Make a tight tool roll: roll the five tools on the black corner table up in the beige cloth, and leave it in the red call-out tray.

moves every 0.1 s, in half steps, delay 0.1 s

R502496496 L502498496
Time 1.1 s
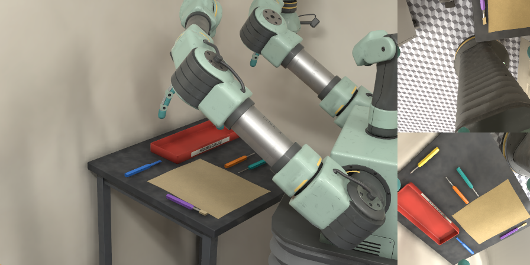C524 R568644708500600500463500407142t500418647i571541647m429541647e547603644 L506645611500600500537500593142t500582647i571459647m429459647e508600541

R500494496 L502494496
R500484496e498492502 L502484496e500490504
R500468496e498476502 L502470496e500474504
R502450496e498458502 L502452496e500458504
R502436496e502446502 L502438496e502446504
R502430496e502442502 L502432496e504442504
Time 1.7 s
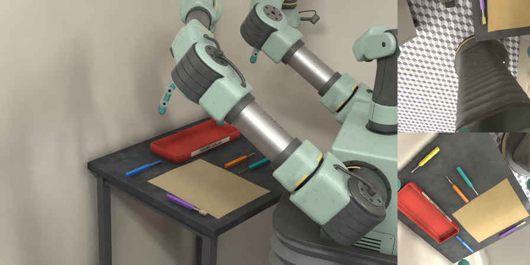C524 R568640708500600500463500407142t500418647i571541647m429541647e547600644 L507642611500600500537500593142t500582647i571459647m429459647e508596541

R502434498e502444502 L500434498e503442506
R502438498e500446504 L500438498e501444506
R502438498e500446504 L500438498e502444504
R500438496e498446502 L502438496e500444504
R502438496e498446502 L502440496e500444504
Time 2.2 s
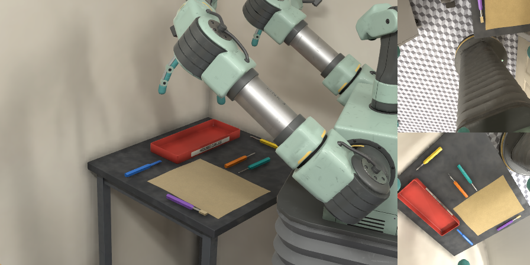C524 R568627708500600500463500407142t500418647i571541647m429541647e548588644 L506629611500600500537500593142t500582647i571459647m429459647e509584542

R502440496e496448502 L503442494e498446504
R502440496e498446502 L502442496e498446504
R502440496e498448504 L502442496e498446504
R500440496e498448502 L502442496e498446504
R500442496e498448502 L502442496e500446504
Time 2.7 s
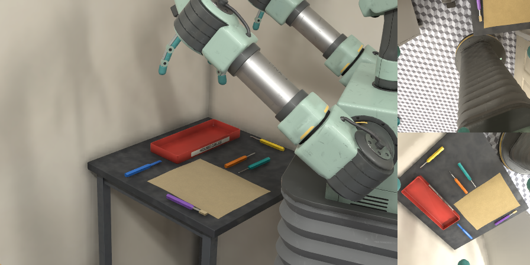C524 R568616708500600500463500407142t500418647i571541647m429541647e548576644 L506617611500600500537500593142t500582647i571459647m429459647e509572542

R500448496e496452504 L502448496e496450504
R502458496e492462503 L502458496e494458503
R502474496 L502474496
hold
L500496496
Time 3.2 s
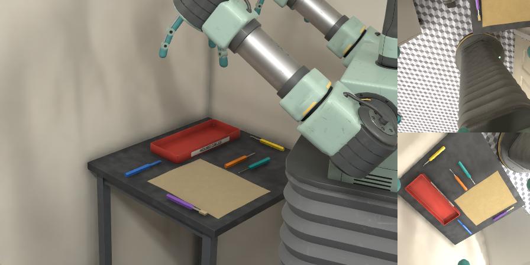C524 R568606708500600500463500407142t500418647i571541647m429541647e547566644 L507608611500600500537500593142t500582647i571459647m429459647e508562542

hold
hold
hold
R502494496
hold
hold
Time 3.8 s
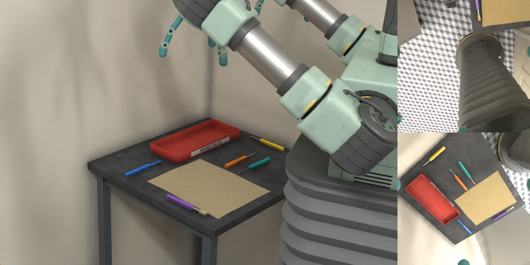C524 R568606708500600500463500407142t500418647i571541647m429541647e547566644 L506608611500600500537500593142t500582647i571459647m429459647e508562541

hold
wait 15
Re491518509
Re487530515
Re482544522
R500498496t500502500i498499500m502499500e484546523 Lt500497500i498501500m502501500
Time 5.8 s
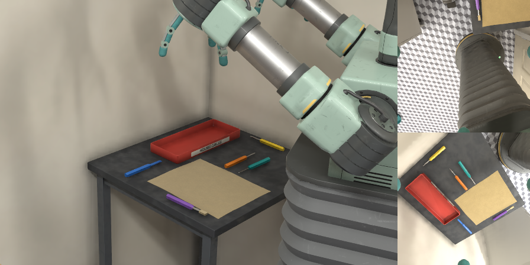C524 R568606708500600500463500407142t500418647i571541647m429541647e546567645 L507608611500600500537500593142t500582647i571459647m429459647e508562541

R493510493t500511500i491495500m509495500e479548514 L495508493500492500500t500489500i490506500m510506500
R477524486502500502500t500512500i490494500m510494500 L487522489500484500500t500488500i490506500m510506500
R458546476504500504500t500511500i491495500m509495500 L474546480500470500500t500490500i490506500m510506500
R437568466507500507500t500507499i491495499m509495499 L461566470500456500500t500493500i491505500m509505500
R421588459507500507500t500506500i491495500m509495500 L447586461502442500500t500494500i490506500m510506500
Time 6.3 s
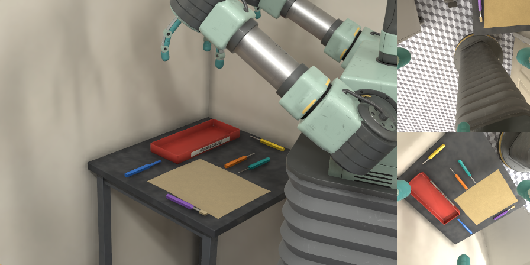C524 R565610707499600501463500407124t500430647i561535647m439535647e541576646 L505611610500600499531501595124t500570647i561465647m439465647e506564540

R412600456509498509500t500505500i491495500m509495500 L440602458502432500500t500495500i490505500m510505500
R408604453509498509500t500506500i490494500m510494500 L434612456500426500500t500494500i490505500m510505500
R408608453509498509500t500507500i490494500m510494500 L434616456500422500500t500493500i490506500m510506500
R406608453509500509500t500508500i490494500m510494500 L434618456500422500500t500492500i490506500m510506500
R408610453507500509500t500508500i490494498m510494498 L434618456500422502500t500492500i490506498m510506498
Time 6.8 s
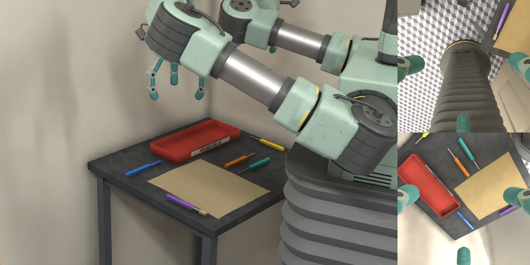C524 R549627700495600506463504407100t500438647i549528647m451528647e530597634 L494628603500600500491500600100t500562647i548472647m452472647e495577532

R406608453507500509500t500508500i490494494m510494494e484646438 L434618454500422502500t500492499i490506493m510506493
R406608453507498511500t500508500i490494491m510494491e495652441 L432618454500422502500t500492500i490506490m510506490
R406610453509498511500t500508500i489494488m511494488e505648442 L432616454500422500500t500492500i489506488m511506488
R406610455509498511500t500511494i496498494m504498494e517646445 L432616456500422500500t500488494i496502494m504502494
R406610455509500511500t500512491i496498494m504498494 L432616456500420500500t500488491i497502495m503502495
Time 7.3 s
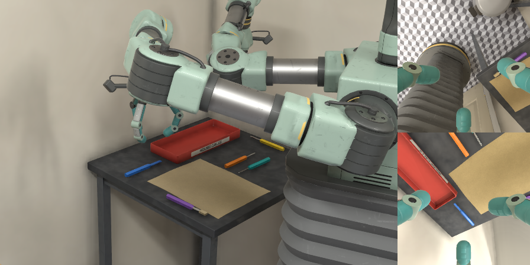C524 R528651691488599512463507407064t500452647i531518638m469518638e527625622 L479655594500600500437500578063t500548647i530482637m470482637e488594524

R406608455509500509500t500512489i498499498m502499498 L432618456500420502500t500488489i499501498m501501498
R406608455509500511500t500510493 L434616458500422502500t500490493i498501498m502501498
R406610453509498511500t500508500i492495496m508495496e546612498 L438612458500426502500t500492500i492505496m508504496e495594486
R406610455507498511500t500498502i499499499m501499499e586652528 L445598463500434500500t500502502i499500500m501500500
R408608453507498511500t500499497e594640551 L453582468500446500500t500501497
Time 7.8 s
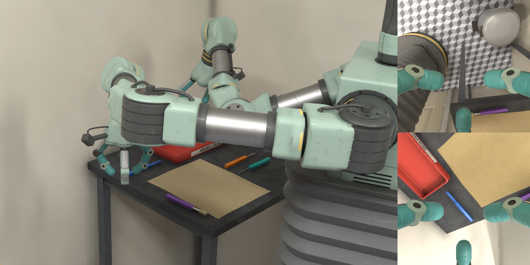C524 R508673682483597519463511408045t500469636i526515633m474515633e535654614 L465678586500600499406500534045t500531636i526485632m474485632e485612518

R420604456507500509500t500501496i501501501m499501501e593626563 L466560477500460502500t500499497i498501500m502502500
R431594460505498507500t500505497i494497498m506497498 L477540486500472502500t500501498i502499501m498499501
R448568471503498506500t500501499i501501501m499501501 L489522493500482502500t500499498
R464544481503500506500t500500499
R479522490
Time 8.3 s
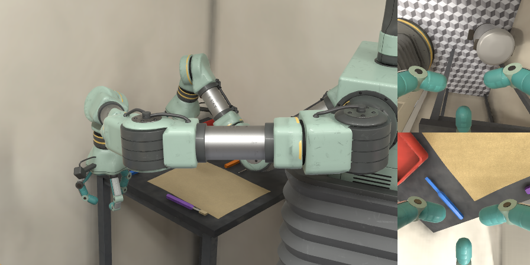C524 R492693674478595523463514408038t500471634i522513631m478513631e549675621 L457691581500600499400500506044t500532634i525485633m475485633e485622517

R490508495502500504500 L502498498
hold
hold
hold
hold
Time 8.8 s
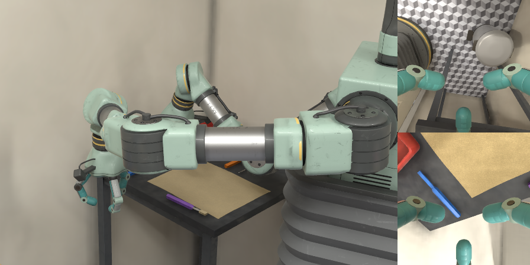C524 R488697673476594524463514408044t500470633i526515633m474515633e550676620 L457692581500600499400500504045t500531633i526485633m474485633e485622517

hold
L504496498
R508492501 L506494499
hold
hold
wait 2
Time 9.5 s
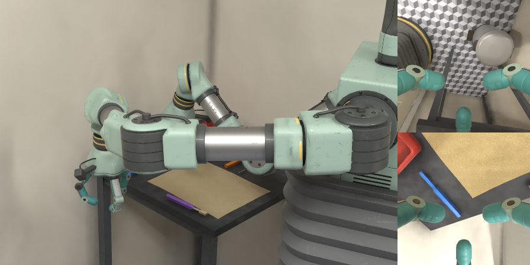C524 R489696673476594524463514408045t500470633i526515633m474515633e550676620 L457691581500600499400500504045t500531633i526485633m474485633e485622517

B500500498
B502502491
B506504480
B509506467
B512507455
B515509445
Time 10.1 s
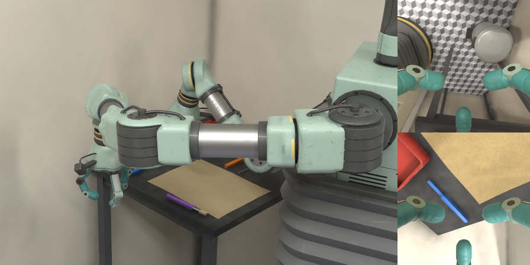C524 R493696678477594525458514410045t500470633i526515633m474515633e551676622 L457691588500600500400500509045t500531633i526485633m474485633e481622523

B518511436
B520512428
B521512423
B522512420
B523513418
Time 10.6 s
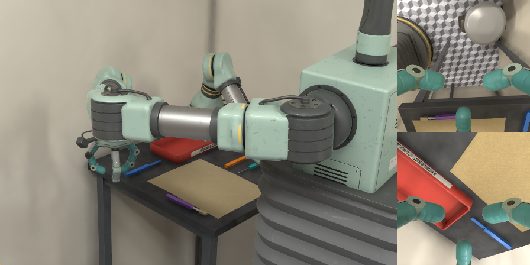C524 R511696698483594529441514421045t500470633i526515633m474515633e557676632 L456691617500600500405500530045t500531633i526485633m474485633e466622551

B523513418
B521513421
B520512426
B518511433
B516509442
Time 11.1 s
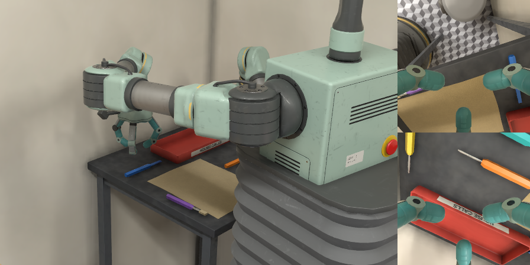C524 R545696720493594533419514443045t500470633i526515633m474515633e568676642 L468692659500600499418500558045t500531633i526485633m474485633e457622590

B513508452
B510507462
B507505474
B504502487
hold
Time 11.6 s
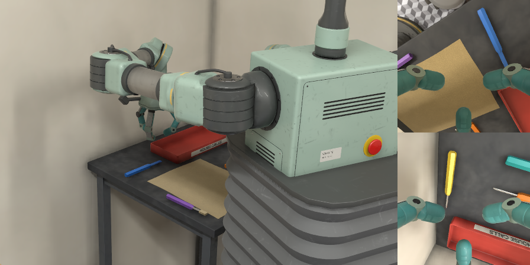C524 R564696726498594534411514456045t500470633i526515633m474515633e575677646 L479691678499600499428500570045t500531633i526485633m474485633e457622613

hold
L494514503
L481536510
L466566521
L457586528
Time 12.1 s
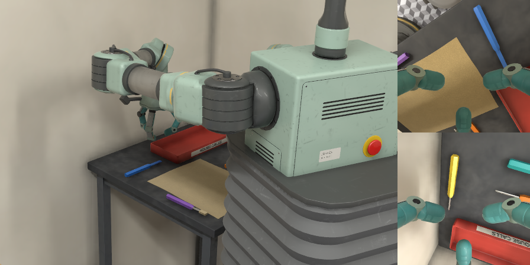C524 R566696726498594534411514457045t500470633i526515633m474515633e575676646 L480692680499600500429500571045t500531633i526485633m474485633e458623614

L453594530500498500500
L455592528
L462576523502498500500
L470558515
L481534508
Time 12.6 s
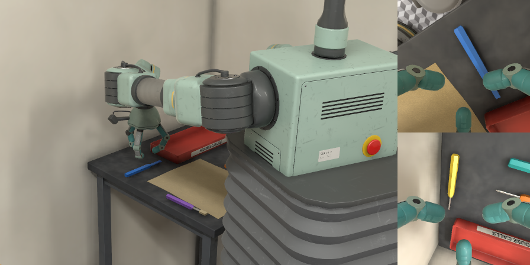C524 R566696727498594534411514457045t500470633i526515633m474515633e575676646 L470711686500600499429501570045t500531633i526485633m474485633e465634618

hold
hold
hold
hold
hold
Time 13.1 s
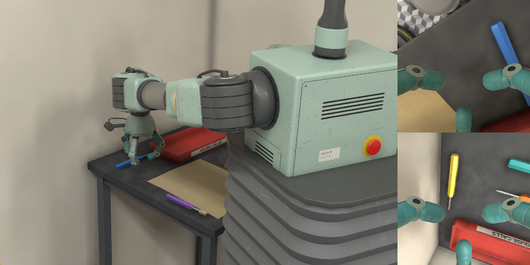C524 R566696727498594534411514457045t500470633i526515633m474515633e575676646 L467716688500600500428500570045t500531633i526485633m474485633e469637619

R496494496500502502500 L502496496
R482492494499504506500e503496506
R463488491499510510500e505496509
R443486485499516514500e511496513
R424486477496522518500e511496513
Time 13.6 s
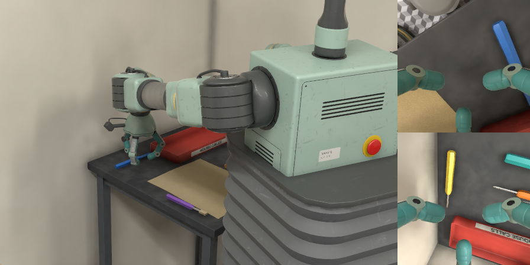C524 R563695726497594534409511459045t500470633i526515633m474515633e575676646 L467716688500600500428500570045t500531633i526485633m474485633e469637619

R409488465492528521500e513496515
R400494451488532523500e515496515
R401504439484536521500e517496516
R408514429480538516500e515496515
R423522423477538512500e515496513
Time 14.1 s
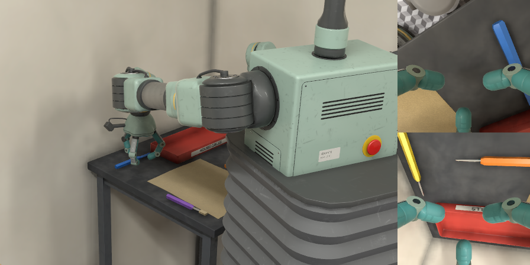C524 R545694719491595530403498477045t500470633i526515633m474515633e578676649 L467716688500600500428500570045t500531633i526485633m474485633e469637619

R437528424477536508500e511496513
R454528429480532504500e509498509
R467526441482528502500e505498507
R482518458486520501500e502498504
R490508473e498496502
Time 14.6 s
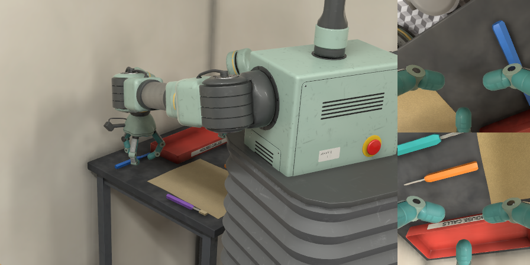C524 R533699706492598520400491500045t500470633i526515633m474515633e582677651 L467716688500600500428500570045t500531633i526485633m474485633e469637620

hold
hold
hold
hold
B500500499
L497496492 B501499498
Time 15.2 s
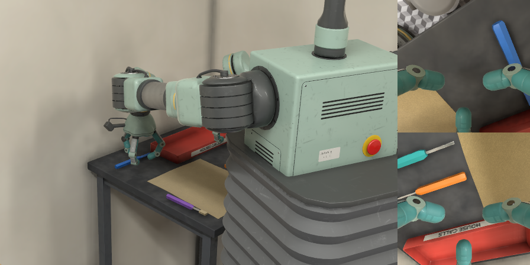C524 R531702702492599515401491507045t500470633i526515633m474515633e582676651 L467716688500600500428500570045t500531633i526485633m474485633e469637619

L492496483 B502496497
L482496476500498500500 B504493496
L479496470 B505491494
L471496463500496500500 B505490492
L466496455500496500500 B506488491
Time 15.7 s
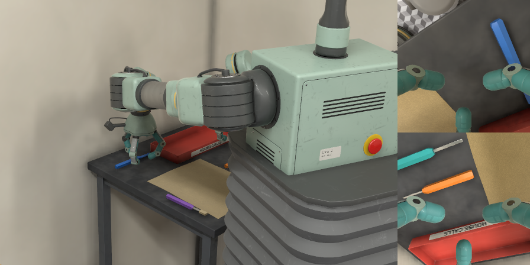C524 R534702705493599516401491508045t500470633i526515633m474515633e585676653 L468715689500600500429500570045t500531633i526485633m474485633e467637621

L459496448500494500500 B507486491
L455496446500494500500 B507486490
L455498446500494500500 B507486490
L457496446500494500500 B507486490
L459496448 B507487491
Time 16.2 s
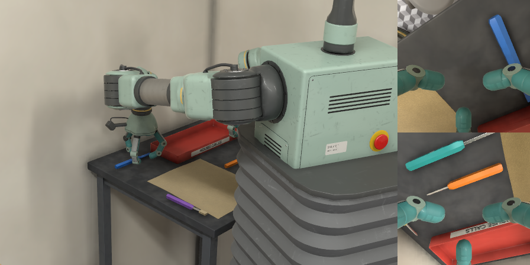C524 R544702712493599516401491512045t500470633i526515633m474515633e593676659 L469716689500600500429500570045t500531633i526485633m474485633e463636621

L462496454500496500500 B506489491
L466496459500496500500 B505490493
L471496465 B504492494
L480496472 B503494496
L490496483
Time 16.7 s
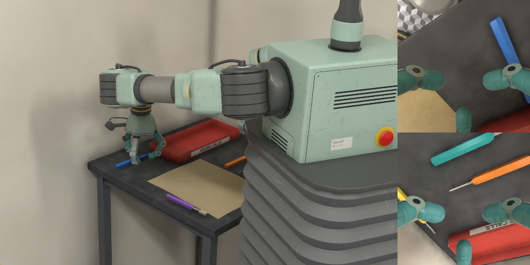C524 R552702718494599516401491514045t500470633i526515633m474515633e599676663 L468716689500600500429500570045t500531633i526485633m474485633e461635621

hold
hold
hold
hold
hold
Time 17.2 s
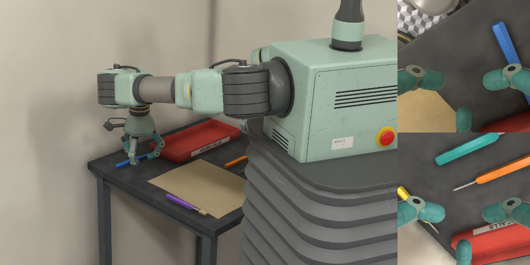C524 R553702718494599516401491515045t500470633i526515633m474515633e600676664 L467715688500600500429500570045t500531633i526485633m474485633e460635620

hold
L495496514
L485496529502498502500
L473496548504498504500
L469496557
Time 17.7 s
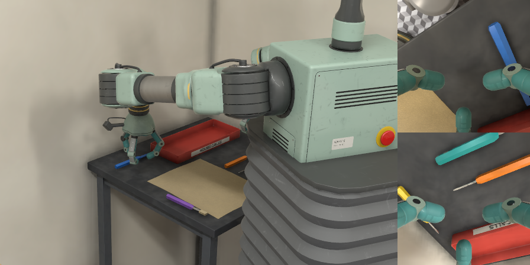C524 R553702718494599516401491515045t500470633i526515633m474515633e600676664 L466716690500600500429500570045t500531633i526485633m474485633e461635622

L473496556504498504500
L478496544
L487496527
hold
hold
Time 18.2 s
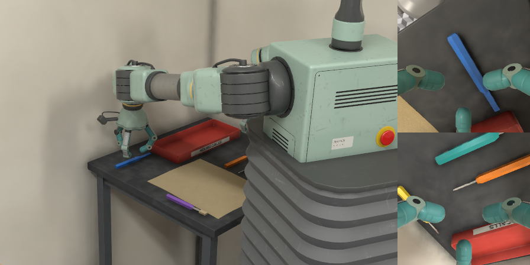C524 R553702719494599516401491515045t500470633i526515633m474515633e600676664 L460716700498600502428497569045t500531633i526485633m474485633e470636631

hold
L502496496
hold
L502504496t500501500i499501499m501501499
L502518496t500498499i495503497m505503497
L502532496t500501500i498501499m502501499
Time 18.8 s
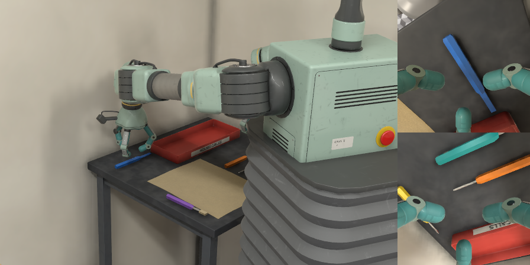C524 R553702718494599516401491515045t500470633i526515633m474515633e600676664 L460715701498600502428497569045t500531633i526485633m474485633e471636632

L502540498t500497499i495503498m505503498
L504542498t500494498i493504497m507504497
L502542496t500501501i500500501m500500501
L504532496t500500501i504498502m496498502
L503518494
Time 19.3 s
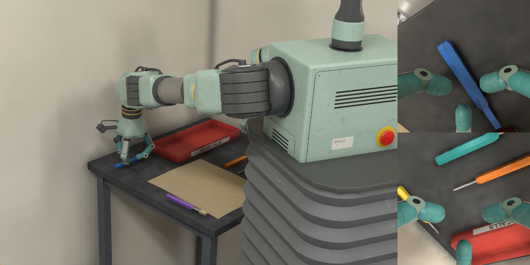C524 R553702718494599516401491515045t500470633i526515633m474515633e600676664 L460724701498600502428497569032t500527631i519489630m481489630e476641634

L505506494
hold
hold
Lt500494500i498502501m503502501
Li497502501
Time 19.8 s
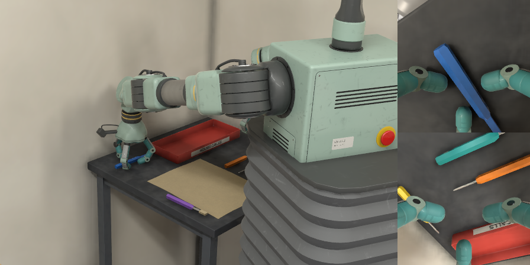C524 R553702718494599516401491515045t500470633i526515633m474515633e600676664 L460726701498600502428497569040t500529633i524486632m476486632e479643635

Lt500494500
Lt500496500i496502501m504502501
Li496502500m504502500
Lt500498500i496502500m504502500
Lt500497500i496502500m504502500
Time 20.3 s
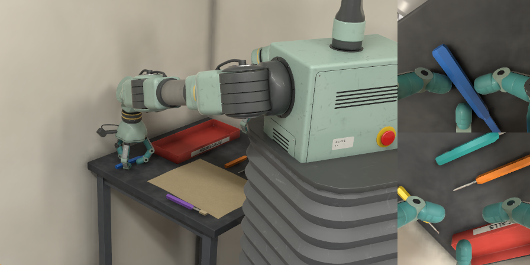C524 R553702718494599516401491515045t500470633i526515633m474515633e600676664 L460726701498600502428497569028t500521633i519489632m481489632e479643635

Lt500497500i496502501m504502501
Lt500499500m504502501
L503500494t500502499i496502500m504503500
L503502494i495503500m505503500
hold
L503502494i496503500m499500500
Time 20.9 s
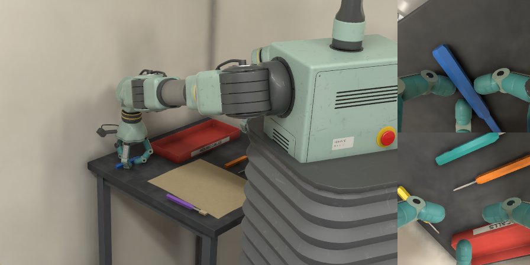C524 R553702718494599516401491515045t500470633i526515633m474515633e600676664 L460726701498600502428497569021t500521633i514491632m486491632e479643635

L503504494t500499500i496503500
Lt500498499i499501499m502501499
Lt500495498i498502498m505503497
L505502494t500494497i496503497m508505496
L505500494i495504497
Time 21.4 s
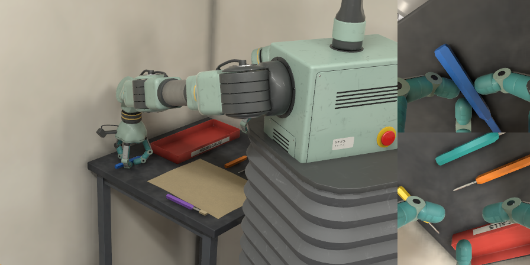C524 R553702718494599516401491515045t500470633i526515633m474515633e600676664 L460727701498600502428497569017t500521632i511493631m488492631e479643636

Lt500495498
L505500492500502500500t500495498i495504497
hold
hold
L505502494
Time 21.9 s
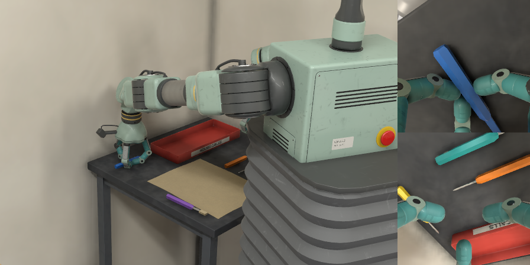C524 R553702718494599516401491515045t500470633i526515633m474515633e600676664 L459727701498600502428497570013t500520631i509493630m491493630e479643635

hold
L507504493
L507504493
hold
hold
hold
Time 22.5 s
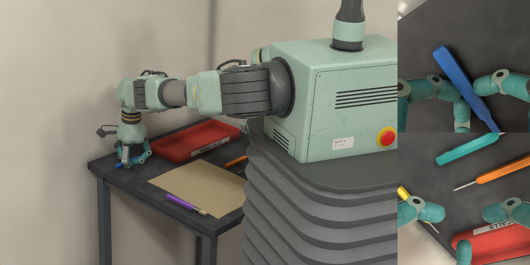C524 R553702718494599516401491515045t500470633i526515633m474515633e600676664 L459727701498600503428496570012t500520631i509493630m491493630e480644636

hold
L507480495
L507458493
L509432491
L515420485
L543434466
L573456447
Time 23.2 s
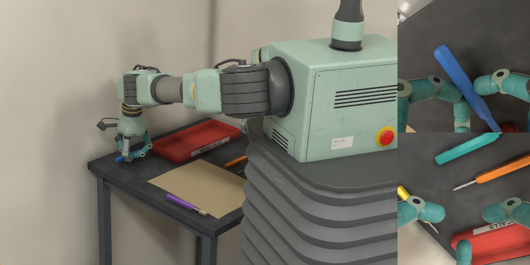C524 R553702719494599516401491515045t500470633i526515633m474515633e600676664 L460720701498600502428497570012t500520632i508493630m492493630e473638632

L601478429
L616490420498500498500
L626496415
L629498411496502498500
L631498412
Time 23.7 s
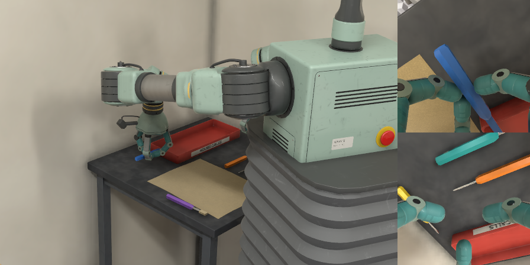C524 R553702718494599516401491515045t500470633i526515633m474515633e600676664 L478714689498600502428497570012t500520632i508493630m492494630e461634622

L631498412496502498500
L631498412
L631500412
L622506417498502498500
L611516424
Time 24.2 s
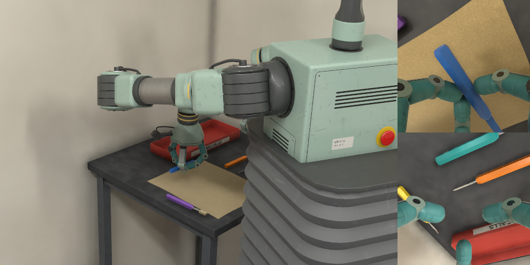C524 R553702718494599516401491515045t500470633i526515633m474515633e600676664 L504715671499600501429498570012t500520632i508494630m492494630e460637620

L581528445498500498500
L549540466498500498500
L524548484
L509550493
L502540496
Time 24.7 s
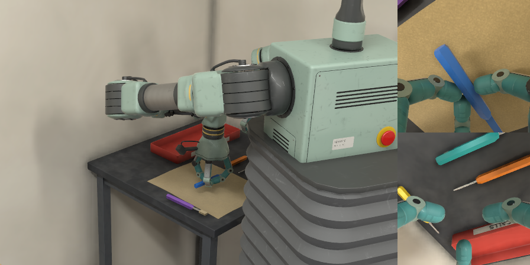C524 R553702718494599516401491515045t500470633i526515633m474515633e600676664 L519721661500600500429500571012t500520632i508494630m492494630e464644622

hold
hold
hold
hold
Li499503499
Lt500499499i505499501m496499501
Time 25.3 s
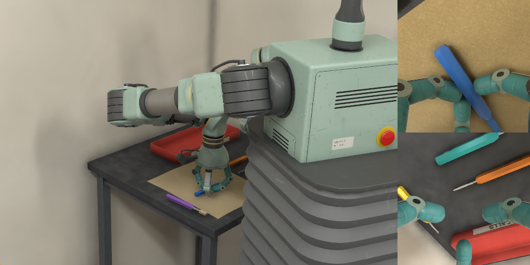C524 R553702718494599516401491515045t500470633i526515633m474515633e600676664 L519726661500600500429500571012t500520632i508494630m492494630e465647621

L502496498t500506501i513494502m487494502
Lt500510501i518492503m482492503
Lt500510501i517492502m483492502
Lt500506500i510495501m491495501
Li504498500
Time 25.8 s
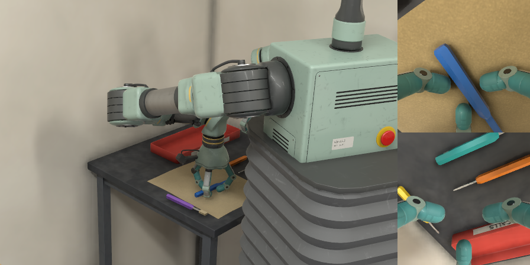C524 R553702718494599516401491515045t500470633i526515633m474515633e600676664 L519726661500600500429500571039t500529633i523487633m477487632e465647621

hold
R503500494498504500500 L502488498
R505506486496516502500 L504464496t500499500
R506514474490534501500 L508444497500508500500
R509524463484554503500 L511438495500532500500
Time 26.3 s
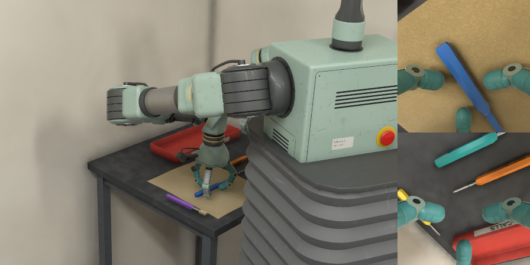C524 R553702718494599515402491519045t500470633i526515633m474515633e600676664 L519724661500600500430500571046t500531633i527485633m474485633e465646621

R510532453482568500500e503512490 L513448493500558500500
R513536449480574498500e522508502 L513458491500582500500
R513534451482570496500e533504511 L515466491500594500500
R514528461484558497500e531500515 L515470491500602500500
R511520471488544499500e519500510 L517472492500604502500
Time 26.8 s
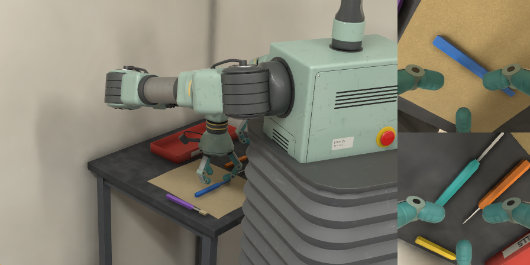C524 R555709709499600505420497560045t500470633i526515633m474515633e603679663 L522714660500600500468500595046t500530633i527485633m474485633e464637624

R508510481492526499500 L517470492500606500500
L517470490500606500500
L517470490500606500500
L519470488500604500500
L519470490500604500500
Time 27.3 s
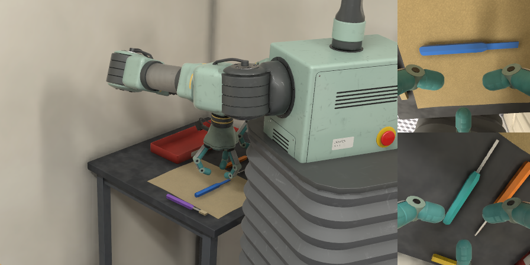C524 R556712706500600500430500572045t500470633i526515633m474515633e607679664 L525709658500600500539500592046t500530633i527485633m474485633e465627629

L517470490500598500500
L515474491500584500500
L513480493500564500500
L509488495500540500500
hold
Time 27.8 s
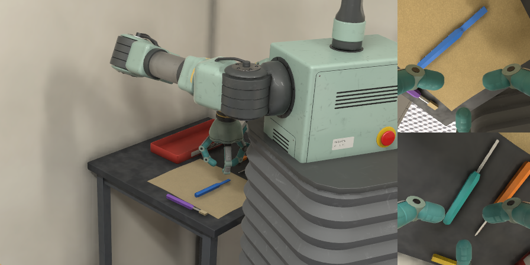C524 R556712706500600500430500572045t500470633i526515633m474515633e607679664 L527705657500600500584500555046t500530633i527485633m474485633e468618632

hold
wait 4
R504498498500502500500
R508498501 B500501502
R516496503 B499502505
R522496506500504500500 B499503508
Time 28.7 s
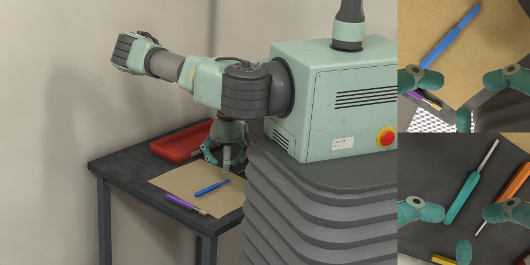C524 R556712706500600500431500572045t500470633i526515633m474515633e607679664 L528704657500600500587500550046t500530633i527485633m474485633e468617632

R530496507 B499504510
R537496509500506500500 B499506512
R543496512500506500500 B498507513
R549496515500508500500 B498507515
R555496517500508500500 B497508517
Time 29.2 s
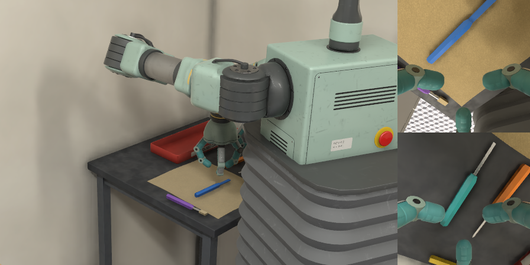C524 R555712705500600500430500571045t500470633i526515633m474515633e607679665 L523704653500600500585500553046t500530633i527485633m474485633e464617626

R562496520500510500500 B497509520
R566496522500510500500 B497509521
R570496523500512500500 B497509522
R576498525500512500500 B497510523
R578498525500512500500 B497511524
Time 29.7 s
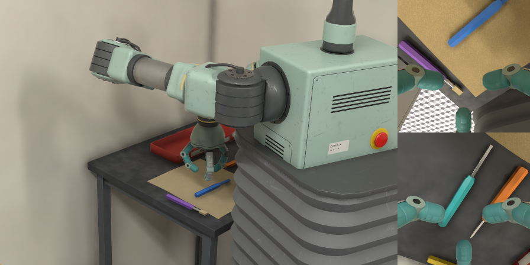C524 R554711705500600500430500571045t500470633i526515633m474515633e607679667 L514704645500600500581500559046t500530633i527485633m474485633e457617615

R580498525500512500500 B497511524
R580496525500512500500 B496511525
R582496526500512500500 B496511525
R584496526500512500500 B497512525
R584496528500512500500 B497511525
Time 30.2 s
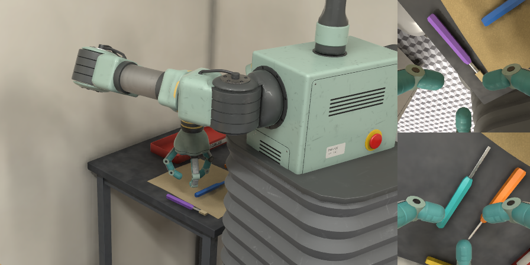C524 R553712705500600500429500571045t500470633i526515633m474515633e607680667 L503704635500600500575500566046t500530633i527485633m474485633e450617600

R580498527500512500500 B497511524
R578498527500512500500 B496511524
R576496525502512500500 B497511523
R572496523500512500500 B497509522
R568496522500510500500 B497509520
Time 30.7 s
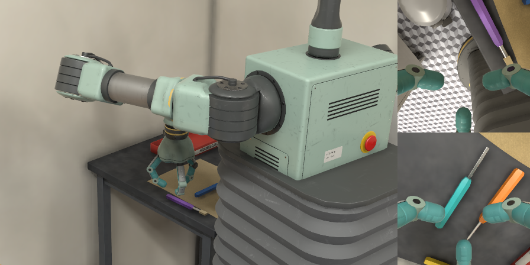C524 R553712705500600500429500571045t500470633i526515633m474515633e606680666 L494704624500600500569500572046t500530633i527485633m474485633e443617584

R564498522500510500500 B497508519
R558498519500508500500 B498508517
R553496517500508498500 B498507515
R545498516500506498500 B498506513
R539496514500506498500 B498505511
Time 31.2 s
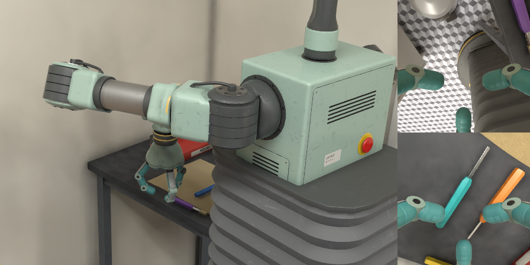C524 R553712705500600500429500570045t500470633i526515633m474515633e605680665 L487704615500600500564500577046t500530633i527485633m474485633e440617572

R533496509 B499504509
R526496506500504500500 B499503507
R518498504 B500502505
R512498503
R506498501
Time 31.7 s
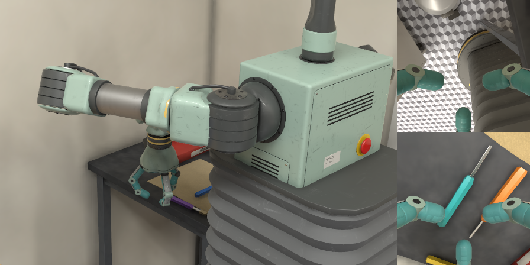C524 R554711705500600500429500571045t500470633i526515633m474515633e604680665 L485704611500600500562500579046t500530633i527485633m474485633e438617567

hold
hold
L500496496
hold
hold
hold
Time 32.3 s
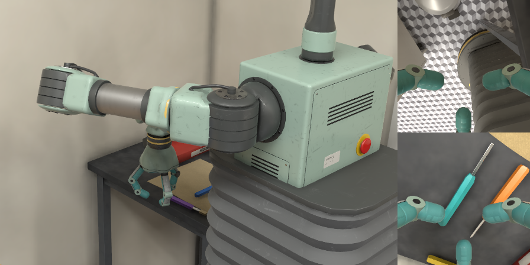C524 R554712706500600500429500571045t500470633i526515633m474515633e605680665 L484704611500600500562500579046t500530633i527485633m474485633e438617566

R502516498t500502500i499499500m501499500
R504538496
R504556496
R504562496
R504560496502502500500
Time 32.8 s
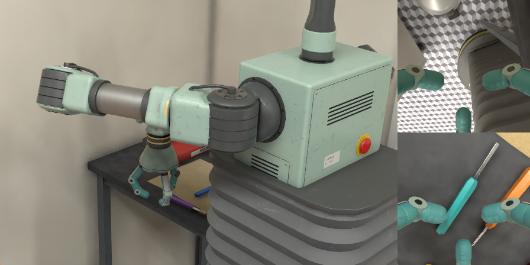C524 R555718706500600499429500571042t500472633i525514633m475514633e603683661 L484704611500600500562500579046t500530633i527485633m474485633e438617566

R504556496
R504538496
hold
R502506498
hold
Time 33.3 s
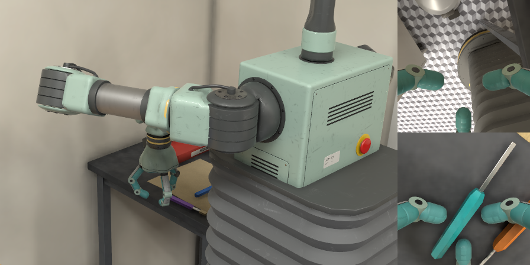C524 R555726705500600500430500571042t500472633i525514633m475514633e598689653 L484704611500600500562500579046t500530633i527485633m474485633e438617566

hold
Ri499500500
R502500498t500505500i496498500m504498500
hold
Ri496498500m504498500
R500498496t500503500i496498500m504498500
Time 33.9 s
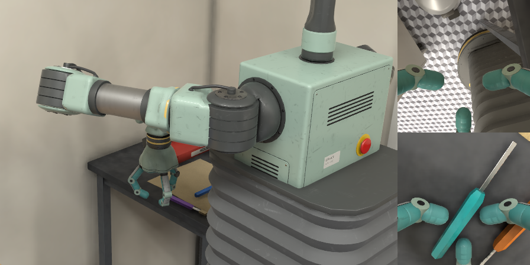C524 R555726705500600500430500571036t500475632i523513632m477513632e598689653 L484704611500600500562500579046t500530633i527485633m474485633e438617566

Ri496498500m504498500
Rt500502500i496498500m504498500
R500498498t500503500i496498500m504498500
Rt500503500i496498500m504498500
R500500498t500503500i496498500m504498500
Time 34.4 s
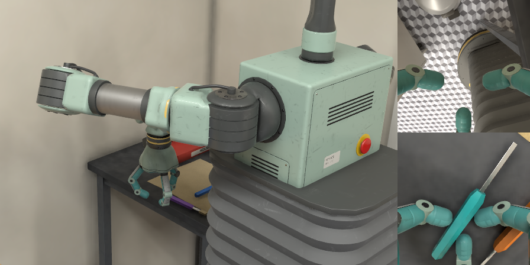C524 R555727705500600500430500571026t500478632i518510632m482510632e598689653 L484704611500600500562500579046t500530633i527485633m474485633e438617566

Rt500501500i496498500m504498500
Rt500498500i496497500m504497500
R500498498i496497500m504497500
Ri496497500m504497500
Ri496497500m504497500
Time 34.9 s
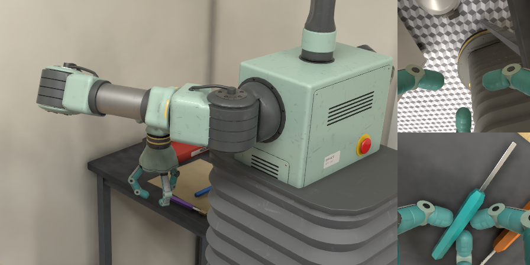C524 R555726705500600500430500571019t500478632i513508632m487508632e597689653 L484704611500600500562500579046t500530633i527485633m474485633e438617566

R502500498i496497500m504497500
Ri496497500m504497500
Ri496497500m504497500
R502500496i500499500m505497500
Ri501500500
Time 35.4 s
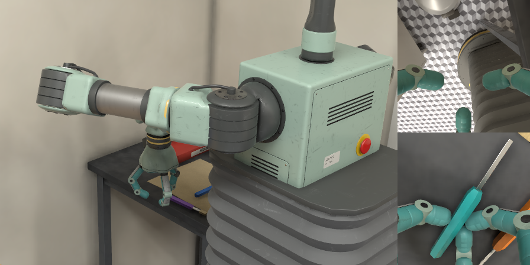C524 R555726706500600500430500571014t500477633i509505633m491505633e597689653 L484704611500600500562500579046t500530633i527485633m474485633e438617566

R502500496t500503500i499499499m501499499
Rt500506498i495497497m503498497
Rt500508497i492495495m505496495
Ri492495494m506494494
R500498498
hold
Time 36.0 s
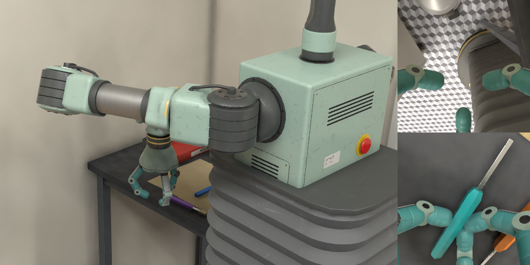C524 R555726705500600500430500571010t500478632i507505632m493505632e598689653 L484704611500600500562500579046t500530633i527485633m474485633e438617566

Ri494495495
hold
hold
R500474498
R498452496500498500500
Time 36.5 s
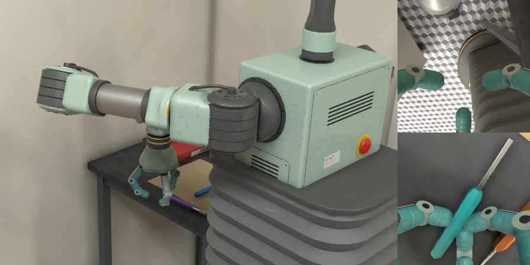C524 R555726705500600500430500571010t500478633i507505632m493505632e598689653 L484704611500600500562500579046t500530633i527485633m474485633e438617566

R491436491500488500500
R484438480500472500500
R475454470500446500500t500508495i494497496m506496496
R469472463498422500500
R464486456498406500500
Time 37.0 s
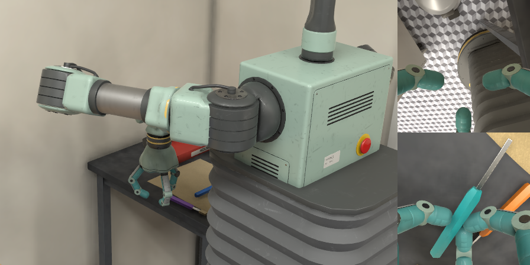C524 R552717703500600501418500558010t500478633i507504632m493505632e602684660 L484704611500600500562500579046t500530633i527485633m474485633e438617566

R458492454498398500500e497486516
R456494452500396500500e495486516
R456496452500396500500e491486515
R456496452500396500500e487486515
R454496452498396500500e483486514
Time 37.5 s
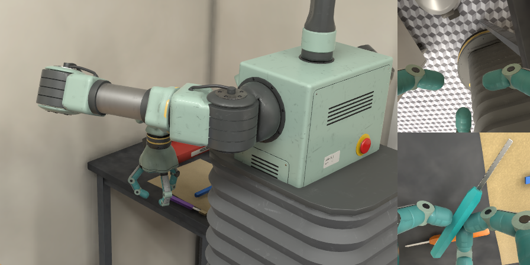C524 R544716694501600500400501491010t500478633i507505632m493505632e603681663 L484704611500600500562500579046t500530633i527485633m474485633e438617566

R454496452498396500500e475492510
R454496450498396502500e471496505
R454496450500396502500e468500499
R456496450500396502500e464500497
R454494450500396500500e462500498
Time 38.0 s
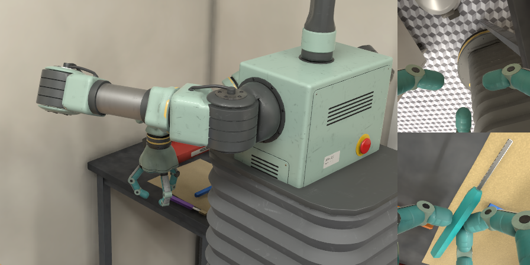C524 R535716685500600500431500428010t500478633i507505632m493505632e599679665 L484704611500600500562500579046t500530633i527485633m474485633e438617566

R454496450500396500500e458500496
R456496452500394500500i495496497m505495496e458500498
R454496452500394500500e458500496
R456494452500396500500e456500494
R456496450500396500500e456500494
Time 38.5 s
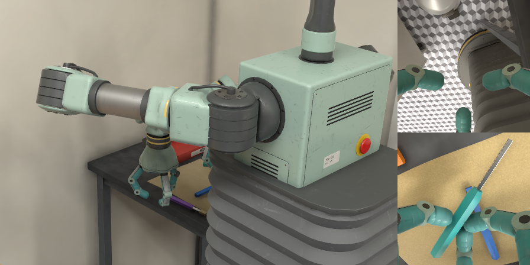C524 R527715676501600500489500401010t500478633i507505632m493505632e592679665 L484704611500600500562500579046t500530633i527485633m474485633e438617566

R458496454500396502500e459500492
R462498456500398502500e461500492
R465510461500412500500e463508483
R471522467500432500500e467518471
R480536476500458500500e476530460
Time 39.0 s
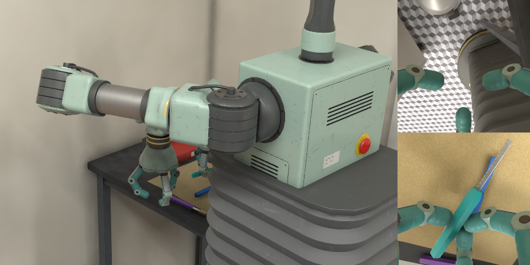C524 R518716667500600500560500420010t500478633i507505632m493505632e585679663 L484704611500600500562500579046t500530633i527485633m474485633e438617566

R489542485e486534459
R497532492e493526469
Re496514482
hold
Rt500508494i495497497m504495497
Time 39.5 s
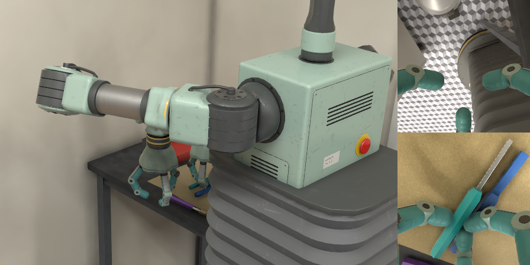C524 R516722664500600500570500429010t500478633i507505632m493505632e582685657 L484704611500600500562500579046t500530633i527485633m474485633e438617566

hold
R502498498500498500500
Rt500506498i494495495m507495495
hold
hold
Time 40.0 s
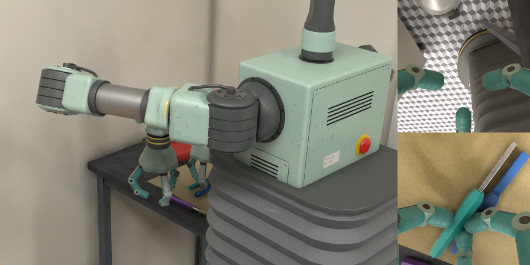C524 R516723664500600500571500429010t500479633i507505632m493505633e582685656 L484704611500600500562500579046t500530633i527485633m474485633e438617566

Rt500503498i497498498m503498498
Rt500501499i500501501m499500501
Rt500499498i501502500m498501500
Rt500498498i503502500m497502500
Rt500497499i504502500m496502500
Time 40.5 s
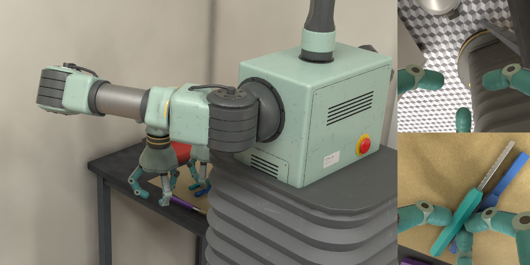C524 R516723664500600500571500429012t500477633i507506633m492506633e582685657 L484704611500600500562500579046t500530633i527485633m474485633e438617566

Rt500493500i512506500m489506500
Rt500489503i517509500m483509500
Rt500492502
Rt500498500
Rt500502499
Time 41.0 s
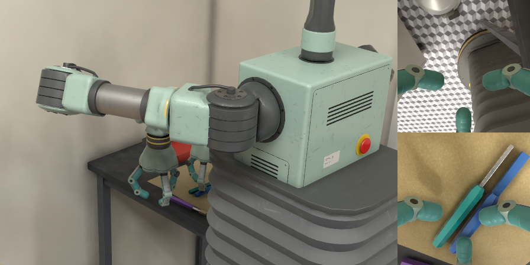C524 R516723664500600500571500429041t500467634i522514632m478513633e582685657 L484704611500600500562500579046t500530633i527485633m474485633e438617566

R500496498i502500500
hold
R504480502 L507502511
R509456509 L515510532500502500500
R525442530500502500500 L528522563500504500500
R549446561 L540532592
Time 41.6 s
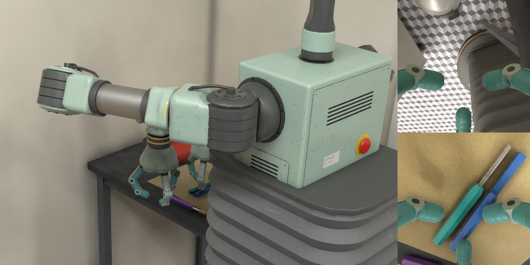C524 R516720665500600500571500429045t500469633i526515632m474516633e583683658 L485705613500600500562500579046t500530633i527485633m474485633e439618568

R572462589500504500500 L548540611500506500500
R587474606500504500500 L551542619
R592480615500506500500 L548538609500506500500
R594482617e560484520 L540530586
R594482617500506500500e551486515 L527520557502504500500
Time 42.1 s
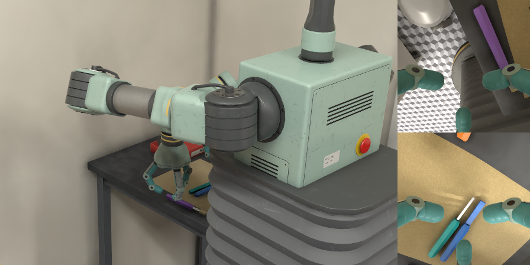C524 R528713681500600500569500428045t500469633i526515632m474516633e593677667 L493712633500600499564501576046t500530633i527485633m474485633e451625585

R594482615e543488512 L513510529
R590482611502504500500e535486513
R585484606502504498500e525486512
R574486591e513486511
R558488572500504498500
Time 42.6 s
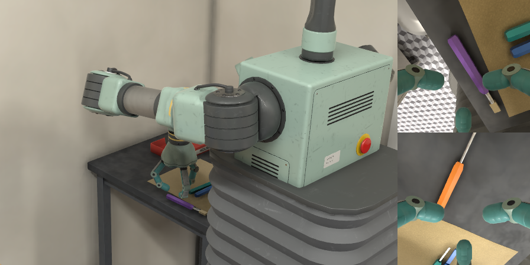C524 R547710705500600500567500426045t500469633i526515632m474516633e603674670 L496715641500600500566500575046t500530633i527485633m474485633e456627591

R540490546
R522494524502502500500
hold
hold
hold
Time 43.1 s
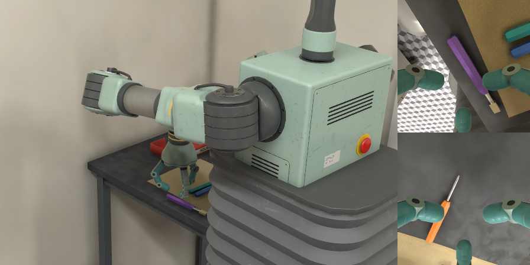C524 R555709715500600500566500424045t500469633i526515632m474516633e605673671 L496715641500600500566500575046t500530633i527485633m474485633e456627591

R498496496
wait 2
R498496496
R494496495 L498498496
hold
R496496496
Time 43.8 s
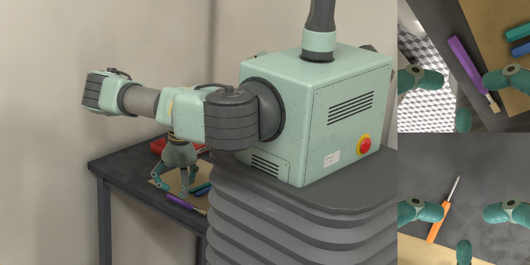C524 R554709715500600500565500424045t500469633i526515632m474516633e605673671 L496715641500600500566500575046t500530633i527485633m474485633e456627591

hold
hold
L500512496t500498500i498501500m502501500
L502528496t500500499i497501499m503502499
L502542496t500499500i498501500m501501500
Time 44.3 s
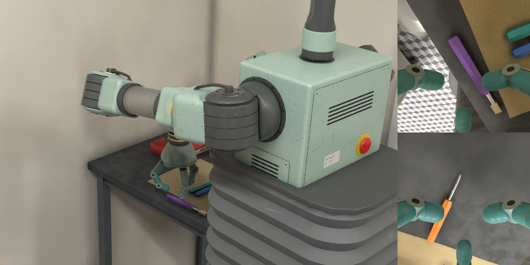C524 R554709715500600500565500424045t500469633i526515632m474516633e604673671 L496716641500600500566500575044t500529633i526485633m474485633e456628591

L504546496t500499500
L502544498
L504542496
L502528496
hold
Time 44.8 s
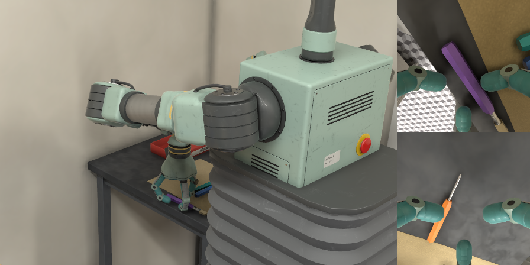C524 R554709715500600500565500424045t500469633i526515632m474516633e605673671 L497725641500600500566500575041t500528633i525486633m475486632e458634591

hold
hold
Lt500495500i496502500m504502500
L500500498
hold
Lt500497500i496502500m504502500
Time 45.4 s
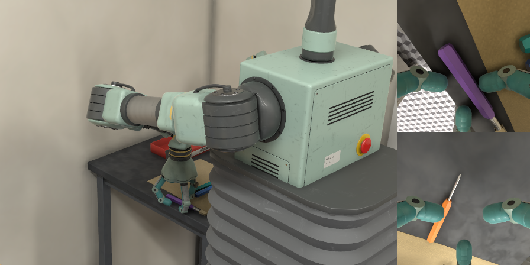C524 R554709715500600500565500424045t500469633i526515632m474516633e604673671 L497726641500600500566500575036t500525632i522487632m477487632e459635591

Li496502501m504502501
Lt500498500i496502500
Lt500497500i496503500m504502500
Lt500497500i496503500m504503500
Lt500497500i496503500
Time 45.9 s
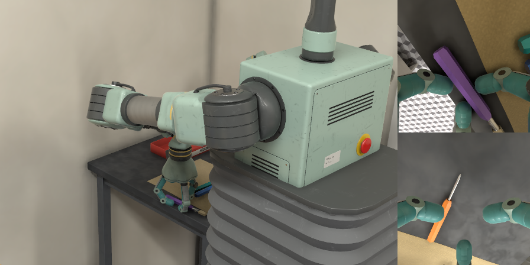C524 R554709715500600500565500424045t500469633i526515632m474516633e604673671 L497726641500600500566500575026t500522632i517490632m482489632e459635591

Lt500501500i496502500m504502500
Li496503500m501501500
Li496503500m499500500
Li496503500
L500500496i496503500
Li496503500
Li496503500
Li496503500
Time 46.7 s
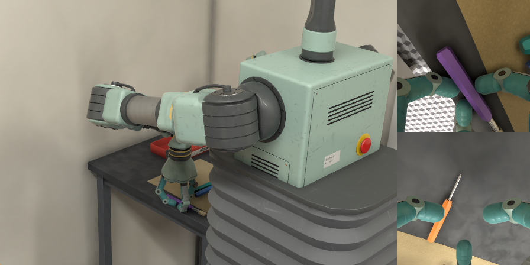C524 R554709715500600500565500424045t500469633i526515632m474516633e604673671 L497726641500600500566500575020t500522632i511493633m484491632e459635591

Li496503500
Li496503500
Li495503500
hold
Li495503499
L503500494t500497499i498502498m502501499
Lt500495498i496503496m504502498
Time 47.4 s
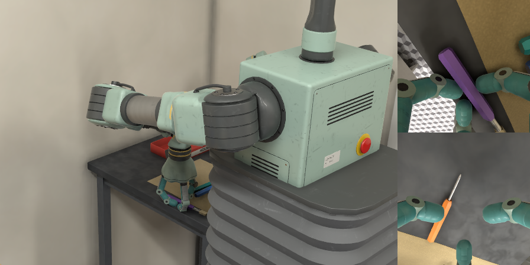C524 R554709715500600500565500424045t500469633i526515632m474516633e605673671 L497726641500600500566500575018t500523633i508495633m484491632e459635591

Lt500492497i494505494m507504496
L500500496i493505494
Lt500493497m505503497
hold
L498500496m502502499
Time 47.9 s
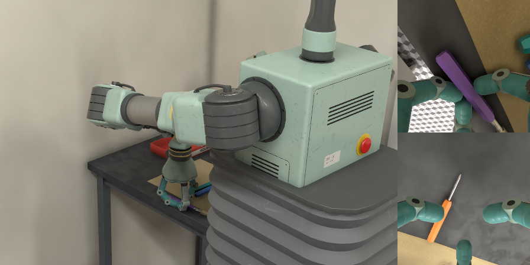C524 R554709715500600500565500424045t500469633i526515632m474516633e605673671 L497727641500600500566500575012t500520632i505493632m490494629e459635591

hold
hold
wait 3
L498476496
L500454498500498500500
L507438511500484500500
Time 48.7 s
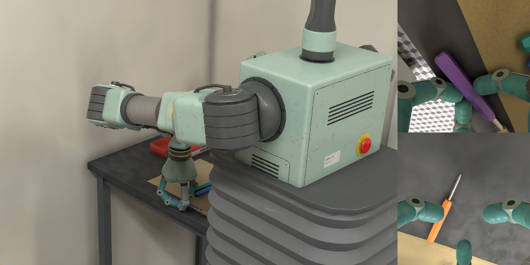C524 R554709715500600500565500424045t500469633i526515632m474516633e604673671 L497726641500600500566500575011t500520632i505493631m490494629e459635591

L516438522500464500500
L527454537500438500500
L532472547500416500500
L537486556500402500500
L539492560500396500500
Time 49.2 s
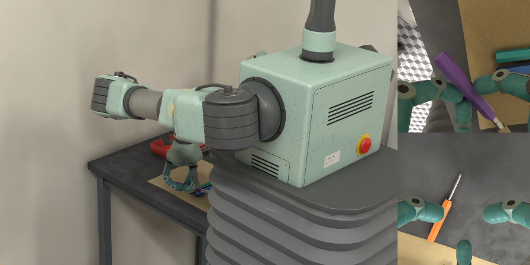C524 R554709715500600500565500424045t500469633i526515632m474516633e605673671 L501716647500600500537500593011t500520632i505493631m490494629e460631594

L540494562500394500500
L538494562500392500500
L539494560502392500500
L537496558502394500500
L534508549502408500500
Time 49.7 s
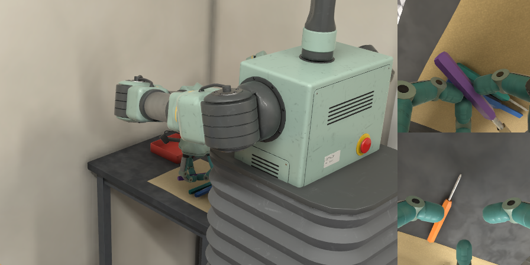C524 R554709715500600500565500424045t500469633i526515632m474516633e605673671 L508716659500600500472500596011t500520632i505493631m490494629e472636601

L528520543500424500500
L520536526500452500500
L511542513
L504532502
hold
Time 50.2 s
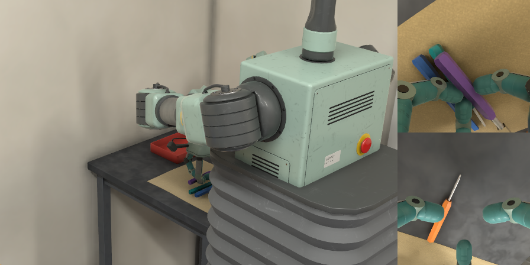C524 R554709715500600500565500424045t500469633i526515632m474516633e605673671 L513721667500600500430500571011t500520632i504493631m490494629e483642606

L500504496
hold
hold
hold
L500496496500498500500t500497499i498504498m501501500
Lt500499500i499500500m501500500
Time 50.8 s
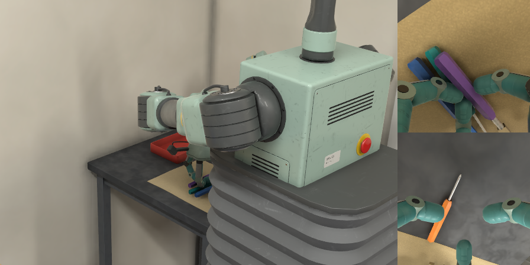C524 R554709715500600500565500424045t500469633i526515632m474516633e604673671 L513723667500600500430500571011t500520632i504493631m490494629e484643606

Lt500502500i501499500m499499500
Lt500503499i503499500m497498500
L500496498t500504499i504499499m496498500
Lt500507500i512495500m492496501
Lt500510501i518492501m487493502
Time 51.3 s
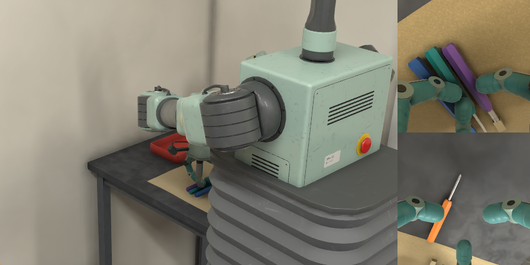C524 R554709715500600500565500424045t500469633i526515632m474516633e604673671 L513723667500600500429500571016t500523632i507492631m488492629e484643606

Lt500506500i517493501m488494502
Lt500502500m491495502
hold
Li502500500
L500496496
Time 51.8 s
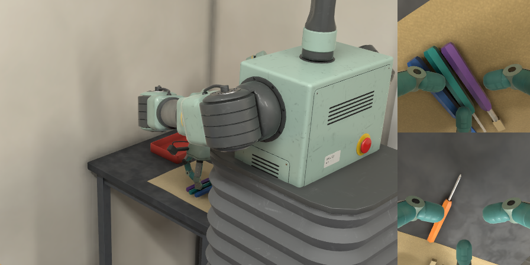C524 R554709715500600500565500424045t500469633i526515632m474516633e604673671 L513723668500600500429500571044t500531633i525484632m475485632e485643606

R493500491500498500500 L499482492
R477508484500496500500 L497458488
R458516472500492500500 L487442471500512500500
R443524465500490500500 L477440444500530500500
R439526462500490500500 L464450412500550500500
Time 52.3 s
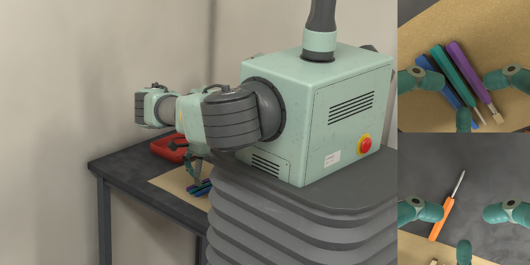C524 R551710713500600500567500426045t500469633i526515632m474516633e603674670 L513718666500600500430500571045t500531633i526485632m474485632e481640605

R445522465500490500500 L454460387500564500500
R460514472 L449466373500572500500
L446468366500574500500e393464420
R493502491 L446468364498574500500
L446468364498574500500
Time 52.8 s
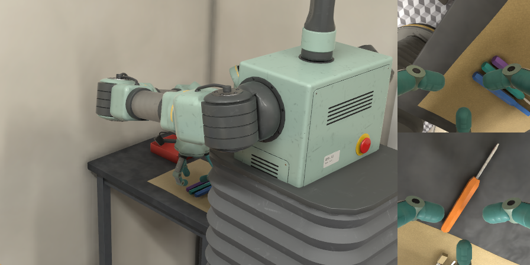C524 R542715708500600500571500430045t500469633i526515632m474516633e595677667 L505711649500600501459499591045t500530633i526485632m474485632e461632594

L446468364498574500500
L444470364498574500500
L448472371498570500500
L452474385498564500500
L462478406498552500500
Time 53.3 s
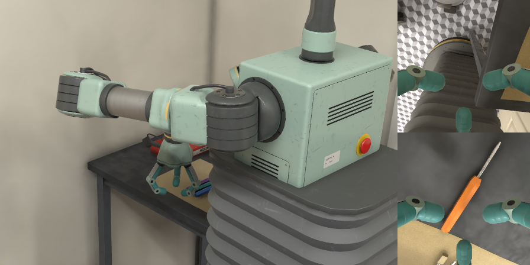C524 R541715707500600500571500430045t500469633i526515632m474516633e595677667 L493705620500600501514499599045t500530633i526485632m474485632e443623576

L472484429500540500500
L484488452500526500500
hold
L497496488
hold
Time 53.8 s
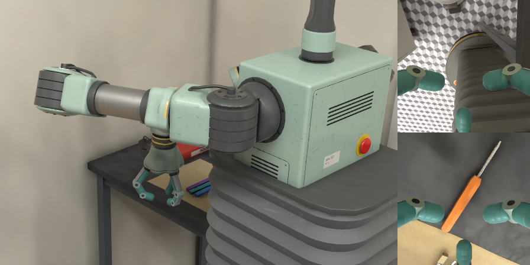C524 R541715707500600500571500430045t500469633i526515632m474516633e595677667 L488702606500600501540499591045t500530633i526485632m474485632e437617565

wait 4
R502496498
hold
hold
R502498498
hold
hold
hold
R500512496t500503500i499499501m501499500
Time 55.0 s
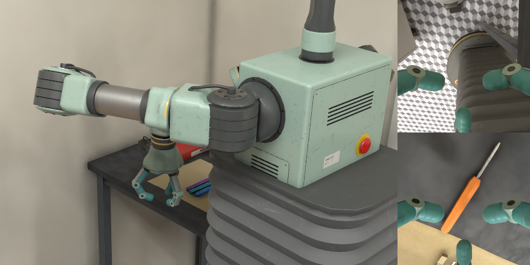C524 R542715707500600500571500430045t500469633i526515632m474516633e595677667 L487702606500600500541500591045t500530633i526485632m474485632e437617564

R502528496t500501499i498499499m503498498e480522476
R503542494500498500500t500501500i499499500m501499500
R503544494t500501500
R503544492t500501500e475530466
R503540494e471528465
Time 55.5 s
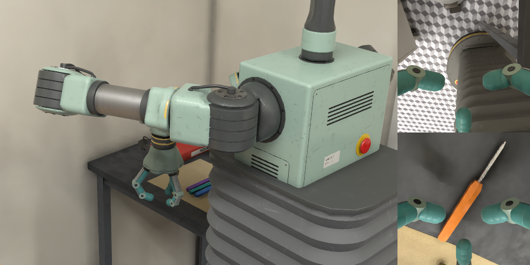C524 R542721707500600500572500430042t500471633i525514632m475514632e593681663 L487702606500600500541500591045t500530633i526485632m474485632e437617564

R503528494
hold
hold
R500500498
hold
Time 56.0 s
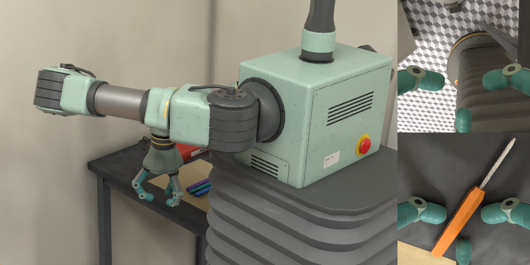C524 R542726707500600500572500430042t500471633i525514632m475514632e591685658 L487702606500600500541500591045t500530633i526485632m474485632e437617564

hold
Rt500505500i496498500m504498500
hold
hold
Rt500503500i496498500m504498500
Ri496498500m504498500
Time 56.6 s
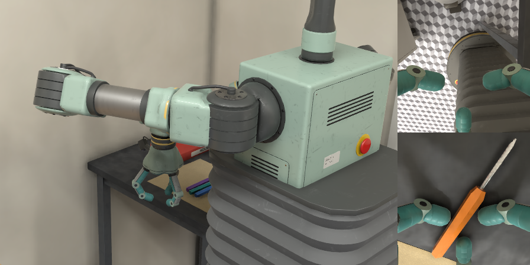C524 R542727707500600500572500430033t500476632i522512632m478513632e590685658 L487702606500600500541500591045t500530633i526485632m474485632e437617564

Rt500502500
Rt500503501i496498501m504498501
Ri496498501m503498501
Rt500503500m504497500
Rt500504500i496497500m504497500
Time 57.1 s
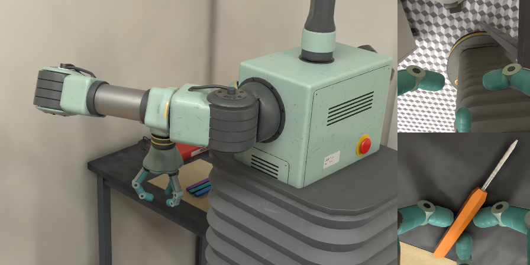C524 R542726707500600500572500430024t500479633i516510633m483510633e590685658 L487702606500600500541500591045t500530633i526485632m474485632e437617564

Rt500499500i495497500m504497500
Rm504497500
Ri495497500m505497500
Ri495497500m505497500
Ri495497500m505497500
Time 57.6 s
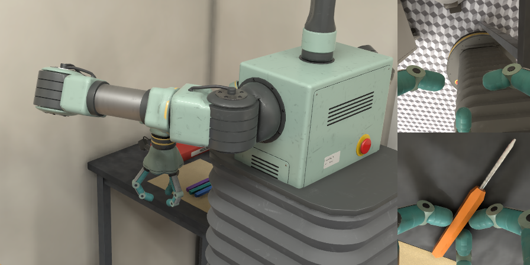C524 R542726707500600500572500430018t500478633i512507633m488507633e590685658 L487702606500600500541500591045t500530633i526485632m474485632e437617564

R500500498i495497500m505497500
Ri495497499m505497499
R500498498i495497499m505497499
Ri495496499m505496499
Rt500504499i498498498m502498498
R500500498t500506498i496497496m504497496
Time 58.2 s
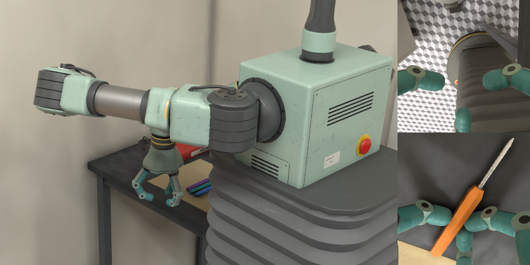C524 R542726707500600500572500430011t500477633i507505634m493505634e590685658 L487702606500600500541500591045t500530633i526485632m474485632e437617564

Rt500509496i493495493m507495493
hold
R502498496
hold
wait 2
R500476496
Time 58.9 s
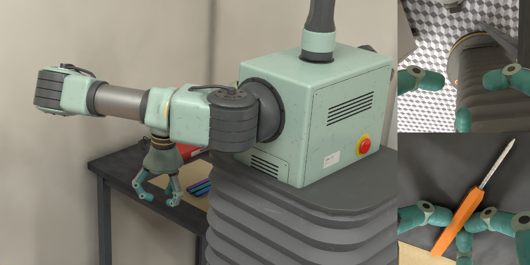C524 R542726707500600500572500430010t500478633i507505633m493505632e591685658 L487702606500600500541500591045t500530633i526485632m474485632e437617564

R499454494
R488436477
R476436454
R457452418
R442470392
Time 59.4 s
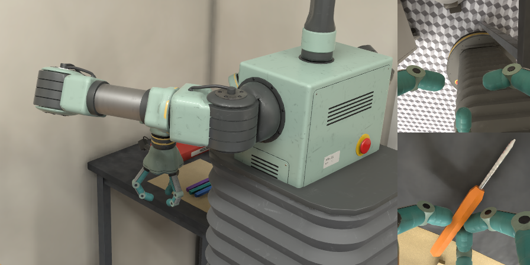C524 R540719704500600500572500430010t500478633i507505632m493505632e593682662 L487702606500600500541500591045t500530633i526485632m474485632e437617564

R431484373500502500500
R426492367
R426494365
R428496367
R437508382
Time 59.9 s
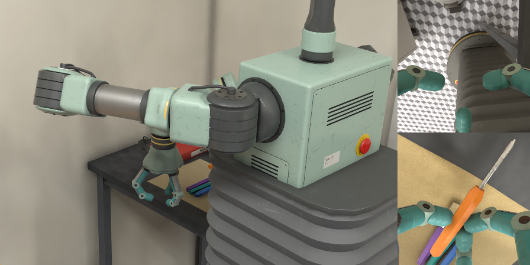C524 R528715681500600501571500430010t500478633i507505632m493505632e589683660 L487702606500600500541500591045t500530633i526485632m474485632e437617564

R449520401498502500500
R466534435
R483540464
R495532486
hold
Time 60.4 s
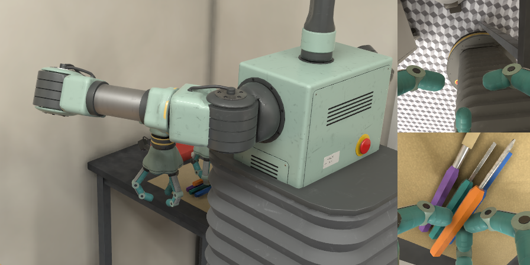C524 R518720663501600500570500429010t500478633i507505632m493505632e582687653 L487702606500600500541500591045t500530633i526485632m474485632e437617564

R502506498500500502500
hold
hold
hold
Rt500504498i497498498m503498498
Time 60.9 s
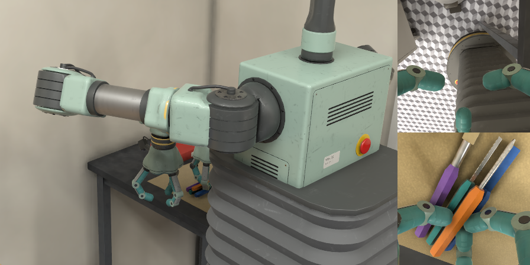C524 R518723663500600500570500429010t500478633i507505632m493505632e582689650 L487702606500600500541500591045t500530633i526485632m474485632e437617564

Rt500501500i499500500m501500500
Rt500498500i501501500m499501500
Rt500497500i503501500m497501500
Rt500496499i504501499m496501499
R500496500t500493500i512506500m488506500
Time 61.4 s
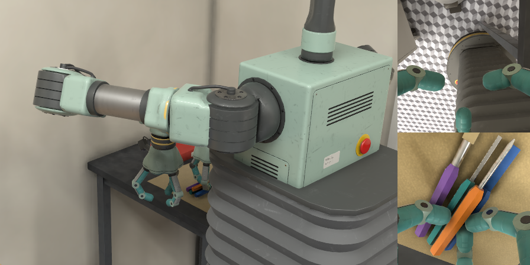C524 R518722663500600500570500429014t500476634i508506633m491506633e582689650 L487702606500600500541500591045t500530633i526485632m474485632e437617564

Rt500489502i518510500m482510500
Rt500486509i523513509m477513509
Rt500477512i521511512m480511512
Rt500470511i522512512m479512512
R504504498t500469507i517509507m483509507
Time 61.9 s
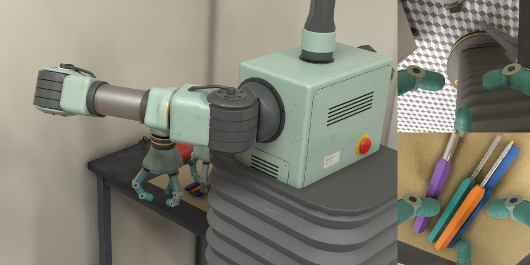C524 R517721663499600500570501429064t500459642i534520642m466520642e582689651 L487702606500600500541500591045t500530633i526485632m474485632e437617564

Rt500483501m488507503
Rt500497500i506503501
Rt500506499
Rt500508500
Rt500507500
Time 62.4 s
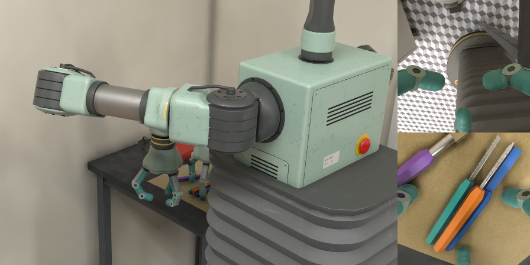C524 R517722663500600500570500429099t500439646i548527647m452528647e582689650 L487702606500600500541500591045t500530633i526485632m474485632e437617564

hold
R500496498
R504482502
R509456511
R523442534500486500500e518452568
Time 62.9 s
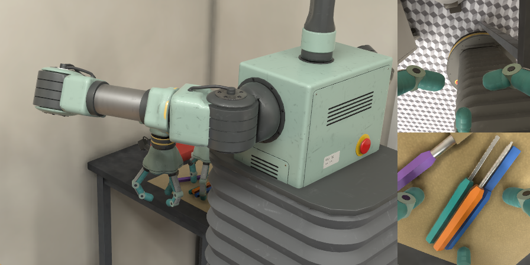C524 R518721663500600500570500429096t500444646i548528647m452528647e582689651 L487702606500600500541500591045t500530633i526485632m474485632e437617564

R540450566500462498500e535448574
R559470596500438498500
R573484619500424498500
R580490630500420500500
R584492636502418500500e553474531
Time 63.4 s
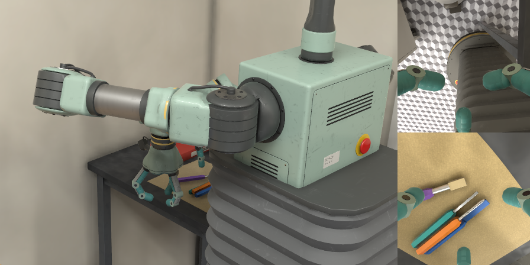C524 R525714676501600500587499450096t500444646i548528647m452528647e590680663 L487702606500600500541500591045t500530633i526485632m474485632e437617564

R584494636502418500500e538482520
R584494636502418498500e523488512
R584496636502418496500e509486513
R584496636502418496500e497484516 L500498498
R586494636500418496500e486478519
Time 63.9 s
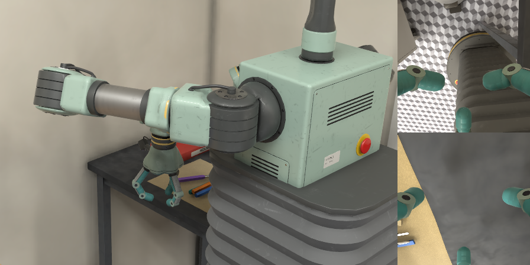C524 R543714707501600501600499509096t500444646i548528647m452528647e598676668 L487702606500600500541500591045t500530633i526485632m474485632e437617564

R586494636500418498500e474472522
R581494628500422498500e467464527
R572496613502428498500e469458531
R556496590502442496500e469458529
R540494566502456498500e472464523
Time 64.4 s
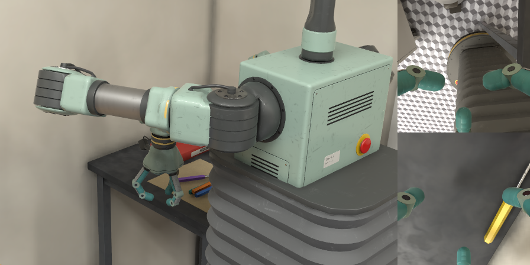C524 R559714733502600501581498558096t500444646i548528647m452528647e595670673 L487702606500600500541500591045t500530633i526485632m474485632e437617564

R524494540502472498500
R512494519
hold
hold
hold
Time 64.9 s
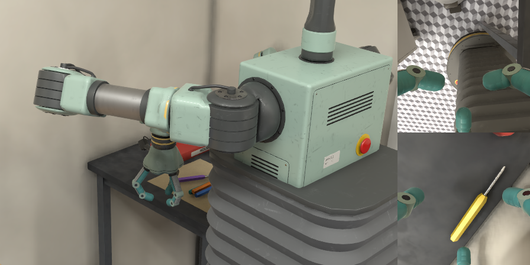C524 R563713740502600502571497571096t500444646i548528647m452528647e593666676 L487702606500600500541500591045t500530633i526485632m474485632e437617564

hold
R502496496502500498500t500507500i493496500m507496500 L505500513500494500500
R504496496504500496500t500511500i490494499m510494499 L509504531500488500500
R507498495505500494500i490494498m510494498 L515508558500482500500
R509498495507500495500t500510496i490494493m510494493 L519514576500476500500
R511498495507500495500t500511491i489494488m511493488 L523516595500470500500
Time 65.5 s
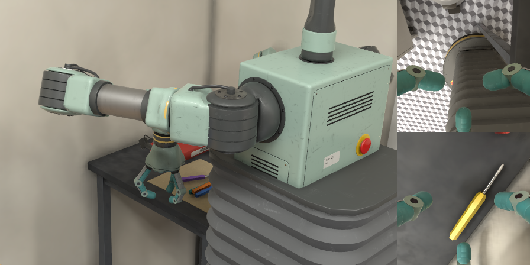C524 R564713740504600504571495571077t500453646i540523646m460523646e593666676 L488702610500600500536500593045t500530633i526485632m474485632e439618568

R511498495507500495500t500511488i489494488m511494488 L526518607500464500500
R511498495507500493500t500510493i498499499m502499499 L528520613500462500500
R513498495507500493500t500504500i497498500m503498500 L527518617500462500500
R513498493509500493500t500499501i498499498m502499498 L527520617502462500500
R513498493509500493500t500499498i497499495 L527518617502462500500
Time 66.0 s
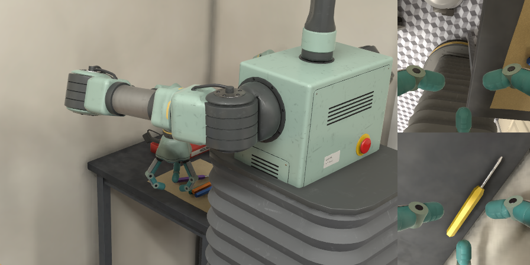C524 R566714740509599509570488570050t500468637i529516637m471517637e595668674 L494707634500600499511501599045t500530633i526485632m474485632e449624583

R511496495509500493500t500502495i499499497 L530520615502462500500
R511496495507500493500t500503497i499499498m501499498 L527520617502462500500
R511496495507500493500t500504497i496497498m504498498 L528520615502462500500
R511498495507500493500t500500501i499500500m501500500 L526518613502462500500
Rt500501500i497499499m503498499 L525516601502466500500
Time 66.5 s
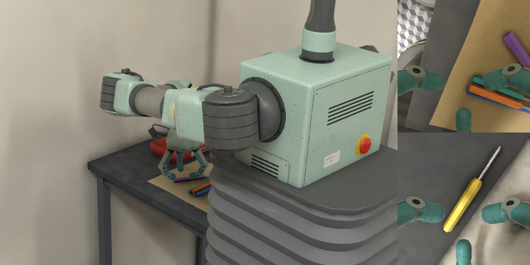C524 R569714740513598514569481569042t500470633i525514632m476514632e597671673 L499711658500600499485501599045t500530633i526485632m474485632e465630598

R507498495505500494500t500499500i502502501m498501501 L522512584502472500500
R507496495504500496500t500500499i502501501 L516510562502480500500
R507496495504500496500 L510506543502486500500
L506502523
hold
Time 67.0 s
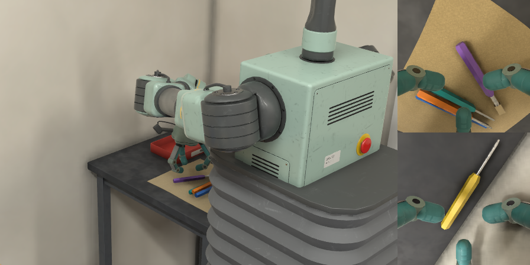C524 R570714740516597517569476569044t500469633i526515633m475515632e599672672 L503714673500600499468501595045t500530633i526485632m474485632e483635608

L500498500502498500500
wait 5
L501496494
hold
hold
L501496494
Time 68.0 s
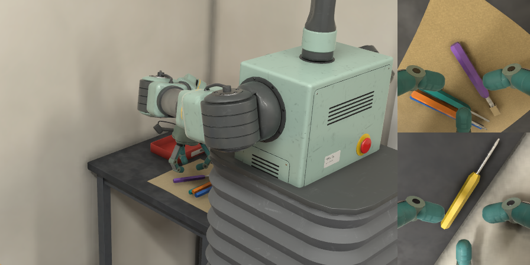C524 R570714740517597517569476569044t500469633i526515633m474515632e599672672 L503715674500600500467500594045t500530633i526485632m474485632e485635608

hold
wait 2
L500512496t500501500i499501500m501500500
L500526498t500499500i496502499m504502499
L502540498t500501500i500501500m500501500
L502544498t500498499i497502499m503502499
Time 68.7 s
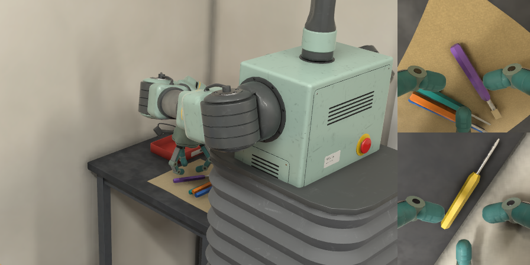C524 R570714740517597517569476569044t500469633i526515633m474515632e599672672 L503717674501600500467500594042t500530633i524486632m476486632e485636608

L502544496t500498500i501500501m499500501
L500540496
L500528496
hold
hold
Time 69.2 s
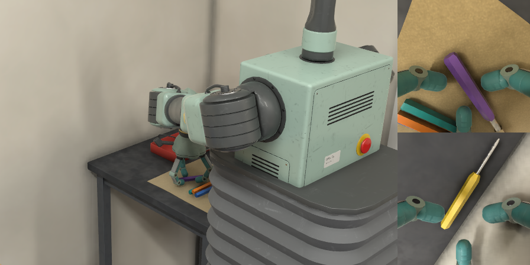C524 R570714740517597517569476569044t500469633i526515633m474515632e599672672 L503725675500600500467500594041t500528633i524486633m475486633e490642609

hold
hold
Lt500496500i496502500m504502500
Lt500495500
Li495502500m504502500
Lt500497500i495502500m504502500
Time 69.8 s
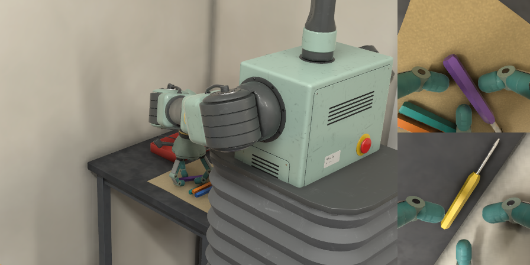C524 R570714740517597517569476569044t500469633i526515633m474515632e599672672 L503726675500600500467500594034t500525633i522488633m478488633e491643609

Lt500497500i496503500m504502500
Lt500497500i496503500m504502500
Lt500497500i496503500m504503500
Lt500496500i495503500m504503500
Lt500496500i495503500m504503500
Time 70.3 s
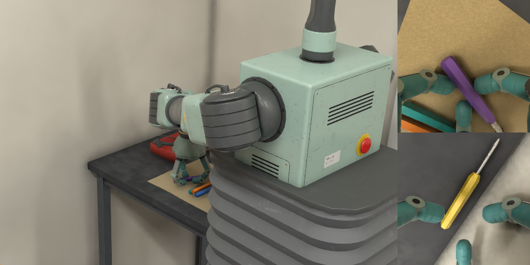C524 R570714740517597517569476569044t500469633i526515633m474515632e599672672 L503726675500600500467500594023t500521633i516491633m483491633e491643609

Lt500501500i495503500m505502500
Li495503500m505502500
Lt500502499i495503499m505503499
Li495504499m504503499
Li495504500m504503500
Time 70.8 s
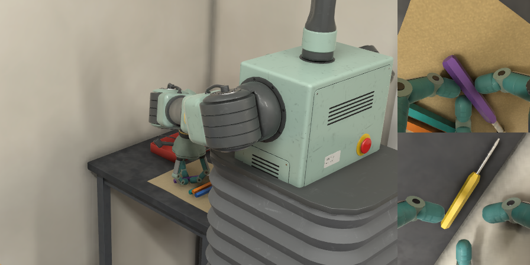C524 R570714740517597517569476569044t500469633i526515633m474515632e599672672 L503726675500600500467500594015t500522633i509493633m490494633e491643609

Li496504500m504503500
Li496503500
Lt500497500i499502499
Lt500495498i497503496m503501497
Lt500493497i495504495m505502496
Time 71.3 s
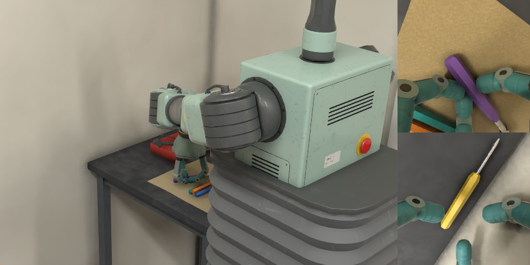C524 R570714740517597517569476569044t500469633i526515633m474515632e599672672 L503726675500600500467500594010t500523633i506496634m493496633e491642609

hold
hold
hold
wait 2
L501478494
L503462492500498500500
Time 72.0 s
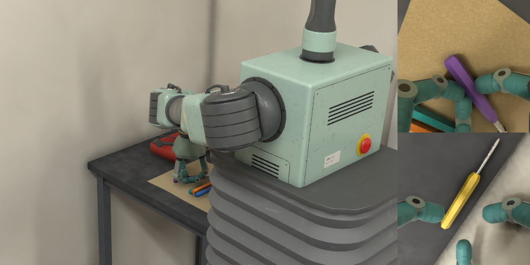C524 R570714740517597517569476569044t500469633i526515633m474515632e599672672 L503726675500600500467500594009t500522633i506495633m493496632e491643609

L512454483500484500500t500495498
L521462470500468500500
L532474457500448500500
L539486449500438500500
L536498453500440500500
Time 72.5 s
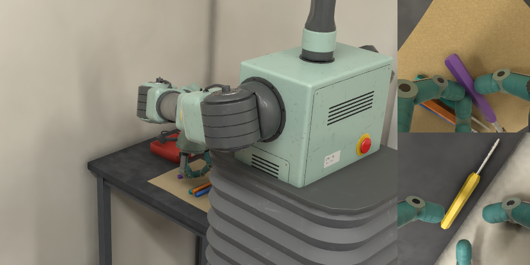C524 R570714740517597517569476569044t500469633i526515633m474515632e599672672 L506719671500600500451500587009t500521633i506496633m493496632e484638607

L530508461500452500500
L519510474500470500500
hold
hold
hold
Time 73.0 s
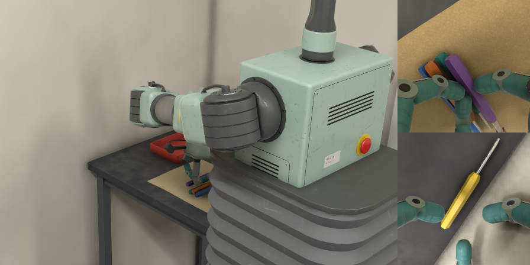C524 R570714740517597517569476569044t500469633i526515633m474515632e599672672 L511721665500600500430500571009t500521633i506496633m493496632e480640605

hold
Lm503503497
Lt500498499i501501498m499500499
Lt500502500i510496500m491495500
Lt500504501i516492500m485492501
Lt500505501i516492501m485492501
Lt500503500
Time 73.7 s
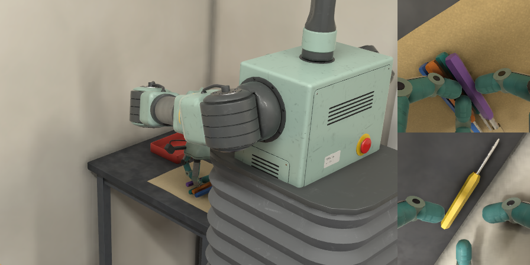C524 R570714740517597517569476569044t500469633i526515633m474515632e599672672 L511721665500600500430500571019t500523633i512493632m487492632e480640605

Lt500501499i504497500m496498500
Li501499500
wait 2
L500496496
hold
L500490496
L499470490
L496448480500502500500
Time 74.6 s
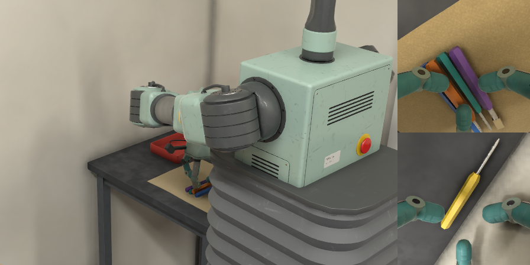C524 R570714740517597517569476569044t500469633i526515633m474515632e599672672 L511721665500600500430500571036t500526633i522487633m478487633e480640605

L490442451500520500500
L483450420500542500500
L478464390500560500500
L476474371500570500500
L473480359498574500500
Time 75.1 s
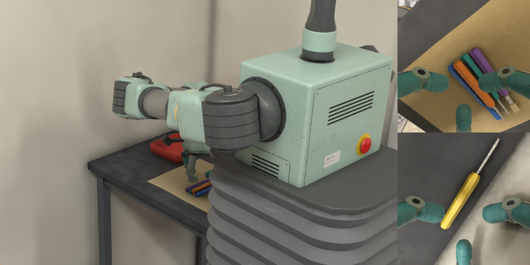C524 R570714740517597517569476569044t500469633i526515633m474515632e599672672 L509712655500600501443499582036t500526633i522487633m478487633e469633600

L473480355498576500500
L473482353498576500500e422470429
L473480357498574500500
L476484367498568500500
L479484384498560500500
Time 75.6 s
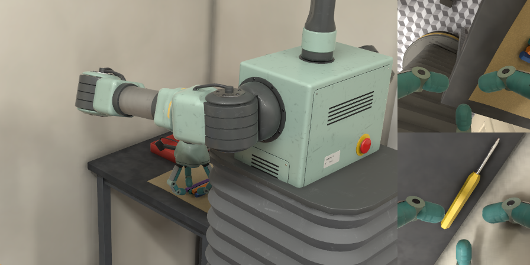C524 R570714740517597517569476569044t500469633i526515633m474515632e599672672 L504709630500600501486499599036t500526633i522487633m478487633e452626586

L484488408498546500500
L488490433500534500500
L494494459500520500500
hold
hold
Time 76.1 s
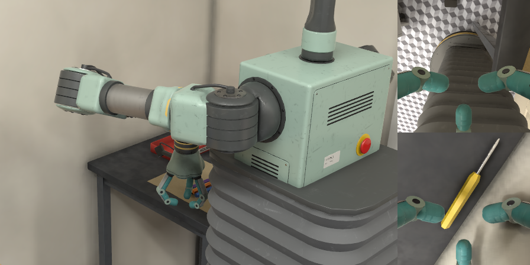C524 R570714740517597517569476569044t500469633i526515633m474515632e599672672 L501706610500600501523500597036t500526633i522487633m478487633e444621577

hold
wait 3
L500500498
hold
hold
L500498498
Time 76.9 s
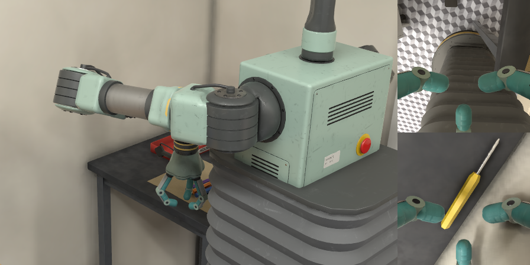C524 R570714740517597517569476569044t500469633i526515633m474515632e599672672 L501707609500600500524500597036t500526633i522487633m478487633e444621577

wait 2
R504516502495500506500t500499500i499499499m501499500
R507538507491500509500t500501499i496497498m504498498
R507554507489500509500t500499500i499499500m501500500
R504556502493500507500t500502499i497498499m503498499
R497544494493500507500t500501500i501501501m499500501
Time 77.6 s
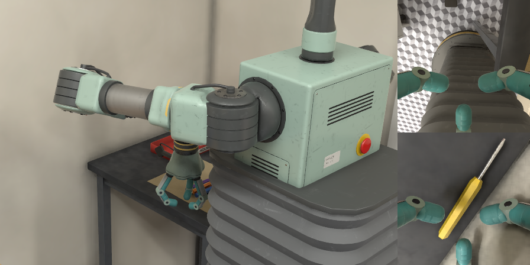C524 R571720741513598513569482570041t500469632i524513632m476514632e597672671 L501707609500600500524500597036t500526633i522487633m478487633e444621577

R493530487491500509500t500501500i498500500m501499500
R490516483487500513500t500501501i501501501m498501501
R486508483487500515500
R489504485489500511500
hold
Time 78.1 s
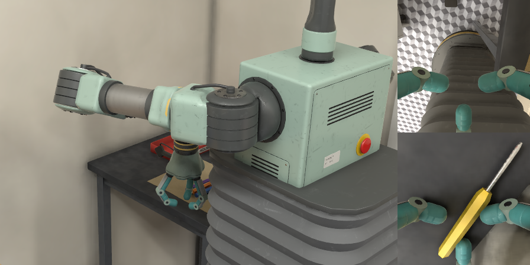C524 R569726739505600506570492571040t500472632i524514632m476514632e594673671 L501706609500600500524500597036t500526633i522487633m478487633e444621577

hold
R499498494
hold
Rt500497502
Rt500504501i496498500m504498500
hold
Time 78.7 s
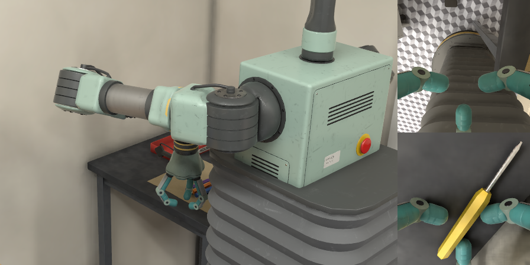C524 R568726738504600503570495571040t500473632i524514633m475514632e594672671 L501707609500600500524500597036t500526633i522487633m478487633e444621577

Ri496498500m504498500
Rt500503500i496497500m504497500
Ri496497500m504497500
Rt500502500i496497500m504497500 L500498498
Rt500503501i495498500m504498500
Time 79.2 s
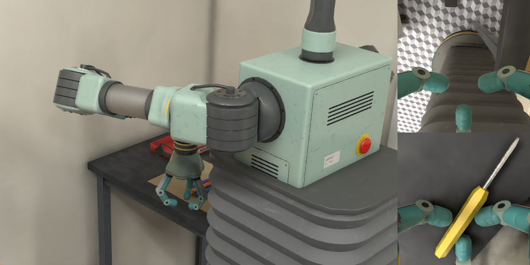C524 R568726738504600503570495571027t500478632i518510633m481511633e594673671 L500707609500600500524500597036t500526633i522487633m478487633e444621577

Rt500503501i495498500m504498500
Rt500503501i495498500m505498500
Rt500498501i500499500m505497500
hold
R502500498t500498500i501500499m505497499
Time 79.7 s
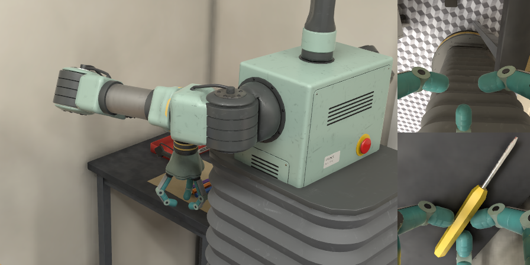C524 R568726738504600503570495571020t500479633i514509633m486509633e594672671 L500707609500600500524500597036t500526633i522487633m478487633e444621577

Rm505497499
Rm505497499
Rm505497500
R500500496m505496499
hold
Rm505496499
Rt500502500i499499500m502498499
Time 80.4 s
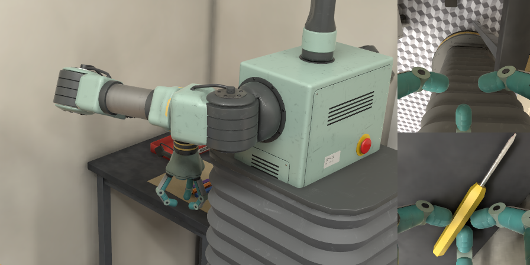C524 R569726738504600504571495571017t500478632i515509632m492506633e594672671 L501707609500600500524500597036t500526633i522487633m478487633e444621577

R498500496t500504499i496498498m504497497
Rt500506498i494496496m506495494
Rt500507497i494496495m507494493
Ri495497497m507494494
hold
Rt500506498
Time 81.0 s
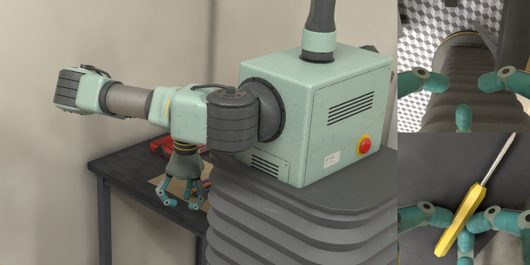C524 R568726738504600503570495571011t500479632i510506629m494506632e594672671 L500707609500600500524500597036t500526633i522487633m478487633e444621577

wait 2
R497476492
R489456485
R478438472502504500500
R466436455500512502500
R450450429500534502500
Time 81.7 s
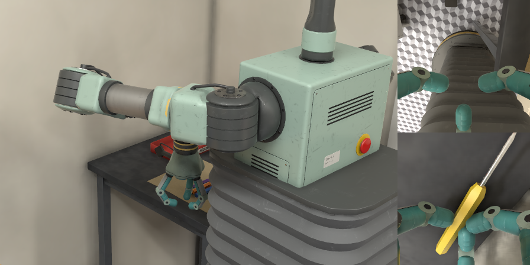C524 R567722737504600504571495571010t500480632i509506630m496506631e595672671 L501707610500600500524500597036t500526633i522487633m478487633e444621577

R436468408500554502500
R422484390500570504500
R415492382500576504500
R411494377500580504500
R411494375500580504500
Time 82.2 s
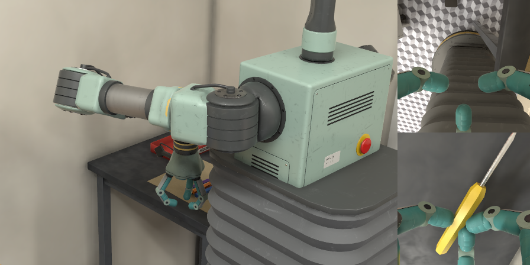C524 R554716720503600503590496542010t500480632i509506630m496506631e596678666 L500707609500600500524500597036t500526633i522487633m478487633e444621577

R411496373500580504500
R411494373500580504500
R411496373500580504500
R413494375498580504500
R413496375498580504500
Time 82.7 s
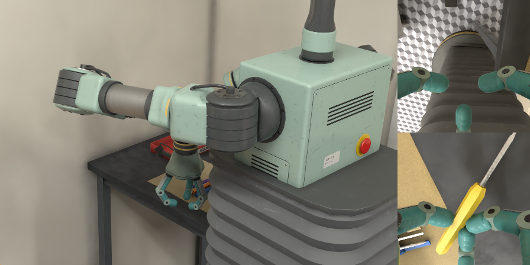C524 R536715695502600502599498489010t500480632i509506630m496506631e592683661 L500707609500600500524500597036t500526633i522487633m478487633e444621577

R413494377498580502500
R418496384498580502500
R429500397498574502500
R447516421498554502500e457514470
R465530447e469522463
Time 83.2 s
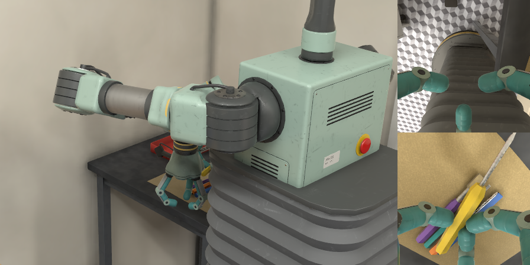C524 R520715672501600501579500439010t500480632i509506630m496506631e583683659 L500707609500600500524500597036t500526633i522487633m478487633e444621577

R483530470
R493518487500504502500
hold
hold
hold
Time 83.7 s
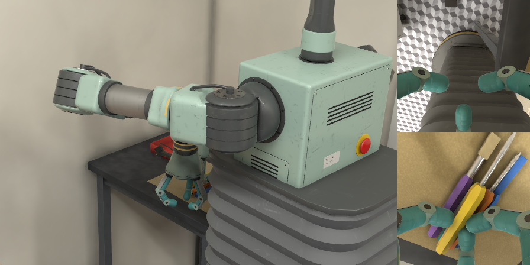C524 R515720665501600500571500429010t500480632i509506630m496506631e579686654 L500707609500600500524500597036t500526633i522487633m478487633e444621577

hold
Rt500503499i501500500m499498499
Rt500498500i508504502m489503501
Rt500495502i512506503m483507502
Rt500494502i512506503m482507502
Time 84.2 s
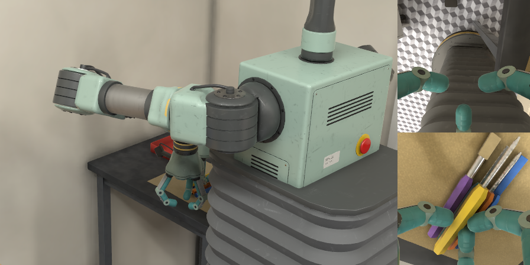C524 R515720665500600500571500429015t500479633i512508631m492507631e580686654 L500707609500600500524500597036t500526633i522487633m478487633e444621577

Rt500496500
Rm495502500
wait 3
R500496498
hold
R502490498
R506472499
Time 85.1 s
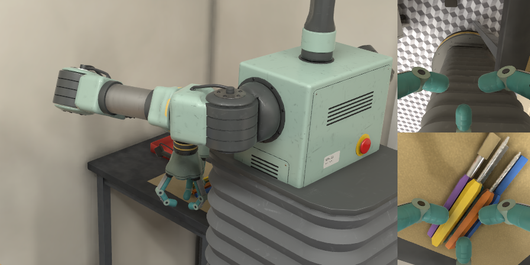C524 R515720665500600500571500429036t500474633i522513633m478513632e579686654 L500707609500600500524500597036t500526633i522487633m478487633e444621577

R516450501500504500500
R535444507500524500500
R557450513500548500500
R584462522500572500500
R604470526500588500500
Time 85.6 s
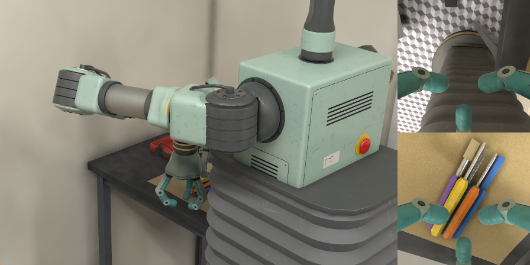C524 R518713666500600500566500425036t500474633i522513633m478513632e584681661 L500707609500600500524500597036t500526633i522487633m478487633e444621577

R618476529498596500500
R620478527498598500500
R612480526498590498500
R598482523500580498500
R577486517500562498500
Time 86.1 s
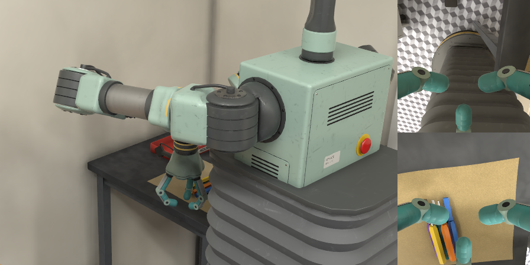C524 R541708672500600500506500400036t500474633i522513633m478513632e605677667 L501707609500600500524500597036t500526633i522487633m478487633e444621577

R557488511500546498500
R534492505500528500500
hold
hold
hold
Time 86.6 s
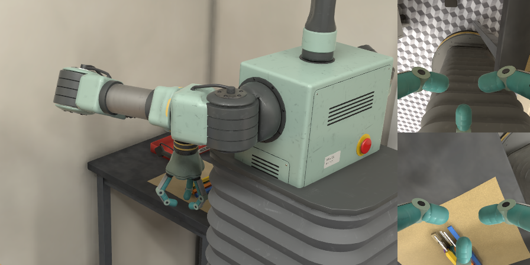C524 R552706675500600500474500403036t500474633i522513633m478513632e616676667 L501707609500600500524500597036t500526633i522487633m478487633e444621577

hold
Lt500502502i502499502m498499502
Lt500513510i512493510m488493510
Lt500534516i530483516m470483516
Lt500549512i540477512m460477512
Lt500538505i537479504m463479504
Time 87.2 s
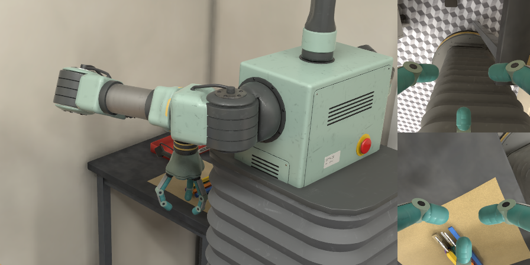C524 R552706675500600500474500403036t500474633i522513633m478513632e616676667 L500707609500600500524500597078t500547646i540477646m460477646e444621577

Lt500524499
Lt500511498i511494498m489494498
hold
hold
Rt500498502i502501502m498501502
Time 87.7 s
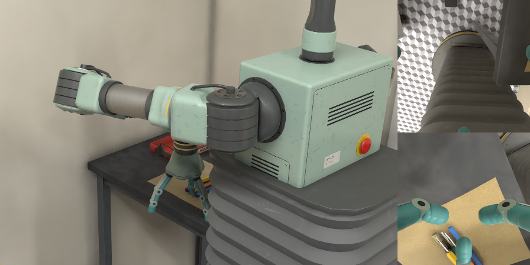C524 R552706675500600500474500403036t500474633i522513633m478513632e616676667 L500707609500600500524500597142t500582647i571459647m429459647e444621577

Rt500487510i512507510m488507511
Rt500467515i530517515m470517516
Rt500453512i540523512m460523512
Rt500462505i537521504m463521504
Rt500476499
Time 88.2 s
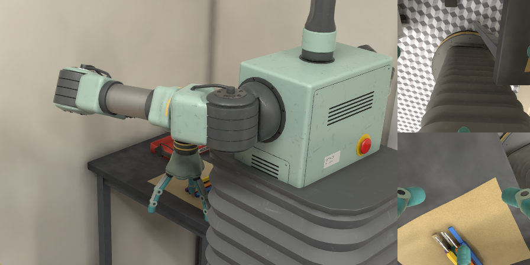C524 R552706675500600500474500403111t500436649i554532649m446531649e616676667 L500707609500600500524500597142t500582647i571459647m429459647e444621577

Rt500488498i511506498m489506498
hold
hold
R503498494t500512500i492496500m507496500 L506498501t500491500i493504500m507504500
R503500490t500513500i490494500m510494500 L512500505t500488500i490506500m511506500
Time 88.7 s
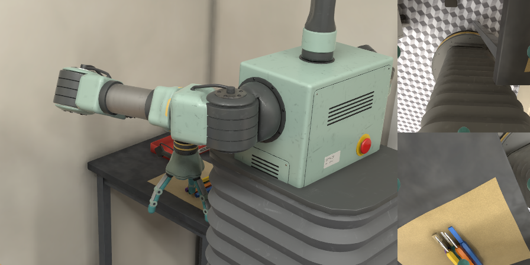C524 R552706675500600500474500403142t500418647i571541647m429540647e616676667 L500707609500600500524500597142t500582647i571459647m429459647e444621577

R503502484i490495500m510495500 L519502512t500489500i490506500
R504502482t500507499i491495499m509495499 L525502516t500492499i491505499m509505499
R504502478t500506499i491495499m509495499 L530502521500502500500t500494500i491505500m510505500
R504504476t500505500i491494500m509495500 L534504523t500495500i490505500m510506500
R504504474t500505500i490494500m510494500 L540504526t500494500i490506500m511506500
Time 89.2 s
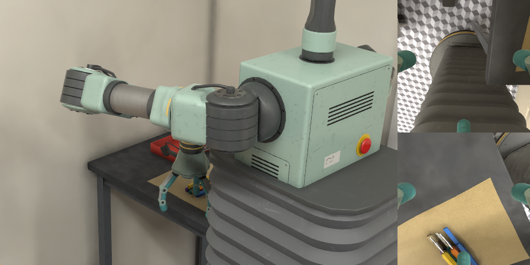C524 R553707673500600500474500403114t500434647i556533647m444532647e616677666 L504707612500600500524500597116t500567647i556467647m444467647e447622581

R505504472t500506500i489494500m511494500 L542506528t500493500i490506500m510506500
R505504470t500508500i490494500m510494500 L545506530t500492500i490506500m510506500
R505506468t500508500i490494500m510494500 L545506532t500492500i490506500m510506500
R505506468t500508500i490494500m510494500 L547506532t500492500i490506500m510506500
R505506468t500508500i490494500m510494500 L547506534t500491500i490506500m510506500
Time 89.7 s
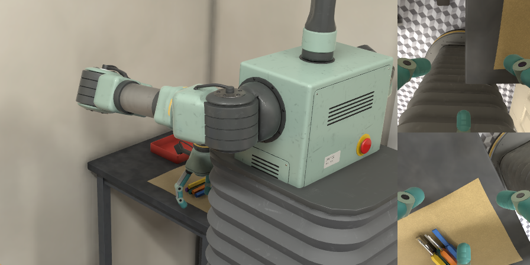C524 R554708667500600500474500403083t500445647i541523647m459523647e618678664 L513709619500600500525500597083t500556647i541477647m460477647e454625589

R505506470t500508500i490494500m510494500 L547506534500502500500t500491500i489506500m510506500
R505506470t500511500i494497500m506497500 L547506534t500489500i491505500m504503500
R507506472t500512500i495497500m505497500 L545504532t500488500i495503500m505503500
R504504474t500512500i496498500m504498500 L542504528t500488500i497502500m504502500
R504504476t500502500i498499500m502499500 L538504524t500499499i497502499m503501499
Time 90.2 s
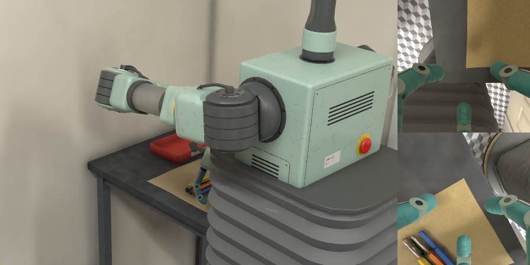C524 R555710662500600500474500403056t500460647i530517647m470517647e619680662 L522710626500600500526501597056t500540647i529484647m470483647e463627597

R502502478t500503499i493496498m507496498 L534504521t500496499i493504498m508504498
R504502480t500503500i499500500m501500500 L528502519t500499500i499501500m501500500
R504500482t500503499i498499499m502499499 L523502516t500493499i496502499m504502499
R503500484t500506499i495497499m505497499 L517500512t500492498i494504498m506504498
R501500486t500500501i501500500m499500500 L513500509t500500501i502499500m499500500
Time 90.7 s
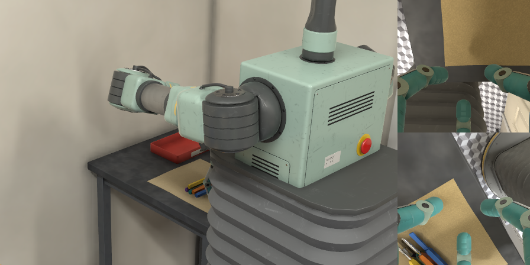C524 R555711659500600500474500403047t500466646i526515646m474515646e619681661 L528711631500600500526501597046t500535646i525486646m475485646e469629601

R501500490t500503500i497498499m503498499 L510498505t500500501i504497501m496498501
Rt500501501i504502501m496502501 Li506496502
L502498498
hold
hold
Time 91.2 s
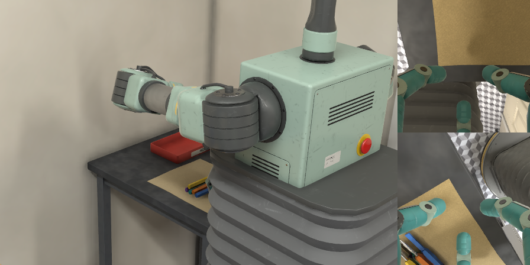C524 R556712657500600500474500403045t500469647i526515646m474515646e620681660 L530712632500600500526500597047t500532647i527484647m473484646e471630602

R500514500 L498516498
R498532502 L496532498
R498548502 L496546498
R498552502 L496550498
R500546502 L498546498
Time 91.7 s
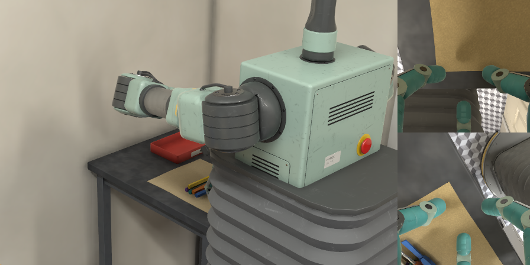C524 R555716658500600499474499403046t500469647i527515646m473515646e620684657 L529716632500600500526500597047t500532647i527484647m473484646e472632602

R500538500 L498540496
R500524500
R500512498 L500512496
Rt500499500
hold
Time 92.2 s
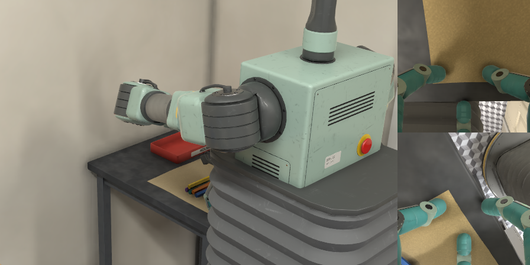C524 R555723658500600500474500403046t500469646i527515646m473516646e620689650 L529723632499600500526500597047t500532646i527484646m473484646e473637601

hold
R498504498t500504500i496498500m503498500 L500504498t500495500i496502500m503502500
R496502498 L500502500
R494502497 L500502504
R492502495t500504500i496498500m503498500 L500502504t500495500i497503500m504502500
R490502495t500504500i496498500m503497500 L500504504t500495500i497503500
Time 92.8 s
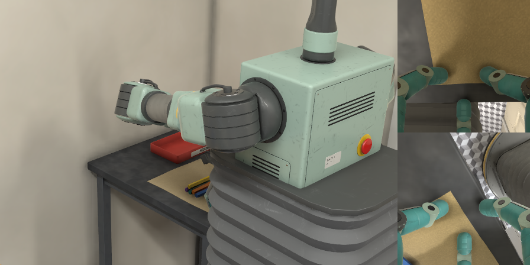C524 R555723659500600500474500403041t500472646i524514646m475515646e620689650 L529723633500600500526500597041t500528647i524485646m475486646e473637602

R490502495 L500504504t500495500m503502500
R490502495t500504500i496498500m503497500 L500504504t500495500i497502500m503502500
R490502495t500504501m503497501 L500502504t500495500m503502500
R490502495i496498501 L500504504t500496500i497502500m503502500
R490502495t500504500i496498500m503497500 L498504504t500496500m504502500
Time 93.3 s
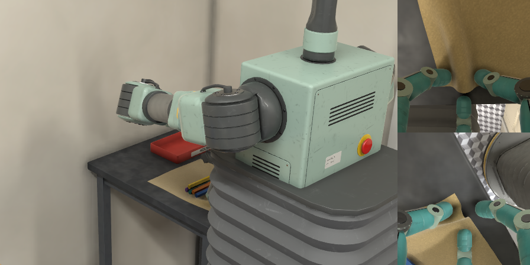C524 R553723658500600500474500403030t500478646i520511646m480513646e618689651 L530723635500600501526500597030t500522646i520488646m480489646e474637602

R490502495t500505500i496498500m503497500 L498504504t500496500i497502500
R488502495t500505500i495498500m504497500 L498504504t500496501i497502501m504502501
R488502497t500504500i495498500 L498504504t500496501
R490502495t500504500i495498500m503497500 L498504504t500496500i497502500m504502500
R492502497t500504500i495498500m503497500 L498504504500500500500t500495500i496503500m505504500
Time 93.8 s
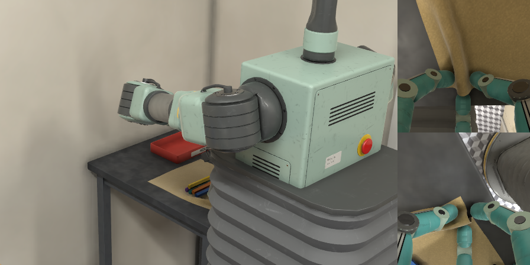C524 R552723658500600500474500403018t500484646i515508647m485510646e617689651 L530723636500600500526500597021t500516647i517490647m484490647e474637602

Rt500504500i495498500m503497500 Lt500494500i496503500
R496502498t500504500i495498500m503497500 Lm504504500
Rt500504500i495498500m503497500 Li496503500m505504500
Rt500504500i495498500m504497500 Lt500501500i496503500m505503500
Rt500504500i495498500m504497500 Li496503500m505503500
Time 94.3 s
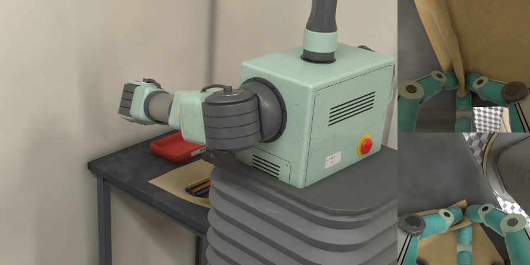C524 R551722658500600500474500403007t500490646i510505647m489507647e616689651 L530722637500600501526499597008t500511647i512493647m490494647e475637603

Rt500504500i495498500m500499500 Li496503500m506503499
Rt500505500i494497499 Li495502500
Rt500506499i493497499 Li495502500m506503500
Rt500503498i495497497m504497498 Li499500500
R500502498t500508495i488493493m511493495 L498502500m507503499
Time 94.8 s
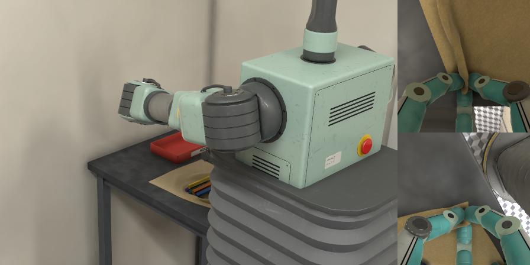C524 R551722658500600500474500403004t500492648i508504648m489507647e616689652 L530722637500600500526500597003t500513647i508496648m494498648e475637603

R494488503500500498500t500513492i482490488m517490490 L491488505t500494498i492504496m508504495
R489470509t500515492i480489487m517490489 L485470511t500489495i485507492m513507491
R485454515 L481454514t500485492i479510487m518510486
R485448513 L483448512498502500500
R489460507 L487460507
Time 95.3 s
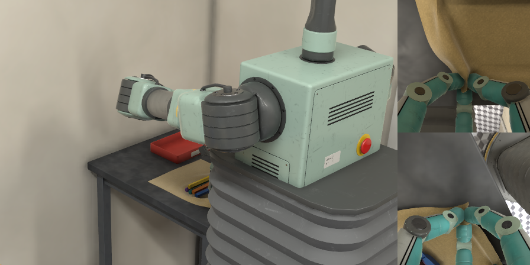C524 R549718660501600500474500403001t500493647i507504647m492505646e614686655 L528718639500600500526500597000t500511647i508497647m496498648e474634603

hold
L498490498500500500500
hold
hold
hold
hold
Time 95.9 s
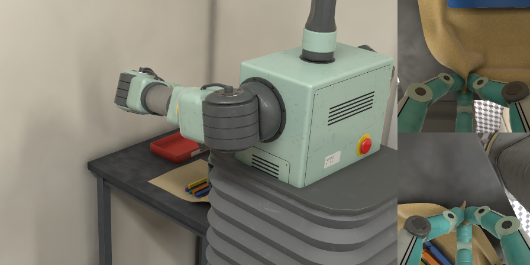C524 R548715661501600500474500403001t500493647i507504647m492505646e612683660 L527715640500600499526501596000t500511646i507497647m495498648e473631603

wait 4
R489480509 L487480509
R478464520 L476464522
R465450535 L463450535
R458450540 L456450540
R454454544 L452454544
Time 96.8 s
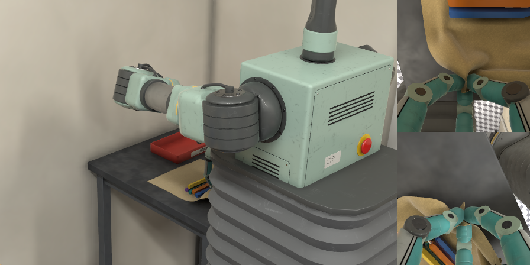C524 R545711663500600500474500403001t500493647i507504647m492505646e609680664 L524711643500600499526501596000t500510646i507497647m494498648e472628603

R452460546 L452460546
R449470548 L449470548
R447482549 L447482549
R447496551 L445496551
R447508551 L447510551
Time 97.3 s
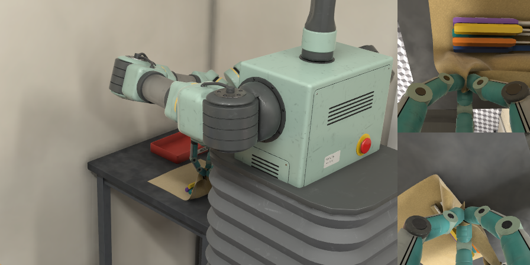C524 R535704673501600500474500403001t500493647i507504647m492505646e599673671 L514704653500600499526501596000t500510646i507497647m494498648e470622603

R449520550 L447522549
R451530548e447510485 L452532546
R458542540 L456542538
R465552533 L465552531
R476560522e460538456 L476560520
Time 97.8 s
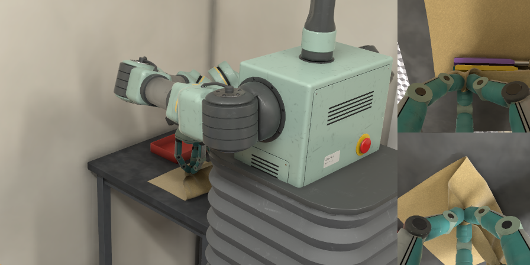C524 R525709684501600499474500403001t500493647i507504647m492505646e589674669 L504709663500600499526501596000t500510646i507497647m494498648e473626604

R485560511e468542453 L485560511
R494544503 L492544503
hold
hold
hold
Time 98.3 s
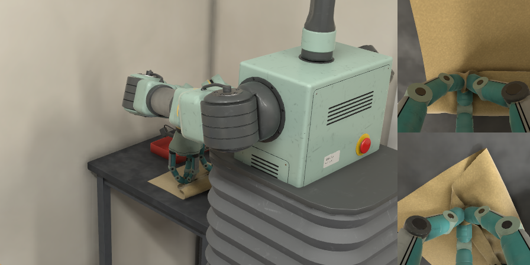C524 R522719687501600499474499403001t500493647i507504647m492505646e584681662 L501719666500600499526501596000t500510646i507497647m494498648e477633605

hold
hold
hold
R500496498
R498496500
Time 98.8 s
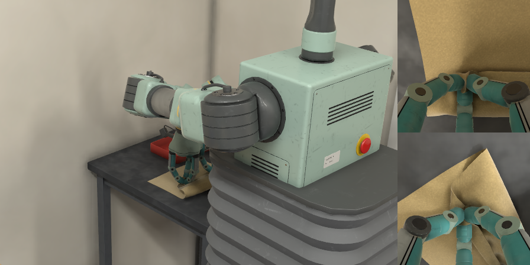C524 R522719687501600500474500403001t500493647i507504647m492505646e584681662 L501719666500600499526501596000t500510646i507497647m494498648e477634605

hold
hold
R500496498
hold
hold
hold
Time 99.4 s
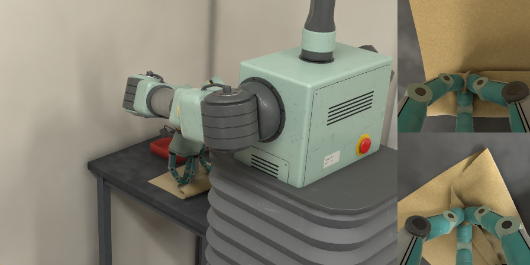C524 R522719687500600500474500403001t500493647i507504647m492505646e584681662 L501719666500600499526501596000t500510646i507497647m494498648e477634605

hold
hold
hold
hold
hold
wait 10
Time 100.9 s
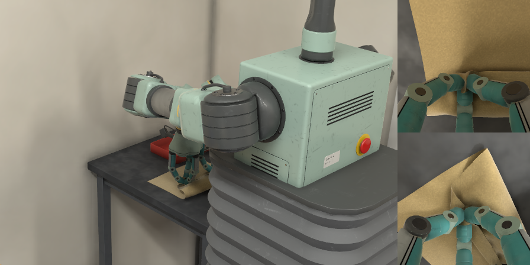C524 R522719687500600500474500403001t500493647i507504647m492505646e584681662 L501719666500600499526501596000t500510646i507497647m494498648e477634605

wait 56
R502496500t500512493i484490489m514491491 L496498496t500489494i485508490m517508488
R502496504t500498497i497498495m502498496 L492496495t500502498i498500496m503500495
R501492510t500481500i515508499m486507500e486498499 L486494497t500517501i515490500m485490499
R499486516t500476500i522513500m479511501e482494500 L480488500t500523501i522486500m478486499
R492472521t500476501i523513501m478512502 L473470506t500521501i523486501m476485501
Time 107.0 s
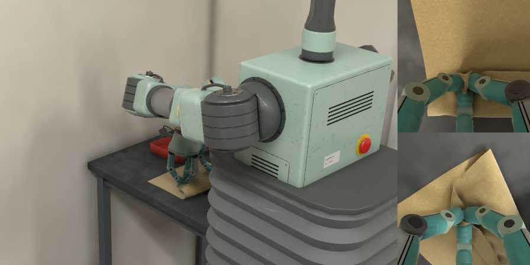C524 R522719688501600500474500403005t500489646i508504645m491506644e584680662 L500719666500600499526501596005t500514645i508496645m493497645e477634605

R483458529498500498500t500488500i514508501m487508501 L467452513500504502500t500511500i513492501m482489501
R472452540493500491500i505503500m495503500 L456448524503520508500t500503500
R459458550485500485500 L447456535505540514500m498499500
R455474552480502480500 L440476543504566524500m501501500
R458490546478500478500 L437490546503582532500m502501500
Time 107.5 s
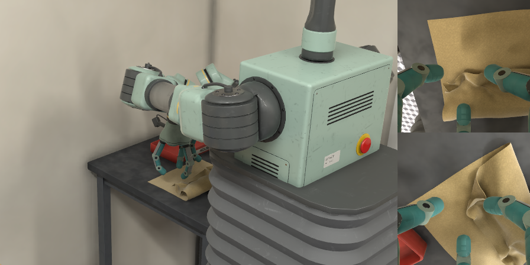C524 R518713695504600496474498403052t500466647i529517647m471517647e577673667 L493712670497600500534501594054t500534647i529483647m469482647e476629606

R471498527483500484500e410444500 L444500541501580532500
L457502532499568528500
L474500520500544518500
L487498507
hold
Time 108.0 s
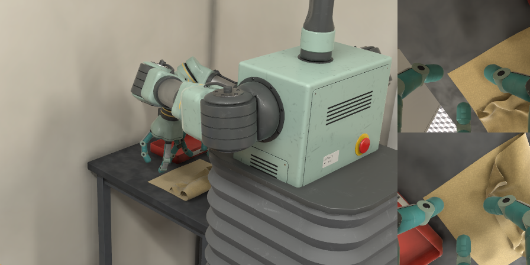C524 R513712701514598486473490404052t500466647i529517647m471517647e562663669 L482712678481598506571510569052t500534647i529483647m470483647e483628609

L498498496500502502500
hold
hold
hold
hold
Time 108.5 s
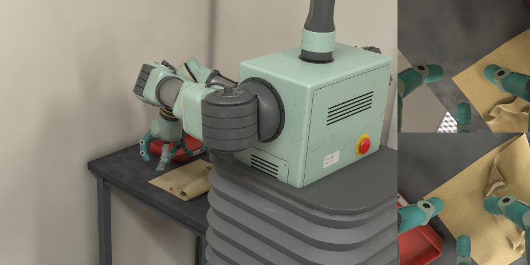C524 R513712701514598486473490404052t500466647i529517647m471517647e562663668 L481712679478597507576512564052t500534647i529483647m471483647e484628609

hold
R503494494 L503494492
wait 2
R502496496
hold
R502496496
hold
R500508498t500502499i497499499m503499499 L499510494t500497499i497502499m503501499
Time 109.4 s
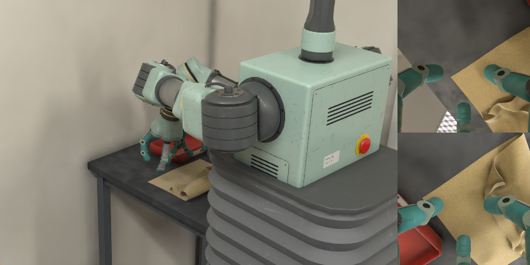C524 R513712701514598486473490404052t500466647i529517647m471517647e563663669 L481712679478597507575512564052t500534647i529483647m471483647e483628609

R496532502t500506499i493496498m507496498e464508473 L497534494t500494498i492505497m507504498
R494550503t500502500i498499500m502499500e452514459 L497554492t500498499i497502499m502501499
R496558500t500505499i494496499m506497499e452516457 L497560492t500496499i494503499m505503499
R498548496t500498501i502501501m498501501 L499548494t500502501i503498501m498499501
R501528494i502501501 L501528494i503498501
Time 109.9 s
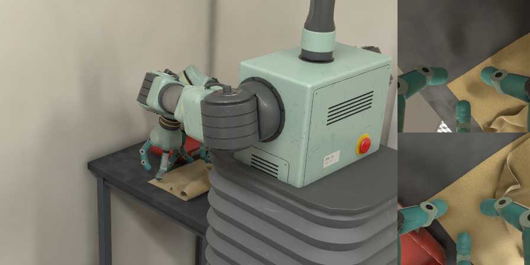C524 R512720702514598485473490404041t500471646i524514646m476514646e558665664 L481720679478597507575512565041t500529645i524486645m475485645e486633609

hold
Li502499501m498499501
hold
Rt500497501m498501501 Lt500504502m497499501
Rt500502501i496498500m502499501 Lt500500502i497502500m501501501
R500504496t500504501i495497500m503498501 L503504494t500498501i496503500m502502501
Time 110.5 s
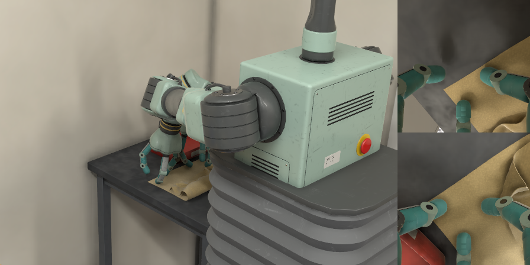C524 R512722701514598487473491404044t500470646i527515647m474515646e556666662 L481722679478597508576512564044t500529645i527484647m474485646e488636609

R498506496 L507506495t500497501i496503500m503502501
R496508496t500505500i495497500m504497500 L509508495t500496500i496503500m504503500
R495508493t500506500i495497500m504496500 L511508495t500496500i495502500
R495508493i495497500m504496500 L510508497t500496500i495502500m503504500
R495508493t500505500i495497500m504496500 L511508495t500496501i495502500m503504500
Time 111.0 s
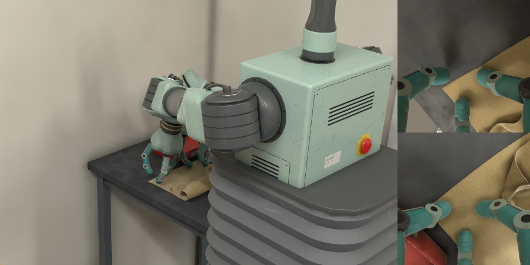C524 R511722702513598487473491404034t500476647i520512647m478515647e555666662 L482722679478597508575512565035t500524646i522488647m478485646e489637610

R495506493t500505500i495497500m503496500 L511508495t500497501i496503500
R495506493t500504500i495497500m503496500 L513508495t500497501i496503500m503504501
R495506493t500504500i495497499m503495500 L513508495t500496501i496503500
R495504493t500504500i495497499m503496500 L513508493t500497501i495503500m503504501
R495504493i495497500m502496501 L513508495t500496501i495503500m503505500
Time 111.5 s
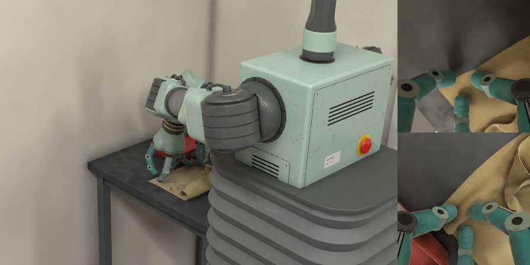C524 R509722702514598487473491404019t500483646i513508647m484512646e553664661 L483722680478597508575512565022t500517646i516491647m483487647e490637610

R495504493t500503501i496498500m502496501 L513506495t500496501i495503500m503506500
R495504493t500503501i496498500m502496501 L513506495t500496501i495503500m503505500
R497504494t500503501i495497500m502496501 L513506493t500496501i495503500m502505501
R497504494t500504501m503495500 Lt500496500i495503499m503504500
Rt500504501i495497500m503495500 L507506493t500496500i495503499m503504500
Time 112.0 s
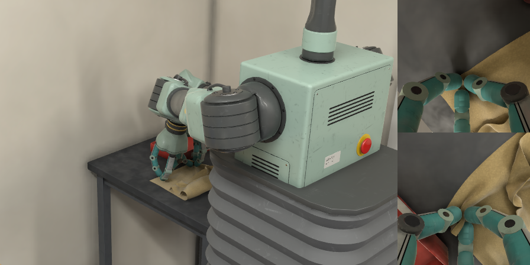C524 R508722701514598486473490404006t500489646i508504647m490509646e551663661 L485722680478597508575512565006t500508646i509495647m490491646e492637611

Rt500504500i494496499m503495500 Lt500496500i494503499m503504500
Rt500499500i494495499m504496500 Lm502504501
Ri497497498m505496500 Lt500496500i494504499m503504500
Rm505496499 Lt500496500m503505500
Rt500502499i494496496m502498498 Lt500495500m504505500
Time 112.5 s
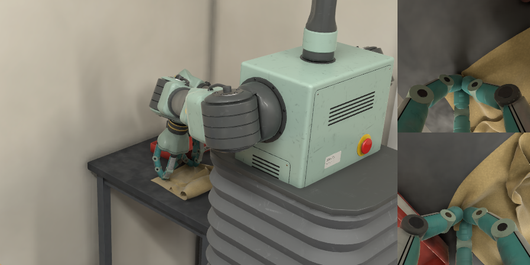C524 R507722701514598487473491404001t500490647i505504649m493504647e550662661 L486722680478597508575512565000t500505647i506495649m494493647e492637611

Rt500508497i488493493m508495495 Li493505497m505506499
Rt500512494i482489489m514492490 Lm506506499
Rt500515493i479487486m517489488 Lt500494497i489507494m506507496
R509496493502500500500m517489488 L501502492t500488493i482511489m512510491
R515480485506500505500 L505486488500500498500t500483490i476515484m518514486
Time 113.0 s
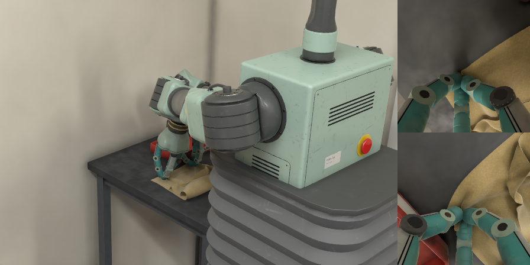C524 R507722701514598487473491404000t500490647i505504648m494504647e550662661 L486722680478597507575512564000t500504648i507495650m495494649e492637611

R522464480511500511500t500514492i479487485 L510468483t500483490i476515483m519514486
R526450474513500513500 L512452479
R525450472513500513500 L512448479t500484491i478514485m517513488
R516464477 L510464483i477514484m518514487
Lt500483490i476515483m519514486
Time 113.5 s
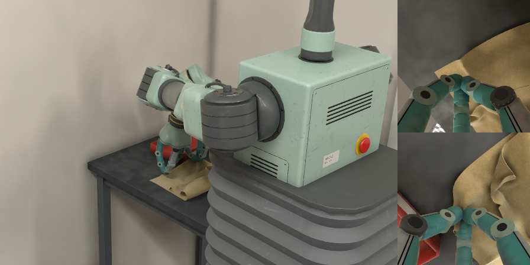C524 R511716698507600494474496404000t500490647i505503649m494504647e562672661 L488716678479597508576511564000t500504648i506495650m495494648e486631610

R501492494500500502500t500513493i481488486m515490489 Lt500498499i496504497m501504499
Rt500510495i486491491m511493493 L498496498t500500499i497503497
Rt500508497i488492493m508495495 Lm502504498
hold
Lt500498498
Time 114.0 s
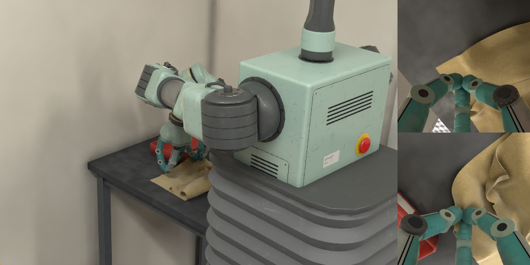C524 R511715698505600494474496404000t500490647i505503649m494504647e564673661 L488715678479598507576511565000t500506648i508496649m494495648e485629610

Rt500508496
L500496496t500497498i495503497m504504498
Lt500496498i494503496m505504497
Lt500495498i493503496
Lm505504497
Li493504496
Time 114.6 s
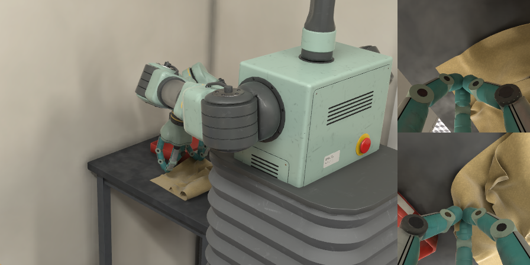C524 R511715698505600494474496404000t500490647i505503649m494504647e564673661 L488715678479598507576511564000t500506648i507496649m494495648e485629610

hold
Lt500496498
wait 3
Li494503496
R500496496502500500500 L498496496500502500500t500498498i495502497m503503497
R500500498504500502500 L496496496500506500500t500508500i504497499m494498499
R500502498506500505500 L494494497500510498500t500518500i516490499m482491500
R498506500507500507500 L492492497500514498500t500525500i518489499m481490499
R498506500509500509500 L490492499500518498500t500520499i519489499m481490499
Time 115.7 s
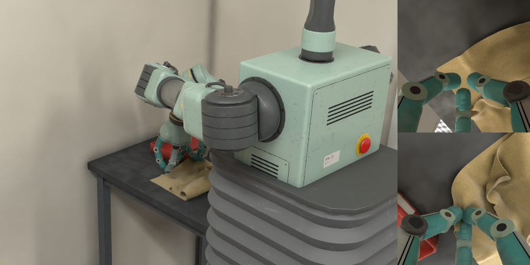C524 R511715698504600496474497404000t500490647i505503649m494504647e564674661 L488714678480598508578511562018t500517648i514492647m486491647e485629610

R496508500509500509500 L490492499500522498500m489494499
R496510500511500511500 L488492499500524498500
R496510502511500511500 L488490501500526498500
R498510502513500511500 L486490501500526500500i501500500
R498510502513500511500 L486490501500526500500
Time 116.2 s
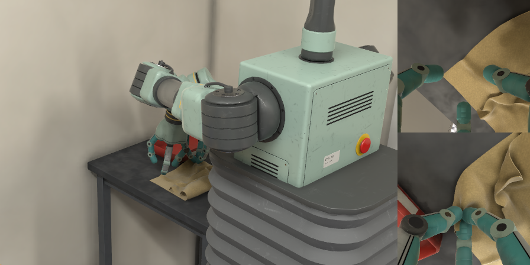C524 R510718699497600503474502404000t500490647i505503649m494504647e565678656 L486713679482598511586510549051t500533646i529483646m472484646e482628609

R498510500511500511500 L488492501500526500500
R498508500511502509500 L488492501502524500500
R496508500509502509500 L490492499502522500500
R496506500509500507500 L490492499502518500500
R496506500507500507500 L492492497500516498500
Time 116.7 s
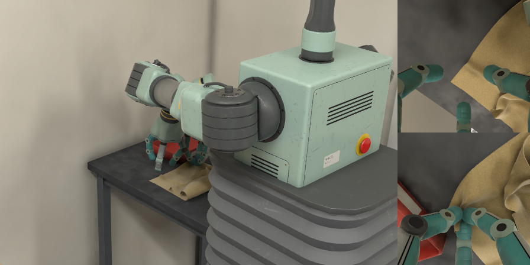C524 R509720700490599510473507404000t500490647i505503649m494504647e566683651 L483712680484598514593510534051t500533646i529483646m471484646e479627607

R498504500507500507500 L492492497500514498500
R498502500 L494494497500510500500
hold
hold
hold
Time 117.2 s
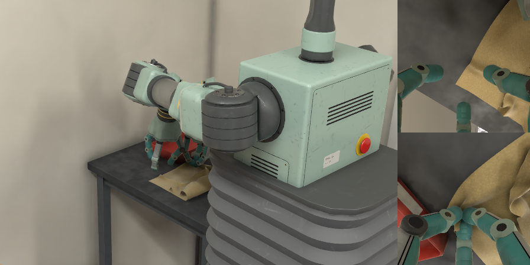C524 R508722700487598514473510404000t500490647i505503649m494504647e566686647 L482712680486598515596510527051t500533646i529483646m471484646e478627607

hold
hold
hold
R500498498 L500498496
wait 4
L498522498498502498500t500499500i499501500m501500500
L496544502496500496500t500496499i494503499m505503499
L498560502495500493500t500499500i498501500m501501500
L498558500496500496500t500497499i496502499m504503499
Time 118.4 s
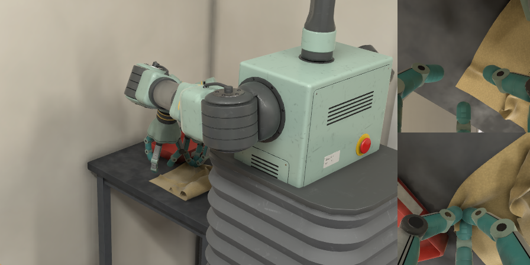C524 R508722700487598514473510404000t500490647i505503649m494504647e566686647 L482715680486598514596510526049t500532646i528484646m472484646e480630607

Rt500509496i487492492m509494494 L500540498t500501501i501499501m499499501
Rt500510495i485491490m511493493
Rt500511494i484490489m513492492
Rt500508496i488492492m509494495 Li501500500m498499501
R498498498
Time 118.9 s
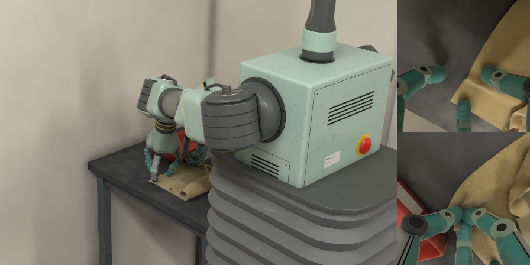C524 R508722700487598514473510404000t500490647i505503649m494504647e566686647 L482722681488599512596508526045t500530646i527484647m475485646e486637608

Lt500503501m497498501
L501504494t500497501i495503500m503502501
L503504494t500496501
L505506494
L507506495t500494500i495503500m504503500
L507506493t500494500i495503500m504504500
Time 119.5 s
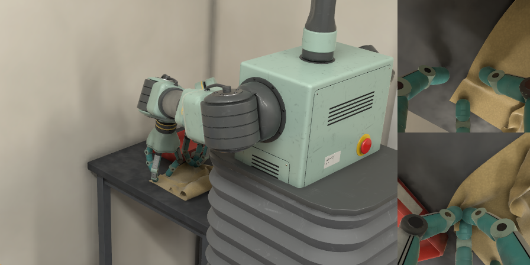C524 R508722700487598514473510404000t500489647i505503649m494504647e566686647 L482722681489599512596508526040t500528647i524487647m475485647e486637608

L509506493t500494500i495503500m504504500
L507506493t500494500i495503500m504504500
L507508493t500494500i495503500m504504500
L507506493t500495500i495503500m504503500
L505506490t500495500i495503500m504503500
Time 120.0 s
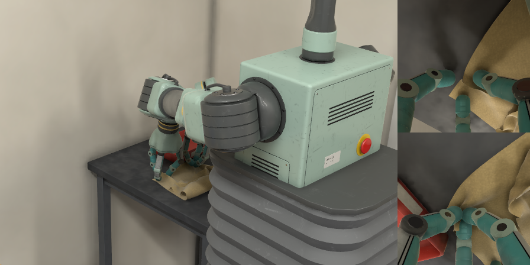C524 R508722700487598514473510404000t500489647i505503649m494504647e566686647 L484722682489599513596508526024t500520647i516491647m482489646e486636609

L505504490t500495500i495503500m504503500
L505504490t500495500i495503500m504503500
L505506490t500495500i495503499m503503500
L507506491t500495500i494503499m504503500
L505504492t500495500m504503500
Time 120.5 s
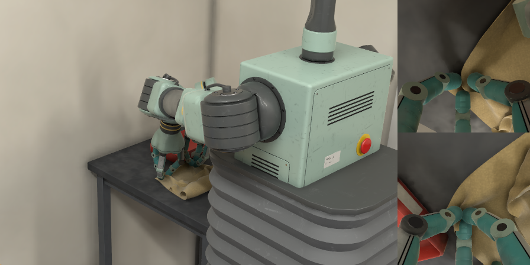C524 R508722700487598514473510404000t500489647i505503649m494504647e566686647 L485722681489599513596508526010t500513647i510495647m488492646e486636609

Lt500495500i496502500m504503500
Lt500495500i495503500m504503500
Lt500500499m505504500
Lt500500499i493505499
R500498498 Lt500496498i495504497m503503498
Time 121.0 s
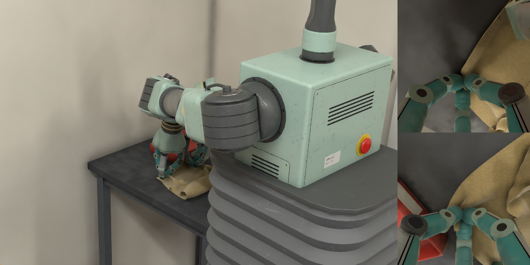C524 R508722700487598514473510404000t500489647i505503649m494504647e566686647 L486722681488599513596508526004t500510648i507495649m491493648e486636609

Lt500490496i490506493m508505494
Lt500485493i484509488m514509490
Lt500483492i481512486m518511488
Rt500510495i486491491m510493493
Rt500508496i488492493m509494495 L497502492m515510490
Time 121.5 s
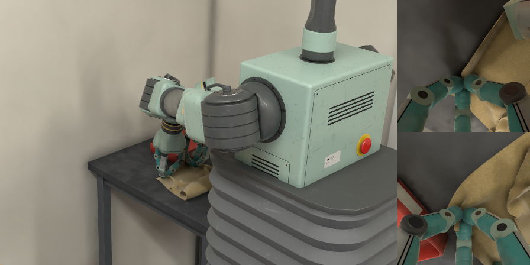C524 R508722700487598514473510404000t500490647i505503649m494504647e566686647 L486722681489599513596508526000t500509647i504494648m494495646e487636609

R505486492 L501490488
R509472489 L506474480i482514486
R514460483 L510458477500498502500
R516454481t500509496i487492492m509494494e524494524 L512448477t500486493i484513488m513509491
R513464485t500510495i485491491m511493493e520492522 L512458481t500490495i489510491m509507494
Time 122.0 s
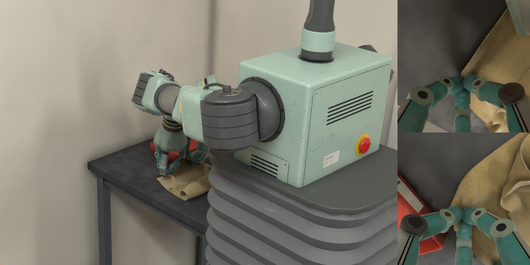C524 R509719699487598514473510404000t500489647i505503649m494504647e567686648 L487720680488599512596508526000t500509647i504494648m494495646e483633608

R509478491t500512494i484490489m513492491 L507474487t500492496i491509493m506505496
Rt500513493i482489487m514491490
Rt500512494i483490488m514492491
Rt500508496i488492493m508495495
hold
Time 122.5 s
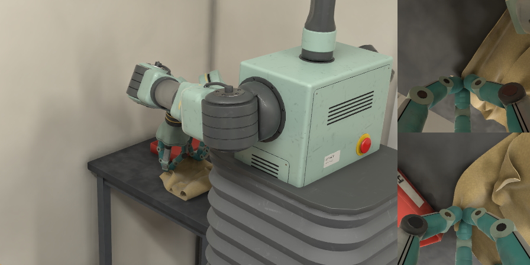C524 R511715698487598514473510404000t500489647i505503649m494504647e571685651 L488715678488598512596509527001t500509647i504494648m493495646e480628608

L501496494
hold
R505490494 L503492492
R515478485 L512478483496500498500
R526464474498500498500 L523464472494500495500
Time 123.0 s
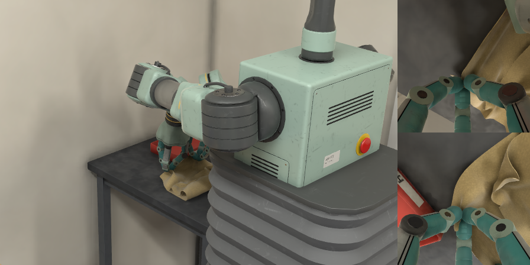C524 R511715697487598514473510404000t500489647i505503649m494504647e571685651 L489715678488598512596509527001t500509647i504494648m493495646e480628608

R536456463t500509496i487492492m509494494 L534454463493500493500
R540454458496500496500t500510495i486491490m511493493 L540454456493500493500m507506496
R542456454t500511494i484490489m512492492 L543458452493500493500
R545460452496500496500t500513494i482489488m514491491 L545462450493500493500
R547468450494500495500t500514493i481488487m516490490 L545470450495500493500
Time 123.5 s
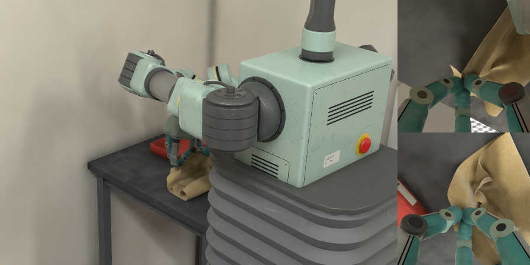C524 R518707691488599513473509404000t500489647i505503649m494504647e580683657 L496707671492599508596506526001t500509647i504494648m493495646e476621606

R549478448t500515492i479487485m517490488 L549478448495500493500
R551492446m517489488 L549492446495500493500
R553502445496500498500 L549502446
R551512444496500498500 L549514446494500495500
R549520448496500496500 L547522448494500495500
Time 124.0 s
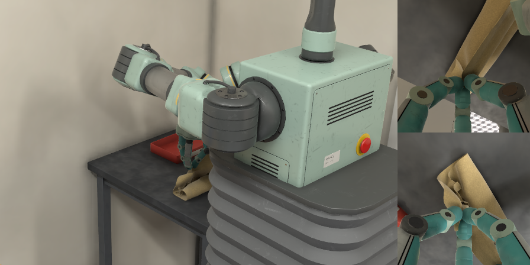C524 R528705681490599510473507404000t500490647i505503649m494504647e592681663 L505705661496600504596503526001t500509647i504494648m494495646e472617605

R545532452 L543532452
R540540458496500496500m516490488 L540542456496500496500
R536548461t500511495i484490490m512493493 L536548459
R531552465496500498500t500508496i488492492m508495495 L534552463496500496500
R529554467496500498500 L529552469
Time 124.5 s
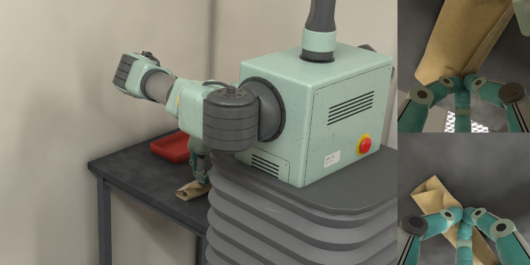C524 R536712672492599508473506404000t500490648i505503649m494504647e601685659 L514712652498600502597501526001t500509647i504494648m494495646e472621604

R525546472496500496500 L525546472
R518530482m509494495 L516532481498502498500
R509514491
hold
L498498496500500500500
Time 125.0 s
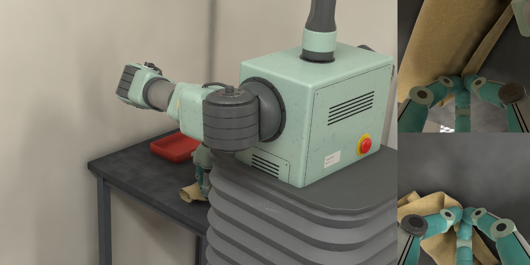C524 R540720668494600506473504404000t500489648i505503649m494504647e605691650 L518720649500600500597500526001t500509647i504494648m493495646e474628604

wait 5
R502496498t500505497i491494494m505496496 L499498494t500493496i493508494m505504496
R506496499t500487501i510505500m488506501 L499496490t500501498i501503497m498501498
R512492497t500467501i530517500m469517501 L499494484t500510499i511497498m490496500
R519488494t500462501i541523499m459523500 L502488478t500513500i515494499m487494501
R525470488t500467498 L509472473t500513500i515493500m488493501
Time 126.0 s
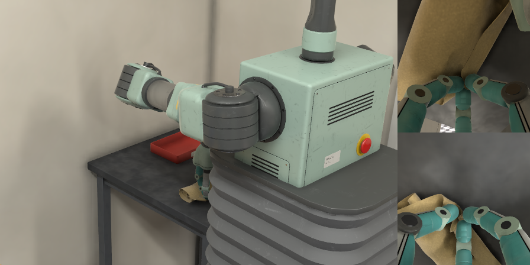C524 R541720669494600506473505404019t500478648i511507648m485509648e606691650 L517720648500600500597500526004t500512646i506495646m491495645e473627604

R530452483500498500500i522513498 L513454465500498500500t500506500i509495501m493496501
R525434486498488498500i510506498 L505442450500492500500
R513428489495474493500i505503499 L490440435500484500500
R482436494491450489500t500499500 L464448416500470500500
R448450493491428487500 L443458402500460500500
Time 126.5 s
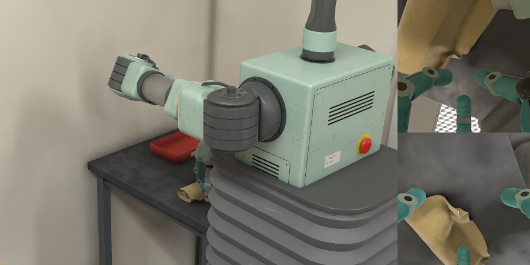C524 R545712667494600506476505403093t500445647i547527647m453527647e611683660 L519713642500600500596500528031t500523646i520488646m480489647e469621602

R415470486493408489500 L428466393500452500500
R394486476497398494500 L422468388500448500500
R388498470498398498500 L424470391500450500500
R394502470500404500500 L431472399498452500500
R414502474500422502500 L445476417498462500500
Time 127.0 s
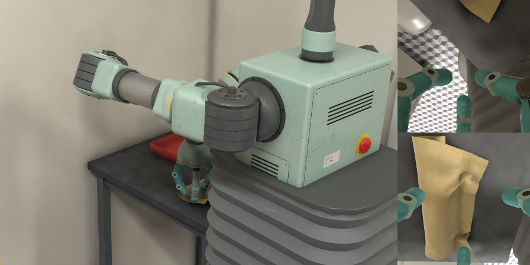C524 R530706664500600500536500407095t500445647i548528647m452528647e594674670 L505705620500600501582500557031t500523646i520488647m480489647e451616587

R436502480500440502500 L460480438498470500500
R461500488500464502500 L475488462
hold
hold
hold
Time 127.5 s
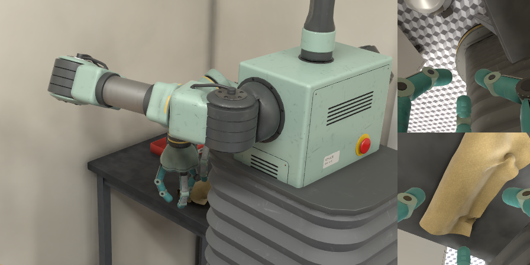C524 R517706660500600500570500428095t500445647i548528647m452528647e582673668 L497702609500600500570500572031t500523646i520488647m480489647e443615575

hold
hold
hold
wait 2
L502498500
hold
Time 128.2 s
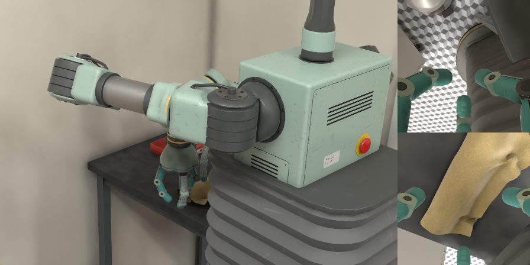C524 R517706660500600500570500429095t500445647i548528647m452528647e582673668 L497702608500600500570500572031t500523646i520488647m480489647e443615575

hold
L500498498
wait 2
R502518496t500498500i502501500m499501500
R502538496502498500500
R502554496
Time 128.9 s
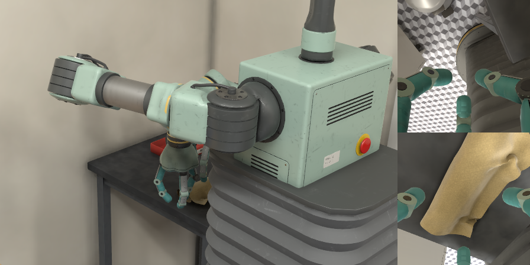C524 R517708660500600500570500429096t500444647i548528647m452528647e582674668 L497702609500600500570500572031t500523646i520488647m480489647e443615575

R502558496
R502554498500500500500e504542458
R502548498e502542456
R502544498e500538458
R502538498
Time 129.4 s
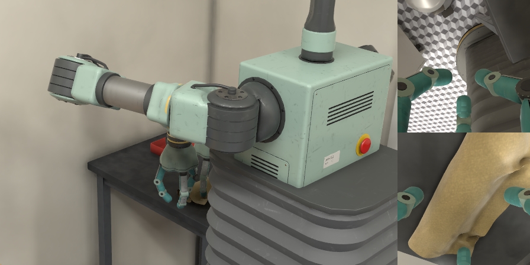C524 R518719660500600500571500429098t500443647i549529647m451528647e584682661 L497702609500600500570500572031t500523646i520488647m480489647e443615575

R502526498
R500512498
hold
hold
R502504498i499500500m499500500
hold
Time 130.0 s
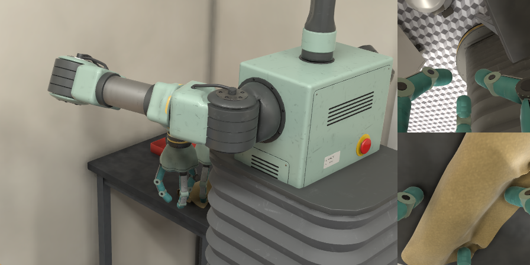C524 R517723660500600500571500429098t500443647i550529646m451529647e584685657 L497702609500600500570500572031t500523646i520488647m480489647e443615575

R502502498t500506500i495497500m504497500
Rt500505500
hold
R502500498i495497500m504497500
Rt500501500i495497500m505497500
Rt500496500
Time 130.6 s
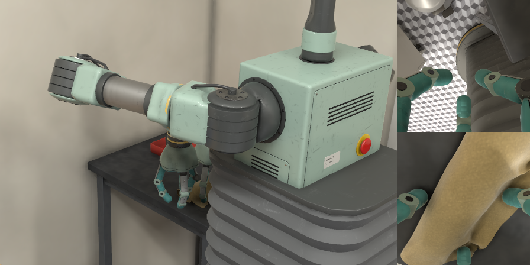C524 R518723660500600500571500429091t500448647i547527646m453527646e584685657 L497702609500600500570500572031t500523646i520488647m480489647e443615575

Ri495497500m505497500
Ri495497500m505497500
Ri495497501
Ri495497501m505497501
hold
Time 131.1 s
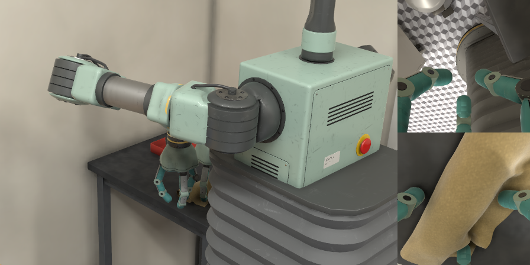C524 R518723660500600500571500429087t500444647i543525646m458524646e585685657 L497702609500600500570500572031t500523646i520488647m480489647e443615575

Rm504497500
Ri496498500m504497500
Ri496498500m504498500
Ri496497500m504498500
Ri496497500m505498500
Ri496497500
Ri496497500m504498500
Ri496498500m504497500
Ri500501500m504497500
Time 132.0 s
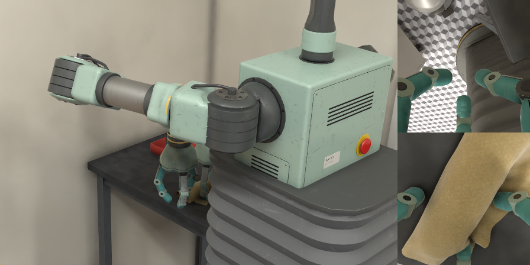C524 R518722660500600500571500429080t500444647i539522647m464521647e584685657 L497702609500600500570500572031t500523646i520488647m480489647e443615575

Ri501501500m504497500
Rm504498500
Rm504498500
Rm504498500
Rm504497500
Rm504497500
Rm504498500
Rm504498500
Rm504498500
Rm504498500
Rm504498500
Rm504498500
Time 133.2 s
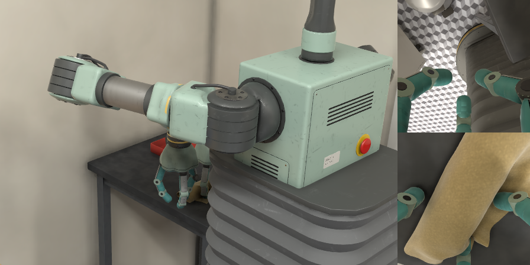C524 R517723660500600500571500429072t500444647i539522646m473515646e585685657 L497702609500600500570500572031t500523646i520488647m480489647e443615575

Rm504498500
Rm504498500
Rm504498500
R502500498m504498500
R502498498m504498500
Rm504498500
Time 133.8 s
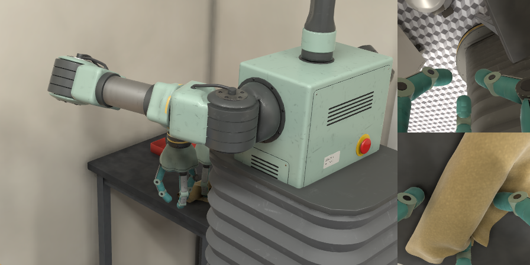C524 R517723660500600500571500429068t500444647i539522646m479512646e584685657 L497702609500600500570500572031t500523646i520488647m480489647e443615575

Rm504498500
Rm504497500
Rm504497500
Rm504497500
Rm505497500
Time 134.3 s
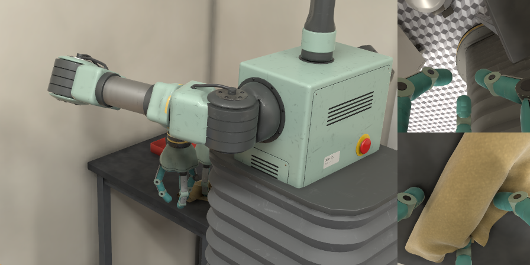C524 R518722660500600500571500429065t500444647i539522646m483510647e585685657 L497702609500600500570500572031t500523646i520488647m480489647e443615575

Rm505497500
Rm505497500
Rm505497500
Rm505497499
Rm505497499
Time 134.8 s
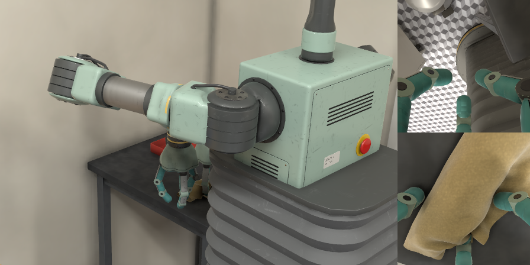C524 R518722660500600500571500429061t500444647i539523646m488507647e585685657 L497702609500600500570500572031t500523646i520488647m480489647e443615575

Rm505497499
Rm505497500
hold
Rm505497500
Rm505497499
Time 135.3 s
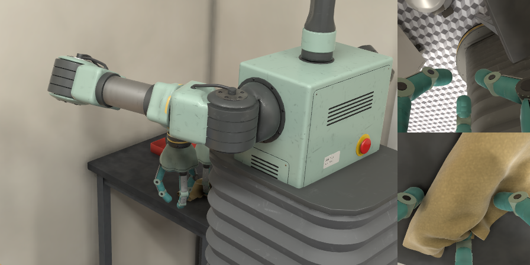C524 R518722660500600500571500429058t500444647i539523646m493504647e585685657 L497702609500600500570500572031t500523646i520488647m480489647e443615575

Rm506497499
Rt500505500i496498500m504497497
Rt500509500i492495499m507495495
Ri491495499m507495495
Rt500508500i492495499
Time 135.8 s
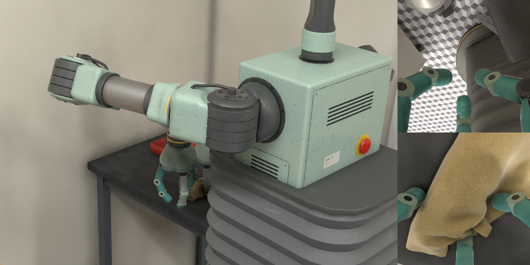C524 R518723660500600500571500429050t500446647i535520646m499503645e585685657 L497702609500600500570500572031t500523646i520488647m480489647e443615575

Rt500508500i495497499m505494497
Rt500508499i496498499m505494497
Rt500508499
Rt500508499m504493497
Rt500508500i497498500m504493498
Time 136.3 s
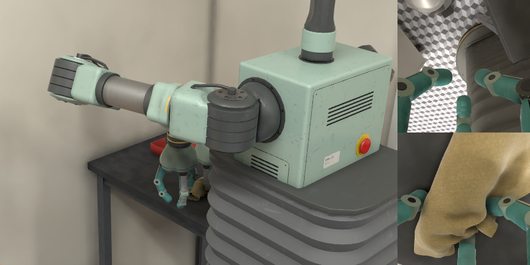C524 R518723660500600500571500429043t500450646i528516645m504503644e585685657 L497702609500600500570500572031t500523646i520488647m480489647e443615575

hold
hold
Rt500508499i498499500
hold
Rt500509499
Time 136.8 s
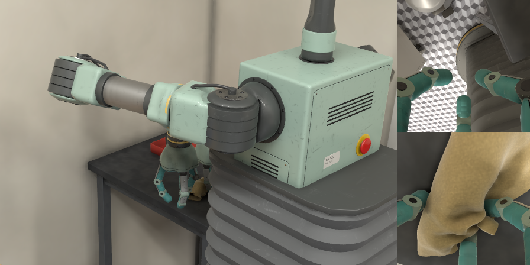C524 R518723660500600500571500429041t500451647i525515645m506504645e585685657 L497702609500600500570500572031t500523646i520488647m480489647e443615575

hold
hold
hold
hold
hold
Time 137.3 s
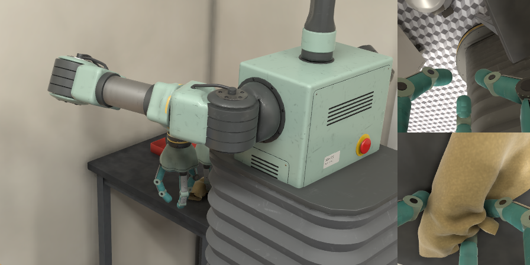C524 R518723660500600500571500429041t500452647i525514645m506504645e585685657 L497702609500600500570500572031t500523646i520488647m480489647e443615575

hold
hold
Ri499499500
hold
hold
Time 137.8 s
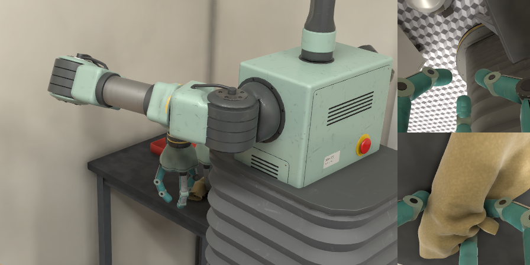C524 R518723660500600500571500429040t500452647i525514645m506504645e585685657 L497702609500600500570500572031t500523646i520488647m480489647e443615575

hold
hold
hold
hold
hold
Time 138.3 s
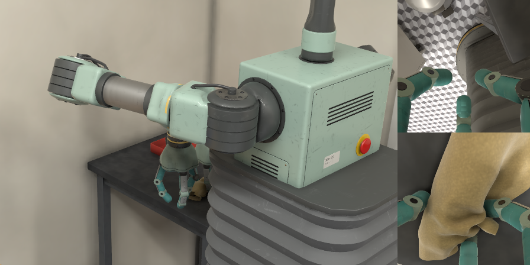C524 R518723660500600500571500429040t500452647i524514645m506504645e585685657 L497702609500600500570500572031t500523646i520488647m480489647e443615575

hold
hold
hold
hold
hold
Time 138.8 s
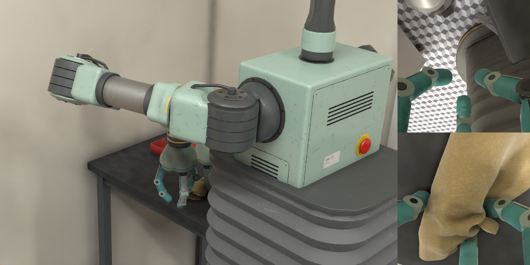C524 R518723660500600500571500429040t500452647i524514645m507504645e585685657 L497702609500600500570500572031t500523646i520488647m480489647e443615575

hold
hold
hold
hold
Rm501491497
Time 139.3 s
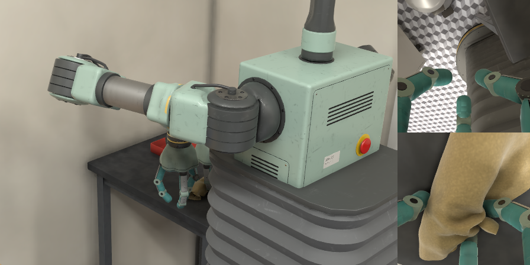C524 R518723660500600500571500429040t500452647i524514645m507504645e585685657 L497702609500600500570500572031t500523646i520488647m480489647e443615575

hold
hold
hold
hold
hold
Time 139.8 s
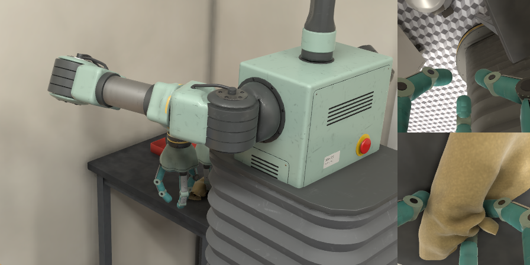C524 R518723660500600500571500429040t500452647i524514645m507504645e585685657 L497702609500600500570500572031t500523646i520488647m480489647e443615575

hold
R502498500
hold
hold
R502496500
R500492500
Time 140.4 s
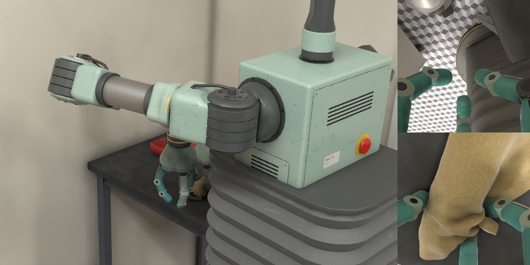C524 R518723660500600500571500429040t500452647i524514645m507504645e585685657 L497702609500600500570500572031t500523646i520488647m480489647e443615575

R500486498
R500482498
R502474498
R502470498
R502474498
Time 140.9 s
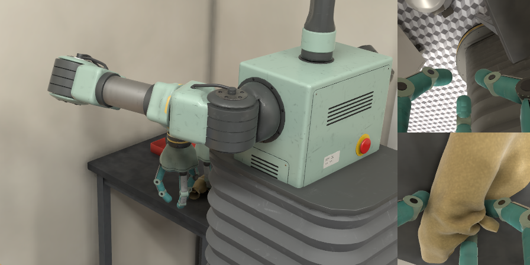C524 R518720660500600500571500429040t500452647i524514645m507504645e585684658 L497702609500600500570500572031t500523646i520488647m480489647e443615575

R500482498
hold
hold
hold
hold
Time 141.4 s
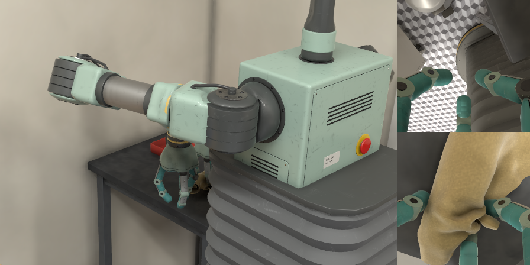C524 R518718660500600500571500429040t500452647i524514645m507504645e584682660 L497702609500600500570500572031t500523646i520488647m480489647e443615575

hold
hold
hold
hold
Rt500506500i498499500
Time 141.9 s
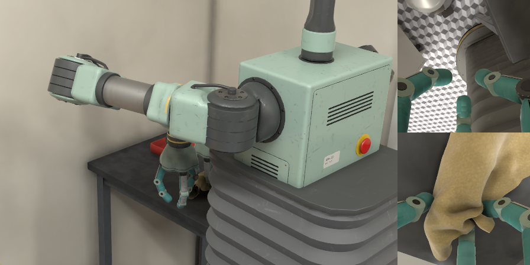C524 R518718660500600500571500429036t500457646i524514645m507498643e584682660 L497702609500600500570500572031t500523646i520488647m480489647e443615575

Rt500505500
Ri497499499
Rt500504499i497499499
Ri497499499
Rt500503499
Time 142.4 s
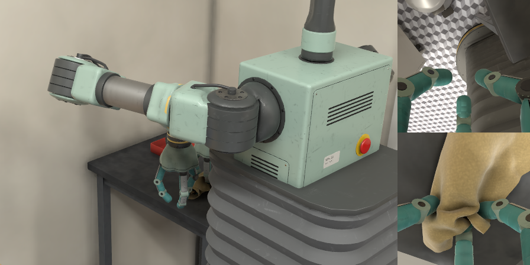C524 R518718660500600500571500429031t500462646i521512644m507496642e584682660 L497702609500600500570500572031t500523646i520488647m480489647e443615575

hold
hold
hold
hold
hold
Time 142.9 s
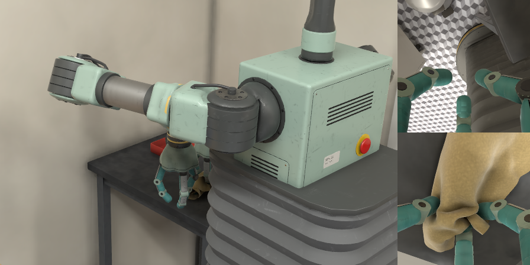C524 R518718660500600500571500429029t500463645i520512644m507496642e584682660 L497702609500600500570500572031t500523646i520488647m480489647e443615575

hold
hold
hold
hold
hold
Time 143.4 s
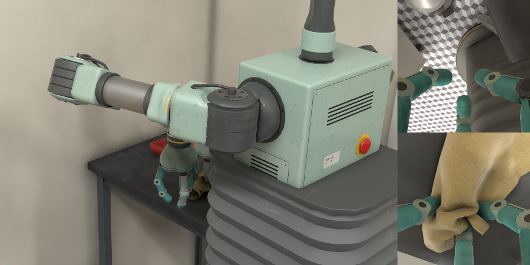C524 R518718660500600500571500429029t500464645i520512644m507496642e584682660 L497702609500600500570500572031t500523646i520488647m480489647e443615575

hold
hold
hold
hold
hold
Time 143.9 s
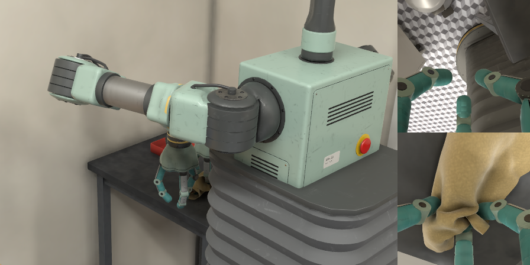C524 R518718660500600500571500429029t500464645i520512644m507496642e584682660 L497702609500600500570500572031t500523646i520488647m480489647e443615575

hold
hold
Ri499499500
hold
hold
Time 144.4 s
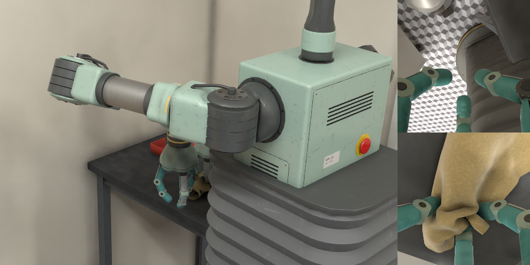C524 R518718660500600500571500429029t500464645i520512644m507496642e584682660 L497702609500600500570500572031t500523646i520488647m480489647e443615575

Rt500502500
hold
hold
hold
hold
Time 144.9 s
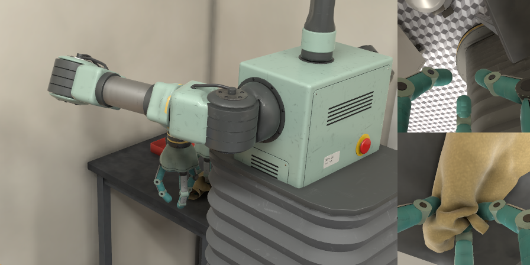C524 R518718660500600500571500429028t500464646i519511644m507496642e584682660 L497702609500600500570500572031t500523646i520488647m480489647e443615575

hold
hold
hold
hold
hold
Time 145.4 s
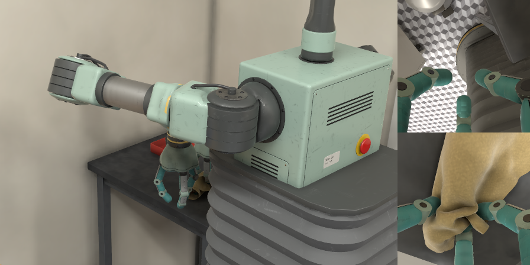C524 R518718660500600500571500429028t500464646i519511644m507496642e584682660 L497702609500600500570500572031t500523646i520488647m480489647e443615575

hold
hold
hold
hold
hold
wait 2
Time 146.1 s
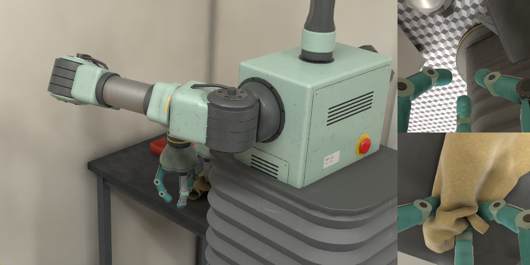C524 R518718660500600500571500429028t500464646i519511644m507496642e584682660 L497702609500600500570500572031t500523646i520488647m480489647e443615575

hold
hold
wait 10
Rt500501500i501500500m498500500
Rt500495501i509505502m482510506
Rt500485501i522513503m458524507
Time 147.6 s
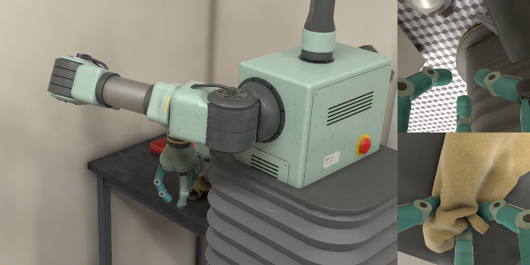C524 R518718660500600500571500429028t500464646i519511644m507496642e584682660 L497702609500600500570500572031t500523646i520488647m480489647e443615575

Rt500481501i528516502m449529504
Rt500485500i522513501m462522500
Rt500492500m476514497
hold
hold
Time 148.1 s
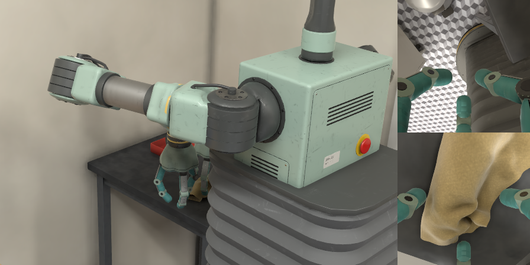C524 R518718660500600500571500429086t500446647i546526647m460523648e584682660 L497702609500600500570500572031t500523646i520488647m480489647e443615575

hold
hold
Rm499500500
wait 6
R500490498
R500482498
R500476498
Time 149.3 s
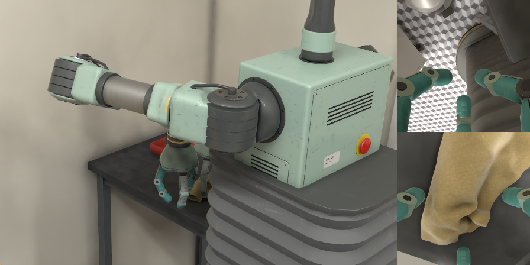C524 R518717660500600500571500429096t500444647i548528647m452528647e584682660 L497702609500600500570500572031t500523646i520488647m480489647e443615575

R502474498
R500474500500498500500
R500472502500496500500
R496472504500488500500
R496474504500484500500
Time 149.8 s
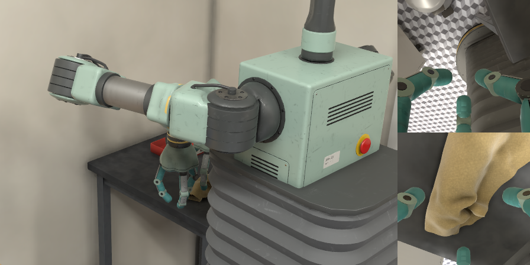C524 R517713661500600500572501430096t500444647i548528647m452528647e583679663 L497702609500600500570500572031t500523646i520488647m480489647e443615575

R493476505500480500500
R491476505500478500500
R493480505500480500500
R493482505500484500500
hold
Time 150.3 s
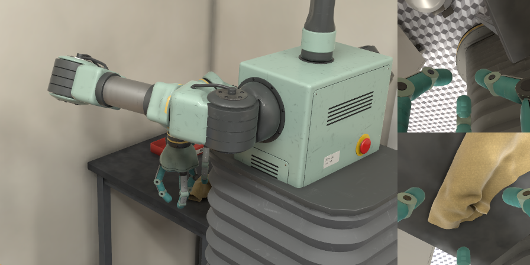C524 R516708662500600500580500440096t500444647i548528647m452528647e582675666 L497702609500600500570500572031t500523646i520488647m480489647e443615575

hold
hold
hold
R508514501500502500500
R514532503500504500500
R516546503
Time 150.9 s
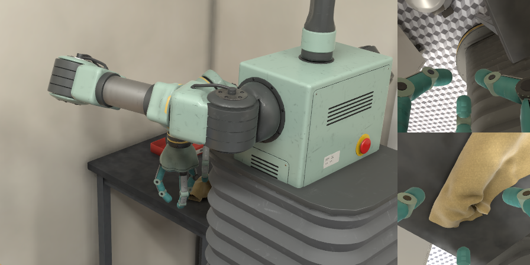C524 R516708663500600500582500443096t500444647i548528647m452528647e581674667 L497702609500600500570500572031t500523646i520488647m480489647e443615575

R514548503
R508544501e507536463
R504540500
R502538498
R502536498
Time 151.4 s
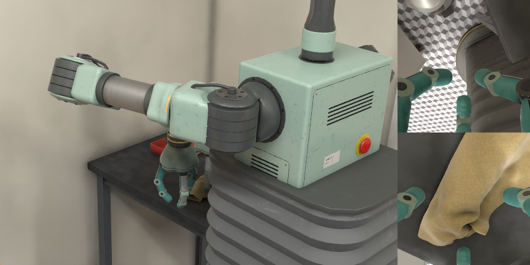C524 R518717664500600500581500441096t500444647i548528647m452528647e584681661 L497702609500600500570500572031t500523646i520488647m480489647e443615575

R502524498
hold
R502502498
hold
hold
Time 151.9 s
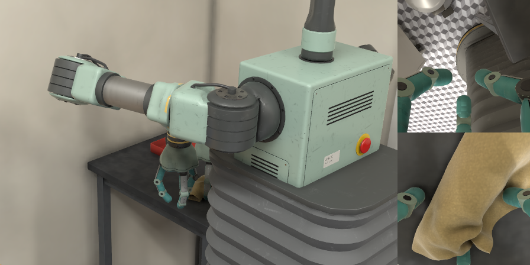C524 R518722664500600500581500441096t500444647i548528647m452528647e585684657 L497702609500600500570500572031t500523646i520488647m480489647e443615575

hold
Rt500508500i493496500m507496500
Rt500512500i490494500m510494500
Ri490494500m510494500
Rt500511500i490494500m510494500
Rt500512500i490494500m511494500
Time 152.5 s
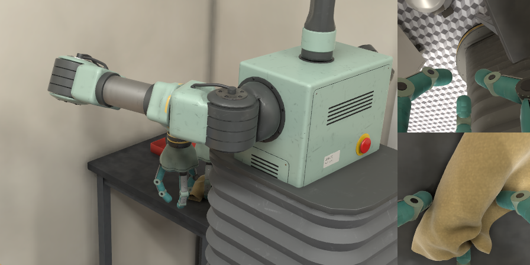C524 R518722664500600500581500441077t500454647i540523647m459523647e585684657 L497702609500600500570500572031t500523646i520488647m480489647e443615575

Rt500512500i489494500m511494500
Rt500502500i498499500m502499500
Rt500506498i493496498m506496498
Rt500509497i491494497m509493497
hold
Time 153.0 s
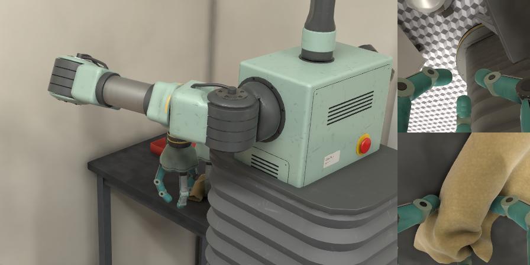C524 R518722664500600500581500441058t500462647i531519647m469519647e585684657 L497702609500600500570500572031t500523646i520488647m480489647e443615575

hold
hold
hold
hold
hold
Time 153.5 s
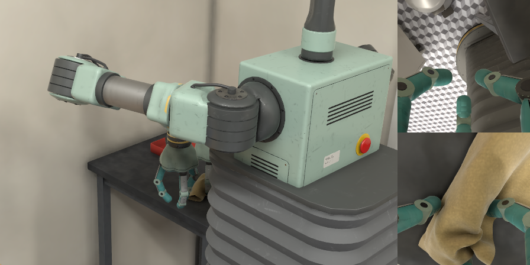C524 R518722664500600500581500441050t500464646i526517645m474518645e585684657 L497702609500600500570500572031t500523646i520488647m480489647e443615575

hold
hold
hold
hold
hold
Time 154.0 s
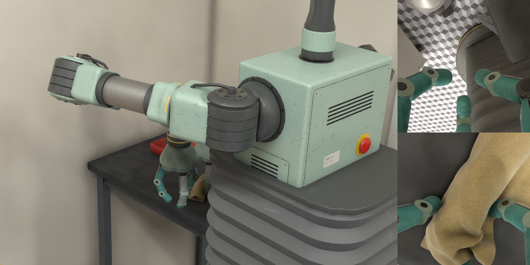C524 R518722664500600500581500441050t500464646i526517645m474517645e585684657 L497702609500600500570500572031t500523646i520488647m480489647e443615575

hold
R500500498
hold
hold
hold
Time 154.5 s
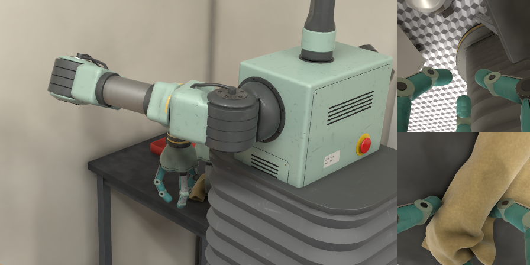C524 R518722664500600500581500441050t500464646i525517645m474517645e585684657 L497702609500600500570500572031t500523646i520488647m480489647e443615575

R500502498
hold
hold
hold
hold
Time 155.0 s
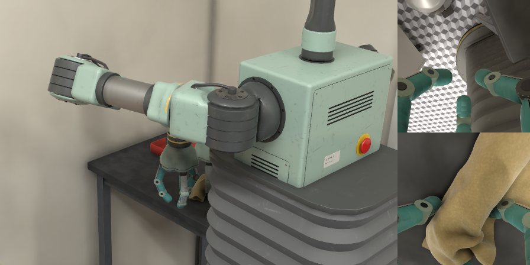C524 R518722664500600500581500441049t500464646i525518645m475517645e585685657 L497702609500600500570500572031t500523646i520488647m480489647e443615575

hold
hold
hold
hold
hold
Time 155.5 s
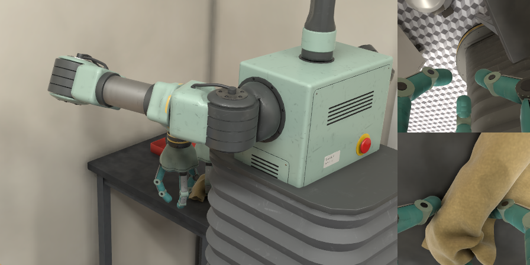C524 R518723663500600500581500441049t500464646i525518645m475517645e585685657 L497702609500600500570500572031t500523646i520488647m480489647e443615575

hold
hold
hold
hold
hold
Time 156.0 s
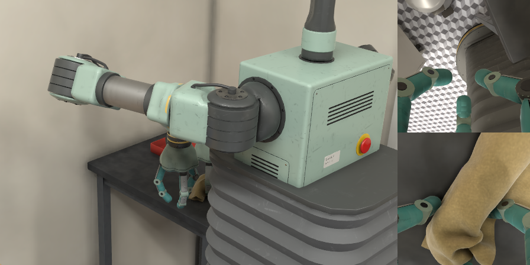C524 R518723663500600500581500441049t500464646i525518645m476517645e585685657 L497702609500600500570500572031t500523646i520488647m480489647e443615575

hold
hold
hold
hold
hold
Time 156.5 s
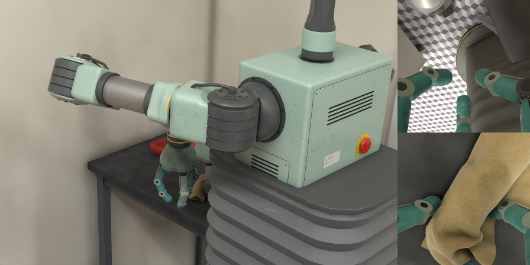C524 R518723663500600500581500441048t500464646i524518645m476517645e585685657 L497702609500600500570500572031t500523646i520488647m480489647e443615575

hold
hold
Rt500509498
hold
hold
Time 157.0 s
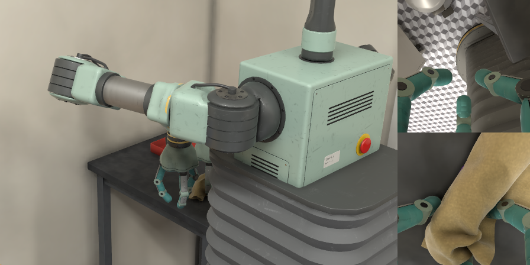C524 R518723664500600500581500441048t500464646i524518645m476517645e585685657 L497702609500600500570500572031t500523646i520488647m480489647e443615575

hold
hold
hold
hold
hold
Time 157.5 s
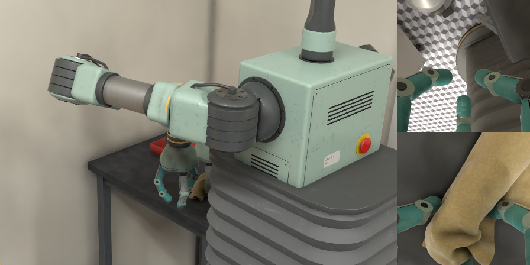C524 R518723664500600500581500441048t500464646i524518645m476517645e585685657 L497702609500600500570500572031t500523646i520488647m480489647e443615575

hold
hold
hold
hold
hold
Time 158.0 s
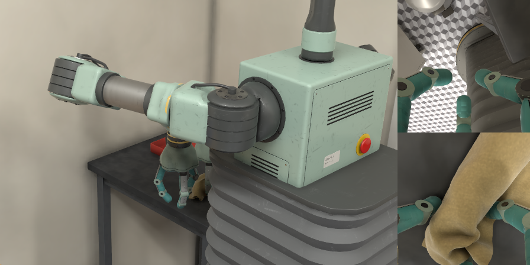C524 R518723664500600500581500441048t500464646i524518645m476517645e585685657 L497702609500600500570500572031t500523646i520488647m480489647e443615575

hold
hold
hold
hold
hold
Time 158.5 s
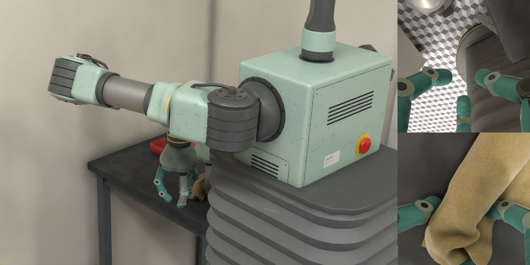C524 R518723664500600500581500441048t500464646i524518645m476517645e585685657 L497702609500600500570500572031t500523646i520488647m480489647e443615575

hold
hold
hold
hold
hold
hold
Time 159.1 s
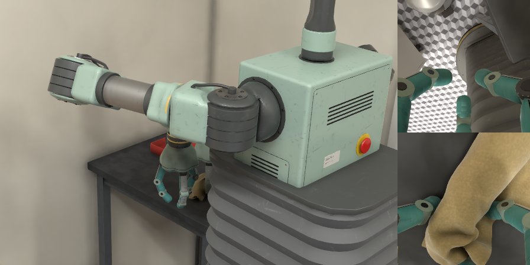C524 R518723664500600500581500441048t500464646i524518645m476517645e585685657 L497702609500600500570500572031t500523646i520488647m480489647e443615575

hold
hold
hold
hold
hold
R502496498
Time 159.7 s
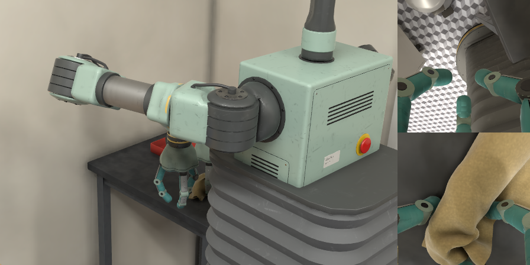C524 R518723664500600500581500441047t500464646i524518645m476517645e585685657 L497702609500600500570500572031t500523646i520488647m480489647e443615575

R502492498
R502486498
R500480500
R500474500
R500470498
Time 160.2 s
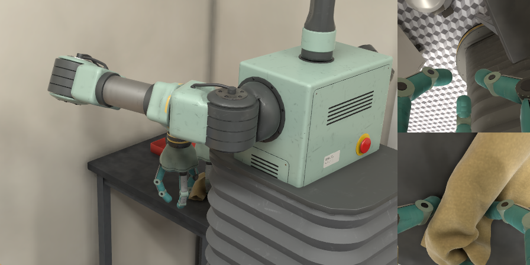C524 R518721664500600500581500441048t500464646i524518645m476517645e585684658 L497702609500600500570500572031t500523646i520488647m480489647e443615575

R500474498
hold
Ri498495499
R502496498
hold
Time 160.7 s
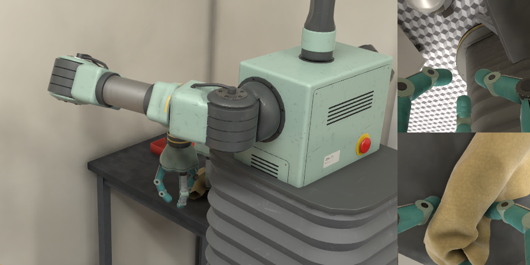C524 R518718664500600500581500441047t500464646i524518645m476517645e584682660 L497702609500600500570500572031t500523646i520488647m480489647e443615575

hold
hold
hold
hold
hold
R497482516
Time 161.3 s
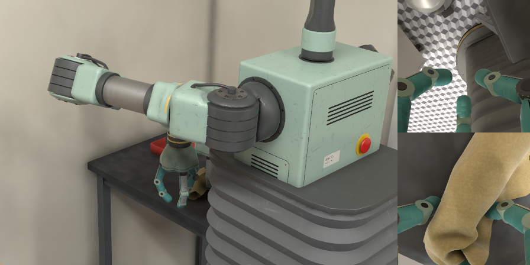C524 R518718664500600500581500441047t500464646i524518645m476517645e585682660 L497702609500600500570500572031t500523646i520488647m480489647e443615575

R493470533
R489456551
R489452559
R488452565
R487456571502502500500e476466526
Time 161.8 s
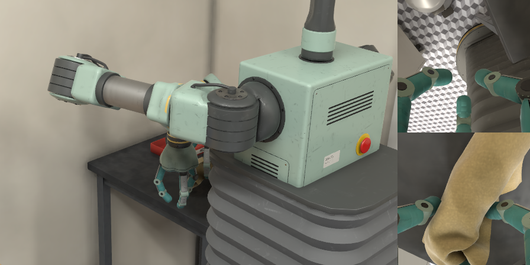C524 R516712672500600500581500441047t500464646i524518645m476517645e583678664 L497702609500600500570500572031t500523646i520488647m480489647e443615575

R486464581506504505500e474478516
R483472593509504509500e474492500
R480482603513506513500e469502489
R480488609515506515500e460508478
R480494611515508515500e449512469
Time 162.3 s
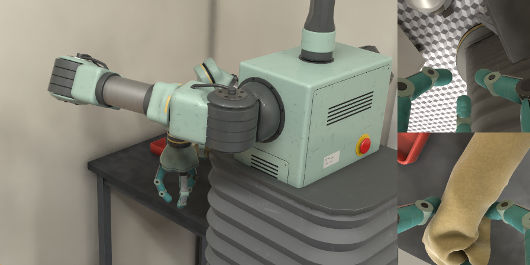C524 R513706690495600504579506439047t500464646i524518645m476517645e578673667 L497702609500600500570500572031t500523646i520488647m480489647e443615575

R482496613515508515500e435510464
R482498611515508515500e425502465
R482498611515508513500e419490468
R482498611515508513500e419474481
R482496611515508513500e421460489
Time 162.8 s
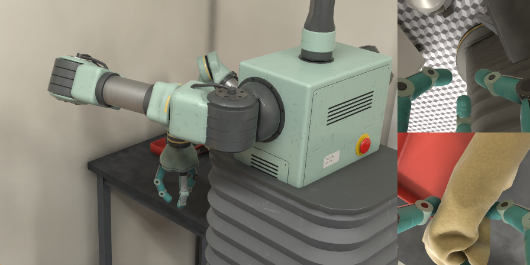C524 R508706713485598513574520436047t500464646i524518645m476517645e567674662 L497702609500600500570500572031t500523646i520488647m480489647e443615575

R482496611515506515500e431448504
R480496605515506515500e439438512
R482496589513506513500e450438517
R486494567511504511500m502495499e464444519
R490494539e479462514
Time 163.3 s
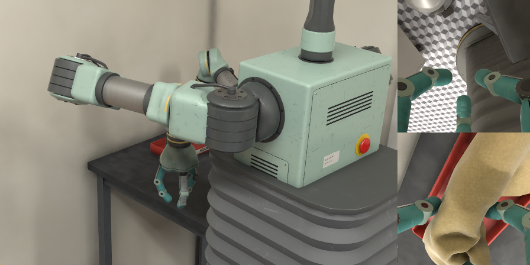C524 R504706735477595521569531435047t500464646i524518645m476517645e555665662 L497702609500600500570500572031t500523646i520488647m480489647e443615575

R496494518506502505500
hold
hold
hold
hold
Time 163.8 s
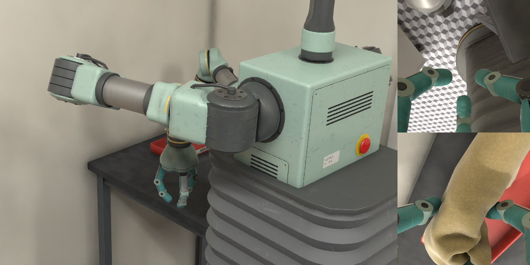C524 R503706738475594524568535435047t500464646i524518645m476517645e552662663 L497702609500600500570500572031t500523646i520488647m480489647e443615575

hold
hold
hold
hold
hold
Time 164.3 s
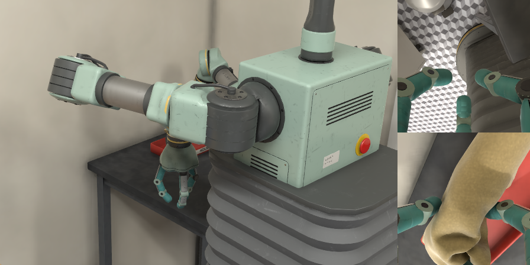C524 R503706738475594524568535435047t500464646i524518645m476517645e552662663 L497702609500600500570500572031t500523646i520488647m480489647e443615575

hold
hold
hold
hold
Ri498494499
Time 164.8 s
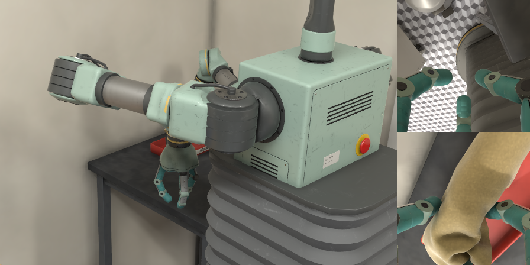C524 R503706738475594524568535435047t500464646i524518645m477517645e552662663 L497702609500600500570500572031t500523646i520488647m480489647e443615575

hold
hold
hold
hold
hold
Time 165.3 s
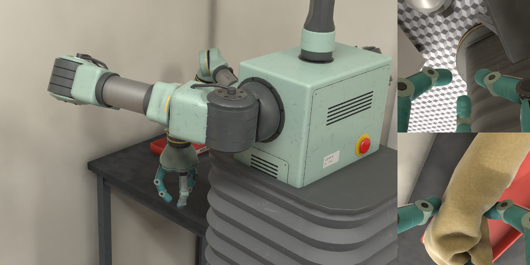C524 R503706738475594524568535435047t500464646i523518645m477517645e552662663 L497702609500600500570500572031t500523646i520488647m480489647e443615575

hold
hold
hold
hold
hold
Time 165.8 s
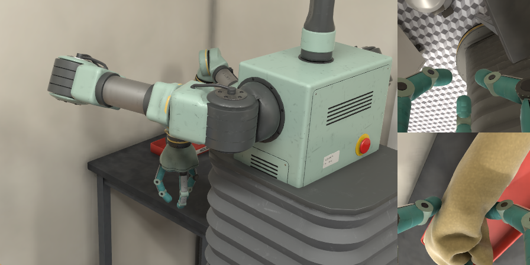C524 R503706738475594524568535435047t500464646i523518645m477517645e552662663 L497702609500600500570500572031t500523646i520488647m480489647e443615575

hold
hold
hold
hold
hold
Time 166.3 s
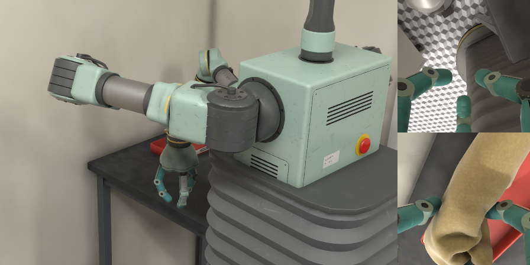C524 R503706738475594524568535435047t500464646i523518645m477517645e552662663 L497702609500600500570500572031t500523646i520488647m480489647e443615575

hold
hold
hold
hold
hold
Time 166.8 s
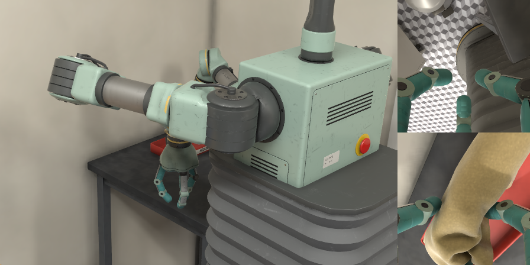C524 R503706738475594524568535435047t500464646i523518645m477517645e552662663 L497702609500600500570500572031t500523646i520488647m480489647e443615575

hold
hold
hold
hold
hold
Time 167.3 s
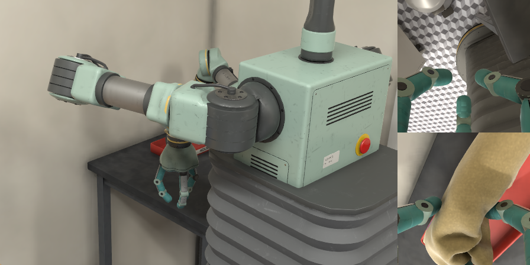C524 R503706738475594524568535435047t500464646i523518645m477517645e552662663 L497702609500600500570500572031t500523646i520488647m480489647e443615575

hold
hold
hold
hold
hold
hold
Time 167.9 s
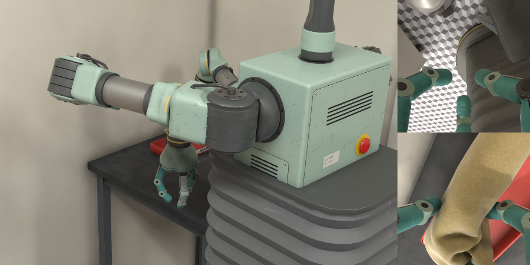C524 R503706738475594524568535435047t500464646i523518645m477517645e552662663 L497702609500600500570500572031t500523646i520488647m480489647e443615575

hold
hold
hold
hold
R502498496
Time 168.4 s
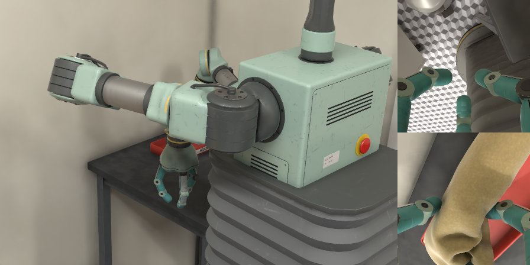C524 R503706738475594524568535435047t500464646i523518645m477517645e552662663 L497702609500600500570500572031t500523646i520488647m480489647e443615575

R502510498
R502526498
R502538496
R503544494e486496495
R507544493
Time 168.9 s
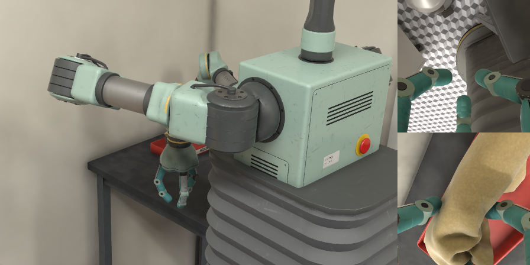C524 R503710739475594524568535435047t500464646i523518645m477517645e552662663 L497702609500600500570500572031t500523646i520488647m480489647e443615575

R509540489
R518530484
R522520478
R522510476
R520508478
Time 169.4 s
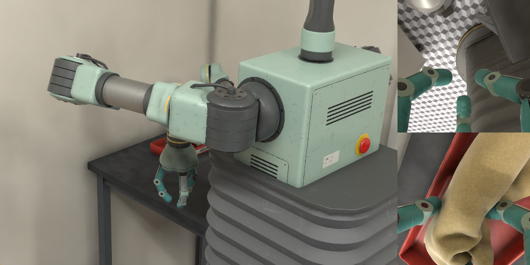C524 R505718737475594524568535435047t500464646i523518645m477517645e552666660 L497702609500600500570500572031t500523646i520488647m480489647e443615575

R513504485
R509500491
hold
hold
hold
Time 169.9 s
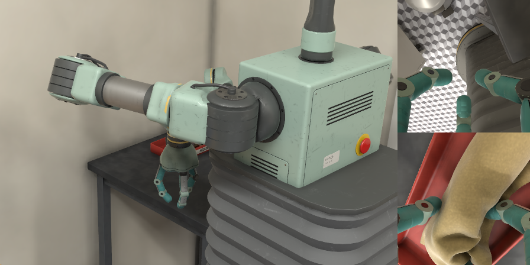C524 R507720735475594524568535435047t500464646i523518645m477517645e554670657 L497702609500600500570500572031t500523646i520488647m480489647e443615575

hold
hold
hold
hold
hold
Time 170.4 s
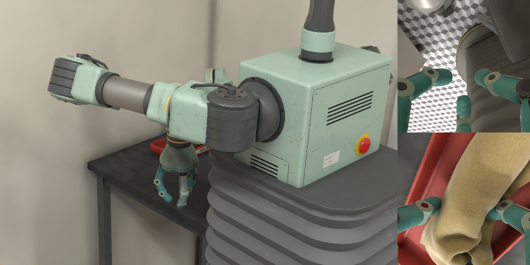C524 R507720735475594524568535435047t500464646i523518645m477517645e554670657 L497702609500600500570500572031t500523646i520488647m480489647e443615575

hold
hold
hold
hold
hold
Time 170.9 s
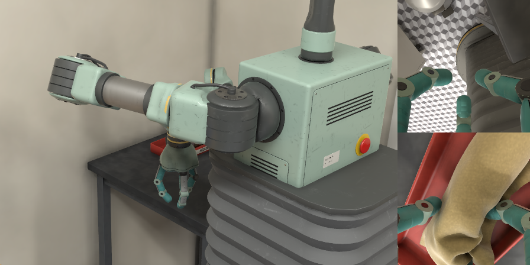C524 R507720735475594524568535435046t500464646i523518645m477517645e554670657 L497702609500600500570500572031t500523646i520488647m480489647e443615575

hold
hold
hold
hold
hold
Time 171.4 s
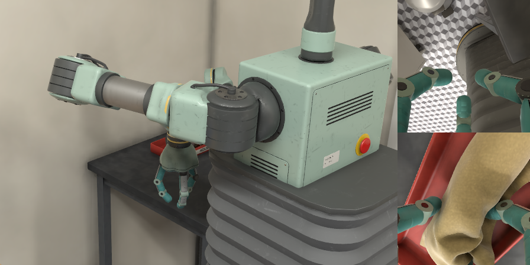C524 R507720735475594524568535435046t500464646i523518645m477517645e554670657 L497702609500600500570500572031t500523646i520488647m480489647e443615575

hold
hold
hold
hold
hold
hold
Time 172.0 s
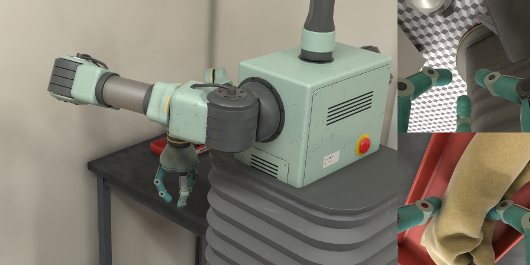C524 R507720735475594524568535435046t500464646i523518645m477517645e554670657 L497702609500600500570500572031t500523646i520488647m480489647e443615575

hold
hold
hold
hold
hold
hold
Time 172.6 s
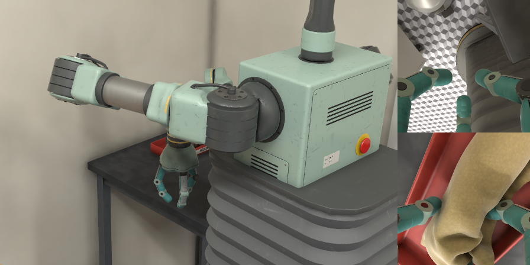C524 R507720735475594524568535435046t500464646i523518645m477517645e554670657 L497702609500600500570500572031t500523646i520488647m480489647e443615575

hold
hold
hold
hold
hold
hold
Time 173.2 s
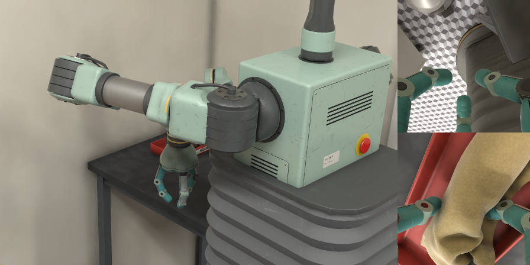C524 R507720735475594524568535435046t500464646i523518645m477517645e554670657 L497702609500600500570500572031t500523646i520488647m480489647e443615575

hold
hold
hold
Ri498495499
R502498498t500506499i500496500m499497500
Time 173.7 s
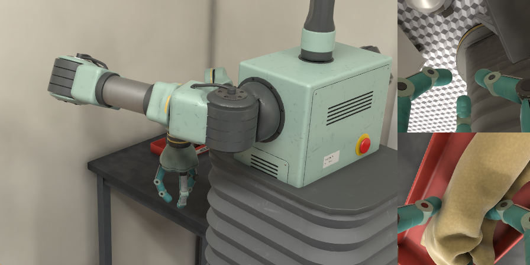C524 R507720735475594524568535435046t500464646i523518645m477517645e554670657 L497702609500600500570500572031t500523646i520488647m480489647e443615575

R502500498t500499500i508501501m492501501
Rt500491500i515505501m485505502
Rt500489500i517506501m483506502
R502496496t500490500i516506501
R502496496t500495500i512505500m491505500
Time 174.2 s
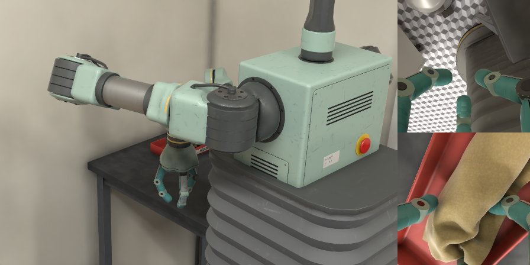C524 R507720735475594524568535435065t500458647i533520646m466520646e554670657 L497702609500600500570500572031t500523646i520488647m480489647e443615575

R503494494i509504500m493504500
R503486494i507504500m494504500
R507472491i504503500
R511452489i499500500m500501500
R516436481i495498500m503499500
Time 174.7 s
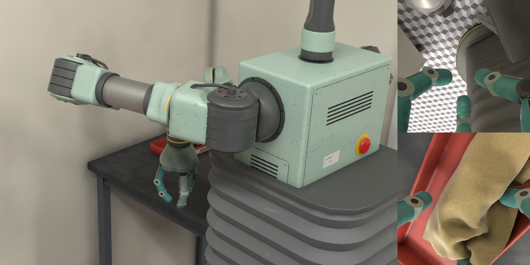C524 R508718734475594524568535435085t500453647i546526646m456525647e554670657 L497702609500600500570500572031t500523646i520488647m480489647e443615575

R520426476m503498500
R524418462
R529412450
R532408441
R532410439
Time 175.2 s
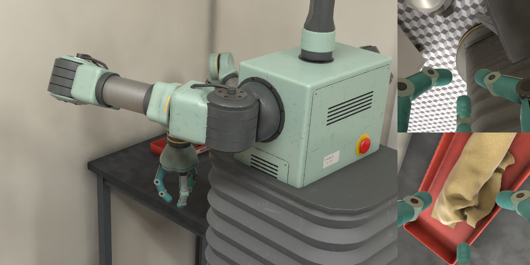C524 R511706730475594524568535435080t500453647i542524646m459524647e556673655 L497702609500600500570500572031t500523646i520488647m480489647e443615575

R529422444i499500500e548506527
R522438454e543500530
R515460469e530496523
hold
hold
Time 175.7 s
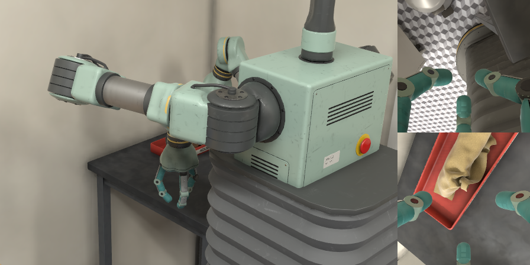C524 R516690720475594525567535435079t500453647i541524646m459524647e566676659 L497702609500600500570500572031t500523646i520488647m480489647e443615575

hold
hold
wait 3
R502494496
hold
hold
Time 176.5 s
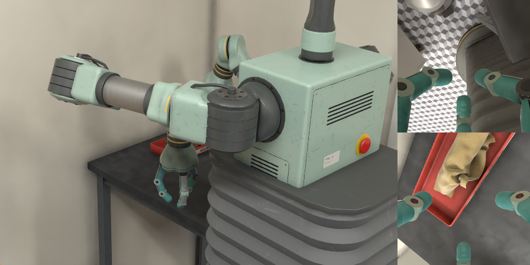C524 R517690719475594524568535435079t500453647i541524646m459524647e566676660 L497702609500600500570500572031t500523646i520488647m480489647e443615575

hold
hold
R500504502498500498500t500508500i493496500m507496500
R495510506496500496500t500512500i490494500m511494500
R491518511495500493500t500512500i490494500
R489522515495500493500m507496500
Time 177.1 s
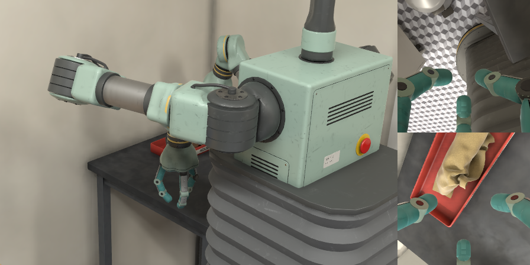C524 R516691719476594523568533435063t500461647i535520647m465520647e566675660 L497702609500600500570500572031t500523646i520488647m480489647e443615575

R486526517495500493500t500504499i495497499m505497499
R486526517495500493500t500503500i498499500m503498500
R486526517495500493500i498499499m503499499
R488526517493500493500t500505499i494497499m506497498
R488524517493500493500t500501500i499499500m501499500
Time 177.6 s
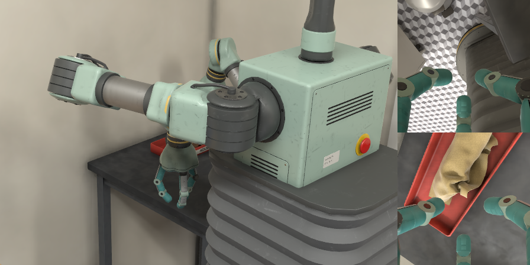C524 R514697723481596519570527433050t500468647i529517646m472516646e561672660 L497702609500600500570500572031t500523646i520488647m480489647e443615575

R488522517495500493500t500504499i496497499m505497499
R491518513497500494500t500499500i501500501m499501501
R493514509t500502500i497498500m502499500
R496508504498500498500t500498501i501501501m498501501
Rt500499501
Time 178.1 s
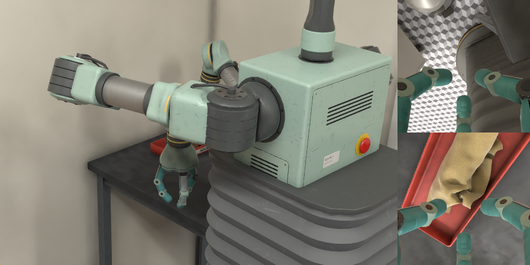C524 R511701727485598515571521433043t500470646i526515646m475515646e556667661 L497702609500600500570500572031t500523646i520488647m480489647e443615575

hold
R502496496
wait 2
R504512498
R504526498
R504538498
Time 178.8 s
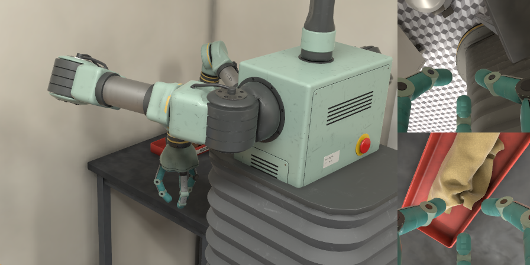C524 R511702727485598514571521432046t500469647i527515646m474515646e556667661 L497702609500600500570500572031t500523646i520488647m480489647e443615575

R502540498
R502542498
R502540498
R502528498
hold
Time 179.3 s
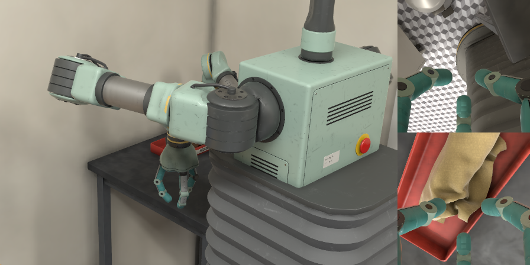C524 R512710727485598514571521432046t500469647i527515646m474515646e555669659 L497702609500600500570500572031t500523646i520488647m480489647e443615575

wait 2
R502496496
hold
Rt500506500i496498500m504498500
hold
Rt500506500i496498500m504498500
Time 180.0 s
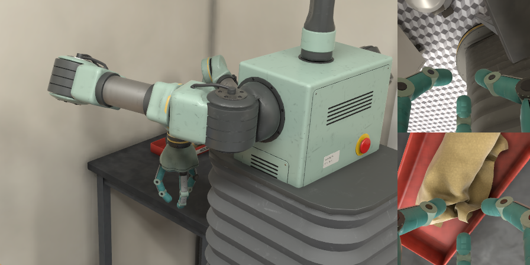C524 R512713727485598514571521432044t500470647i526515646m474515646e555669658 L497702609500600500570500572031t500523646i520488647m480489647e443615575

Rt500506500i496498500m504498500
Rt500506500i496498500m504498500
Rt500506500i496498500m504497500
Rt500506500i496497500m504497500
Rt500506500i496497500m504497500
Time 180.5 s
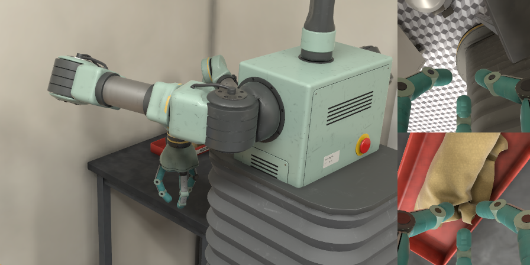C524 R512713727485598514571521432029t500480647i520512646m480512646e555669658 L497702609500600500570500572031t500523646i520488647m480489647e443615575

Rt500506500i496497500m504498500
Rt500506500i496498500m504498500
Rt500506500i496498500m504498500
Rt500506500i496498500m504498500
Rt500506499i496498500m504497500
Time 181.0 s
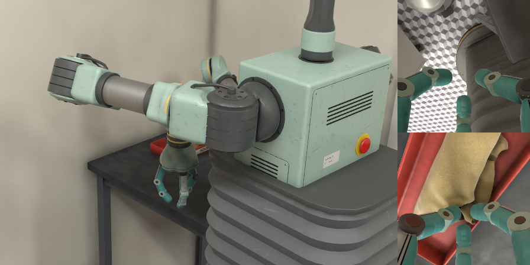C524 R512713727485598514571521432014t500489647i515509647m485508647e555669658 L497702609500600500570500572031t500523646i520488647m480489647e443615575

Rt500506499i496497500m504497500
Rt500506500i496497500m505497500
Rt500505500i496497500m505498500
Rt500505500i495497500m505497500
Ri494497499m506496499
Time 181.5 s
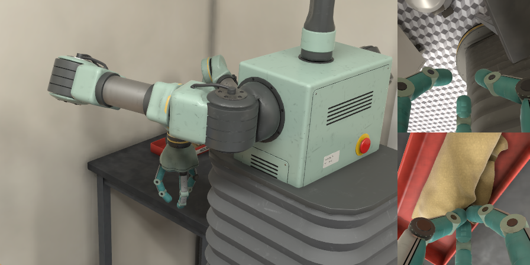C524 R512713727485598514571521432002t500496648i510506647m490506647e555669658 L497702609500600500570500572031t500523646i520488647m480489647e443615575

Ri494496499m507496499
Ri493496498m508495498
Ri492495498m508495498
Ri493496498m506496497
Rt500509495i490494494m511493493
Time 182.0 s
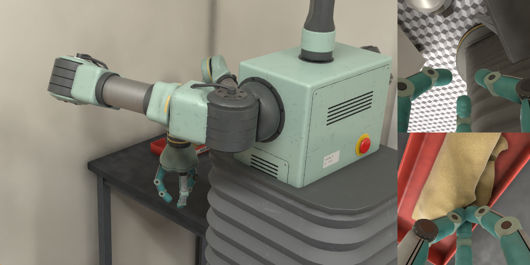C524 R512713727485598514571521432000t500496649i508505649m493505650e555669658 L497702609500600500570500572031t500523646i520488647m480489647e443615575

Rt500514492i484490489m518489488
Rt500518489i479488485m522487484
hold
hold
hold
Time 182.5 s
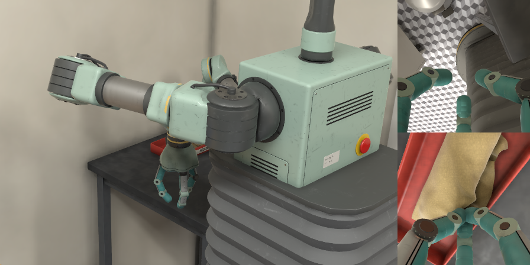C524 R512713727485598514571521432000t500496648i506505649m494505649e555669658 L497702609500600500570500572031t500523646i520488647m480489647e443615575

hold
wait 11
R495498489500500498500
R490500481498500498500
R482502474496500496500
R480504472496500496500
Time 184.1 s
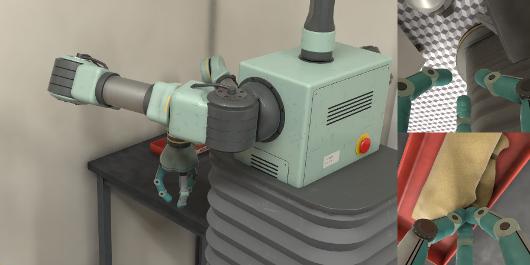C524 R511713727485598514571521432000t500496648i506505649m494505649e554669658 L497702609500600500570500572031t500523646i520488647m480489647e443615575

R478504474496500496500
R478506474496500496500
R480508476494500495500m521486485
R480508478
R485506485496500496500
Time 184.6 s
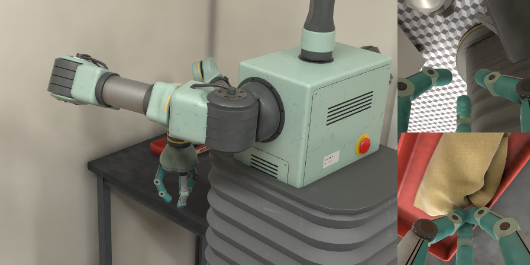C524 R507715722488599511571516432000t500496648i506505649m494505649e551669656 L497702609500600500570500572031t500523646i520488647m480489647e443615575

hold
hold
Rt500500498i497497498m502497498
hold
Ri497497498
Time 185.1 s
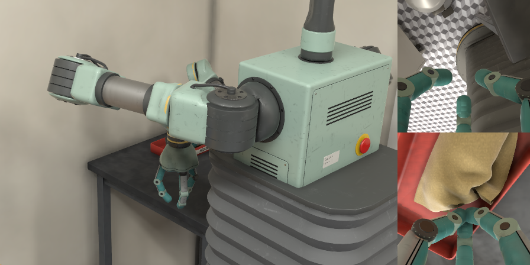C524 R504716720490599510572514431000t500496648i506505649m494505649e549667656 L497702609500600500570500572031t500523646i520488647m480489647e443615575

Rt500504497i494496496m506496496
Rt500504498i494497497
Rt500505498i494497497
Ri493496496m507496496
hold
Ri494497497m506497497
Rt500504498
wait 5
Ri495498497
hold
Rt500503498
Ri494497497
Rt500504498
Rt500504497i493497496m507497496
hold
hold
hold
R502488496t500501499i497499498m503499498
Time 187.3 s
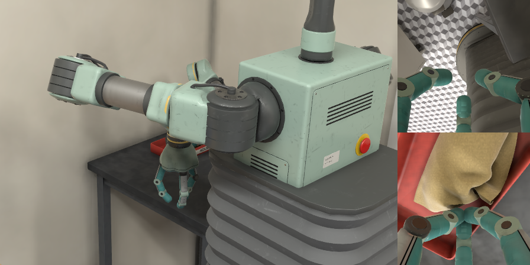C524 R504716720490599510572514432000t500493647i507504648m494504648e549667656 L497702609500600500570500572031t500523646i520488647m480489647e443615575

R502478496t500482503i514509502m486509502
R502470496t500461502i533520501m468519501
R504466498t500453499i536521500m459524499
R506464499t500466497i530517498
R508464501i518510497
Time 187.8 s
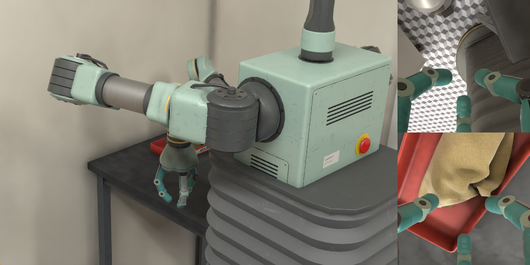C524 R505712720490599510572514432071t500453648i535521649m463522649e549667656 L497702609500600500570500572031t500523646i520488647m480489647e443615575

R512466505500500502500t500495499m493504498
R515470509
R521472514502500502500t500501500i502500500m500499500
R525474516m500499500
R526478519
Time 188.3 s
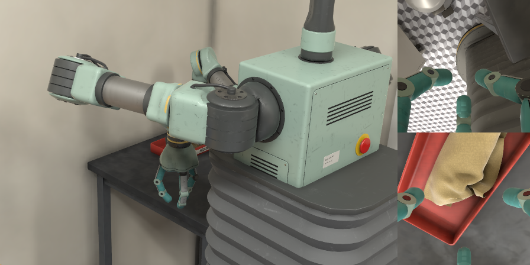C524 R507706722489599510571515432096t500444646i548528647m452528647e551666658 L497702609500600500570500572031t500523646i520488647m480489647e443615575

R526478519
R526478519502500502500
R526478519
R525480516e516490520
R527480517
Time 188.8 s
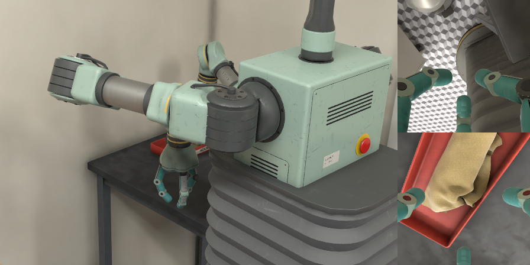C524 R512703726488599511571516432095t500445646i549528647m452528647e554665661 L497702609500600500570500572031t500523646i520488647m480489647e443615575

R526480519502500502500
R525480516
R523482514
R519484512
hold
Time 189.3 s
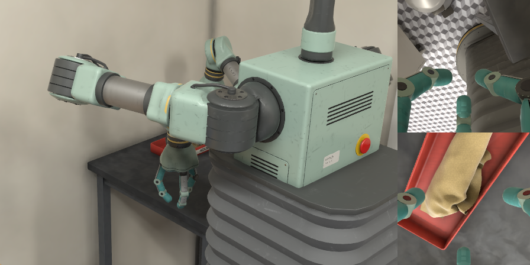C524 R516700730487598512571517432095t500445646i549528647m452528647e557664665 L497702609500600500570500572031t500523646i520488647m480489647e443615575

hold
hold
hold
R500502496500500498500t500495500i504502500m496502500
R496510496498500496500t500487500i511507500m489507500
R494516495496500496500t500480500i517510500m483510500
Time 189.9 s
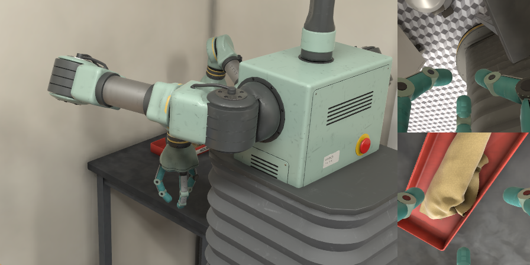C524 R517699731488599512571517432099t500442646i550528647m450528647e558663666 L497702609500600500570500572031t500523646i520488647m480489647e443615575

R492518495494500495500t500485500
R492518495494500495500
R493520493495500493500t500497500
R492520495
R492520495497500494500
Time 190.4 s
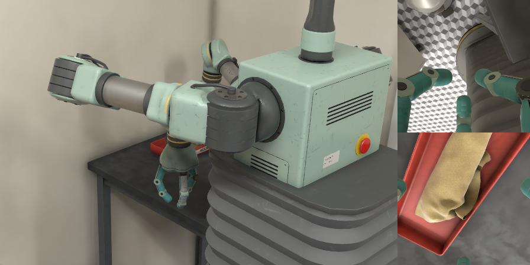C524 R515704731491599508572512431135t500424647i566538647m435538647e555660666 L497702609500600500570500572031t500523646i520488647m480489647e443615575

R494518495496500496500
R494518495494500495500
R494518495494500495500
R494516495496500496500
R497524494
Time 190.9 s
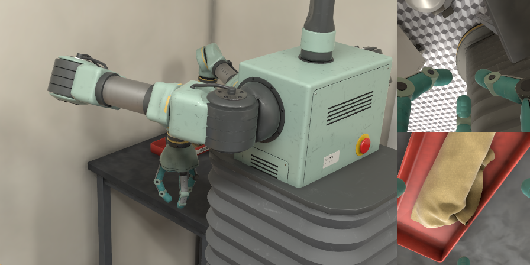C524 R514708731495600504572507431136t500424647i566538647m435538647e553656667 L497702609500600500570500572031t500523646i520488647m480489647e443615575

R499530494
R501536494
R503538494
R505538494
R505536494
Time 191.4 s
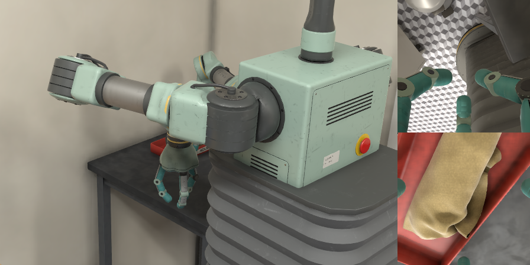C524 R513716731496600504572506431136t500424647i566538647m435538647e552655667 L497702609500600500570500572031t500523646i520488647m480489647e443615575

R503526494
R503512494
hold
hold
hold
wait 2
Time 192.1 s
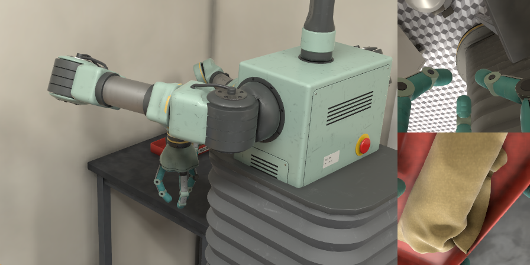C524 R513720731496600504572506431136t500424647i566538647m435538647e552654667 L497702609500600500570500572031t500523646i520488647m480489647e443615575

R507494491
hold
hold
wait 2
Rt500504500i498499500m502498500
R505494494502500502500t500513500i490495500m510494500
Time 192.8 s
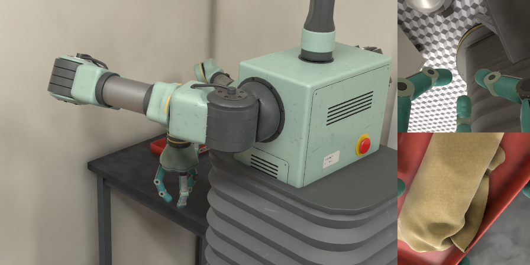C524 R513720730496600504572506431136t500424647i566538647m435538647e552656667 L497702609500600500570500572031t500523646i520488647m480489647e443615575

hold
R505494492504500502500t500509500i491495500m510495500
R505496492504500502500t500505500i497498500m504498500
R507496493504500502500t500504500i497498500m499500500
R507494493504500504500t500504500i497498500m498501500
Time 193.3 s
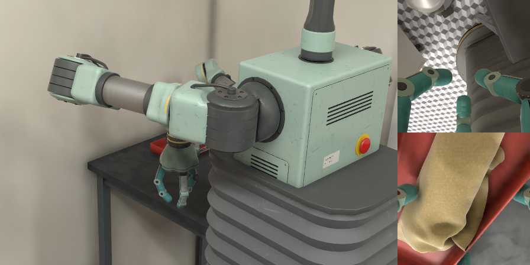C524 R514720730494600506572508431111t500437647i555532647m445532647e552658665 L497702609500600500570500572031t500523646i520488647m480489647e443615575

Rt500501500
R505496492504500504500t500501500i497498500
R505494492t500500501m504498500
R505496492504500504500t500504500i493496500m509495500
R505494492t500502500i499499500m504498500
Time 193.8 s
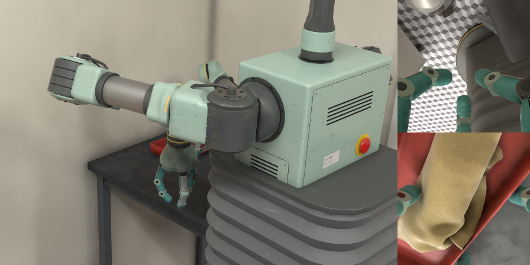C524 R514720730492599508572511431107t500439647i552530647m445532647e553663663 L497702609500600500570500572031t500523646i520488647m480489647e443615575

R505496492504500504500i498499500
R505494492504500504500i502501500m499500500
R507496493504500504500
R505494494504500504500
R505496494504500504500
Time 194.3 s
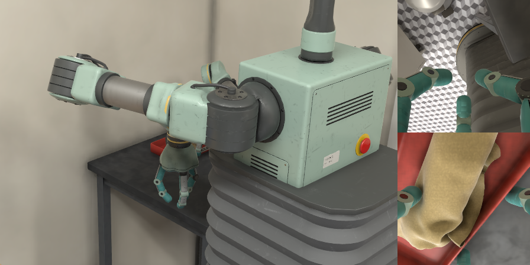C524 R515719729489599510571515432102t500441647i550529647m449530647e554666661 L497702609500600500570500572031t500523646i520488647m480489647e443615575

R505496494506500505500
hold
hold
hold
hold
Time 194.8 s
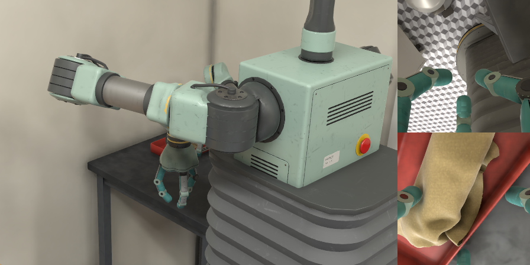C524 R515719729487598513571519432102t500441647i551529647m449529647e555669659 L497702609500600500570500572031t500523646i520488647m480489647e443615575

hold
hold
R500496498
R500496500
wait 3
Rt500505500i497498500m503498500
Ri491495500m509495500
R505496494t500505500m509495500
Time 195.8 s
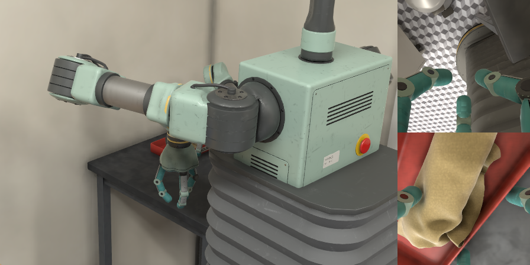C524 R515719729487598513571519432101t500442647i550529647m449529647e555669659 L497702609500600500570500572031t500523646i520488647m480489647e443615575

Ri496498500m504498500
Ri497498500m503498500
R504496496t500501500m502499500
R505496494t500502500
Rt500504500
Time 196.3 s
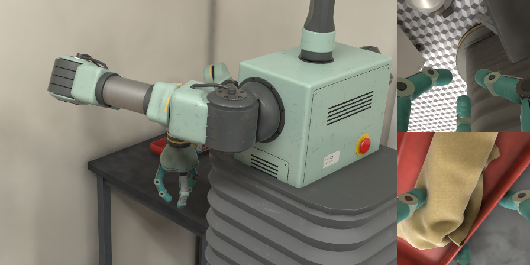C524 R515719729487598513571518432087t500446647i543525647m457525647e555669659 L497702609500600500570500572031t500523646i520488647m480489647e443615575

R505498494t500505500
Rt500503500i496497500m504498500
R503498494t500505500i492495499m509495499
R503496494t500501500i501500500m500500499
Rm497501500
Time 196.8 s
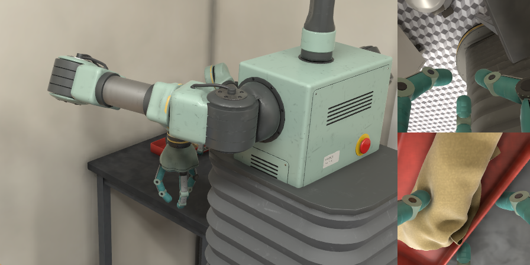C524 R516720729487598513571519432078t500451647i539523647m460523647e556670658 L497702609500600500570500572031t500523646i520488647m480489647e443615575

Ri505503500
Ri502501500
hold
hold
R504496496t500508500i493496500m507497500
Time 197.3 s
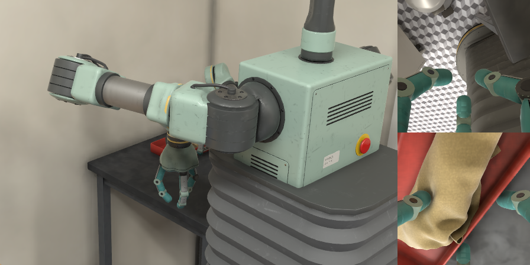C524 R516720728487598513571518432081t500451647i542524647m458524647e556670658 L497702609500600500570500572031t500523646i520488647m480489647e443615575

R504496496502500502500t500502500i498499500m503499500
R505496494t500506499i493496499m507496499
R505496494t500505500i495497500m504497500
R505496494502500502500t500505500m504497500
Rt500505500i497498500m503498500e506502501
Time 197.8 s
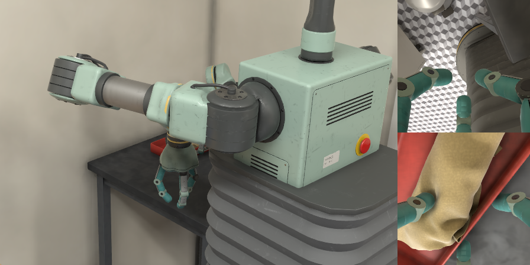C524 R516719728486598513571520432069t500457646i536521646m464521646e556671657 L497702609500600500570500572031t500523646i520488647m480489647e443615575

R505498494502500502500t500503499i497498499m503498499
R505496494504500502500t500507498i492496498m508496498
Rt500502500i498499500m502499500
R505496494504500502500t500505499i495497499m505497499
Rt500499501i504502501m497502501
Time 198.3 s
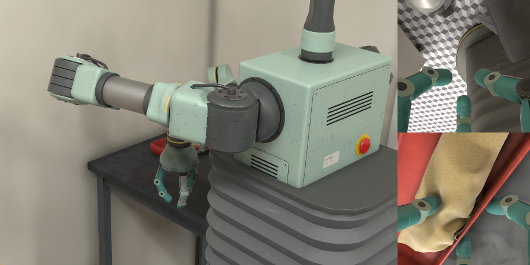C524 R516720728484598515571522433055t500463646i530517646m470517645e558674656 L497702609500600500570500572031t500523646i520488647m480489647e443615575

R505498494502500502500
Ri504502501
hold
hold
Rt500501500
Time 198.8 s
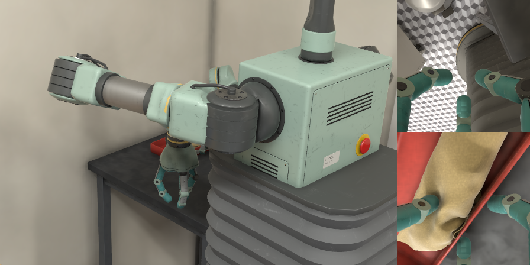C524 R517720727483597516570523433061t500461647i533519647m467519646e558675655 L497702609500600500570500572031t500523646i520488647m480489647e443615575

hold
hold
Rt500502500
hold
hold
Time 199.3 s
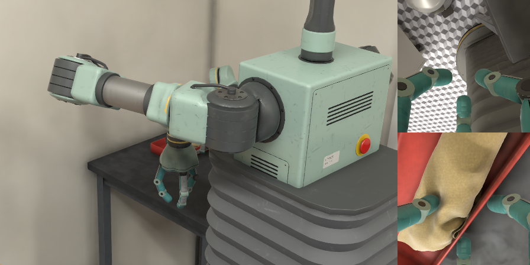C524 R517720727483597516570523433061t500461647i533519647m467519646e558675655 L497702609500600500570500572031t500523646i520488647m480489647e443615575

hold
hold
hold
R505484494t500502499
R509472491
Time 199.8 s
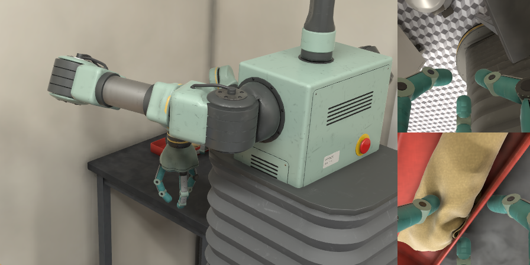C524 R517720727483597516570523433060t500462647i533519647m467519646e558675655 L497702609500600500570500572031t500523646i520488647m480489647e443615575

R509452491
R511438495t500499500
R520426506
R534418519
R547414530498500500500
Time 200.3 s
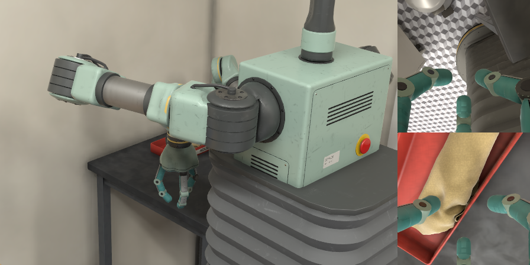C524 R519710727483597516570523433060t500462646i533519647m467519646e560674657 L497702609500600500570500572031t500523646i520488647m480489647e443615575

R557412537
R561412540496500498500
R560414542
R553424535
R544438528
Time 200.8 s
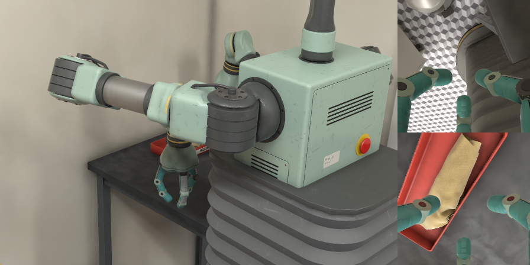C524 R529695734484598515571522433060t500462646i533519647m467519646e568667668 L497702609500600500570500572031t500523646i520488647m480489647e443615575

R529458515
hold
hold
hold
hold
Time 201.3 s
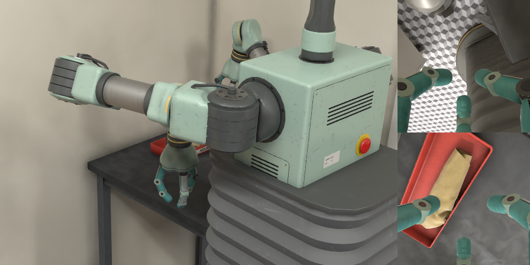C524 R534687738484598515571522433060t500462646i533519647m467519646e572662674 L497702609500600500570500572031t500523646i520488647m480489647e443615575

hold
hold
hold
hold
hold
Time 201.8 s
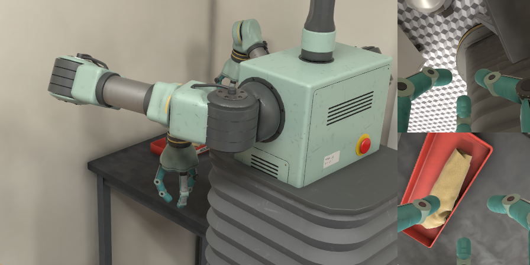C524 R534687738484598515571522433060t500462646i533519647m467519646e572662674 L497702609500600500570500572031t500523646i520488647m480489647e443615575

hold
hold
hold
hold
hold
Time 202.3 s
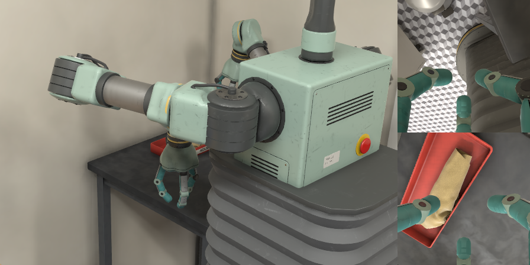C524 R534687738484598515571522433060t500462646i533519647m467519646e572662674 L497702609500600500570500572031t500523646i520488647m480489647e443615575

done
